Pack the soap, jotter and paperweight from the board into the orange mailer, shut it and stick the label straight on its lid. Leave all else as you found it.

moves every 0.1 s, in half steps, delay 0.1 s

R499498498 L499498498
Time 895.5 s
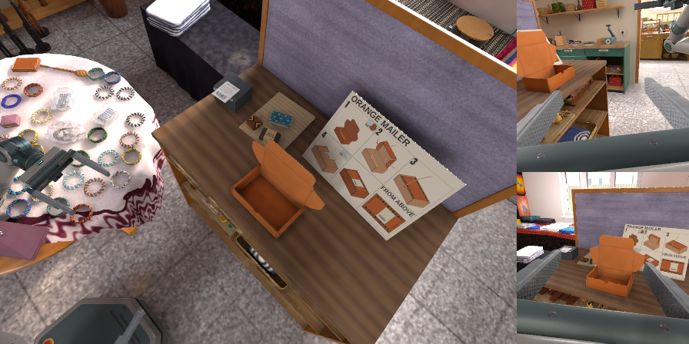C563 R472646241539507592591514460128e498697143 L393691324590507456457492410128e273744338

R499494498 L499494498
R499484498e500488500 L499484498e502486501
R499470498e500474500 L498470499e502472501
R499454498e499458502 L498454499e502456501
R499440498e500446506 L498440499e505446503
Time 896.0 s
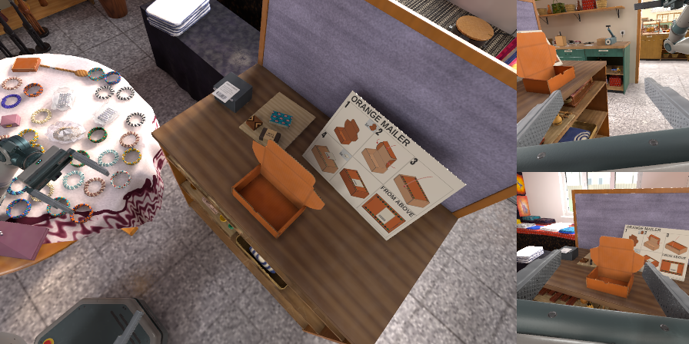C563 R472643241539507592591514460128e498693143 L393688324590507456457492410128e273740338

R499436498e500442506 L499436498e505442503
R498436499e501442504 L501436498e505440503
R499438498e501442504 L499438498e503440503
R499442498e499448502 L499442498e502446501
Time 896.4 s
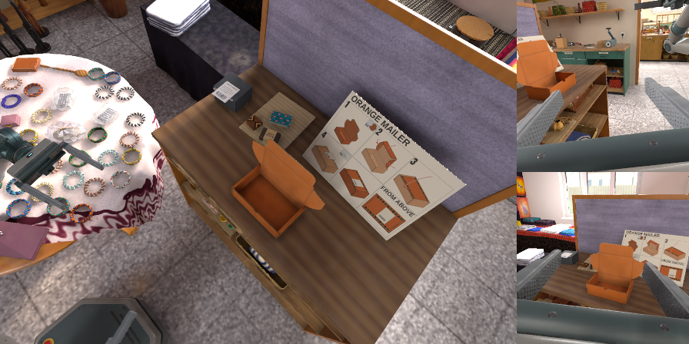C563 R472633241539507592591514460128e498683144 L393678324589507456457492410128e273730339

R499442498e499448502 L499442498e502446501
R499444498e500448500 L499444498e502448501
R499446498e500450500 L499446498e502448501
R499448498e500452500 L498448499e502450501
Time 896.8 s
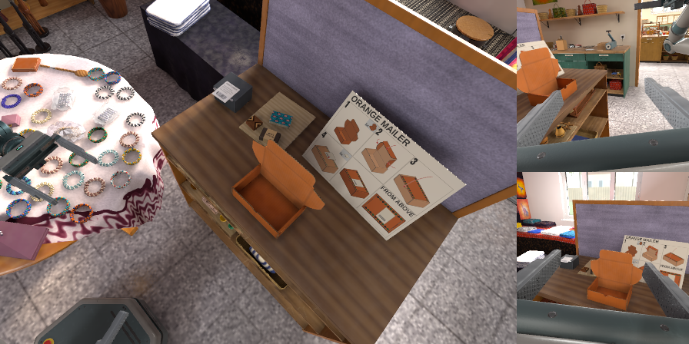C563 R472625241539507592591514460128e498676144 L393669324590507456457492410128e273723339

R499450498e500454500 L498450499e502452501
R499450498e500456500 L498450499e502454501
R499454498e500456500 L499454498e502454499
R499460498e499462496 L499460498e500458494
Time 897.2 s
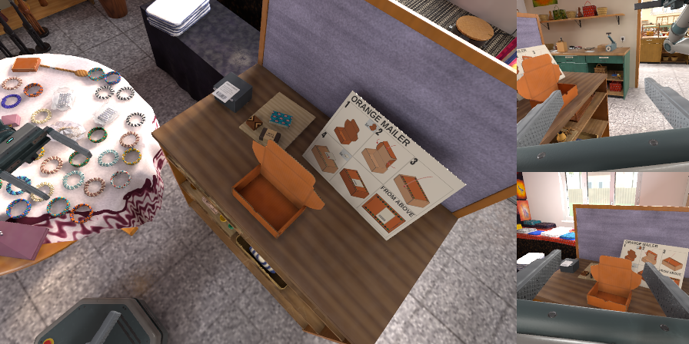C563 R472616241539507592591514460128e498666144 L393660324589507456457492410128e273713339

R499474498e500476494 L499474498
hold
hold
hold
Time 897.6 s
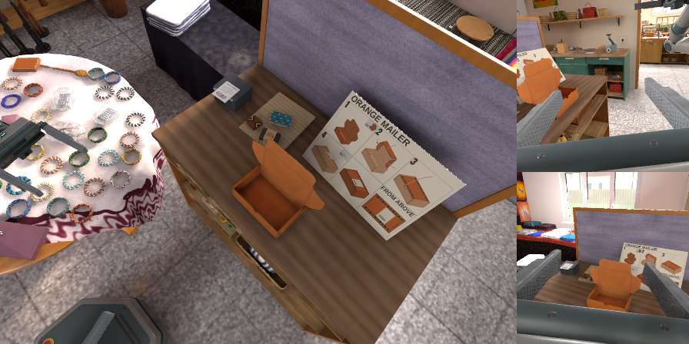C563 R472612241539507592591514460128e498662143 L393656324590507456457492410128e273709338

B501500500
B506498500
B515496500
B525493500
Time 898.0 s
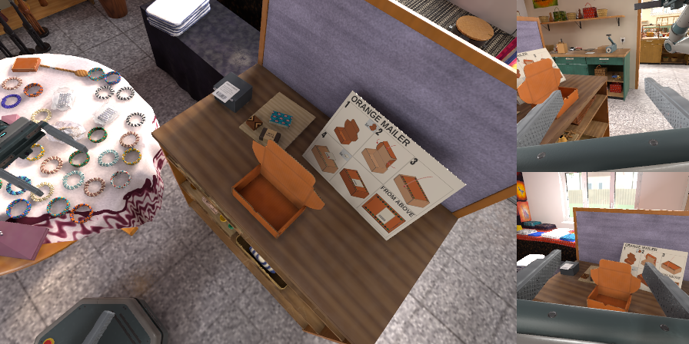C563 R472611241539507592591513460128e499662143 L393656324590507456457492410128e273709338

B535491500
B543489501
B549488501
B554486501
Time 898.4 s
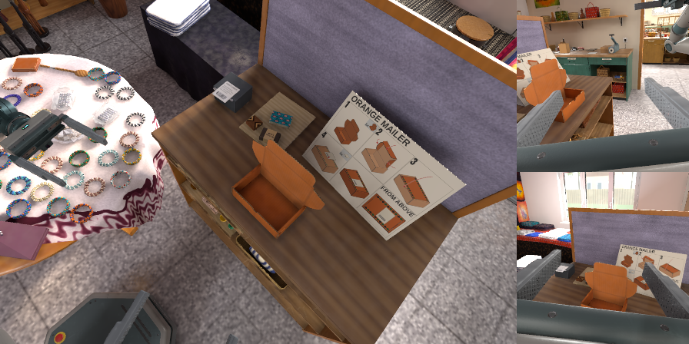C563 R488612250539507592591514460128e516662154 L408656333590507456457492410128e291709348

B558485500
B560484501
B561484501
B561484501
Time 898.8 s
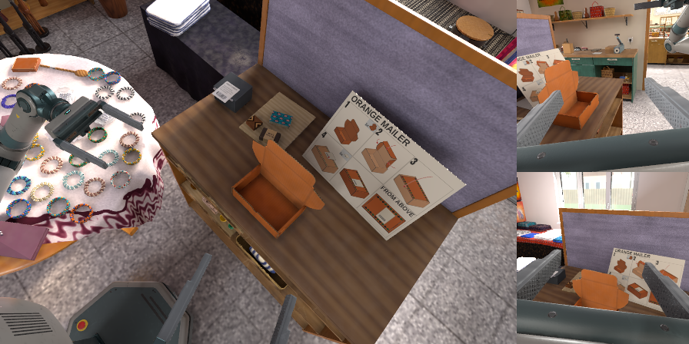C563 R507612262539507592591514460128e533662164 L428656345590507456457492410128e307709358

B558485500
B554486500
B548488500
B541490501
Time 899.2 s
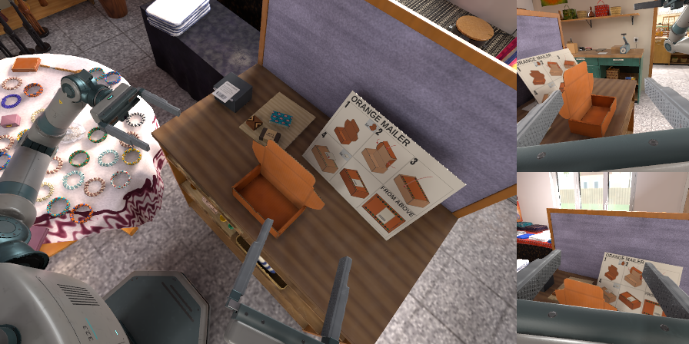C563 R530612275539507592591514461128e556662177 L450656358590507456457492410128e329709371

B533491501
B525493500
B515496500
hold
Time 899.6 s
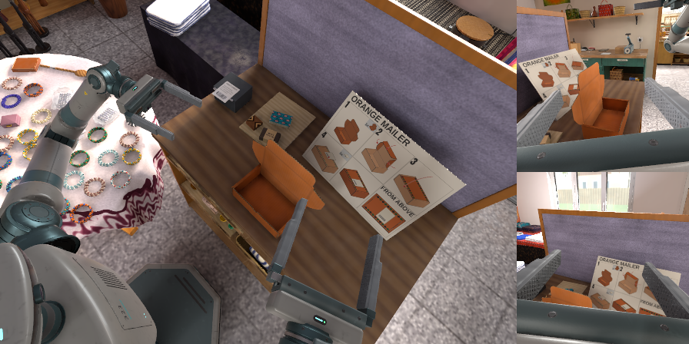C563 R543612283539507592591514461128e569662185 L463656366590507456457492410128e342709379

hold
hold
hold
R503502503
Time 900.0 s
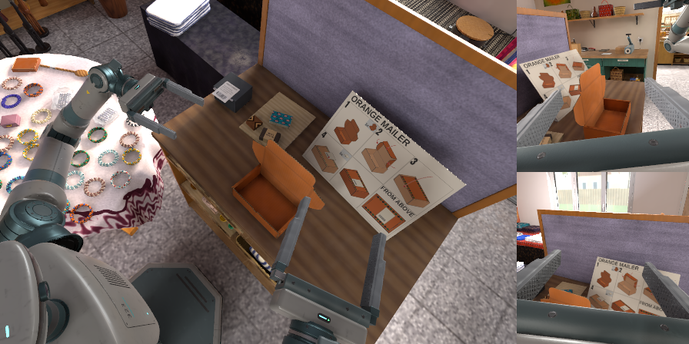C563 R543611283539507592591513461128e570662186 L463656366590507457457492410128e344709380

hold
hold
hold
R501510502496496499500 L515510506504500507500
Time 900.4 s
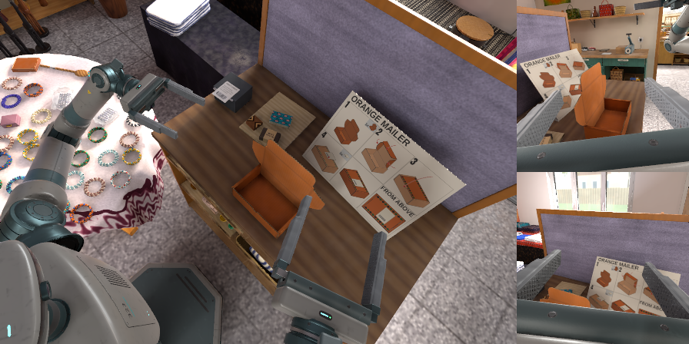C563 R544612284539507592591514461128e570662186 L464656366590507457457492410128e344709380

R506524510490490497500 L535524518507500514500
R512542518482482497500 L556542530513500522500
R515554523478478496460 L571552538516500527460
R516566525474472495460 L583562545518500534460
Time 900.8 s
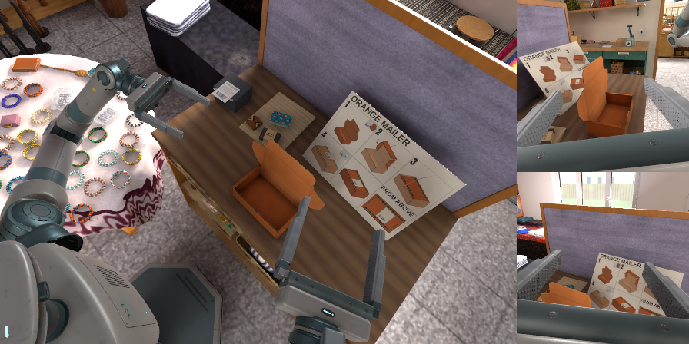C563 R545615286535511593593511464128e570665184 L469660369589514457457492410128e348707382

R516572527472470495460 L590568549521498537460
R517576527471468494460 L594572552523498539484
R517578527469468494460 L595572555523498539500
R517578527469468494469 L593572556522498541500
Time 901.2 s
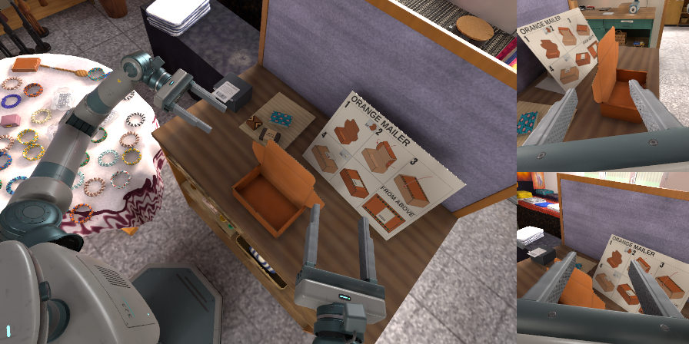C563 R548627290519525595598504479067e569671181 L483671377584536459458494409082e363700389

R517578527469468494500 L593572556522498541500
R517578527469468494500 L593570556524498542500
R516578525469468494500 L593570556524498540500
R518578526469468494500 L592570558524498540500
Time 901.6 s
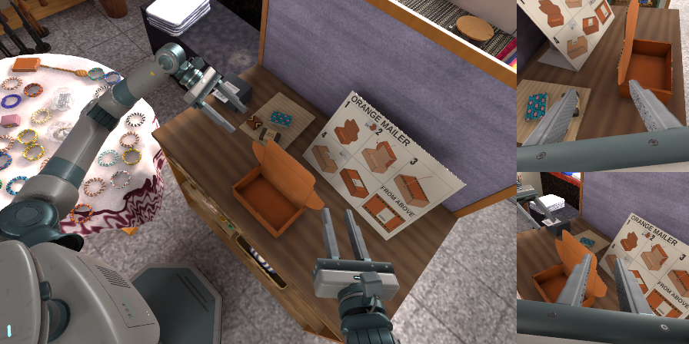C563 R552642296501544590600497500036e569676184 L501684387571561466460495409082e388690393

R518576524468468496500 L588568557523498539500
R518576524468468496500 L583562553521498537500
R518576524469468494500 L572556546520498532500
R517576523469468494500 L558544538517498527500
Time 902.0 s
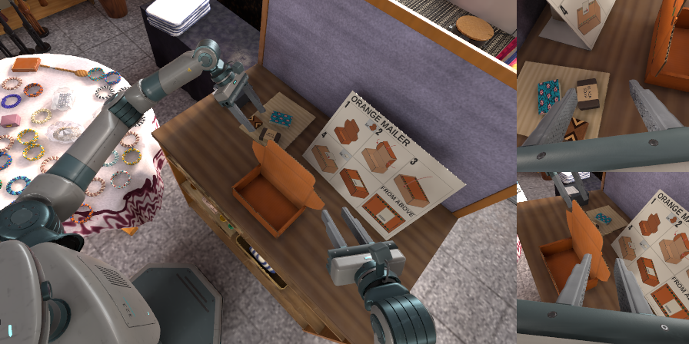C563 R555655300487560579598497519036e570678192 L516696397556579474460498408082e409681391

R517574523469470494500 L544534528515498521500
R516566519471472494500 L526520517
R514558516475476493500
R511546513481480495500
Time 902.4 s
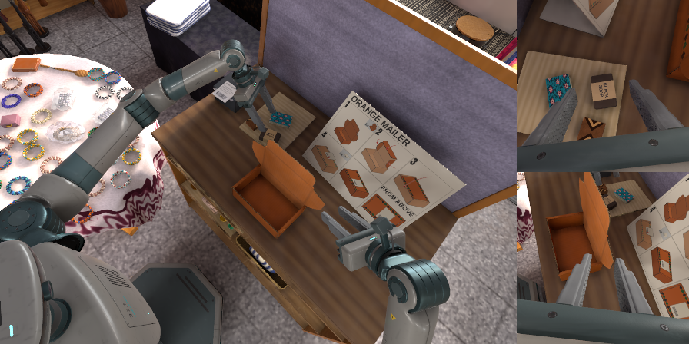C563 R559667304476573564593498537036e571678202 L524702401546586480461500408082e418676389

R508536510485484496500
L498498499500500500500
R501508502
hold
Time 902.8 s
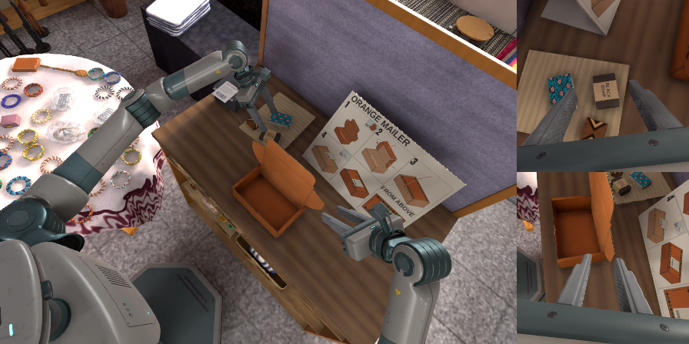C563 R560673306472578556590500545036e571677206 L524702402546586481461500408082e418676389

R498498499
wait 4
R496496499 L496496499
hold
hold
L501516496
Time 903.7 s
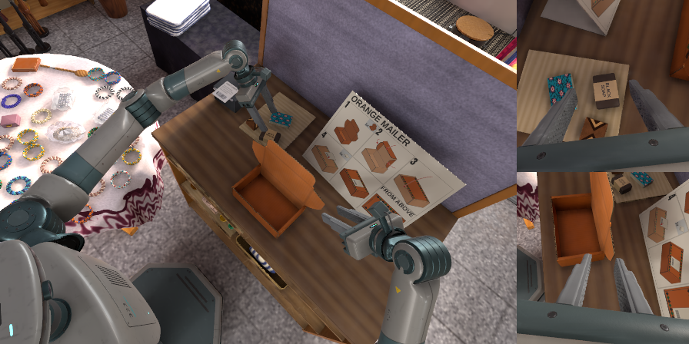C563 R560673306472579555589500545036e571677206 L524702402546587481461500408082e418676389

L504536493
L509554490
L509562490
L509560490500498500500
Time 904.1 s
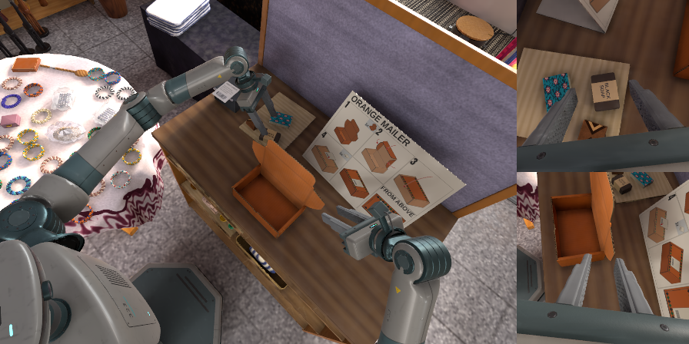C563 R560673306472579555589500545036e571677206 L525708401546587481461500408082e418679388

L508558492
L508552494
L507552496
L505546495
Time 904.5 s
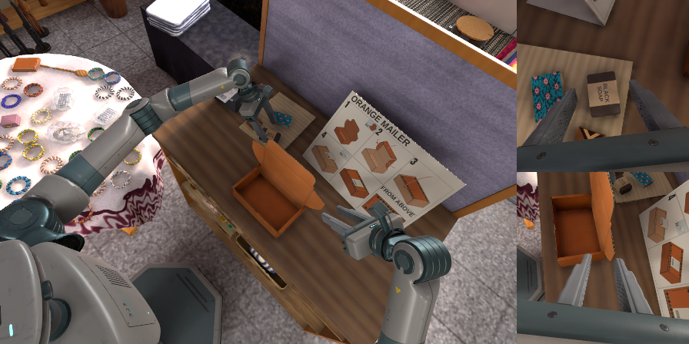C563 R560673306472578555589500545036e571677206 L527719400546587481462500408082e418686387

L503538497
L501524496
hold
hold
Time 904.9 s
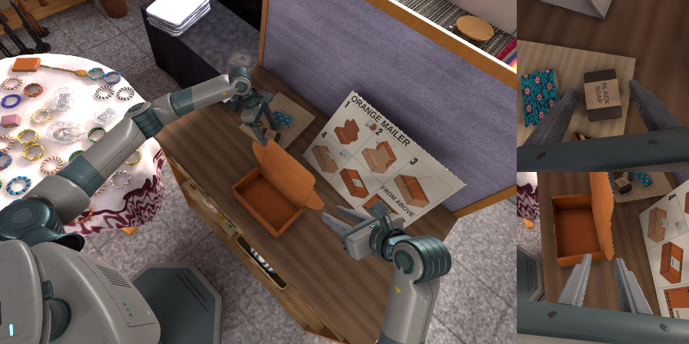C563 R560673306472578555589500545036e571677206 L528724399546587481462500408082e418688387

L498498499
L498498499500500500460
L498498499500500500460
L498498499500500500462
hold
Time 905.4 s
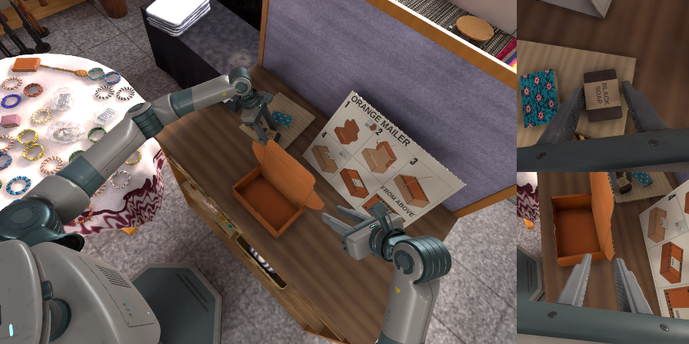C563 R560673306472578555589500545036e571677206 L528724399546587481462500408049e419688386

hold
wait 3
L496474501
L494448500e510480501
L488416499
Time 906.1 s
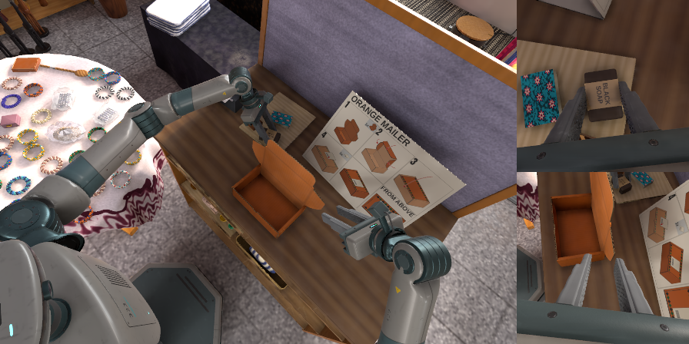C563 R560673306472579555589500545036e571677206 L528723399546587481462500408049e419688386

L479402494500498500500
L455406482500490500500
L429424464500480500500
L405452445500472500500
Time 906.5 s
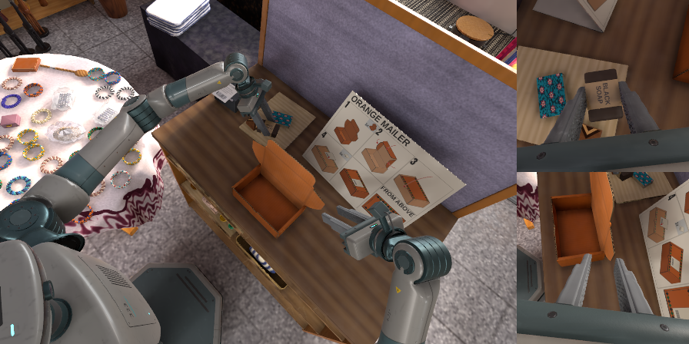C563 R560673306472578555589500545036e571677206 L522706397547587484467501406049e414682390

L389474435498466499500
L383486427498464499500
L382492425498462501500
L385494419498462501500
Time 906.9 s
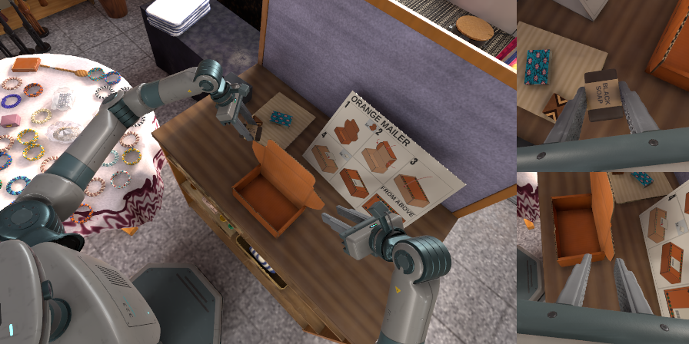C563 R560673306472578555589500545036e571677206 L504703386550586495487501401049e395685394

L397494414498460501500e435516503
L432496405498456501500e484510500
L474496396498454501500
L527500393498456501500
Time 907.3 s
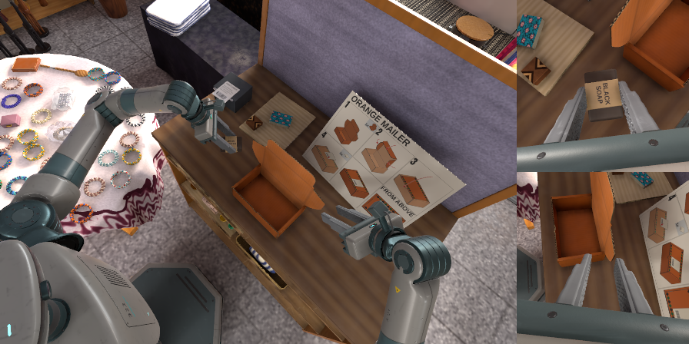C563 R560673306472579555589500545036e571677206 L491702374550586505508501400049e388686394

L564500395500458500500e631472484
L586500397500460500500e644448479
L592500398500462500500e644420473
L593498401500462500500e642402464
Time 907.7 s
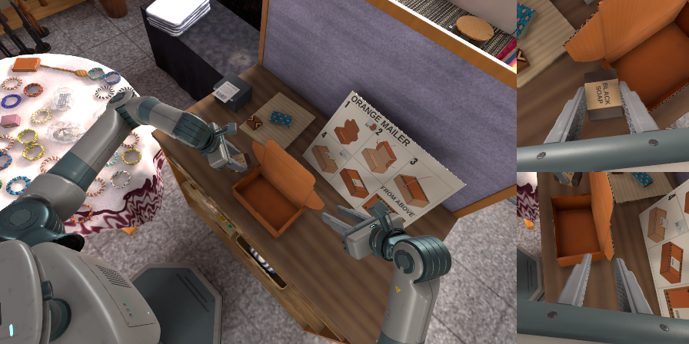C563 R560673306472579555589500545036e571677206 L501703356547587516532500405049e406683392

L593498403500462500500e642400451
Re499500502 L593498403501462498500e641404437
L593500403501464498500e636412425
L587500409501466498500e629422415
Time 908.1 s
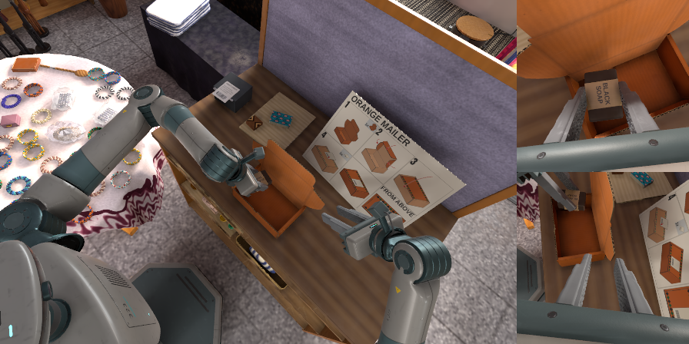C563 R560673306472579555589500545036e571677206 L519703338541587528555501416049e436663381

L576500417501468498500e612444416
L562498432499474498500e589454425
L548498447499480498500e564456439
L527496468499488498500e538466460
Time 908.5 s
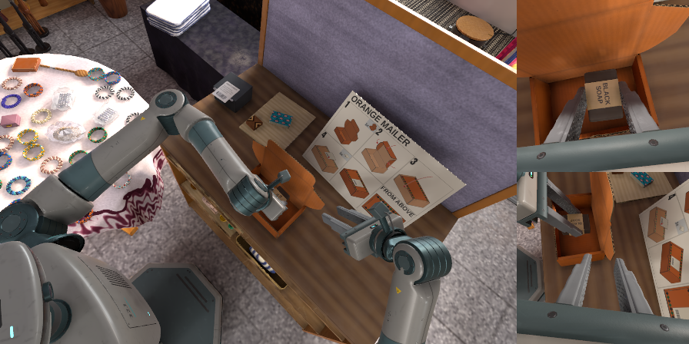C563 R560673306472578555589500545036e571677206 L530703327537587534567501425049e450655370

hold
hold
hold
L498498499500500500500
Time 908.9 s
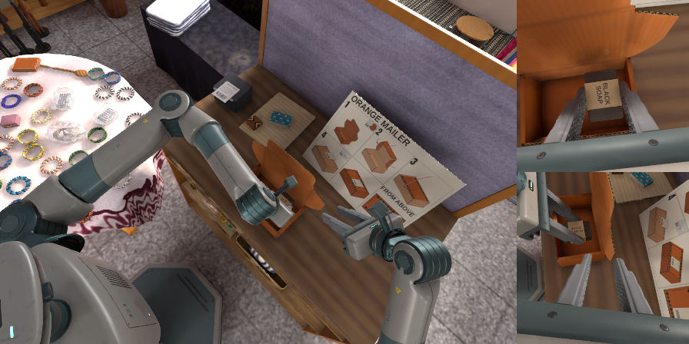C563 R560673306472578555589500545036e571677206 L533703324536587535569500428049e454650365

L498498499
L499508502
L503524505
L504542509
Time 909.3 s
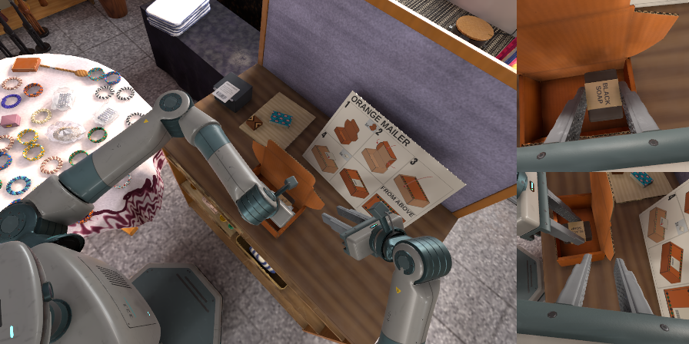C563 R560673306472578555589500545036e571677206 L533705324536587535569500428049e455651365

L506558510
L504566507
L503570505
L499564502
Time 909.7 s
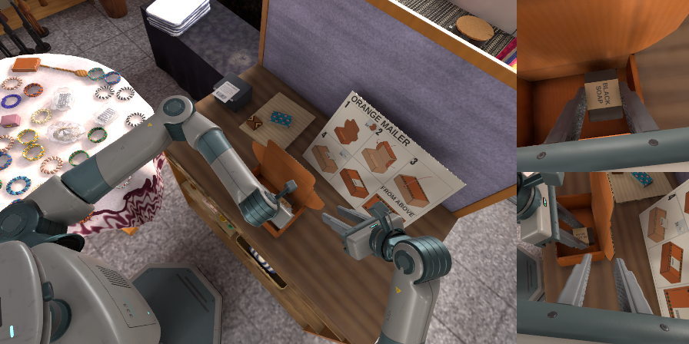C563 R560673306472578555589500545036e571677206 L535714325536587535570500428049e455656366

L498554499
L496540499
L496530499
L496520499
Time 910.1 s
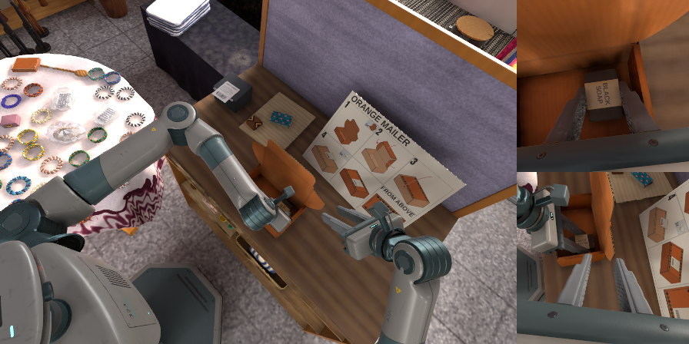C563 R560673306472578555589500545036e571677206 L535724326536587535569500428049e455664366

L498510499500498500500
L498502499500498500510
L498500499500498500509
L496500499500500500500
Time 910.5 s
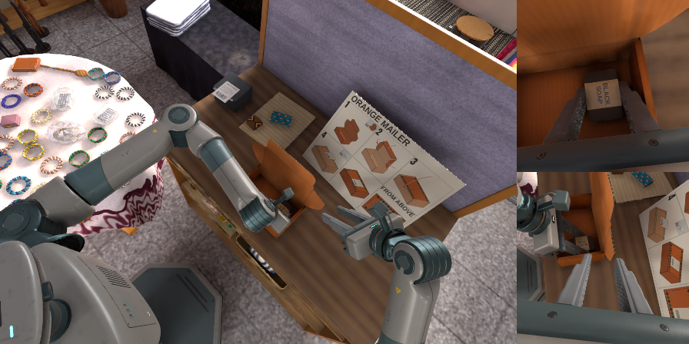C563 R560673306472578555589500545036e571677206 L535725326536587535570500429058e455665366

hold
hold
hold
L496474499
L493448496
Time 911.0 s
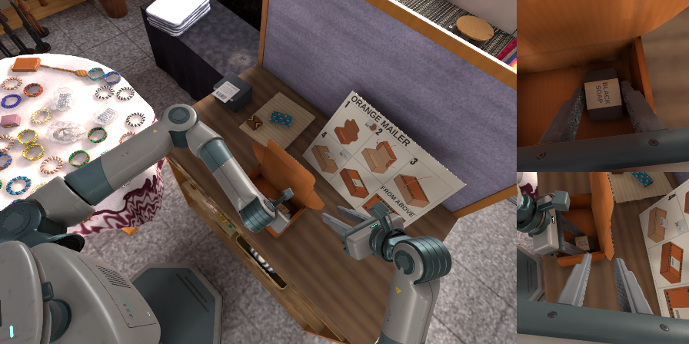C563 R560673306472578555589500545036e571677206 L535725325536587535570500428058e455665366

L491418494
L485404494
L477396502500498500500e488432505
L462400519500496500500
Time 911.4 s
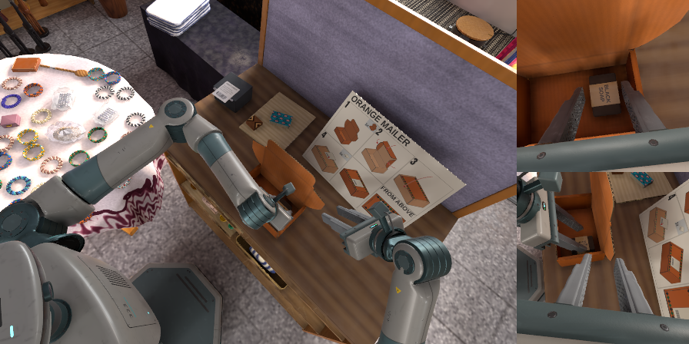C563 R560673306472578555589500545036e571677206 L533713325536587535570500428058e455658366

L442422546502494501500
L421446572502490499540e423440554
L407464593502488499540e404450565
L401470600501486498540e392462568
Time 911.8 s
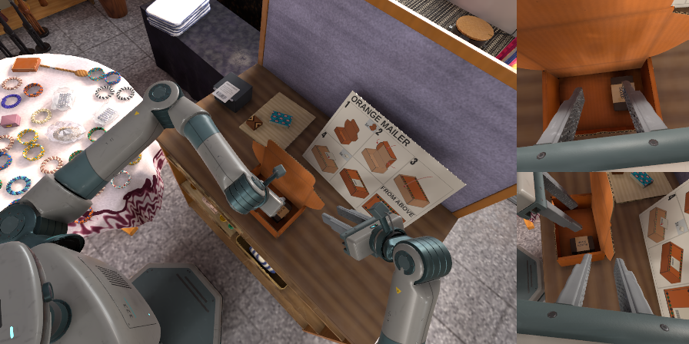C563 R560673306472578556589500545036e571677206 L524700333535586537573500431076e448648371

L401474600500488500526e389478565
L401474600500486500500e389486559
L401476600502486501500
L401476600502486501500
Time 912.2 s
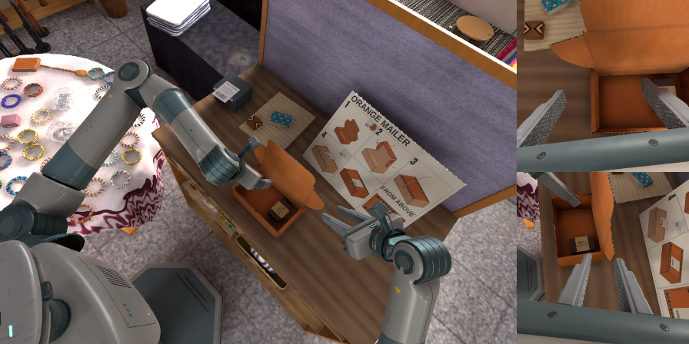C563 R560673306472578556589500545036e571677206 L506696352533586540578500438117e424642385

L400474601502488501500
L400474601502488501500
L403474604502486501500
L415478608502484501500
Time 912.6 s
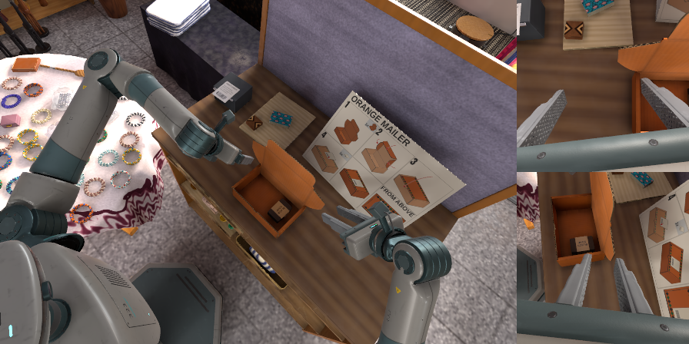C563 R560673306472578556589500545036e571677206 L492692367530585543582500442117e409642390

L453488614502484501500e419506515
L498498613502482499500
L549510604502482499500
L584518589502484499500
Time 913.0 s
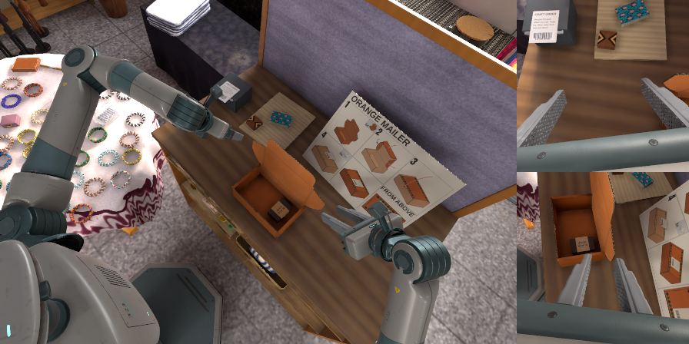C563 R560673306472578555589500545036e571677206 L486690385526585546587500450117e394643394

L606522576502486499500
L614524570504488499500
L616524569505488497500
L616524569505488497500e608514469
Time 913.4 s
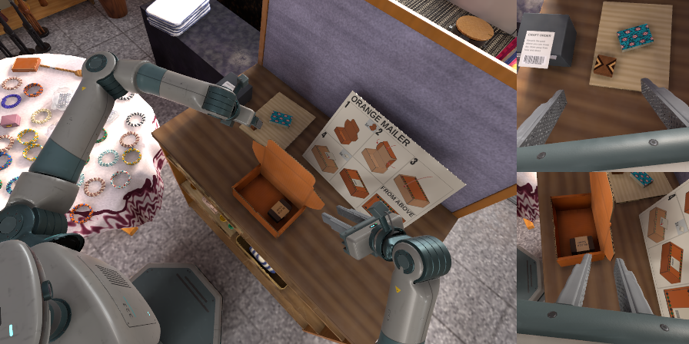C563 R560673306472579555589500545036e571677206 L503694399522585548591501458117e405646392

L618524569503488497500
L617524567503488497500
L609522563503488497500
L599520556505490497500
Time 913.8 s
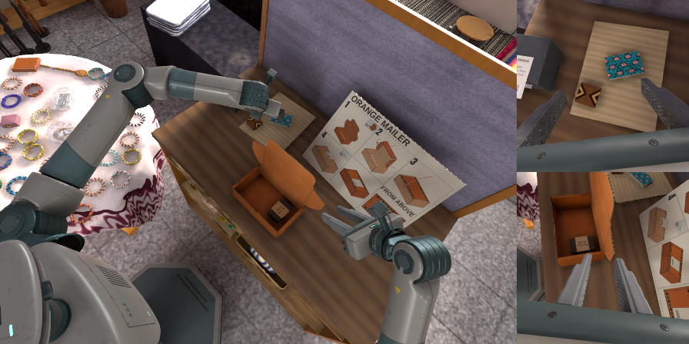C563 R560673306472579555589500545036e571677206 L522699411519584551594501465117e422649387

L581516545505492497500
L561512533
L538506521503496497500
L518502509
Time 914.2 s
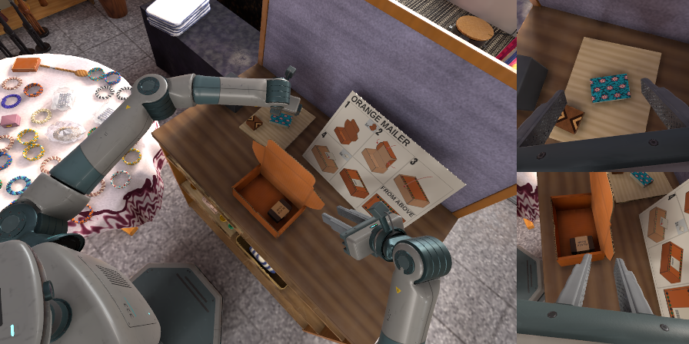C563 R560673306472579555589500545036e571677206 L535702418516584552595501469117e438651379

hold
hold
hold
hold
L501516504
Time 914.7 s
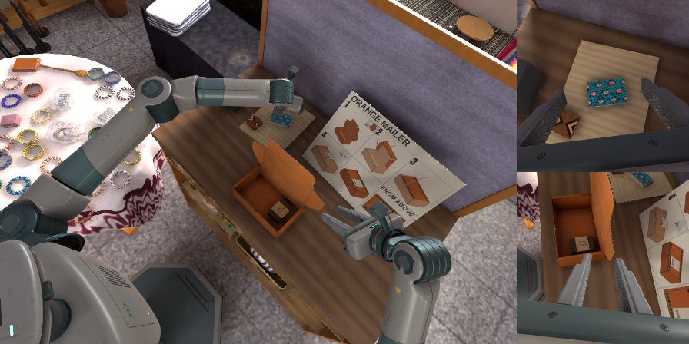C563 R560673306472578555589500545036e571677206 L537702419517583553595500470117e440652377

L504534509
L504552516
L506560516
L504560516
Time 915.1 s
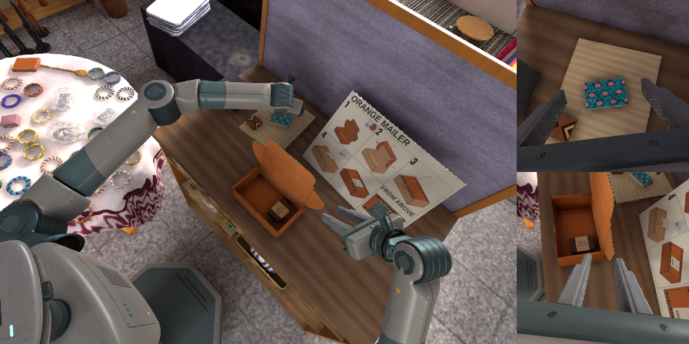C563 R560673306472578555589500545036e571677206 L538709421517583553595500470117e441656377

L503556513
L501554513
L501550511
L500546508
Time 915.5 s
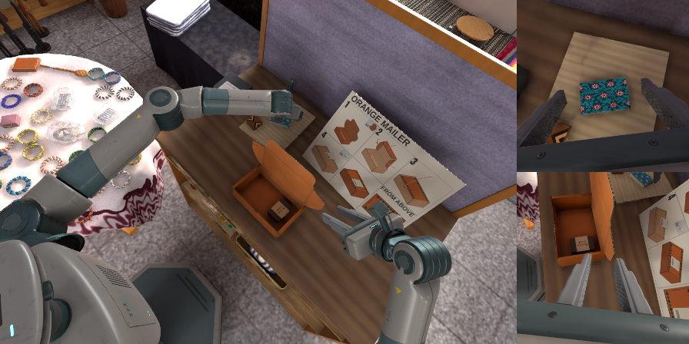C563 R560673306472578555589500545036e571677206 L539719423517583553595500470117e443661376

L500536508
L498522506
hold
hold
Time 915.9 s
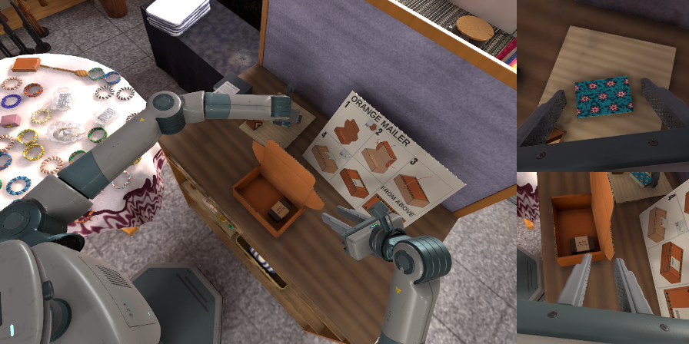C563 R560673306472578555589500545036e571677206 L539724424517583553595500470117e443664376

hold
L496498499500502500460
L496498499500500500460
L496498499500500500473
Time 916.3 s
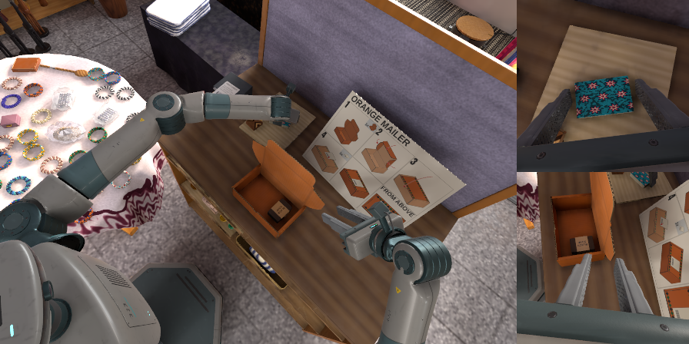C563 R560673306472578555589500545036e571677206 L539724424517583553595500469086e443664376

hold
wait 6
L495476497
L493452494
L492422492
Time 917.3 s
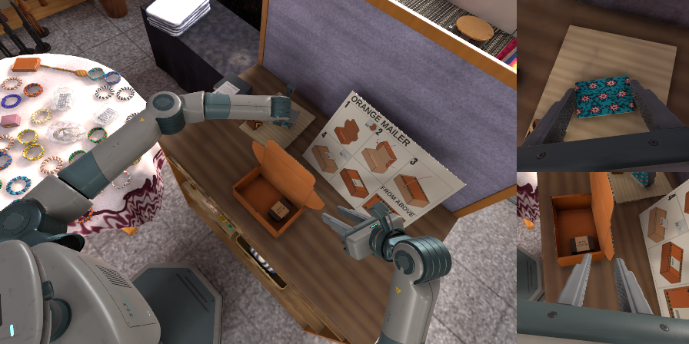C563 R560673306472578555589500545036e571677206 L539723424517583553595500470083e443663376

L487408486
L470404473500504500500
L450414455500508500500
L427432441500510500500
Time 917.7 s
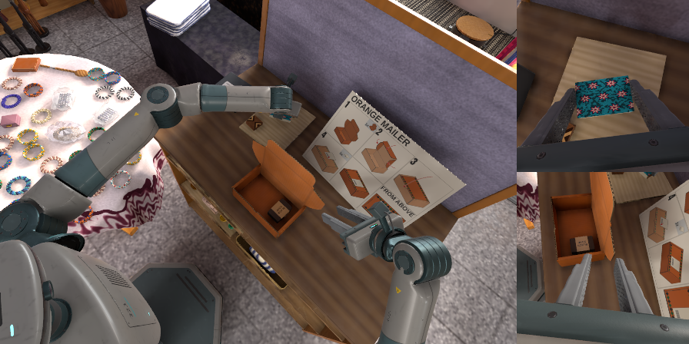C563 R560673306472578555589500545036e571677206 L537708421518583553595500469083e438655379

L409450430498512499500
L399464423498514499500e403476546
L394468417498514501500e402474540
L394470417498514501500
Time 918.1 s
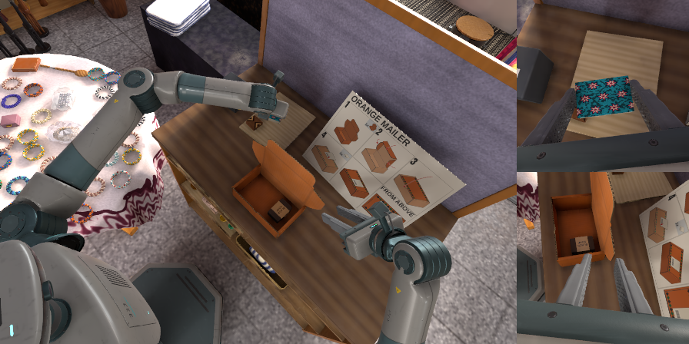C563 R560673306472578555589500545036e571677206 L525701411522582553593499463083e425651386

L392470417498514501500
L394470417499514502500
L394472417499514502500
L394472416499514502500
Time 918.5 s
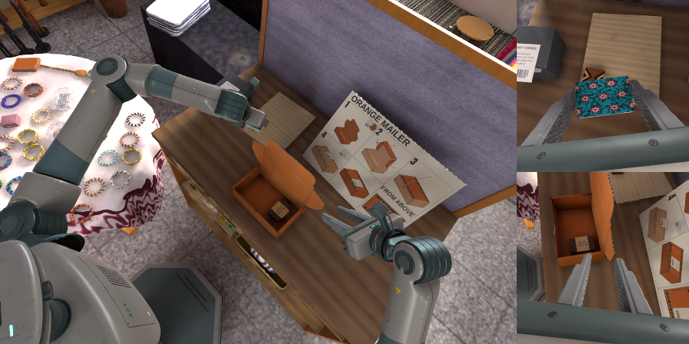C563 R560673306472578556589500545036e571677206 L508695398526582551589499455083e409647391

L399474413497514503500
L419480401498516501500e457482505
L447490390498518501500e488480499
L494506384499520502500
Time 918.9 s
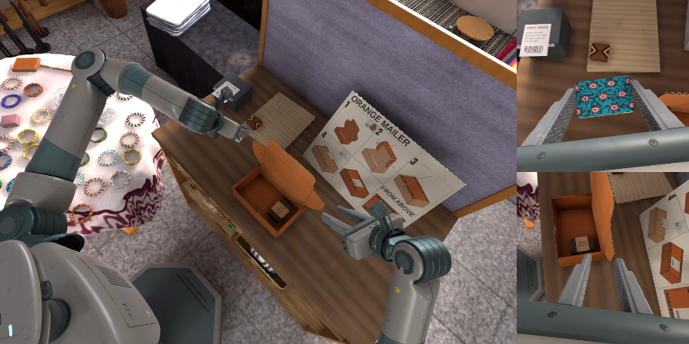C563 R560673306472578555589500545036e571677206 L490691381531582548584499446083e397644393

L535520387499518502500
L567532392499516502500
L583536398498516501500
L589536402498516499500e616512461
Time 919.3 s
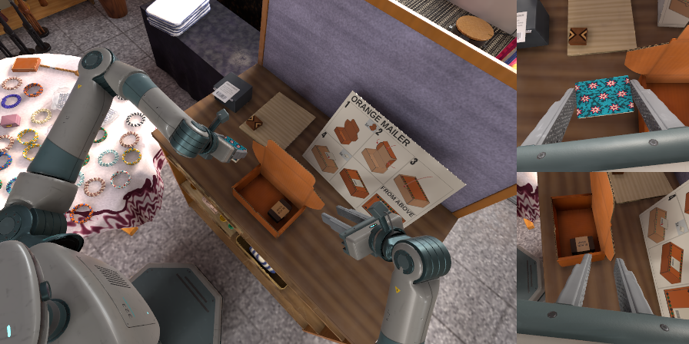C563 R560673306472579555589500545036e571677206 L494693365535582545579500439083e407643391

L588534404498516499500
L580532410501514498500
L571530420501512498500
L559524435501510498500
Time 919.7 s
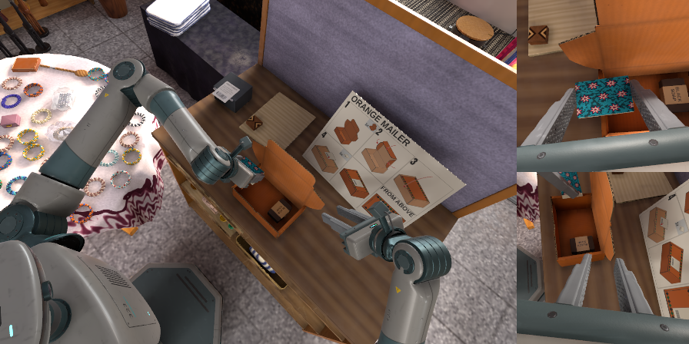C563 R560673306472579555589500545036e571677206 L509700349537583541574500432083e426645384

L545518450498510499500
L525510469
hold
L501498496501500498500
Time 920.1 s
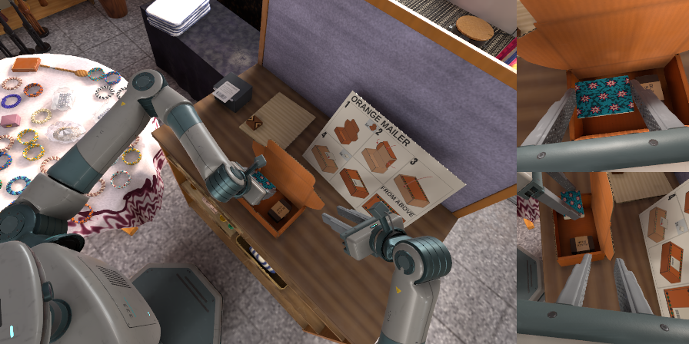C563 R560673306472578555589500545036e571677206 L518703340540583539570500428083e437648379

hold
L498498499
hold
L499508502
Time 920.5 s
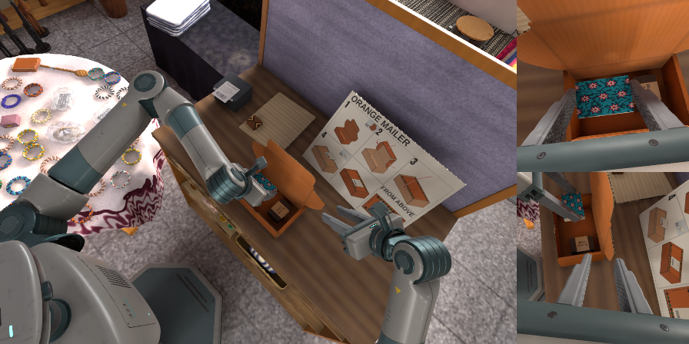C563 R560673306472578555589500545036e571677206 L518703340540583539570500428083e437648379

L503524505
L506544508
L508558508
L506566508
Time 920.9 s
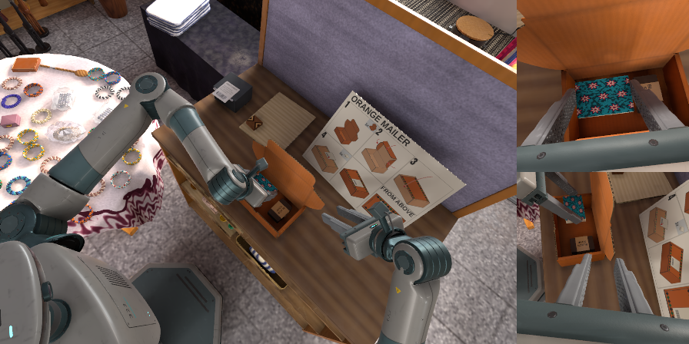C563 R560673306472578555589500545036e571677206 L519707340540583539570500429083e438650379

L503568505e504540501
L499564502e501538502
L498552499
L498542499
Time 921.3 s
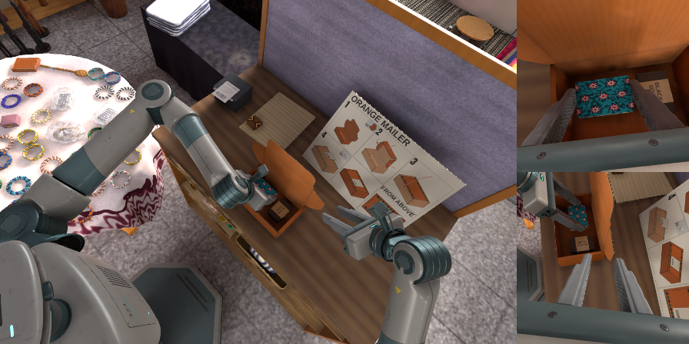C563 R560673306472578555589500545036e571677206 L520718341540583539570500429083e438657379

L496532499
L498520499
L496510499
L498502499500500500510
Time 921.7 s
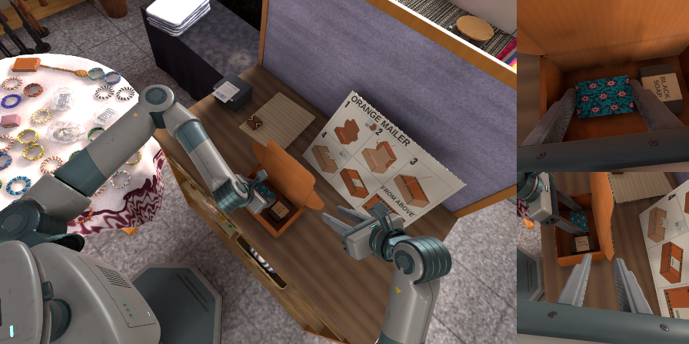C563 R560673306472578555589500545036e571677206 L520725341540583539570500428083e438661379

L498500499500500500509
hold
hold
L496498501
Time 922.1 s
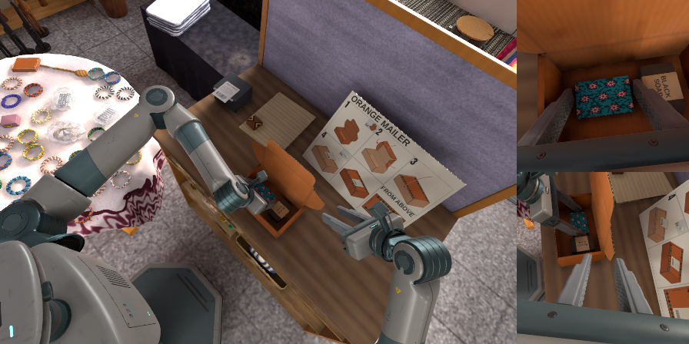C563 R560673306472578555589500545036e571677206 L520725341540583539570500428092e439662379

hold
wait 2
L497476497
L493452494
L492422492
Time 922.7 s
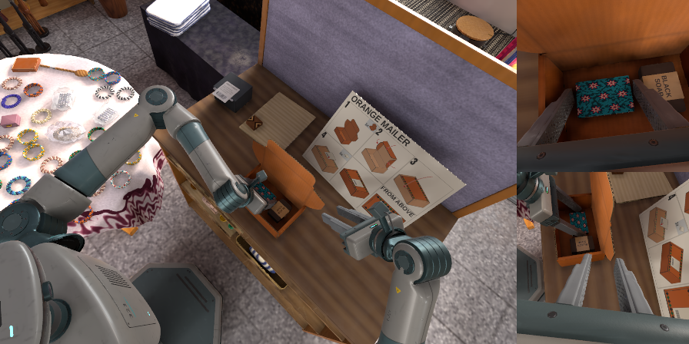C563 R560673306472578555589500545036e571677206 L520725341540583539570500428092e438661379

L488406492
L480400505e482434504
L470406521
L452432553
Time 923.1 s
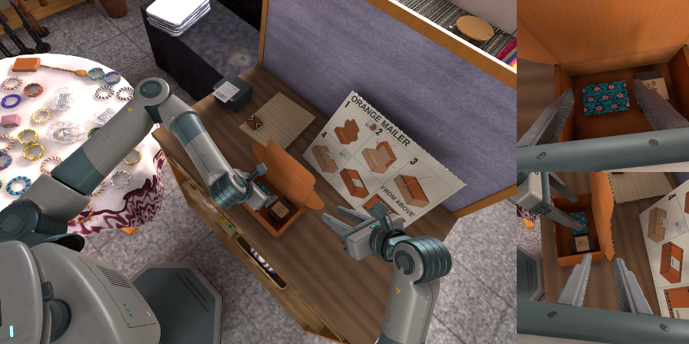C563 R560673306472578555589500545036e571677206 L519711340540583539570500428092e437653379

L438460583500500500489
L428484605502502499500
L426492613
L424496614e369510548
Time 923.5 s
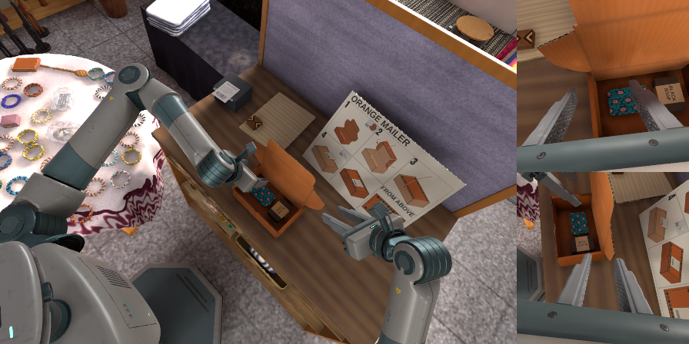C563 R560673306472578555589500545036e571677206 L509702354541582539569500428081e418649388

L426496615e367510541
L433496617e373512532
L444498622501500498500e382518524
L470498627e407518516
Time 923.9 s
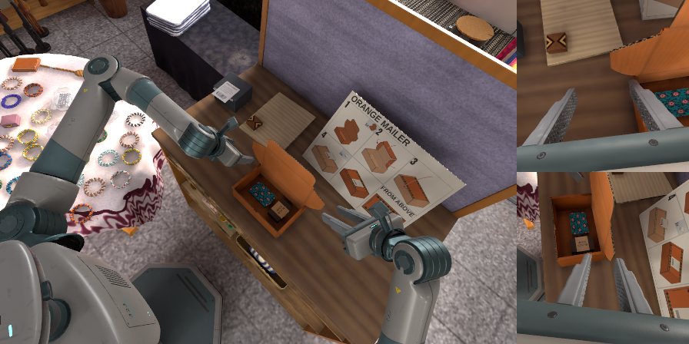C563 R560673306472578556589500545036e571677206 L499702371541582540569500428081e402650394

L494498629502500499500e437518510
L524498627502500499500e476514504
L544500622e504512501
L553500610502500499500
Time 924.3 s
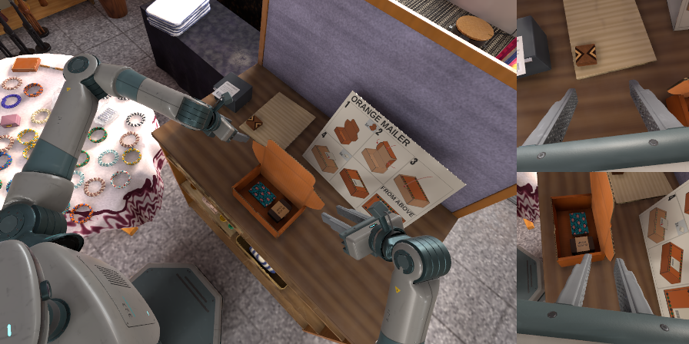C563 R560673306472578555589500545036e571677206 L496702392542582540569500427081e389652396

L554498598
L545498578
L536496559
L522498535
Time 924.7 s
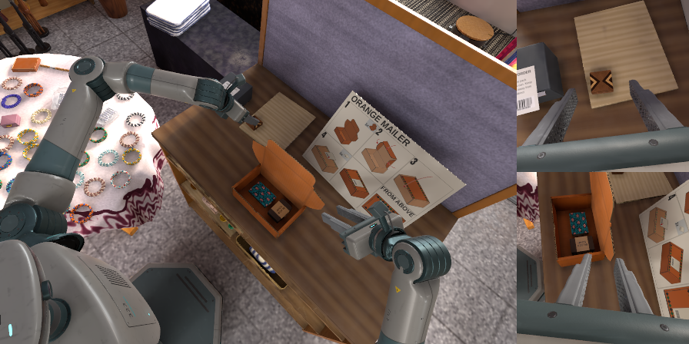C563 R560673306472579555589500545036e571677206 L505702410542582540569500427081e393654395

hold
L503498505
hold
L498498499501500498500
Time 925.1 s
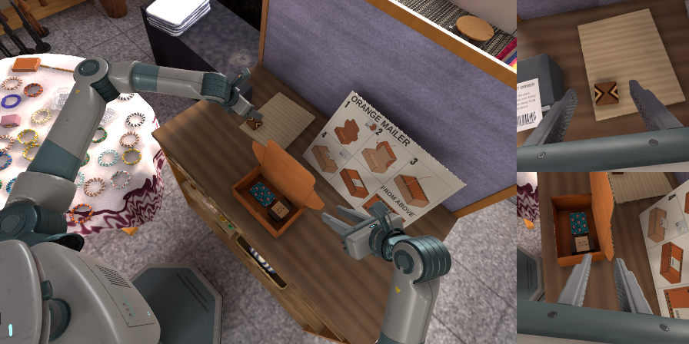C563 R560673306472579555589500545036e571677206 L508702414542581540569500427081e395654395

L499498498
L500508500
L505524503500502500500
L509544506
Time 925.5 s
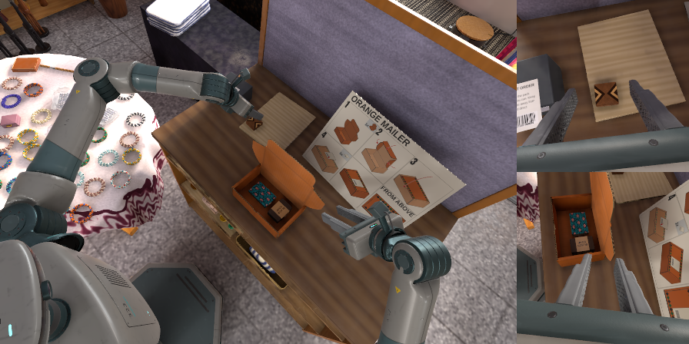C563 R560673306472579555589500545036e571677206 L508703414543581540569500427081e395655395

L512556509
L511560511
L512558509501500498500e513530499
L510554509e511526499
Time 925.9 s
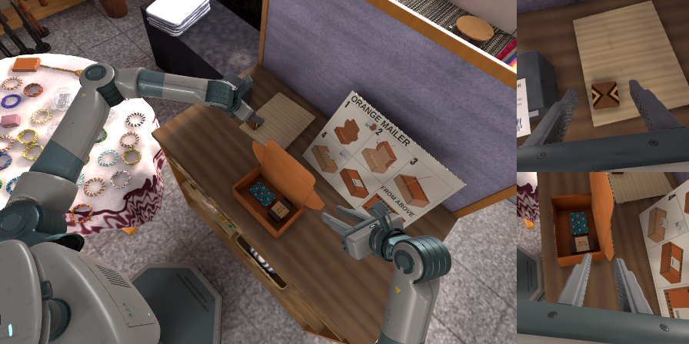C563 R560673306472579555589500545036e571677206 L511712416543581540568500427081e396659395

L509552506
L507548506
L505540505
L503528503
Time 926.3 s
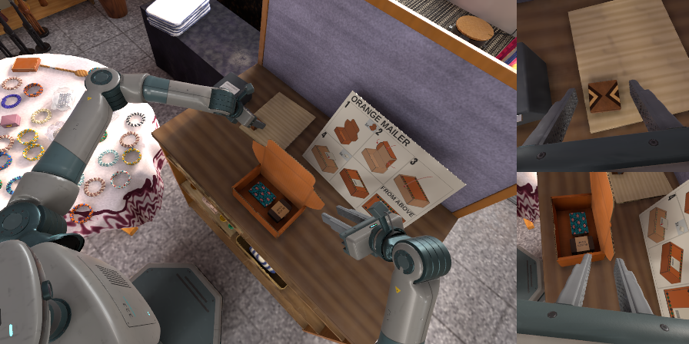C563 R560673306472579555589500545036e571677206 L512721418543581540568500427081e398663395

L501516502
hold
L498500499
hold
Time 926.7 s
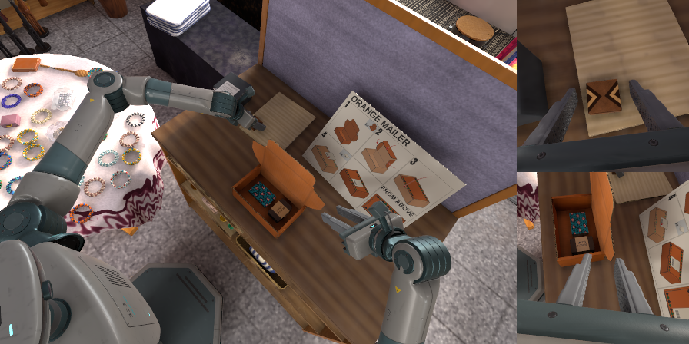C563 R560673306472579555589500545036e571677206 L513724418543581540568500427081e398666395

L496498499500500500460
L498498499500500500460
L498498499500500500460
L498498499500500500489
hold
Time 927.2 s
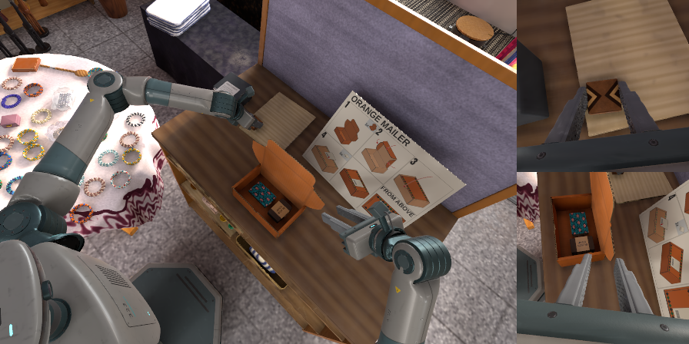C563 R560673306472579555589500545036e571677206 L513724418543581540568500427048e398666395

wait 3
L497476497
L493452494
L492424492
L488408482
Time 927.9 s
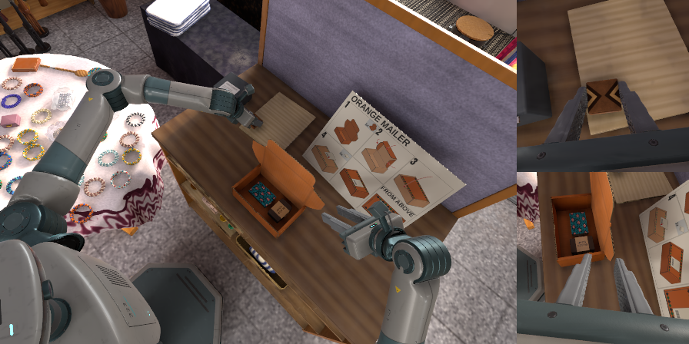C563 R560673306472579555589500545036e571677206 L512720418543581540568500427048e398664395

L481410462e492454500
L472422434e490456499
L465448408e485468500
L457470389e490478499
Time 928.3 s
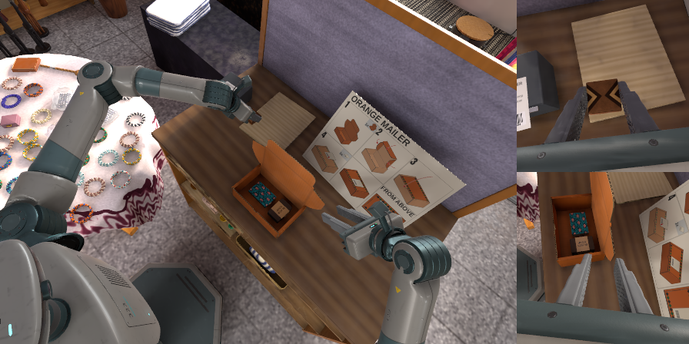C563 R560673306472578555589500545036e571677206 L508705409544580540568500427048e395656395

L456484380e496486499
L455490376499498502500e504490499
L455492374e513488497
L458492371e526486495
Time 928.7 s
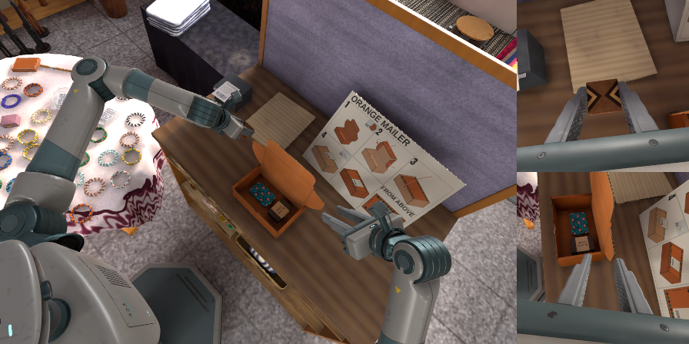C563 R560673306472578555589500545036e571677206 L501703389543580541569500427048e394653395

L469494369e544484491
L484496369e566486487
L510500372e596482476
L535500377500498500500
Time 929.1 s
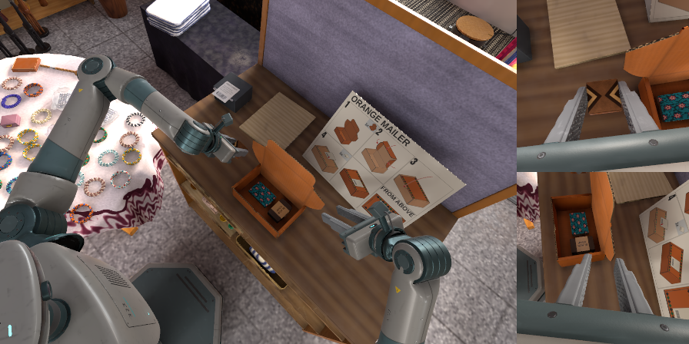C563 R560673306472579555589500545036e571677206 L498702367543580541569500427048e403650393

L560502386
L574502394
L577504405
L570504417498500499500e608498446
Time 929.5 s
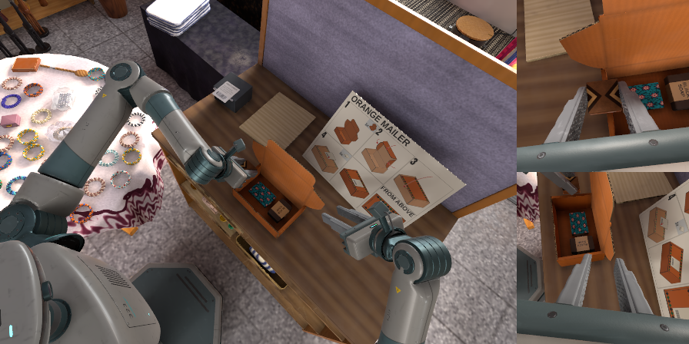C563 R560673306472579555589500545036e571677206 L509703349542581541569501428048e425649385

L558502433
L543500449
L525500467
hold
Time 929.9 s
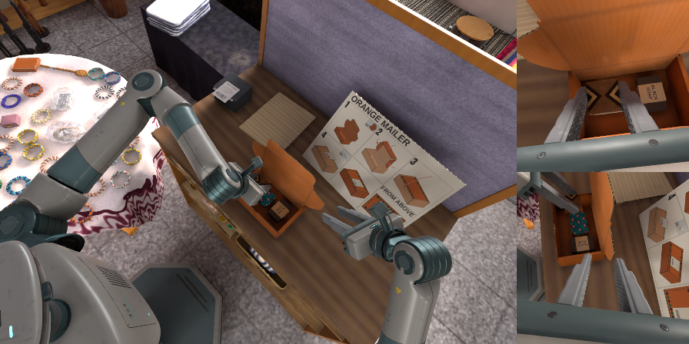C563 R560673306472578555589500545036e571677206 L517703340542581541570500428048e435648380

hold
L498498499
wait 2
L503518505
L506538508
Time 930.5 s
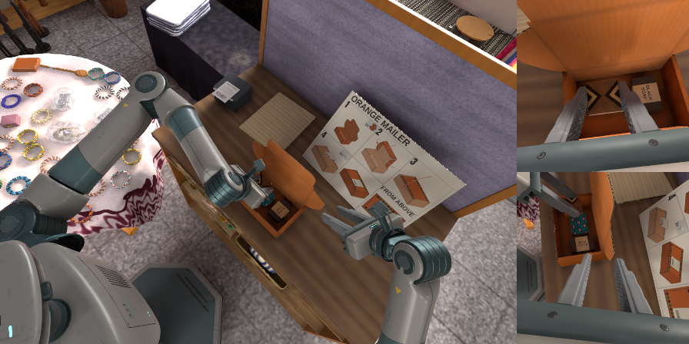C563 R560673306472578555589500545036e571677206 L518704339543581541569500428048e438648379

L508560510500498500500
L506568508
L501566504
L498556501
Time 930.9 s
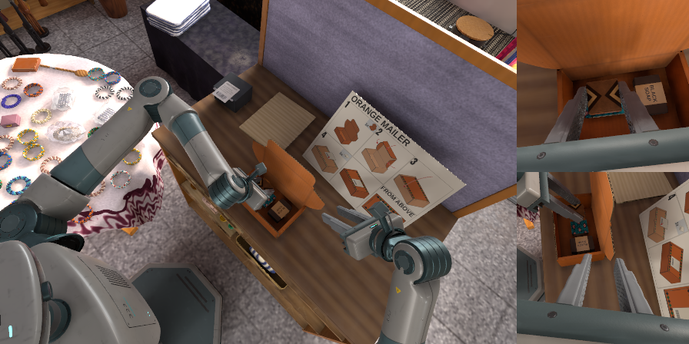C563 R560673306472578555589500545036e571677206 L520713341542581541570500429048e439656379

L498542501
L498532501e502520499
Le500506500
L498508499500500500510
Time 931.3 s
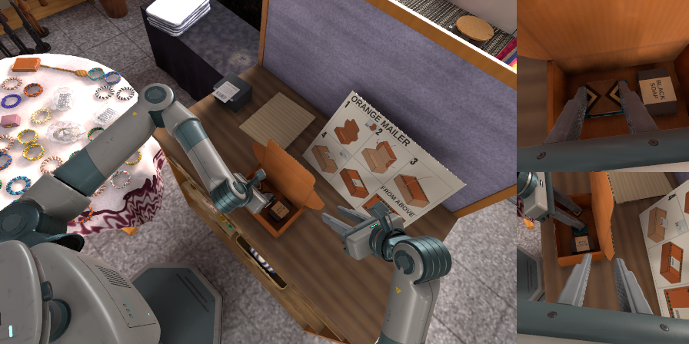C563 R560673306472578555589500545036e571677206 L520720341542581541570500429048e439660379

hold
hold
hold
hold
hold
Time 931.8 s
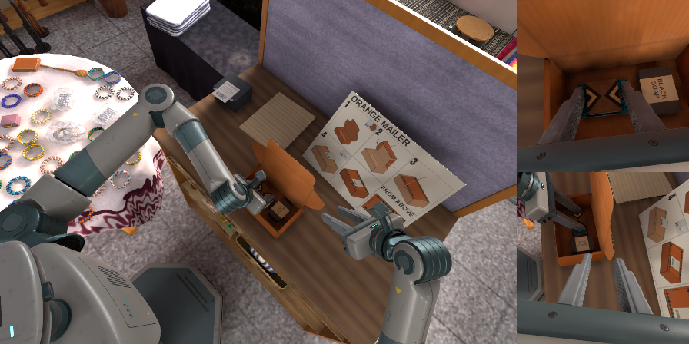C563 R560673306472578555589500545036e571677206 L520722341542581541570500429058e439660379

L494476498
L493454496
L491424495
L491406494
L491396494
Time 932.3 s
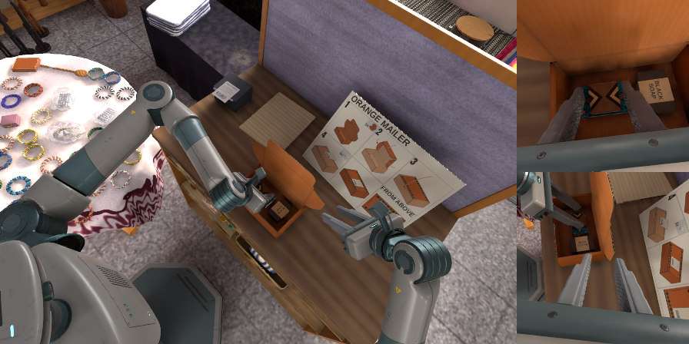C563 R560673306472578555589500545036e571677206 L520716341542581541570500429058e439656379

L491398494
L491414494
L493432494e495454495
L495456497
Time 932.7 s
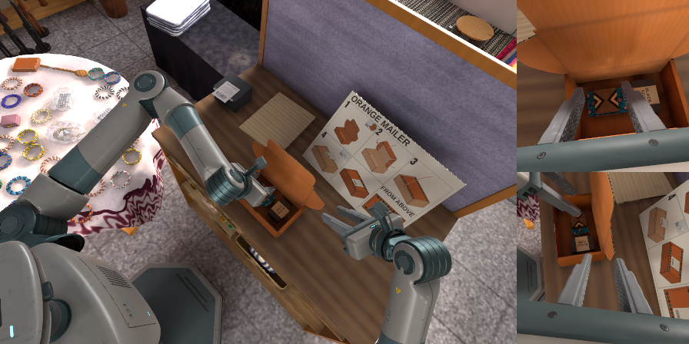C563 R560673306472578555589500545036e571677206 L519699340542581541570500429058e438646378

hold
hold
hold
hold
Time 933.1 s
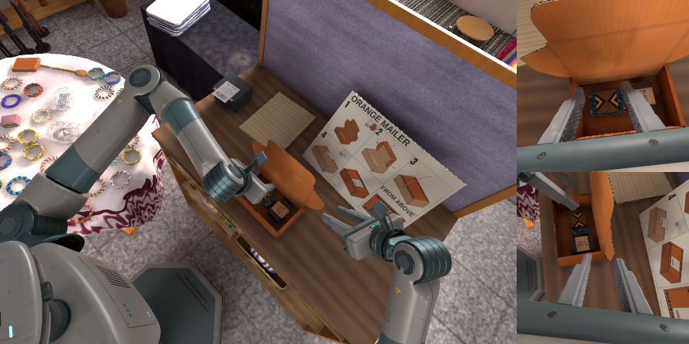C563 R560673306472578555589500545036e571677206 L518694339542581541570500429058e437642377

B496499500
B485495499
B469490498
B457486497
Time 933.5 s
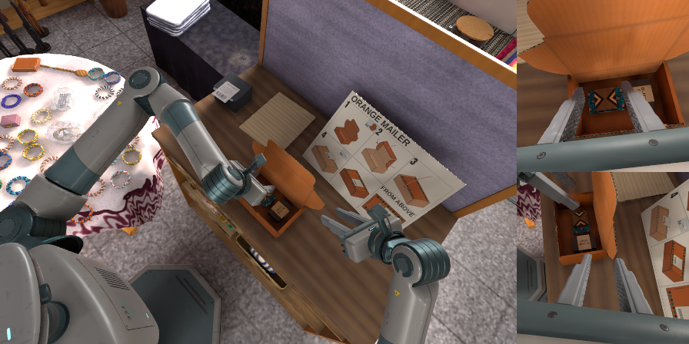C563 R558674301472579555590501545036e568677199 L516695334542581541570500429058e435642371

B451484497
B452484497
L501502504500500500500 B460487497
L502504509 B474492498
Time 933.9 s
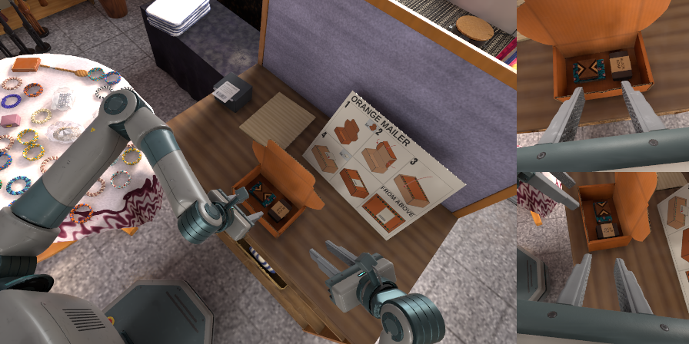C563 R548673278473578556590500544036e558677180 L507693312543581541569500428058e426642352

R499502510498500499500 B490497499
hold
hold
R497498497
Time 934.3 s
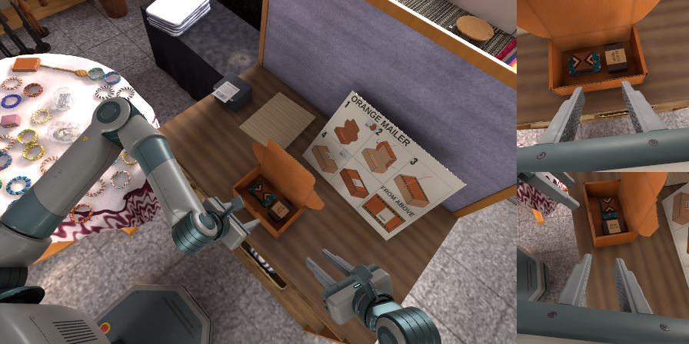C563 R548674278473579555590500543036e557677178 L506695312542581541569500428058e425642350

hold
hold
hold
hold
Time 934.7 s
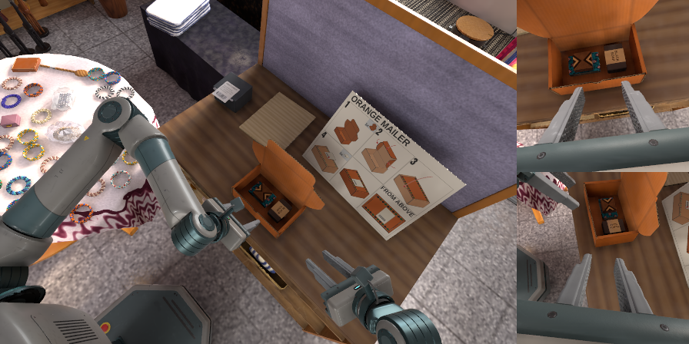C563 R547673276474579556590500543036e557677177 L506694310543581541569500428058e425642350

hold
hold
hold
L502488509500508500500
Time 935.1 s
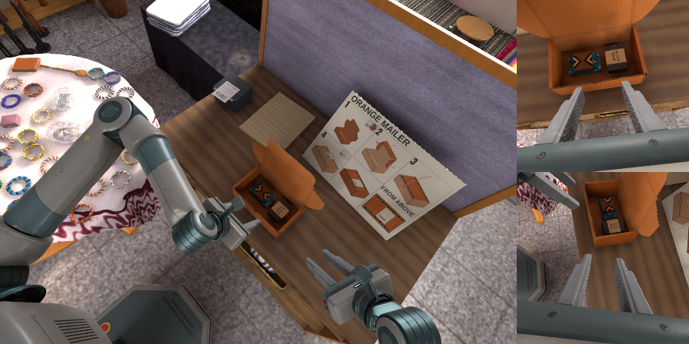C563 R547673277473579556590500543036e557677177 L506694311543581541569500428058e425642350

L509478519500516500500
L516464533500524500500
L520454541500532500460
L524444548501538498460
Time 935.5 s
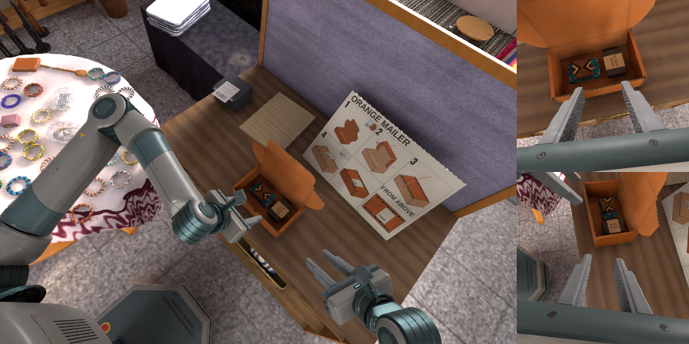C563 R547673277473579556590500543036e557677177 L508691314546581537562501422058e422641352

R497498503 L528438551501544498460
R501500519500496500500 L529436553499546498481
R506502539500492500500 L529434553499546498500
R512504563502486501500 L529434555499546498500
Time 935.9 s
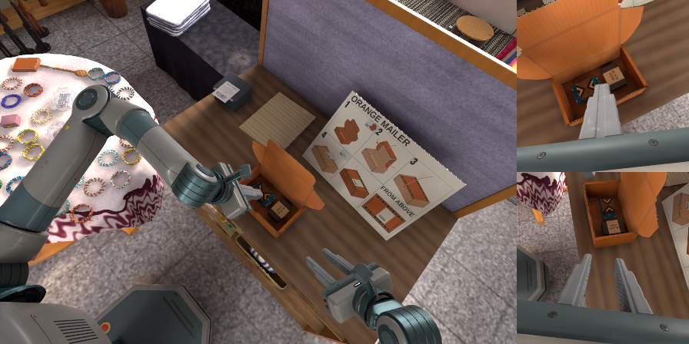C563 R548673278473579555590500544036e557677178 L513681323553581524541500409000e413640357

R517506581502482501500 L529436555501546498500
R521508597502480501500 L527436555501546498500
R525508608502478501500 L527436555501546498500
R525510614502476501500 L527436553501546498500
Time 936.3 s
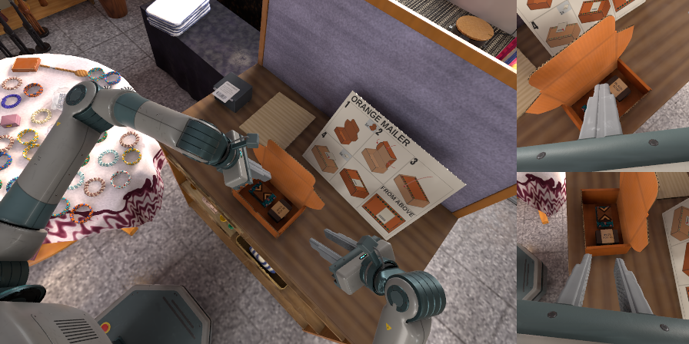C563 R551675292466578553584501554036e556676191 L518671332558581509516500401000e406641360

R523510614502476501500 L532440552501546498500
R522510603502478501500 L538448552501546498500
R519508592502482499500 L544458551501546498500
R517504575502486499500 L553468549501546498500
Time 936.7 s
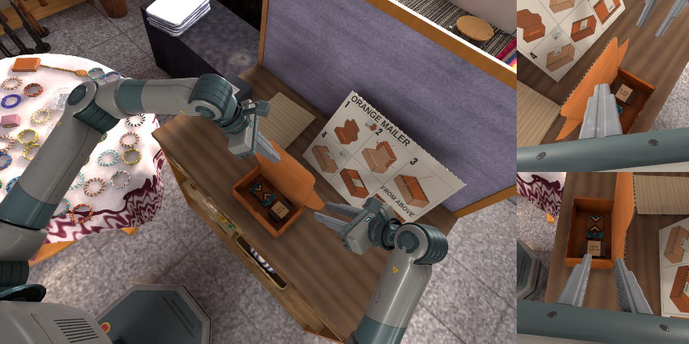C563 R556677310458577548576502565036e552670211 L524661341558581493489500401000e407640360

R512504557502488499500 L557480549501546498500
R508500533 L556494544501542498500
L550508536502536499500
L533524523502524499500
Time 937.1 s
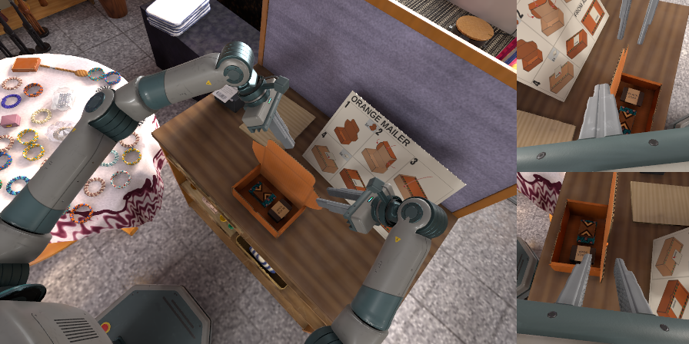C563 R558678320454576545571501570036e547663224 L534658349555581478464499407000e419640354

R498498499 L516536510
R496498499 L503532503
hold
hold
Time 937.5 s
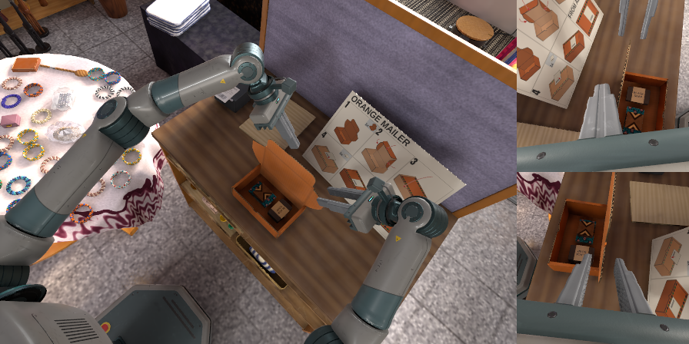C563 R558678320455577546571500570036e547663224 L537664352553581474457500410000e425643351

hold
hold
hold
R490512508 L494508498
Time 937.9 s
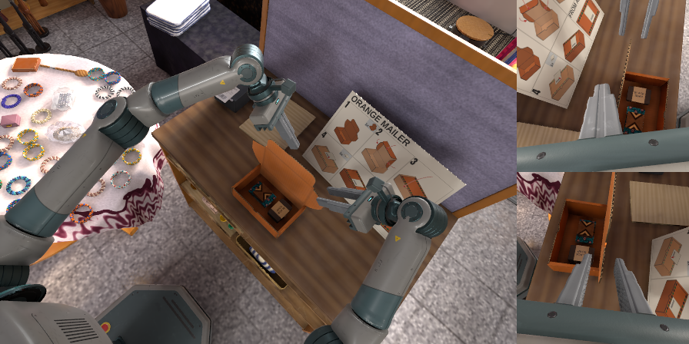C563 R558678320455577546571500570036e547663224 L537664351553581475457500410000e425643351

R481526518 L489518495500498500500
R469546529 L488526492
R463556536501498498486 L486526490500498500500
R461562537 L489518493
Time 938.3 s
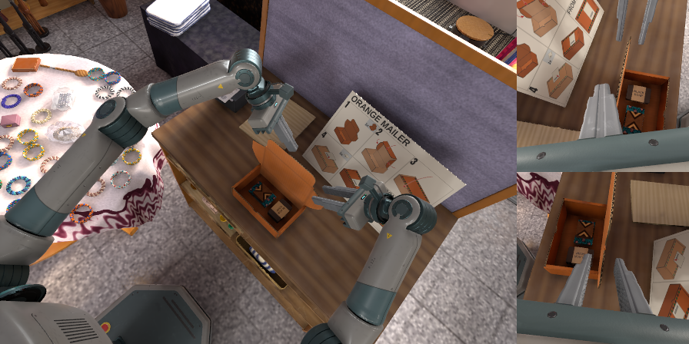C563 R555683323455577546571500570036e546666225 L536667351553581475458500409000e423645352

R461562537
R464552532502498501500
R470542525502498501496
R478530519
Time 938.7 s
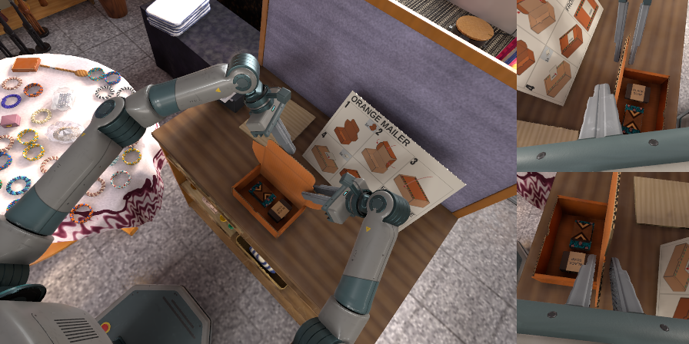C563 R549693330455577545570500571018e544674228 L536669350553581475458500409000e421647354

R482522512500500500500
R488514507
R493506502500500500482 L495498495
L487498486500502500500
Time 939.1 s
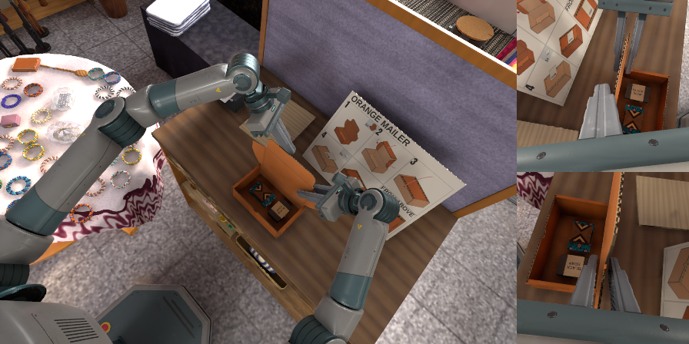C563 R547697332454577545570500571005e544676229 L536669350553581475458500409000e421647354

L476500475500506500500
L468506464500512500500
L465514462500518500500
L467524462500520500500
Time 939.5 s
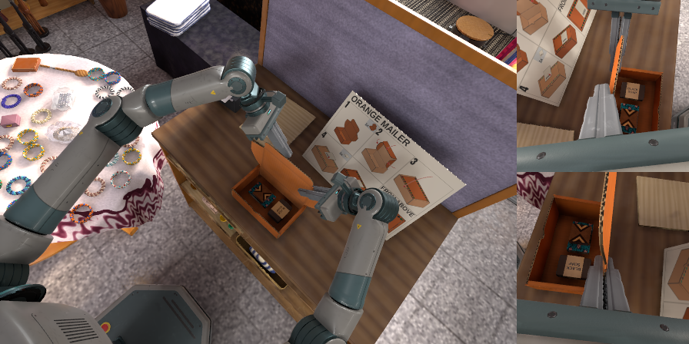C563 R547697332455577545569498572002e544676229 L532670346553581473454501411000e418648356

L470536465499520502500
L473544468499520502500
L477550471499518502500
L480550474499518502500
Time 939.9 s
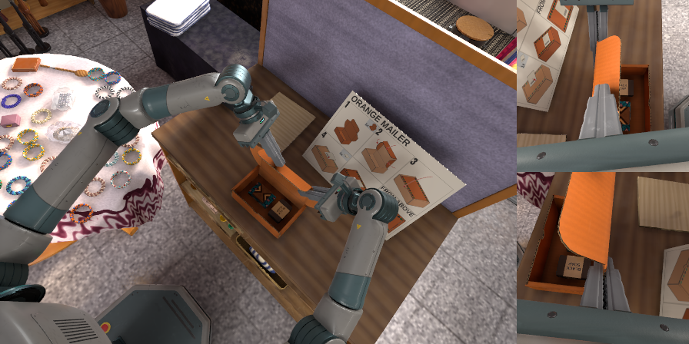C563 R547697332454577545569499572002e544676229 L527675341549581468444501417000e415653358

L483546479499518502500
L488540484499516502500
L494532492499512502500
L497526495
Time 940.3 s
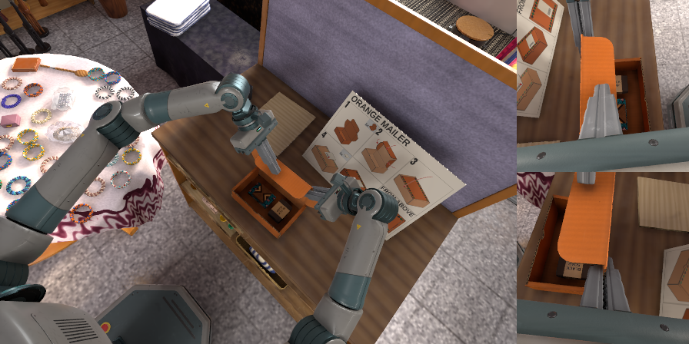C563 R547697332454577545569498572002e544676229 L526680339547581464438501422000e414656359

L499514498
L497492510
L493470525
L489444549
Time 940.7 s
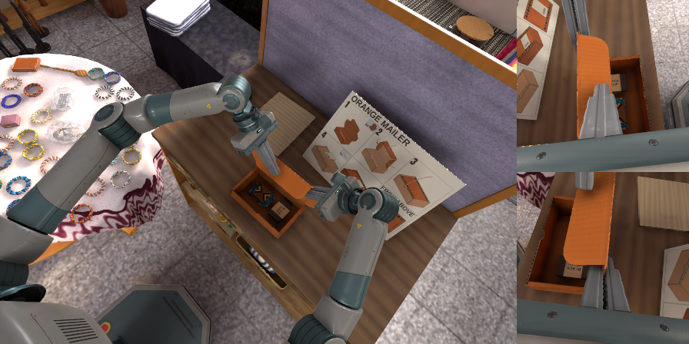C563 R547697332454577545570500572002e543675230 L525681339546581463436501423000e415658359

R499500496500502500516 L480430567503502505500
R505498491495500495500 L465440577513504514500
R513498483490500489500 L447458581523508523534
R521492475486500484500 L433478579529510531500
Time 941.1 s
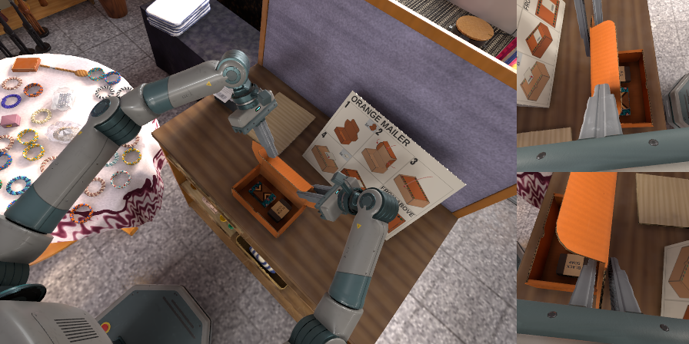C563 R548697331456579544571500571018e544674229 L521672352540585466434500425006e417647356

R528492466481500478500 L427490580530510533500
R533492461476500475500 L431518581527508530500
R538490459472500472500 L441548579522506525500
R538492460472500472500 L461574562
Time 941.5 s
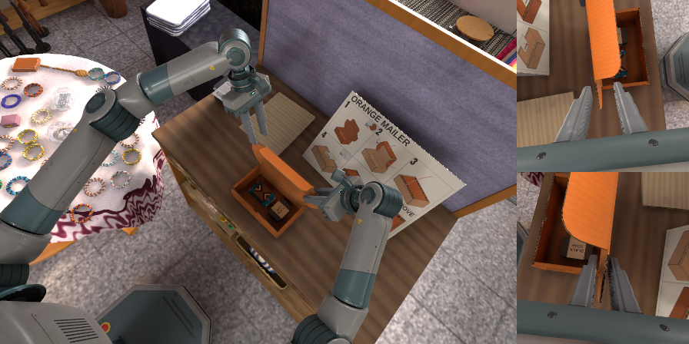C563 R553696326465587535571500571018e544670230 L511672364525594476431500428034e419640354

R532490465476500475500 L481586540
R527492470480500480500 L497588512503502503500
R519492476485500486500 L507580496
R510496484490500491500 L510566486
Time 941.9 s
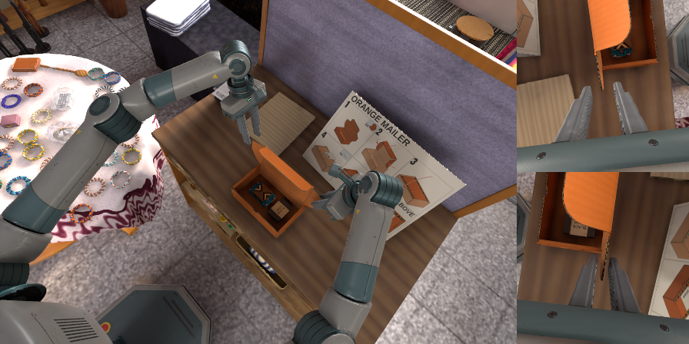C563 R558695321478595523571500571018e543662231 L508686370520596480430500429034e418645355

R505496491 L509550488
L505532491
hold
hold
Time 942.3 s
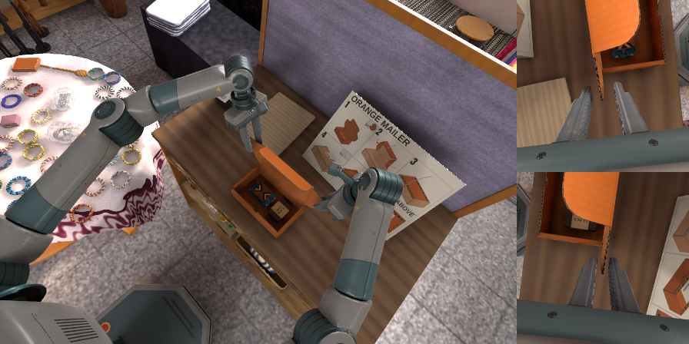C563 R560695320480596519571500571018e543660232 L510695369520596480429500429034e418651357

hold
R497498497500500500488 L499498498500500500466
hold
hold
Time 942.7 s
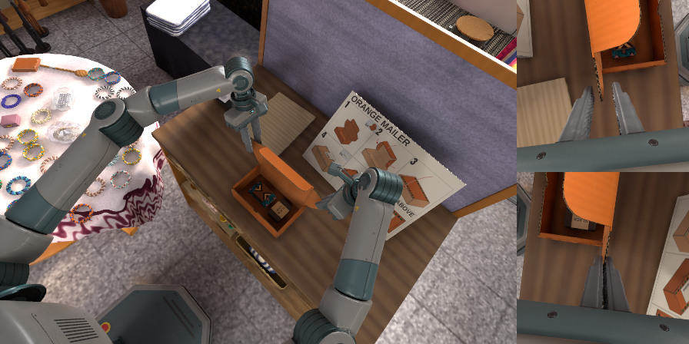C563 R560695320480596519571500571003e542660232 L510695369520596480429500429013e418652357

hold
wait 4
R497500495 L497498495
hold
hold
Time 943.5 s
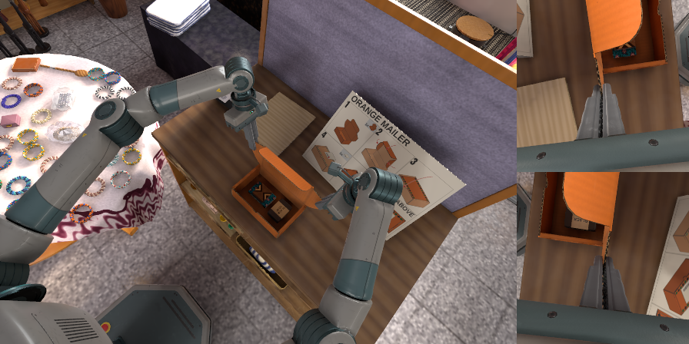C563 R560695320480596519571500571003e543660232 L510695369520596480430500429001e418652357

L499498496
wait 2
R497500497500508500500 L497498495500490500500
R495500495500520500500 L496498493500480500500
R491498494500532500500 L492498490500466500500
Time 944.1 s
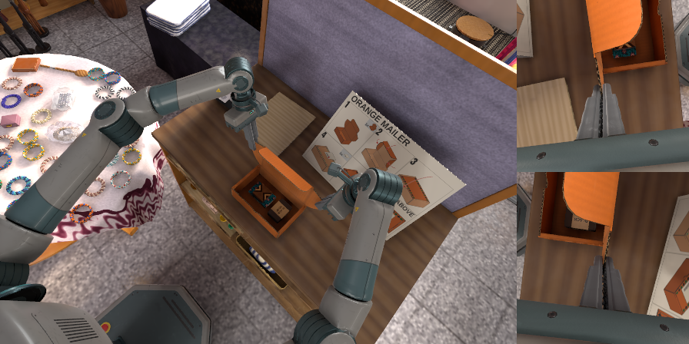C563 R559695319480596520571500570003e543660232 L510695369520596481430500428001e417652357

R486498490500540500500e516510471 L492498485500458500500
R484498490500546500500 L490498483500454500500e469500514
R480498488500550500500 L491498481500452500500
R480498490500550500500 L491498481500450500500
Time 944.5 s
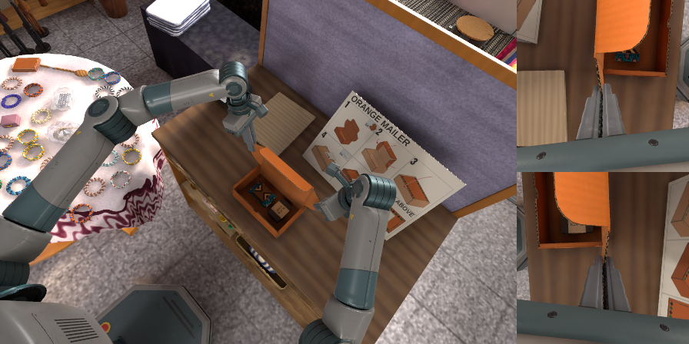C563 R558695318486596524586500551003e547663225 L508695367524596486450500413001e410652360

R480498490500550500500 L491498479500450500500
R479498492502550501500 L491498479500450500500
R479498494502550501500 L494498478498450501500
R478498496502550501500 L496498478498450501500
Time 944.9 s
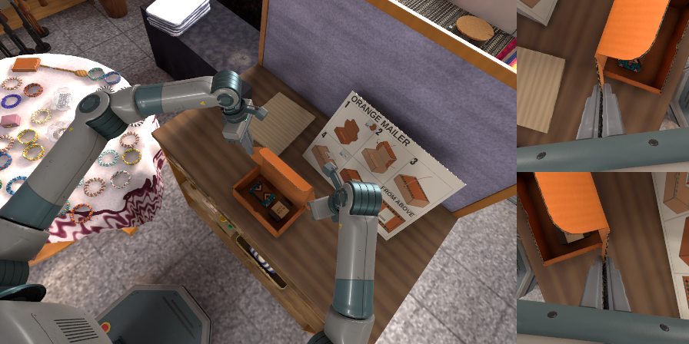C563 R555695317493596526596500527003e548664222 L507695364527596493474501404001e407651362

R478498496499550502500 L497498479498450501500
R480498499499552502500 L499498479500450500500
R479498501500552500500 L499498479500450500500
R479498503500550500500 L501498480500450500500
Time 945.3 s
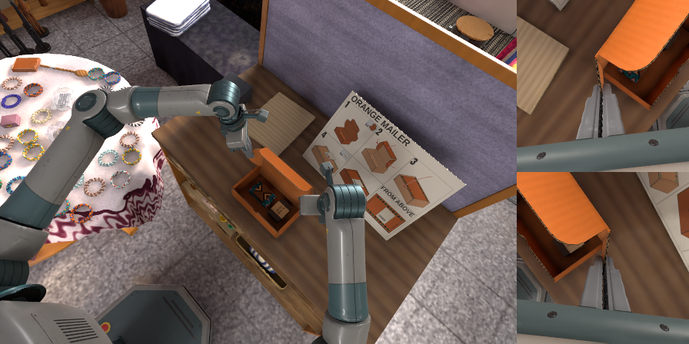C563 R552695316501596528600500498003e549665220 L507695361528596501503500400001e405650362

R479498503500550500500e494494513 L503498480500450500500
R481498503500550500500e494486513 L504498478500450500500
R480500505502550501500e494486515 L506498479500450500500
R480500505504550499500e493492517 L506500479501450498500
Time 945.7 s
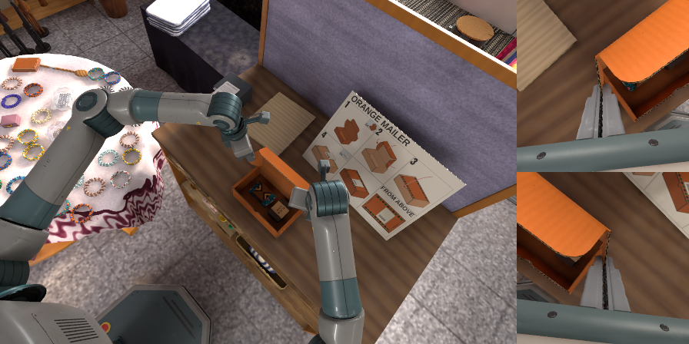C563 R549695317510596526594500466003e548664222 L508695358527596510535500406001e408648361

R478502504505550497500e493500517 L506502479503450497500
R479504503510548492500e498506508 L504504478506454491500
R477506500515544490500e502500499 L500506477510458486500
R478510496521536483500e509498482 L496510476515464481500
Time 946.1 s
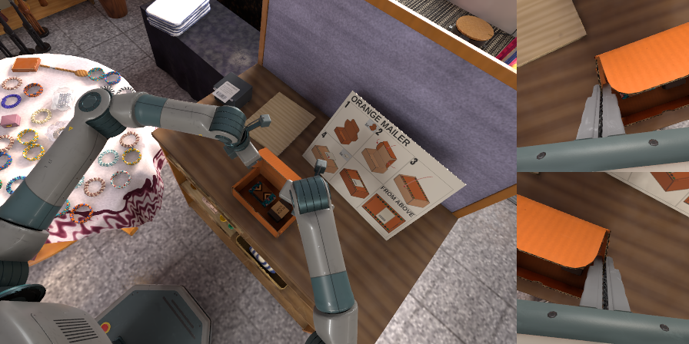C563 R546695318518595525583499444003e547663224 L509695355525595519558501418001e410647360

R477514492526530480500e513504475 L492514475519470476500
R478518488529520477500 L490518477524480471500
R481520487532512475500 L487520480527488470500
R483520485530506473500 L486522482526494472500
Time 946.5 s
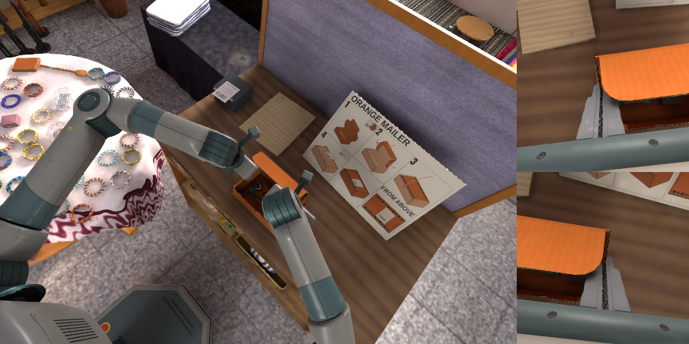C563 R542698317536587535570500428003e550665218 L508698351535586536572499431001e406649362

R485520486528502474500 L486522484526498474500
R485520486528500474500 L487522486525500476500
R487522488525500476500 L489522489525500476500
R488520491525500478500 L490520489523500477500
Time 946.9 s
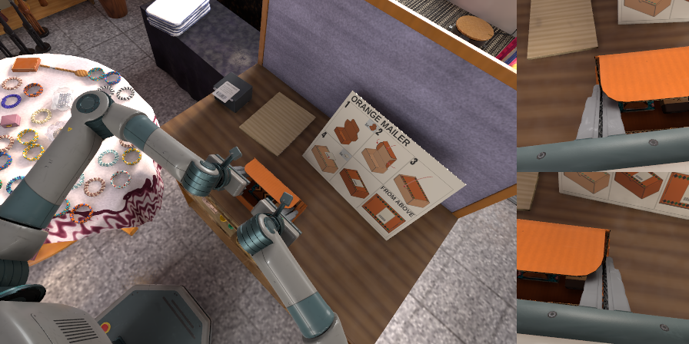C563 R540701315548575546569501427003e551670214 L506701349546575548573498432001e404652363

R490518491522500481500 L490518491520500480500e497528503
R492516492519500482500 L492516492519500484500e504524499
R493514494517500484500 L494514492516500486500e504522499
R493512494511500489500 L495512495511500489500
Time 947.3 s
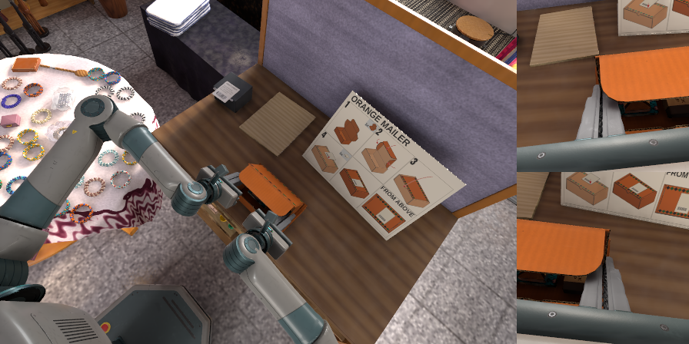C563 R539704314556561555569502428003e552676210 L505704347555561556573498432001e403657364

R495508497508500492500 L497508495508500492500
hold
hold
hold
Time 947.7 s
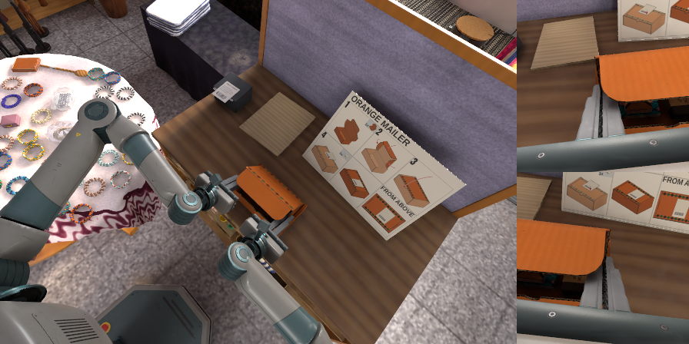C563 R538706313560554559569502428003e552680209 L504706347559554560573497431001e403660364

hold
R482496481500500500517e501494498
R466490464
R456482447498492501500
R460478440495484503500
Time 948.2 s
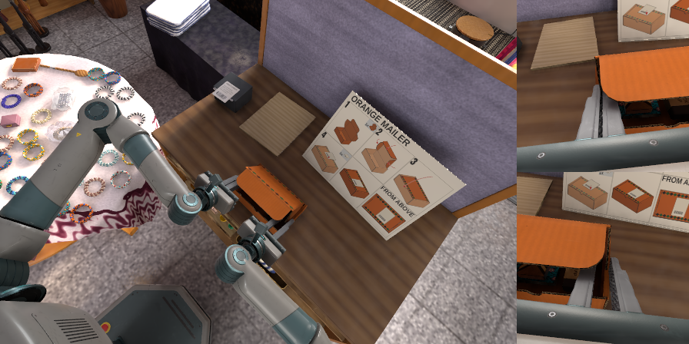C563 R535706310560554559569502428020e552679208 L504706347559554560573497431001e403660364

R484476446490472506500
R505476458488464507500
R523476469486458507500
R528476472485454508500e521456377
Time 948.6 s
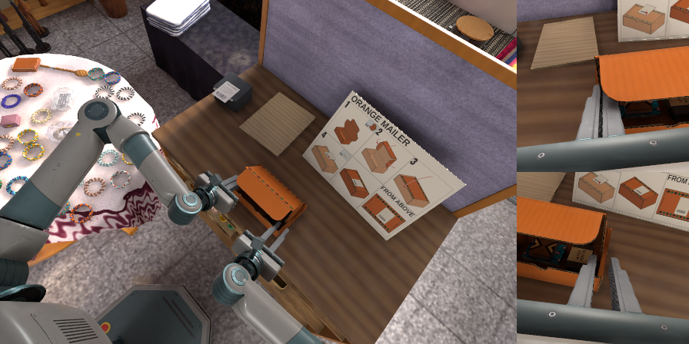C563 R532703303550558564578501437020e555676198 L504706347559554560573498431001e403660364

R527474476485454508500
R524470480485452508500
R518464488487454509500
R511460497487454509500
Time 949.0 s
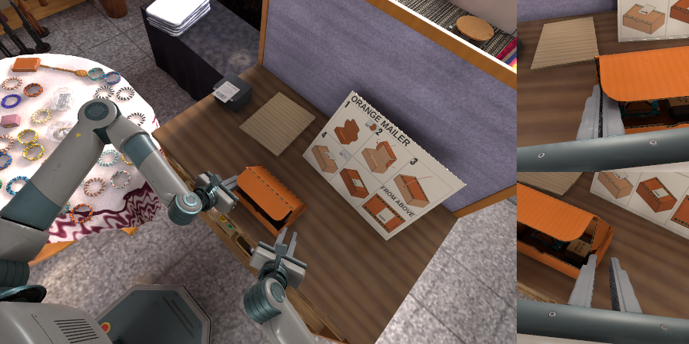C563 R537699299530566569591500460020e558669180 L504706347559554560573498431001e403660364

R504456507487454509500
R501452513485454508540
R497448518485454508540
R495448519485454508540
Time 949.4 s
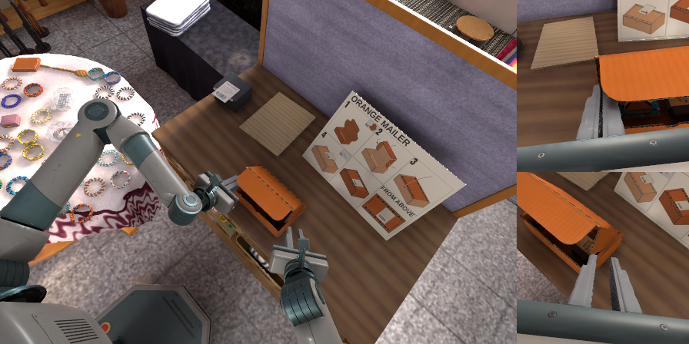C563 R539693299509573568599502485029e558663174 L504706347559554560573498431001e403660364

R495448517485452508512
R493448517486452507500
R490452520488452507500
R487458525486454507500
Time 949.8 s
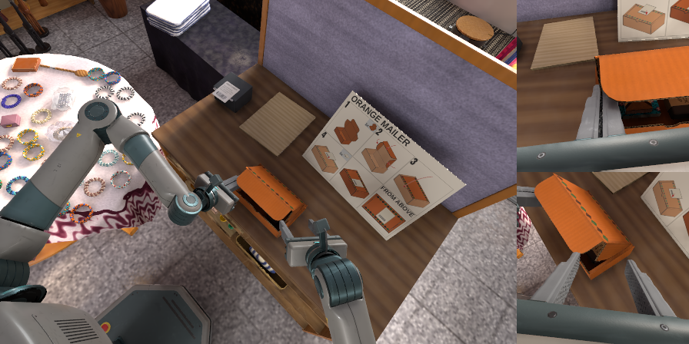C563 R538684302487578561599507511071e558659181 L504706347559554560573498431001e403660364

R480468536485454508500
R472480548485454508500
R462496562485454508500
R457508575486456507500
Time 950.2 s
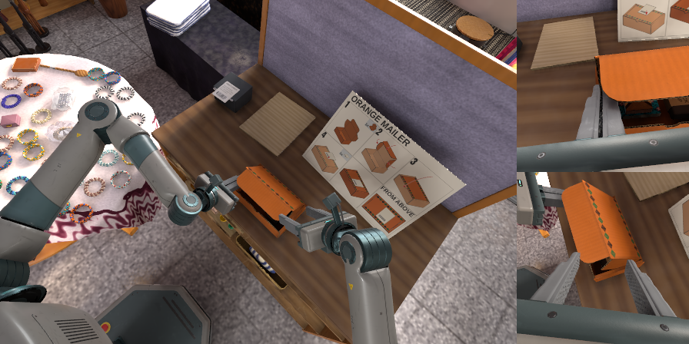C563 R536679307469582548592514536071e556655196 L504706347559554560573498431001e403660364

R451514582486456507500
R448518583486456507500
R449520575486460507500
R452524562488468507500
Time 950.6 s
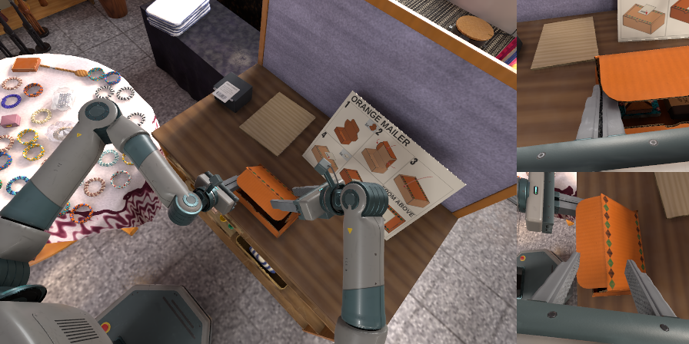C563 R529681321454583531579522558071e548654221 L504706347559554560573498431001e403660364

R456534542487478509500
R458544524487488511500
R464546511489496510500
R470540504492500508500
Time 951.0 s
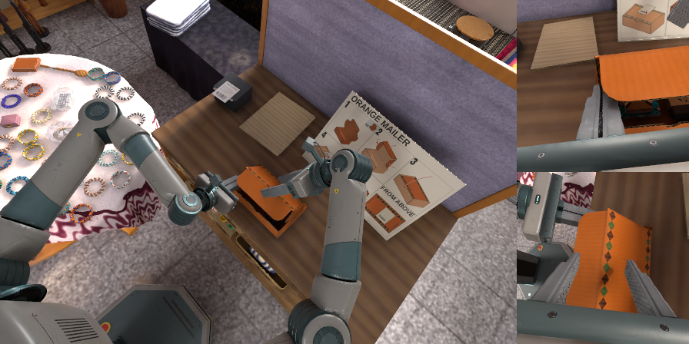C563 R521687330445582515567533567071e537655240 L504706347559554560573498431001e404660364

R479526501495500505500
R488512499497500503500
hold
R497500497500500500494
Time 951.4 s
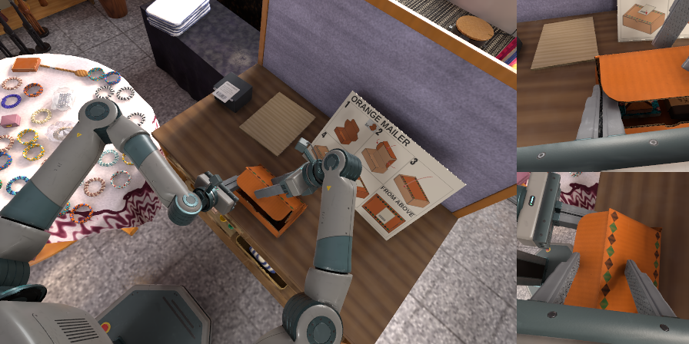C563 R518691330442581513566537566071e536657241 L504706347559554560573498431001e403660364

hold
hold
R497500497
L496498499500498500520
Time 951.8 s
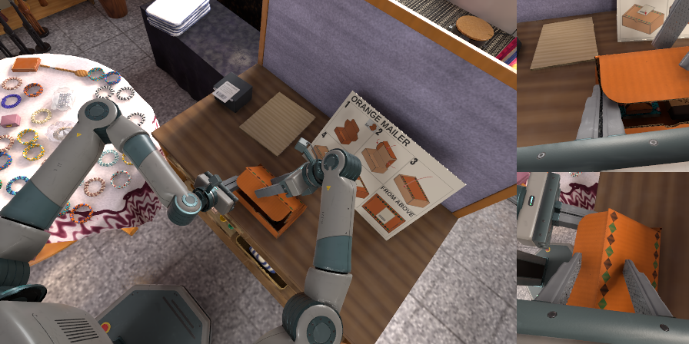C563 R518691330442581513566536566065e536657241 L504706347559554560572497431001e403661364

L481496485
L465492468
R497500497 L444484460493502502500
L432480467486504505500
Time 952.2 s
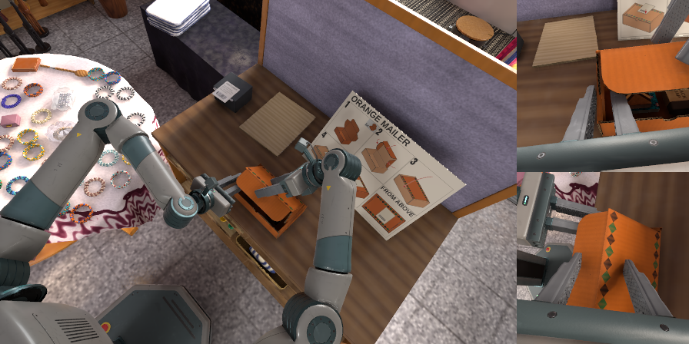C563 R518691330442581513566536566065e536657241 L500705343559555560572497431021e402661364

L434476501475508510500e413472522
L443478534465510513500e381468528
L467480560458512516500
R497502497 L492486566457514515500
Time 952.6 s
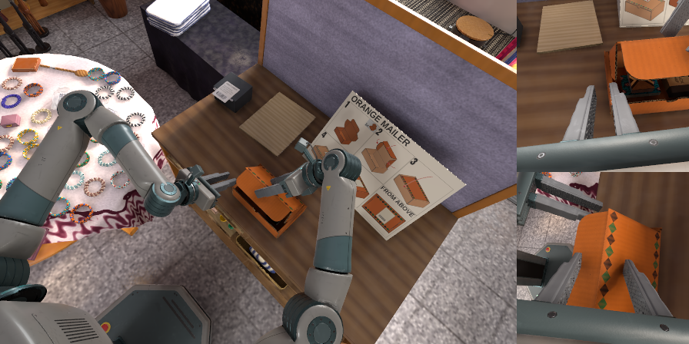C563 R518691330442581513566536566065e536657241 L491703345558565549570492429021e391657367

R497504497502500499500 L522490564455514513500
R495504495505500495500 L545496562455516513500
R496506493506500493500 L560500562455514513500
R494508492508500492500 L565502559455514513500
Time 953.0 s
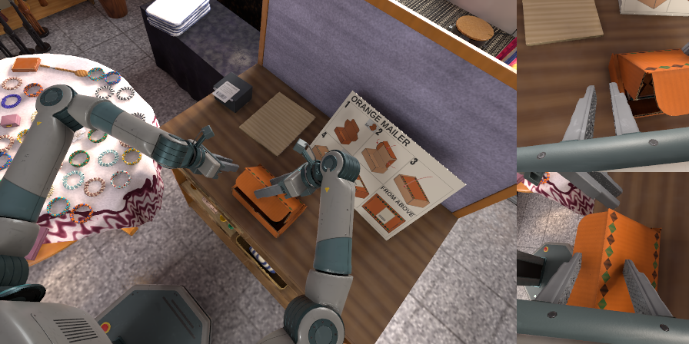C563 R517692330444582515567533567065e538658239 L496702358553581523565478427021e380655369

R496508493508500492500 L565502557455514513500
R496510493508500492500 L568500556458514511539
R496508493508500492500 L575506545460514512500
R496508493508500492497 L581512528460514512500
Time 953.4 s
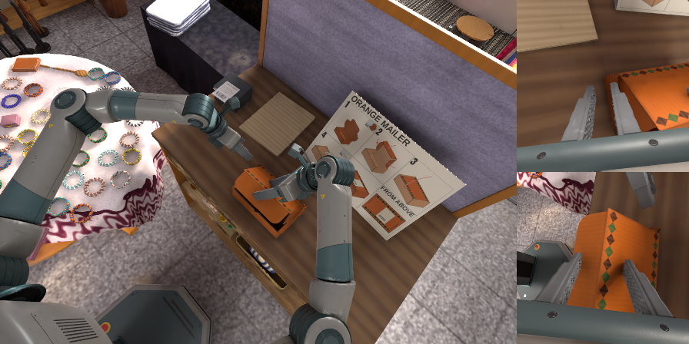C563 R517693329448584519568527568065e541659235 L507703367547588497562464430055e391657367

R496506493508500492500 L592526496466512510500
R498506493508500492500 L603536464473510507500
R497506495508500492500 L605546441479506507500
R497506495508500492500 L602548430484504506500
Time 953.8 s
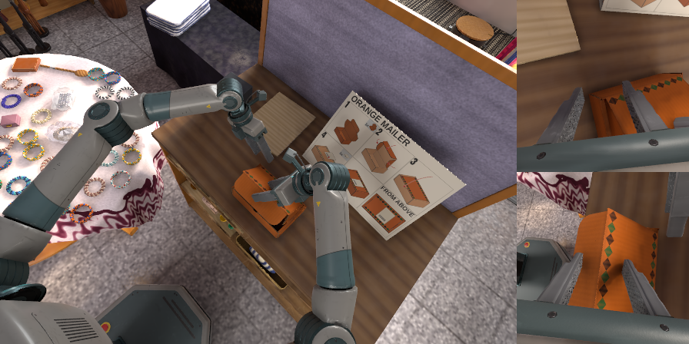C563 R516695329452585523569520569062e543660231 L523708365541588477559455433060e413661360

R497504495508500494500 L589544433488504505500
R499504496506500493500 L572540441491504504500
L544534454493502502500
L517532461
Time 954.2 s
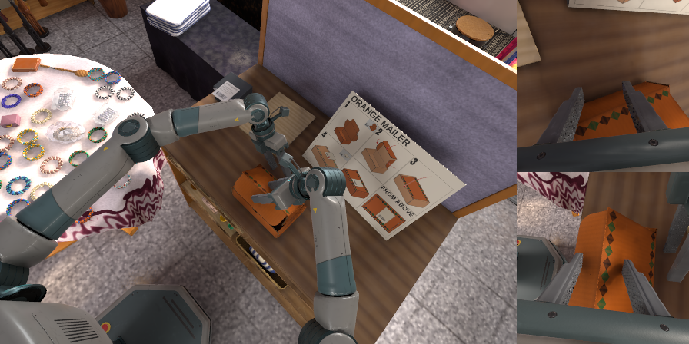C563 R516695329455586526570515570062e545660229 L537715355538588470559452435060e429664350

L496528470
L486524475
L486516484
hold
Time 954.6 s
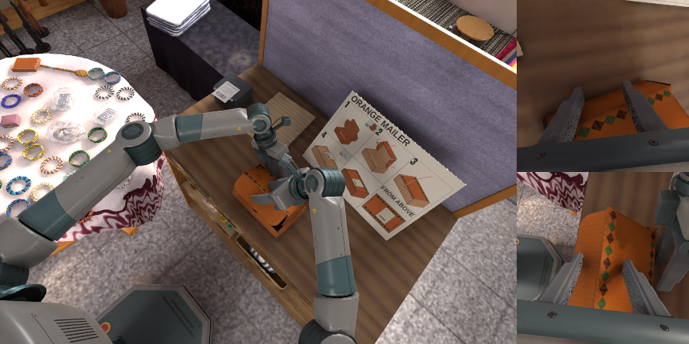C563 R516695329456586526570515570062e545660229 L536720351538587470559452436060e428667351

hold
hold
hold
R500502500511500490500
R502504501520500479495e517498469
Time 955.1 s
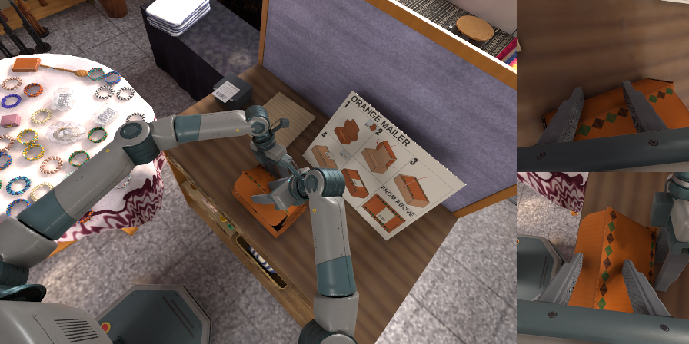C563 R516695329456586526570515570062e545660229 L535720350538587470559452436060e426668352

R503506503528500472500
R503506503531500469496
R503506503531500471500
R503508503529500470495
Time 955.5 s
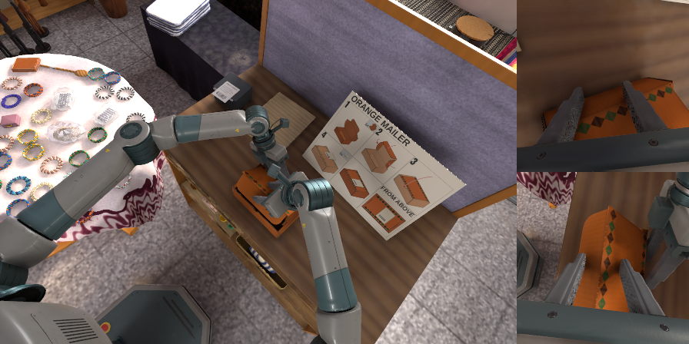C563 R517696329469586540571493570054e548660222 L535720350538587470559452435060e426668352

R501512502528500472500
R498518499528500472495
R495524495528500474500
R494528492525500476500
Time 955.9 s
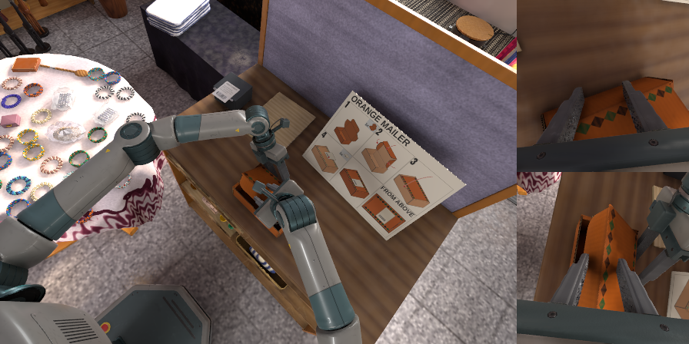C563 R517699329484582555567468567044e552663213 L535720350538587469559452435061e427668352

R492530492523500477500
R492530492520500479497
R492530492518500480500
R492528492515498483500
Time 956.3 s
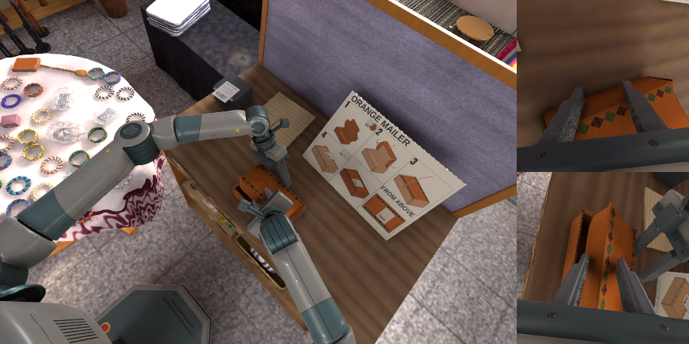C563 R516703328494576564563453562042e553666209 L535720350538587469559452435060e427668352

R493522494511498489500
hold
hold
hold
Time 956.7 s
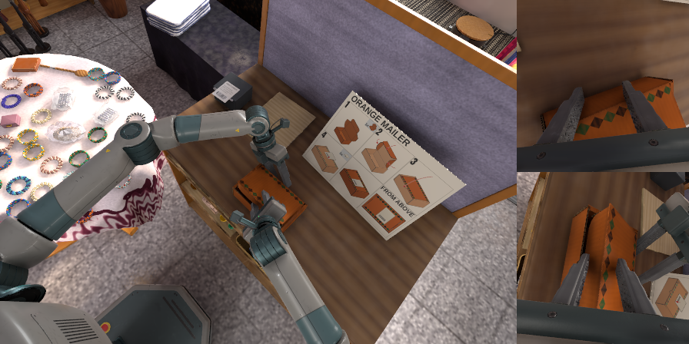C563 R515706327498572569559445559042e554670206 L535720350538587469559452435061e426668352

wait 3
L498498499
hold
hold
L498498499
hold
hold
R498502499492500508500
R497502497486500513500
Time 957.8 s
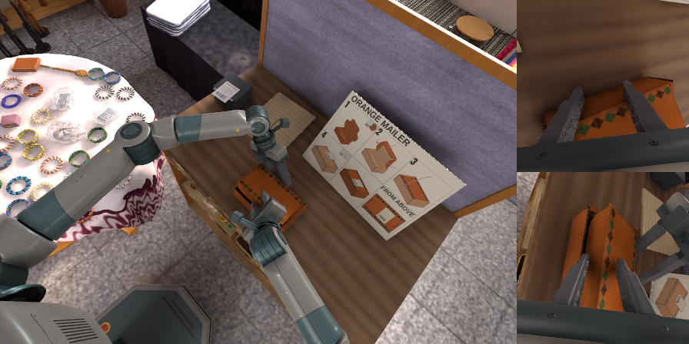C563 R515706327498572569559445559042e554670206 L535720350538587469559452436060e427668352

R497502497481500518500
R497504497478500519511
R494508492475500524500
R489512489471502530500 L496496501
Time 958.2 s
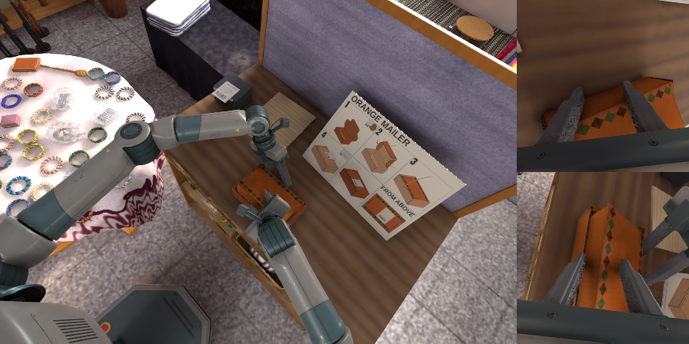C563 R515707327490578561563457564054e553668207 L535720350538587470559452436060e427668352

R487516486466500532500e488494536 L491482512
R489516489464500534500e487496542 L484464527
R491514494464500534500e483498549 L475444547e497468503
R493514496464500534500 L467432561499498498500
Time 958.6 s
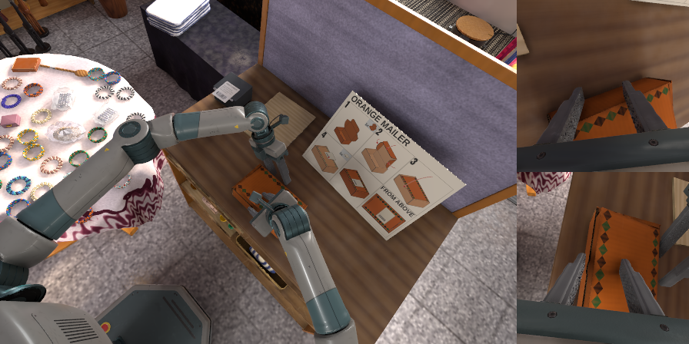C563 R513709325476585547569482570054e552667212 L534717353538587470559452435060e426667352

R494510498467500530500 L452426576495494495500
R496512499472500528500 L442436586492488492500
R496510499481500518500 L428456588487480486500
R498502499 L422474589484474481477
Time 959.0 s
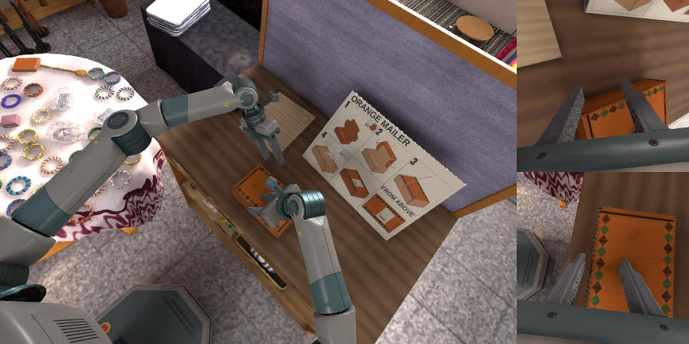C563 R513711325460586531570507571053e549668220 L527706366542585469560448440060e421661356

R511492505497502503500 L419488586481470478500
R528482512502504501500 L417496585480468476500
R549466519505506497500 L419498584478468475500
R564450524507508496467 L417498583478466475500
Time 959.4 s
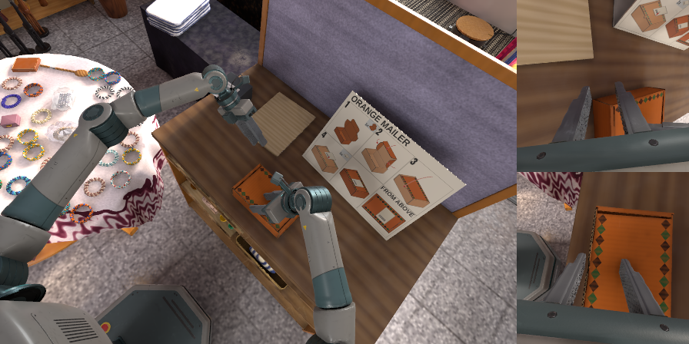C563 R516710326459586530571510570053e548667222 L514705381557576469562435456037e401666365

R576440527510510494500 L417498583478466475500
R581434530510510494500 L417498585478466475500
R579438530510510494500 L417498585478468475500
R571444528507508496500 L419498586480468476500
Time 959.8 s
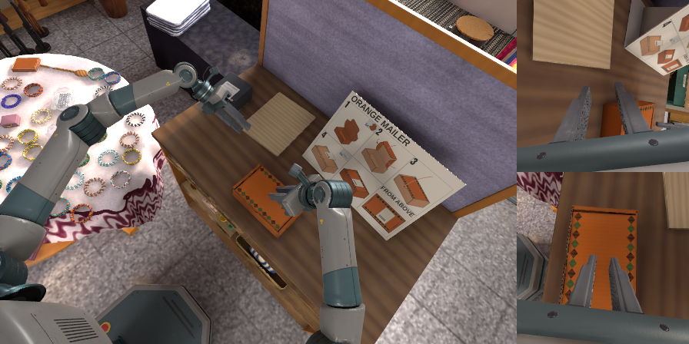C563 R530699332463585537575504566020e547661224 L499705397575561473558421480037e377675369

R561456521505508495500 L417498585480468476500
R548464515505506497500 L417498585480468476500
R529476508 L416496587480466476500
R514488502502502499500 L416496587480466476500
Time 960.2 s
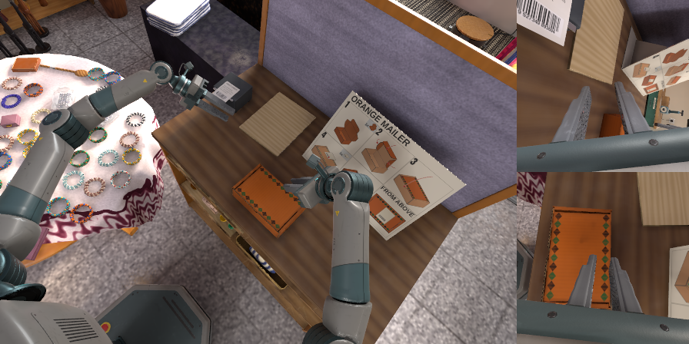C563 R538693335466585540577501564020e546658226 L487705410585549480549413498037e365680369

L416496587480466476500
L416498587480468476500
L422498581481470478500
L429498572482472481500
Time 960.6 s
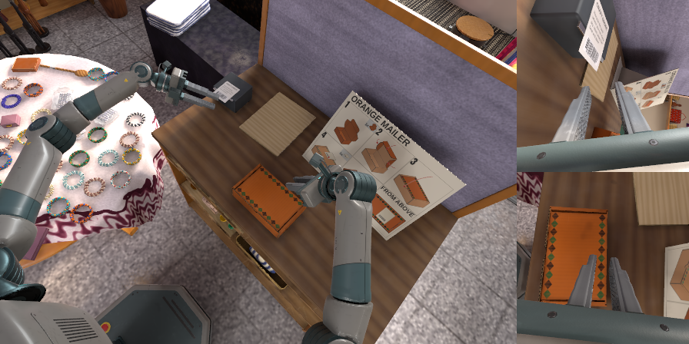C563 R539692335466585541577500563020e545657227 L473705425593535492536408517037e353686367

L443496559486478484500
L455496544489482487500
L472496526
L487498511497494495500
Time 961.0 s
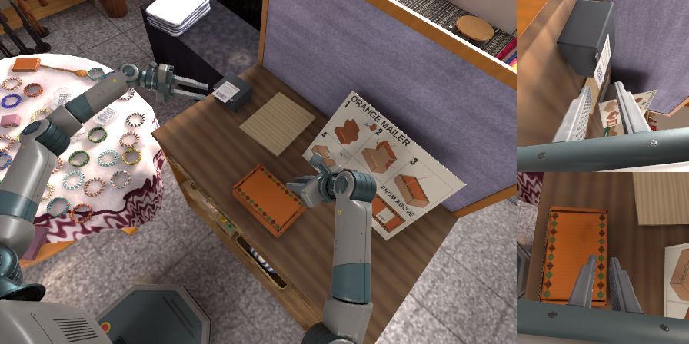C563 R539692335466585541577500563020e546657227 L463705435596526502525407529037e347689365

hold
hold
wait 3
L502496494
R501496496 L504496493
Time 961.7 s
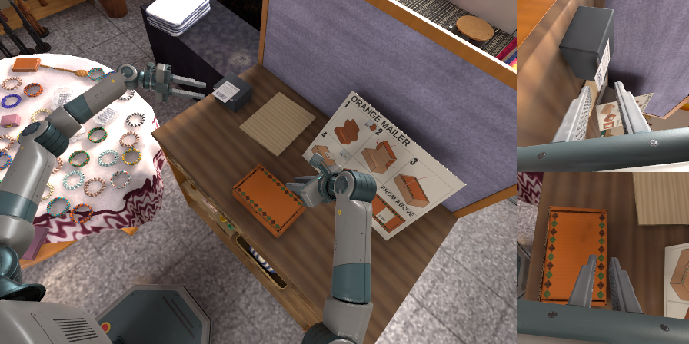C563 R539692335466585541577500563020e546657227 L462705436597525503523407530037e346690365

hold
hold
hold
L515502500500504500500
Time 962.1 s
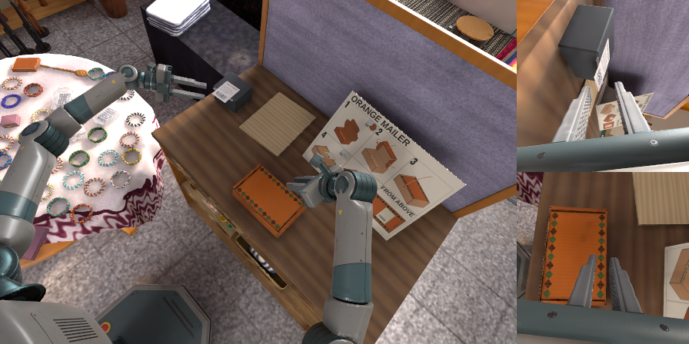C563 R539692335466585541577500563020e546657227 L463705436597525503523407530037e346690365

L528508503500506500500
L540512505500506500500
L541512503
L539510500
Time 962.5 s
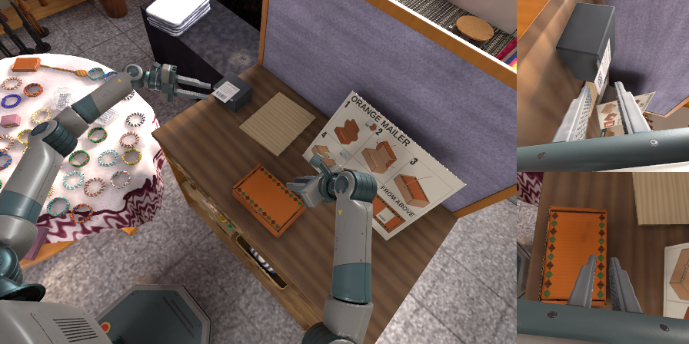C563 R539692335466585541577500563020e546657227 L468707437597525500524407529037e354691366

L538506498
L534504497
L530504496
L519502497
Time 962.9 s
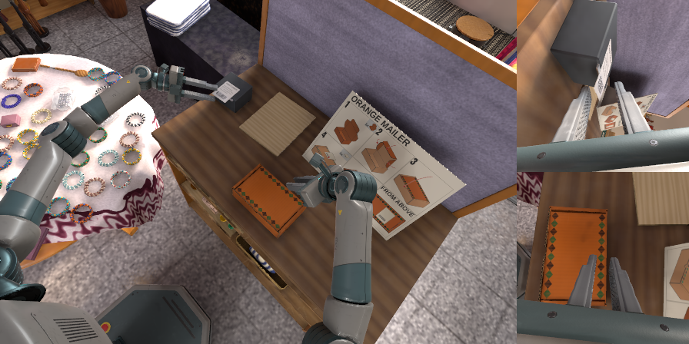C563 R539692335466585541577500563020e546657227 L474708437597525500524407529037e359691366

hold
hold
hold
L501496496500500500462
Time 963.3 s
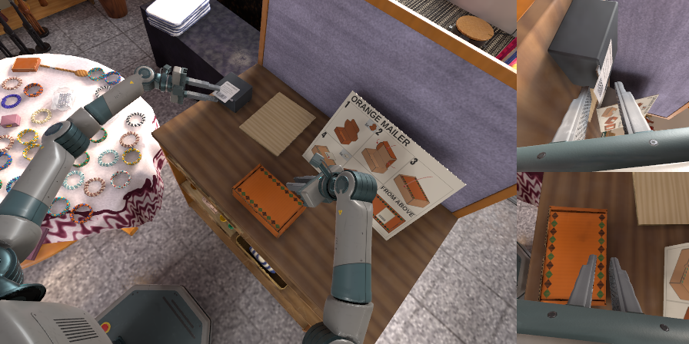C563 R539692335466585541577500563020e546657227 L475709437597525500524407529037e361692366

hold
hold
hold
L499500496
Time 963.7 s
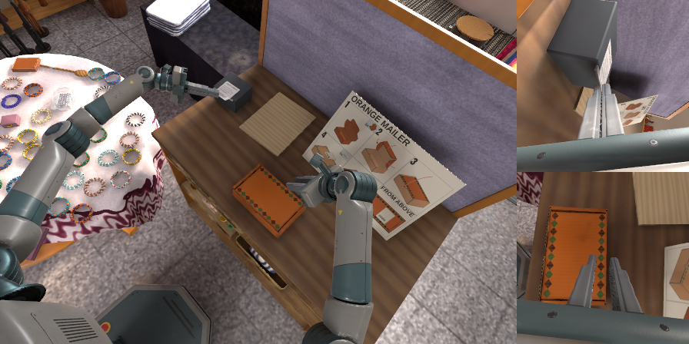C563 R539692335466585541577500563020e546657227 L476709437597525500524407529000e361691367

hold
hold
L491478487
L482458476
L475436462
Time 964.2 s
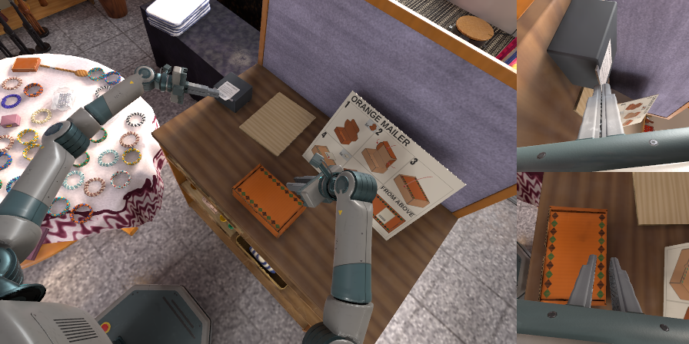C563 R539692335466585541577500563020e546657227 L476708437597525500524407529000e361691367

L474428451
L491436433498502501500
L512450416495504505500
L536468396494504507500
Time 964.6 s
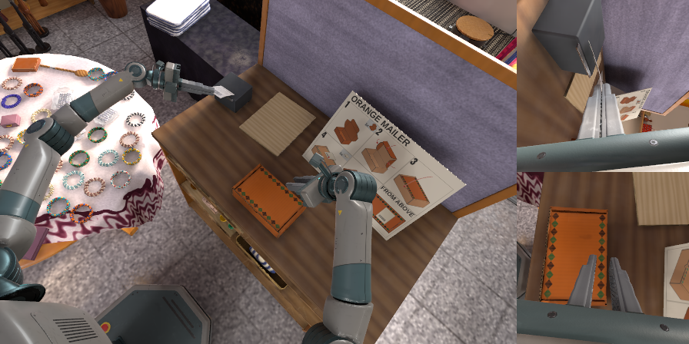C563 R539692335466585541577500563020e546657227 L472698430597525501524407530000e349687366

L551480379492504508500
L560490369492504508500e489470503
L563490366492506508500
L563492366492506508500
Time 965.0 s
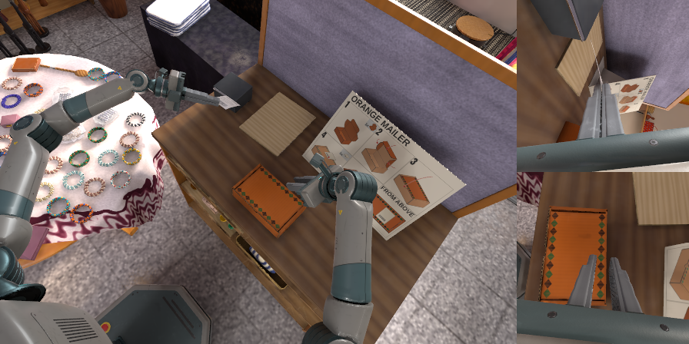C563 R539692335466585541577500563020e546657227 L481694409595530497529410533000e344681366

L563492366490504508500
L565492366490504508500
L565492366490504508500
L565492366491504510500
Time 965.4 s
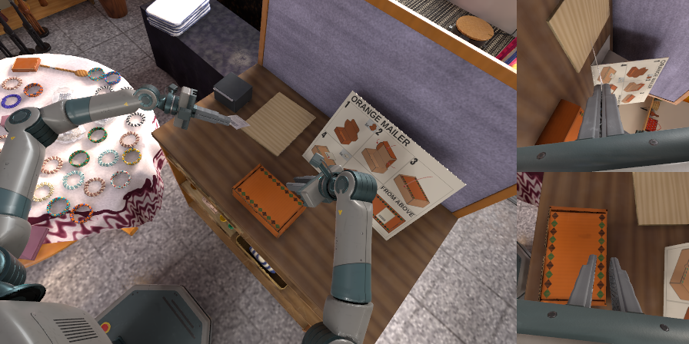C563 R539692335466585541577500563020e545657227 L490694390594533494533413537000e345676367

L565492366491504510500
L565492366491504510500
L563492368489504510500
L563492366490504508500
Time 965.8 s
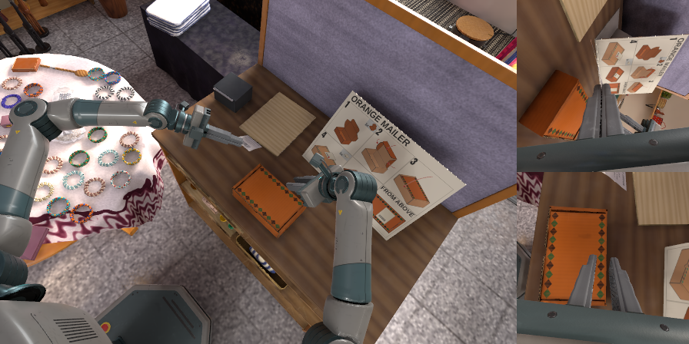C563 R539692335466585541577500563020e545657227 L501693369592538490538417541000e354669369

L565492368490504508500
L565496373492504508500e593494502
Re497502503 L565498381492504506500e598500499
L565504395495502505500e597508495
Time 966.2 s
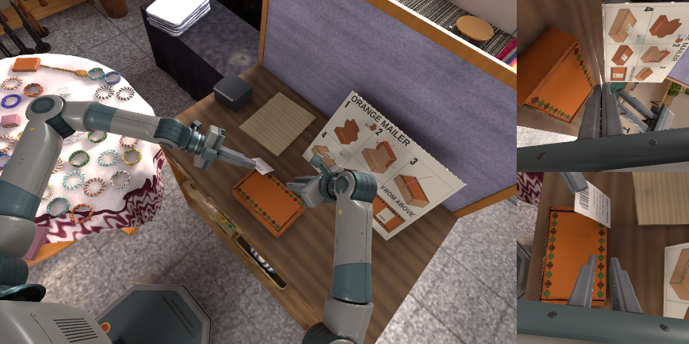C563 R539692335466585541577500563020e545657227 L511692347590541486543421544000e367666370

L566510410e596520491
R499498498 L559510429e586524488
L550510445e567524489
L530508465
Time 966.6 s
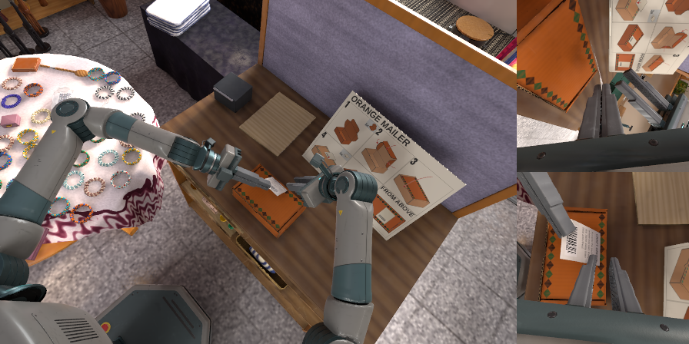C563 R539692335466585541577500563020e545657227 L522693332589543484545423546000e382668369

hold
hold
hold
hold
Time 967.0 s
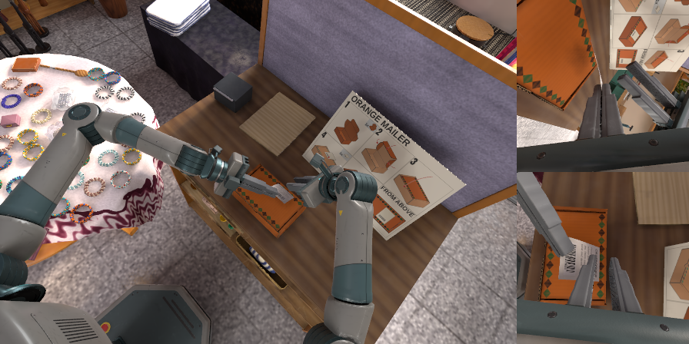C563 R539692335466585541577500563020e546656226 L526694328589543484545423546000e387671368

hold
hold
L498500499
hold
hold
L498498499
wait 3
R489518503503500497500 L490512499
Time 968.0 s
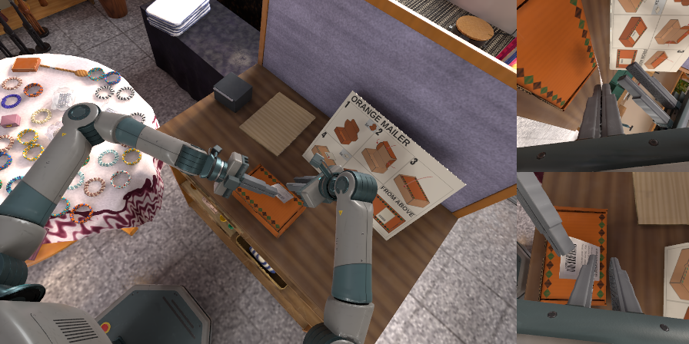C563 R539692335466585541577500563020e546656227 L526695328589543484545423546000e387671368

R479538507506500493500 L481526501
R470558513508500492500 L476538498
R467566516508500492500 L476540489
R472564513508500494500 L480542482
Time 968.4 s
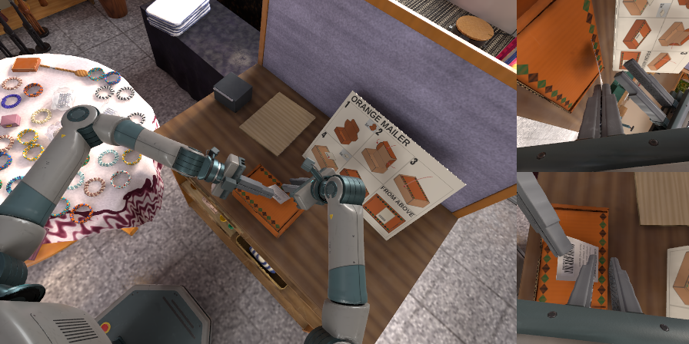C563 R536699337469585543577496563020e546660225 L524699328589543484545423546000e384673368

R481558507505500495500 L482542481e489554495
R491546502 L486540484e496552493
R494538498502500499500 L489534487
R496528499 L494522492
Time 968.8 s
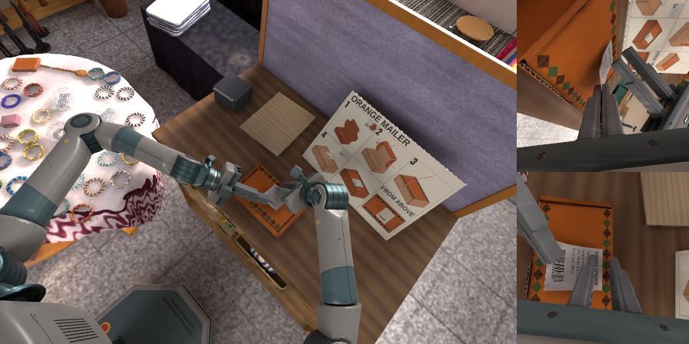C563 R533709339471584546577492563020e547666224 L521706326589543484545423546000e382681368

R499520498
R499512498
hold
hold
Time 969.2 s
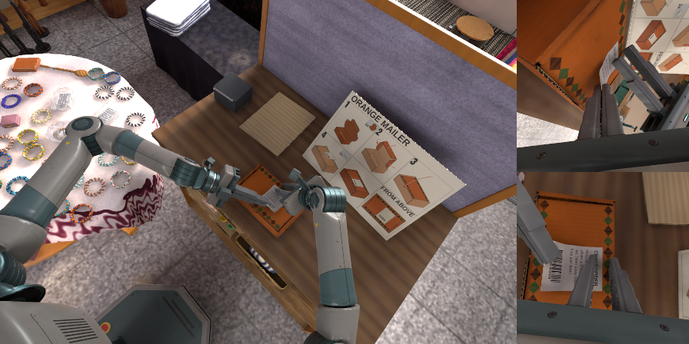C563 R533711339472584547577491563020e547668223 L520708325589543484545423546000e382684367

L499496498500500500512
L497492497
L487488486e496508499
L476484475e493522496
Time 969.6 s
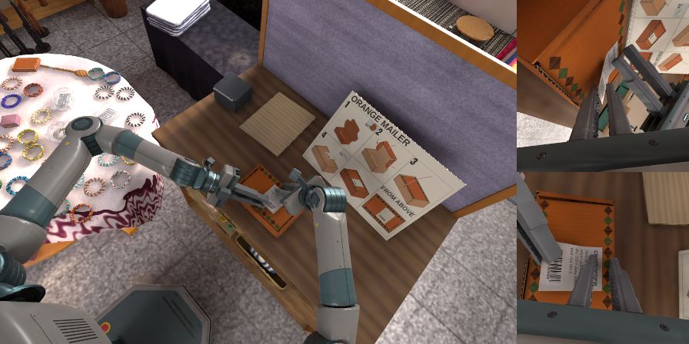C563 R533711339471584547577491563021e547668223 L520708325589542484545423546012e382684367

L464480472e484518498
R499508498 L457476474e477508500
R495492495498500499500 L446466494
R489476489498500501500 L435458511500502500540
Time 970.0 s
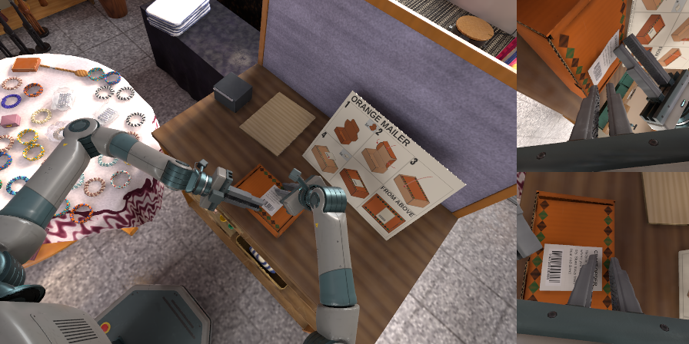C563 R533711339471584547577491563020e547668223 L514704321589542484545423546012e379687367

R476466475495500503500 L419446530500500500540
R462460463492500506500 L407438537500500500540e400442510
R455472453492500508500 L405436538500500500517
R453488450489500510500 L413442537
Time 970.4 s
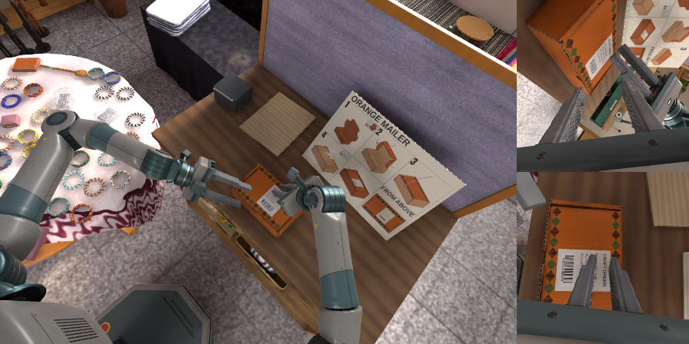C563 R529706335470585544577495563020e548666222 L501696326589542484545423546069e366681369

R463508459492500508500 L430452531
R476524473 L446462523
R488532484497500503500 L467476514
R494530492
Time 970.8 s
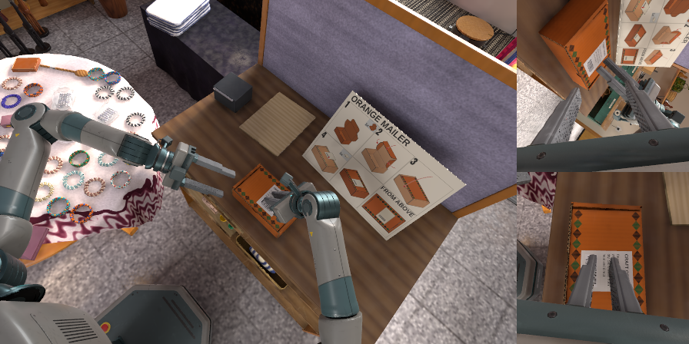C563 R523708329466585540578501563020e550666218 L490688332589542484545423546069e351674369

R497524495
R499518498
R501510498
R501508498501500498500
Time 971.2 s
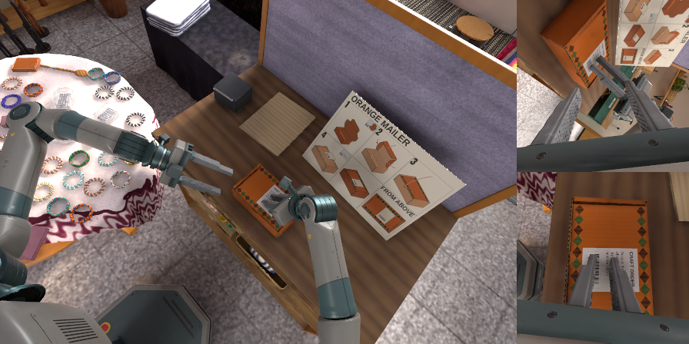C563 R523711328466585540578501563020e550669217 L488687332589542484545423546069e349672368

R501508498508500492500
R499508498514500485500
R499508498514500487500
hold
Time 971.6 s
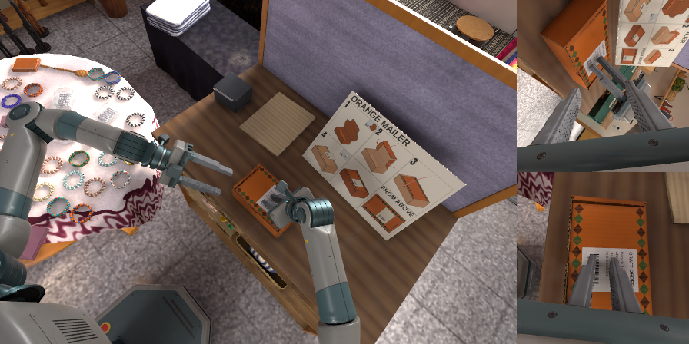C563 R523711328471584546578493563021e551669214 L488687332589543484545423546069e349673368

hold
hold
hold
R501488498
R501468496
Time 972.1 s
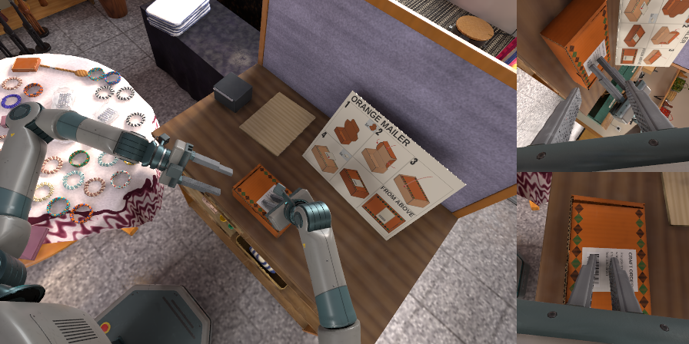C563 R523711328471584547577491563020e551670213 L489688332589543484545423546069e349673368

R511446490498500499500
R521428483498500501500
R537422471495500505500 L497496495
R551420464494498507540
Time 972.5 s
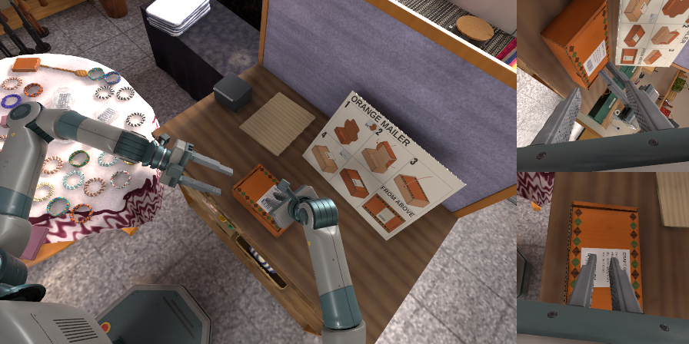C563 R526702326471584545578493563020e552664213 L488687332589542484545423546069e349672368

R557422459494498507540
R554428461494500507540
R544440466495500505519
R534452474495500503500
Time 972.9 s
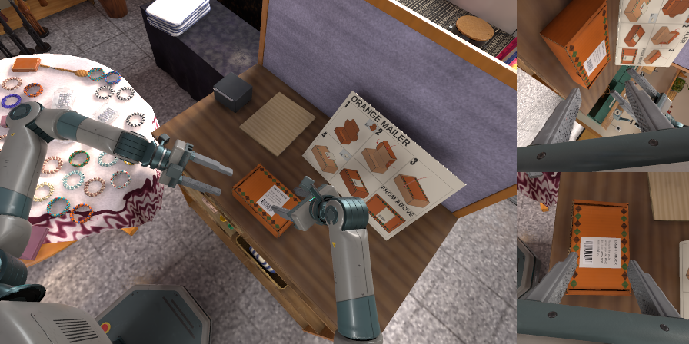C563 R535690320467584543577498563080e552658210 L489687332589543484545423546069e349672368

R521470483
R510484492498500501500
R503494497
hold
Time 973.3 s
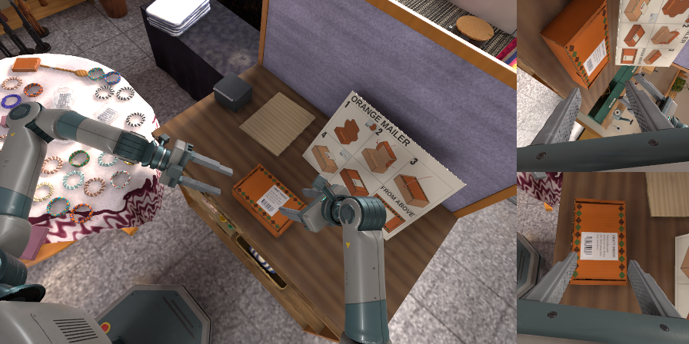C563 R538686319467585541577500563080e552656210 L488687332589543484545423546069e349672368

hold
hold
hold
hold
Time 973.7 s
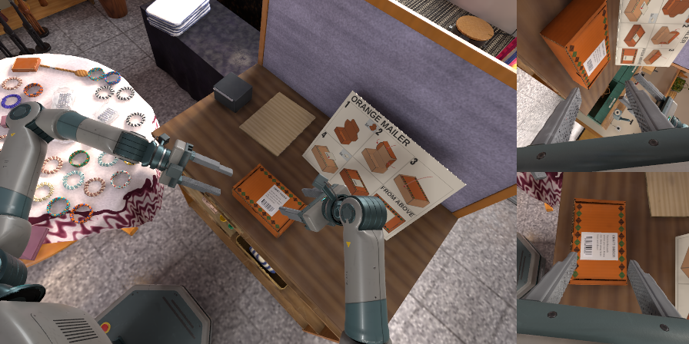C563 R538686319466585541577500563080e552656211 L488687332589543484545423546069e349672368

hold
hold
hold
hold
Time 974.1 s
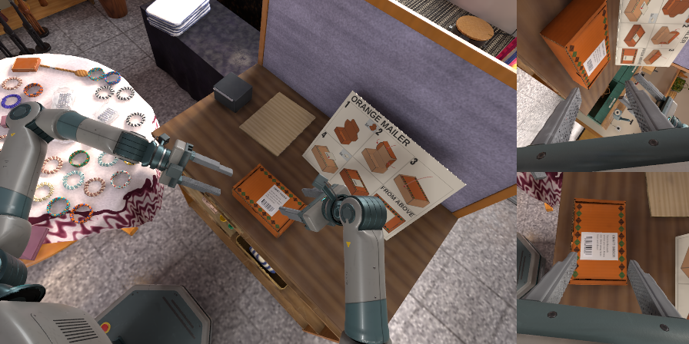C563 R538686319466585541577500563080e552656211 L488687332589543484545423546069e349672368

done
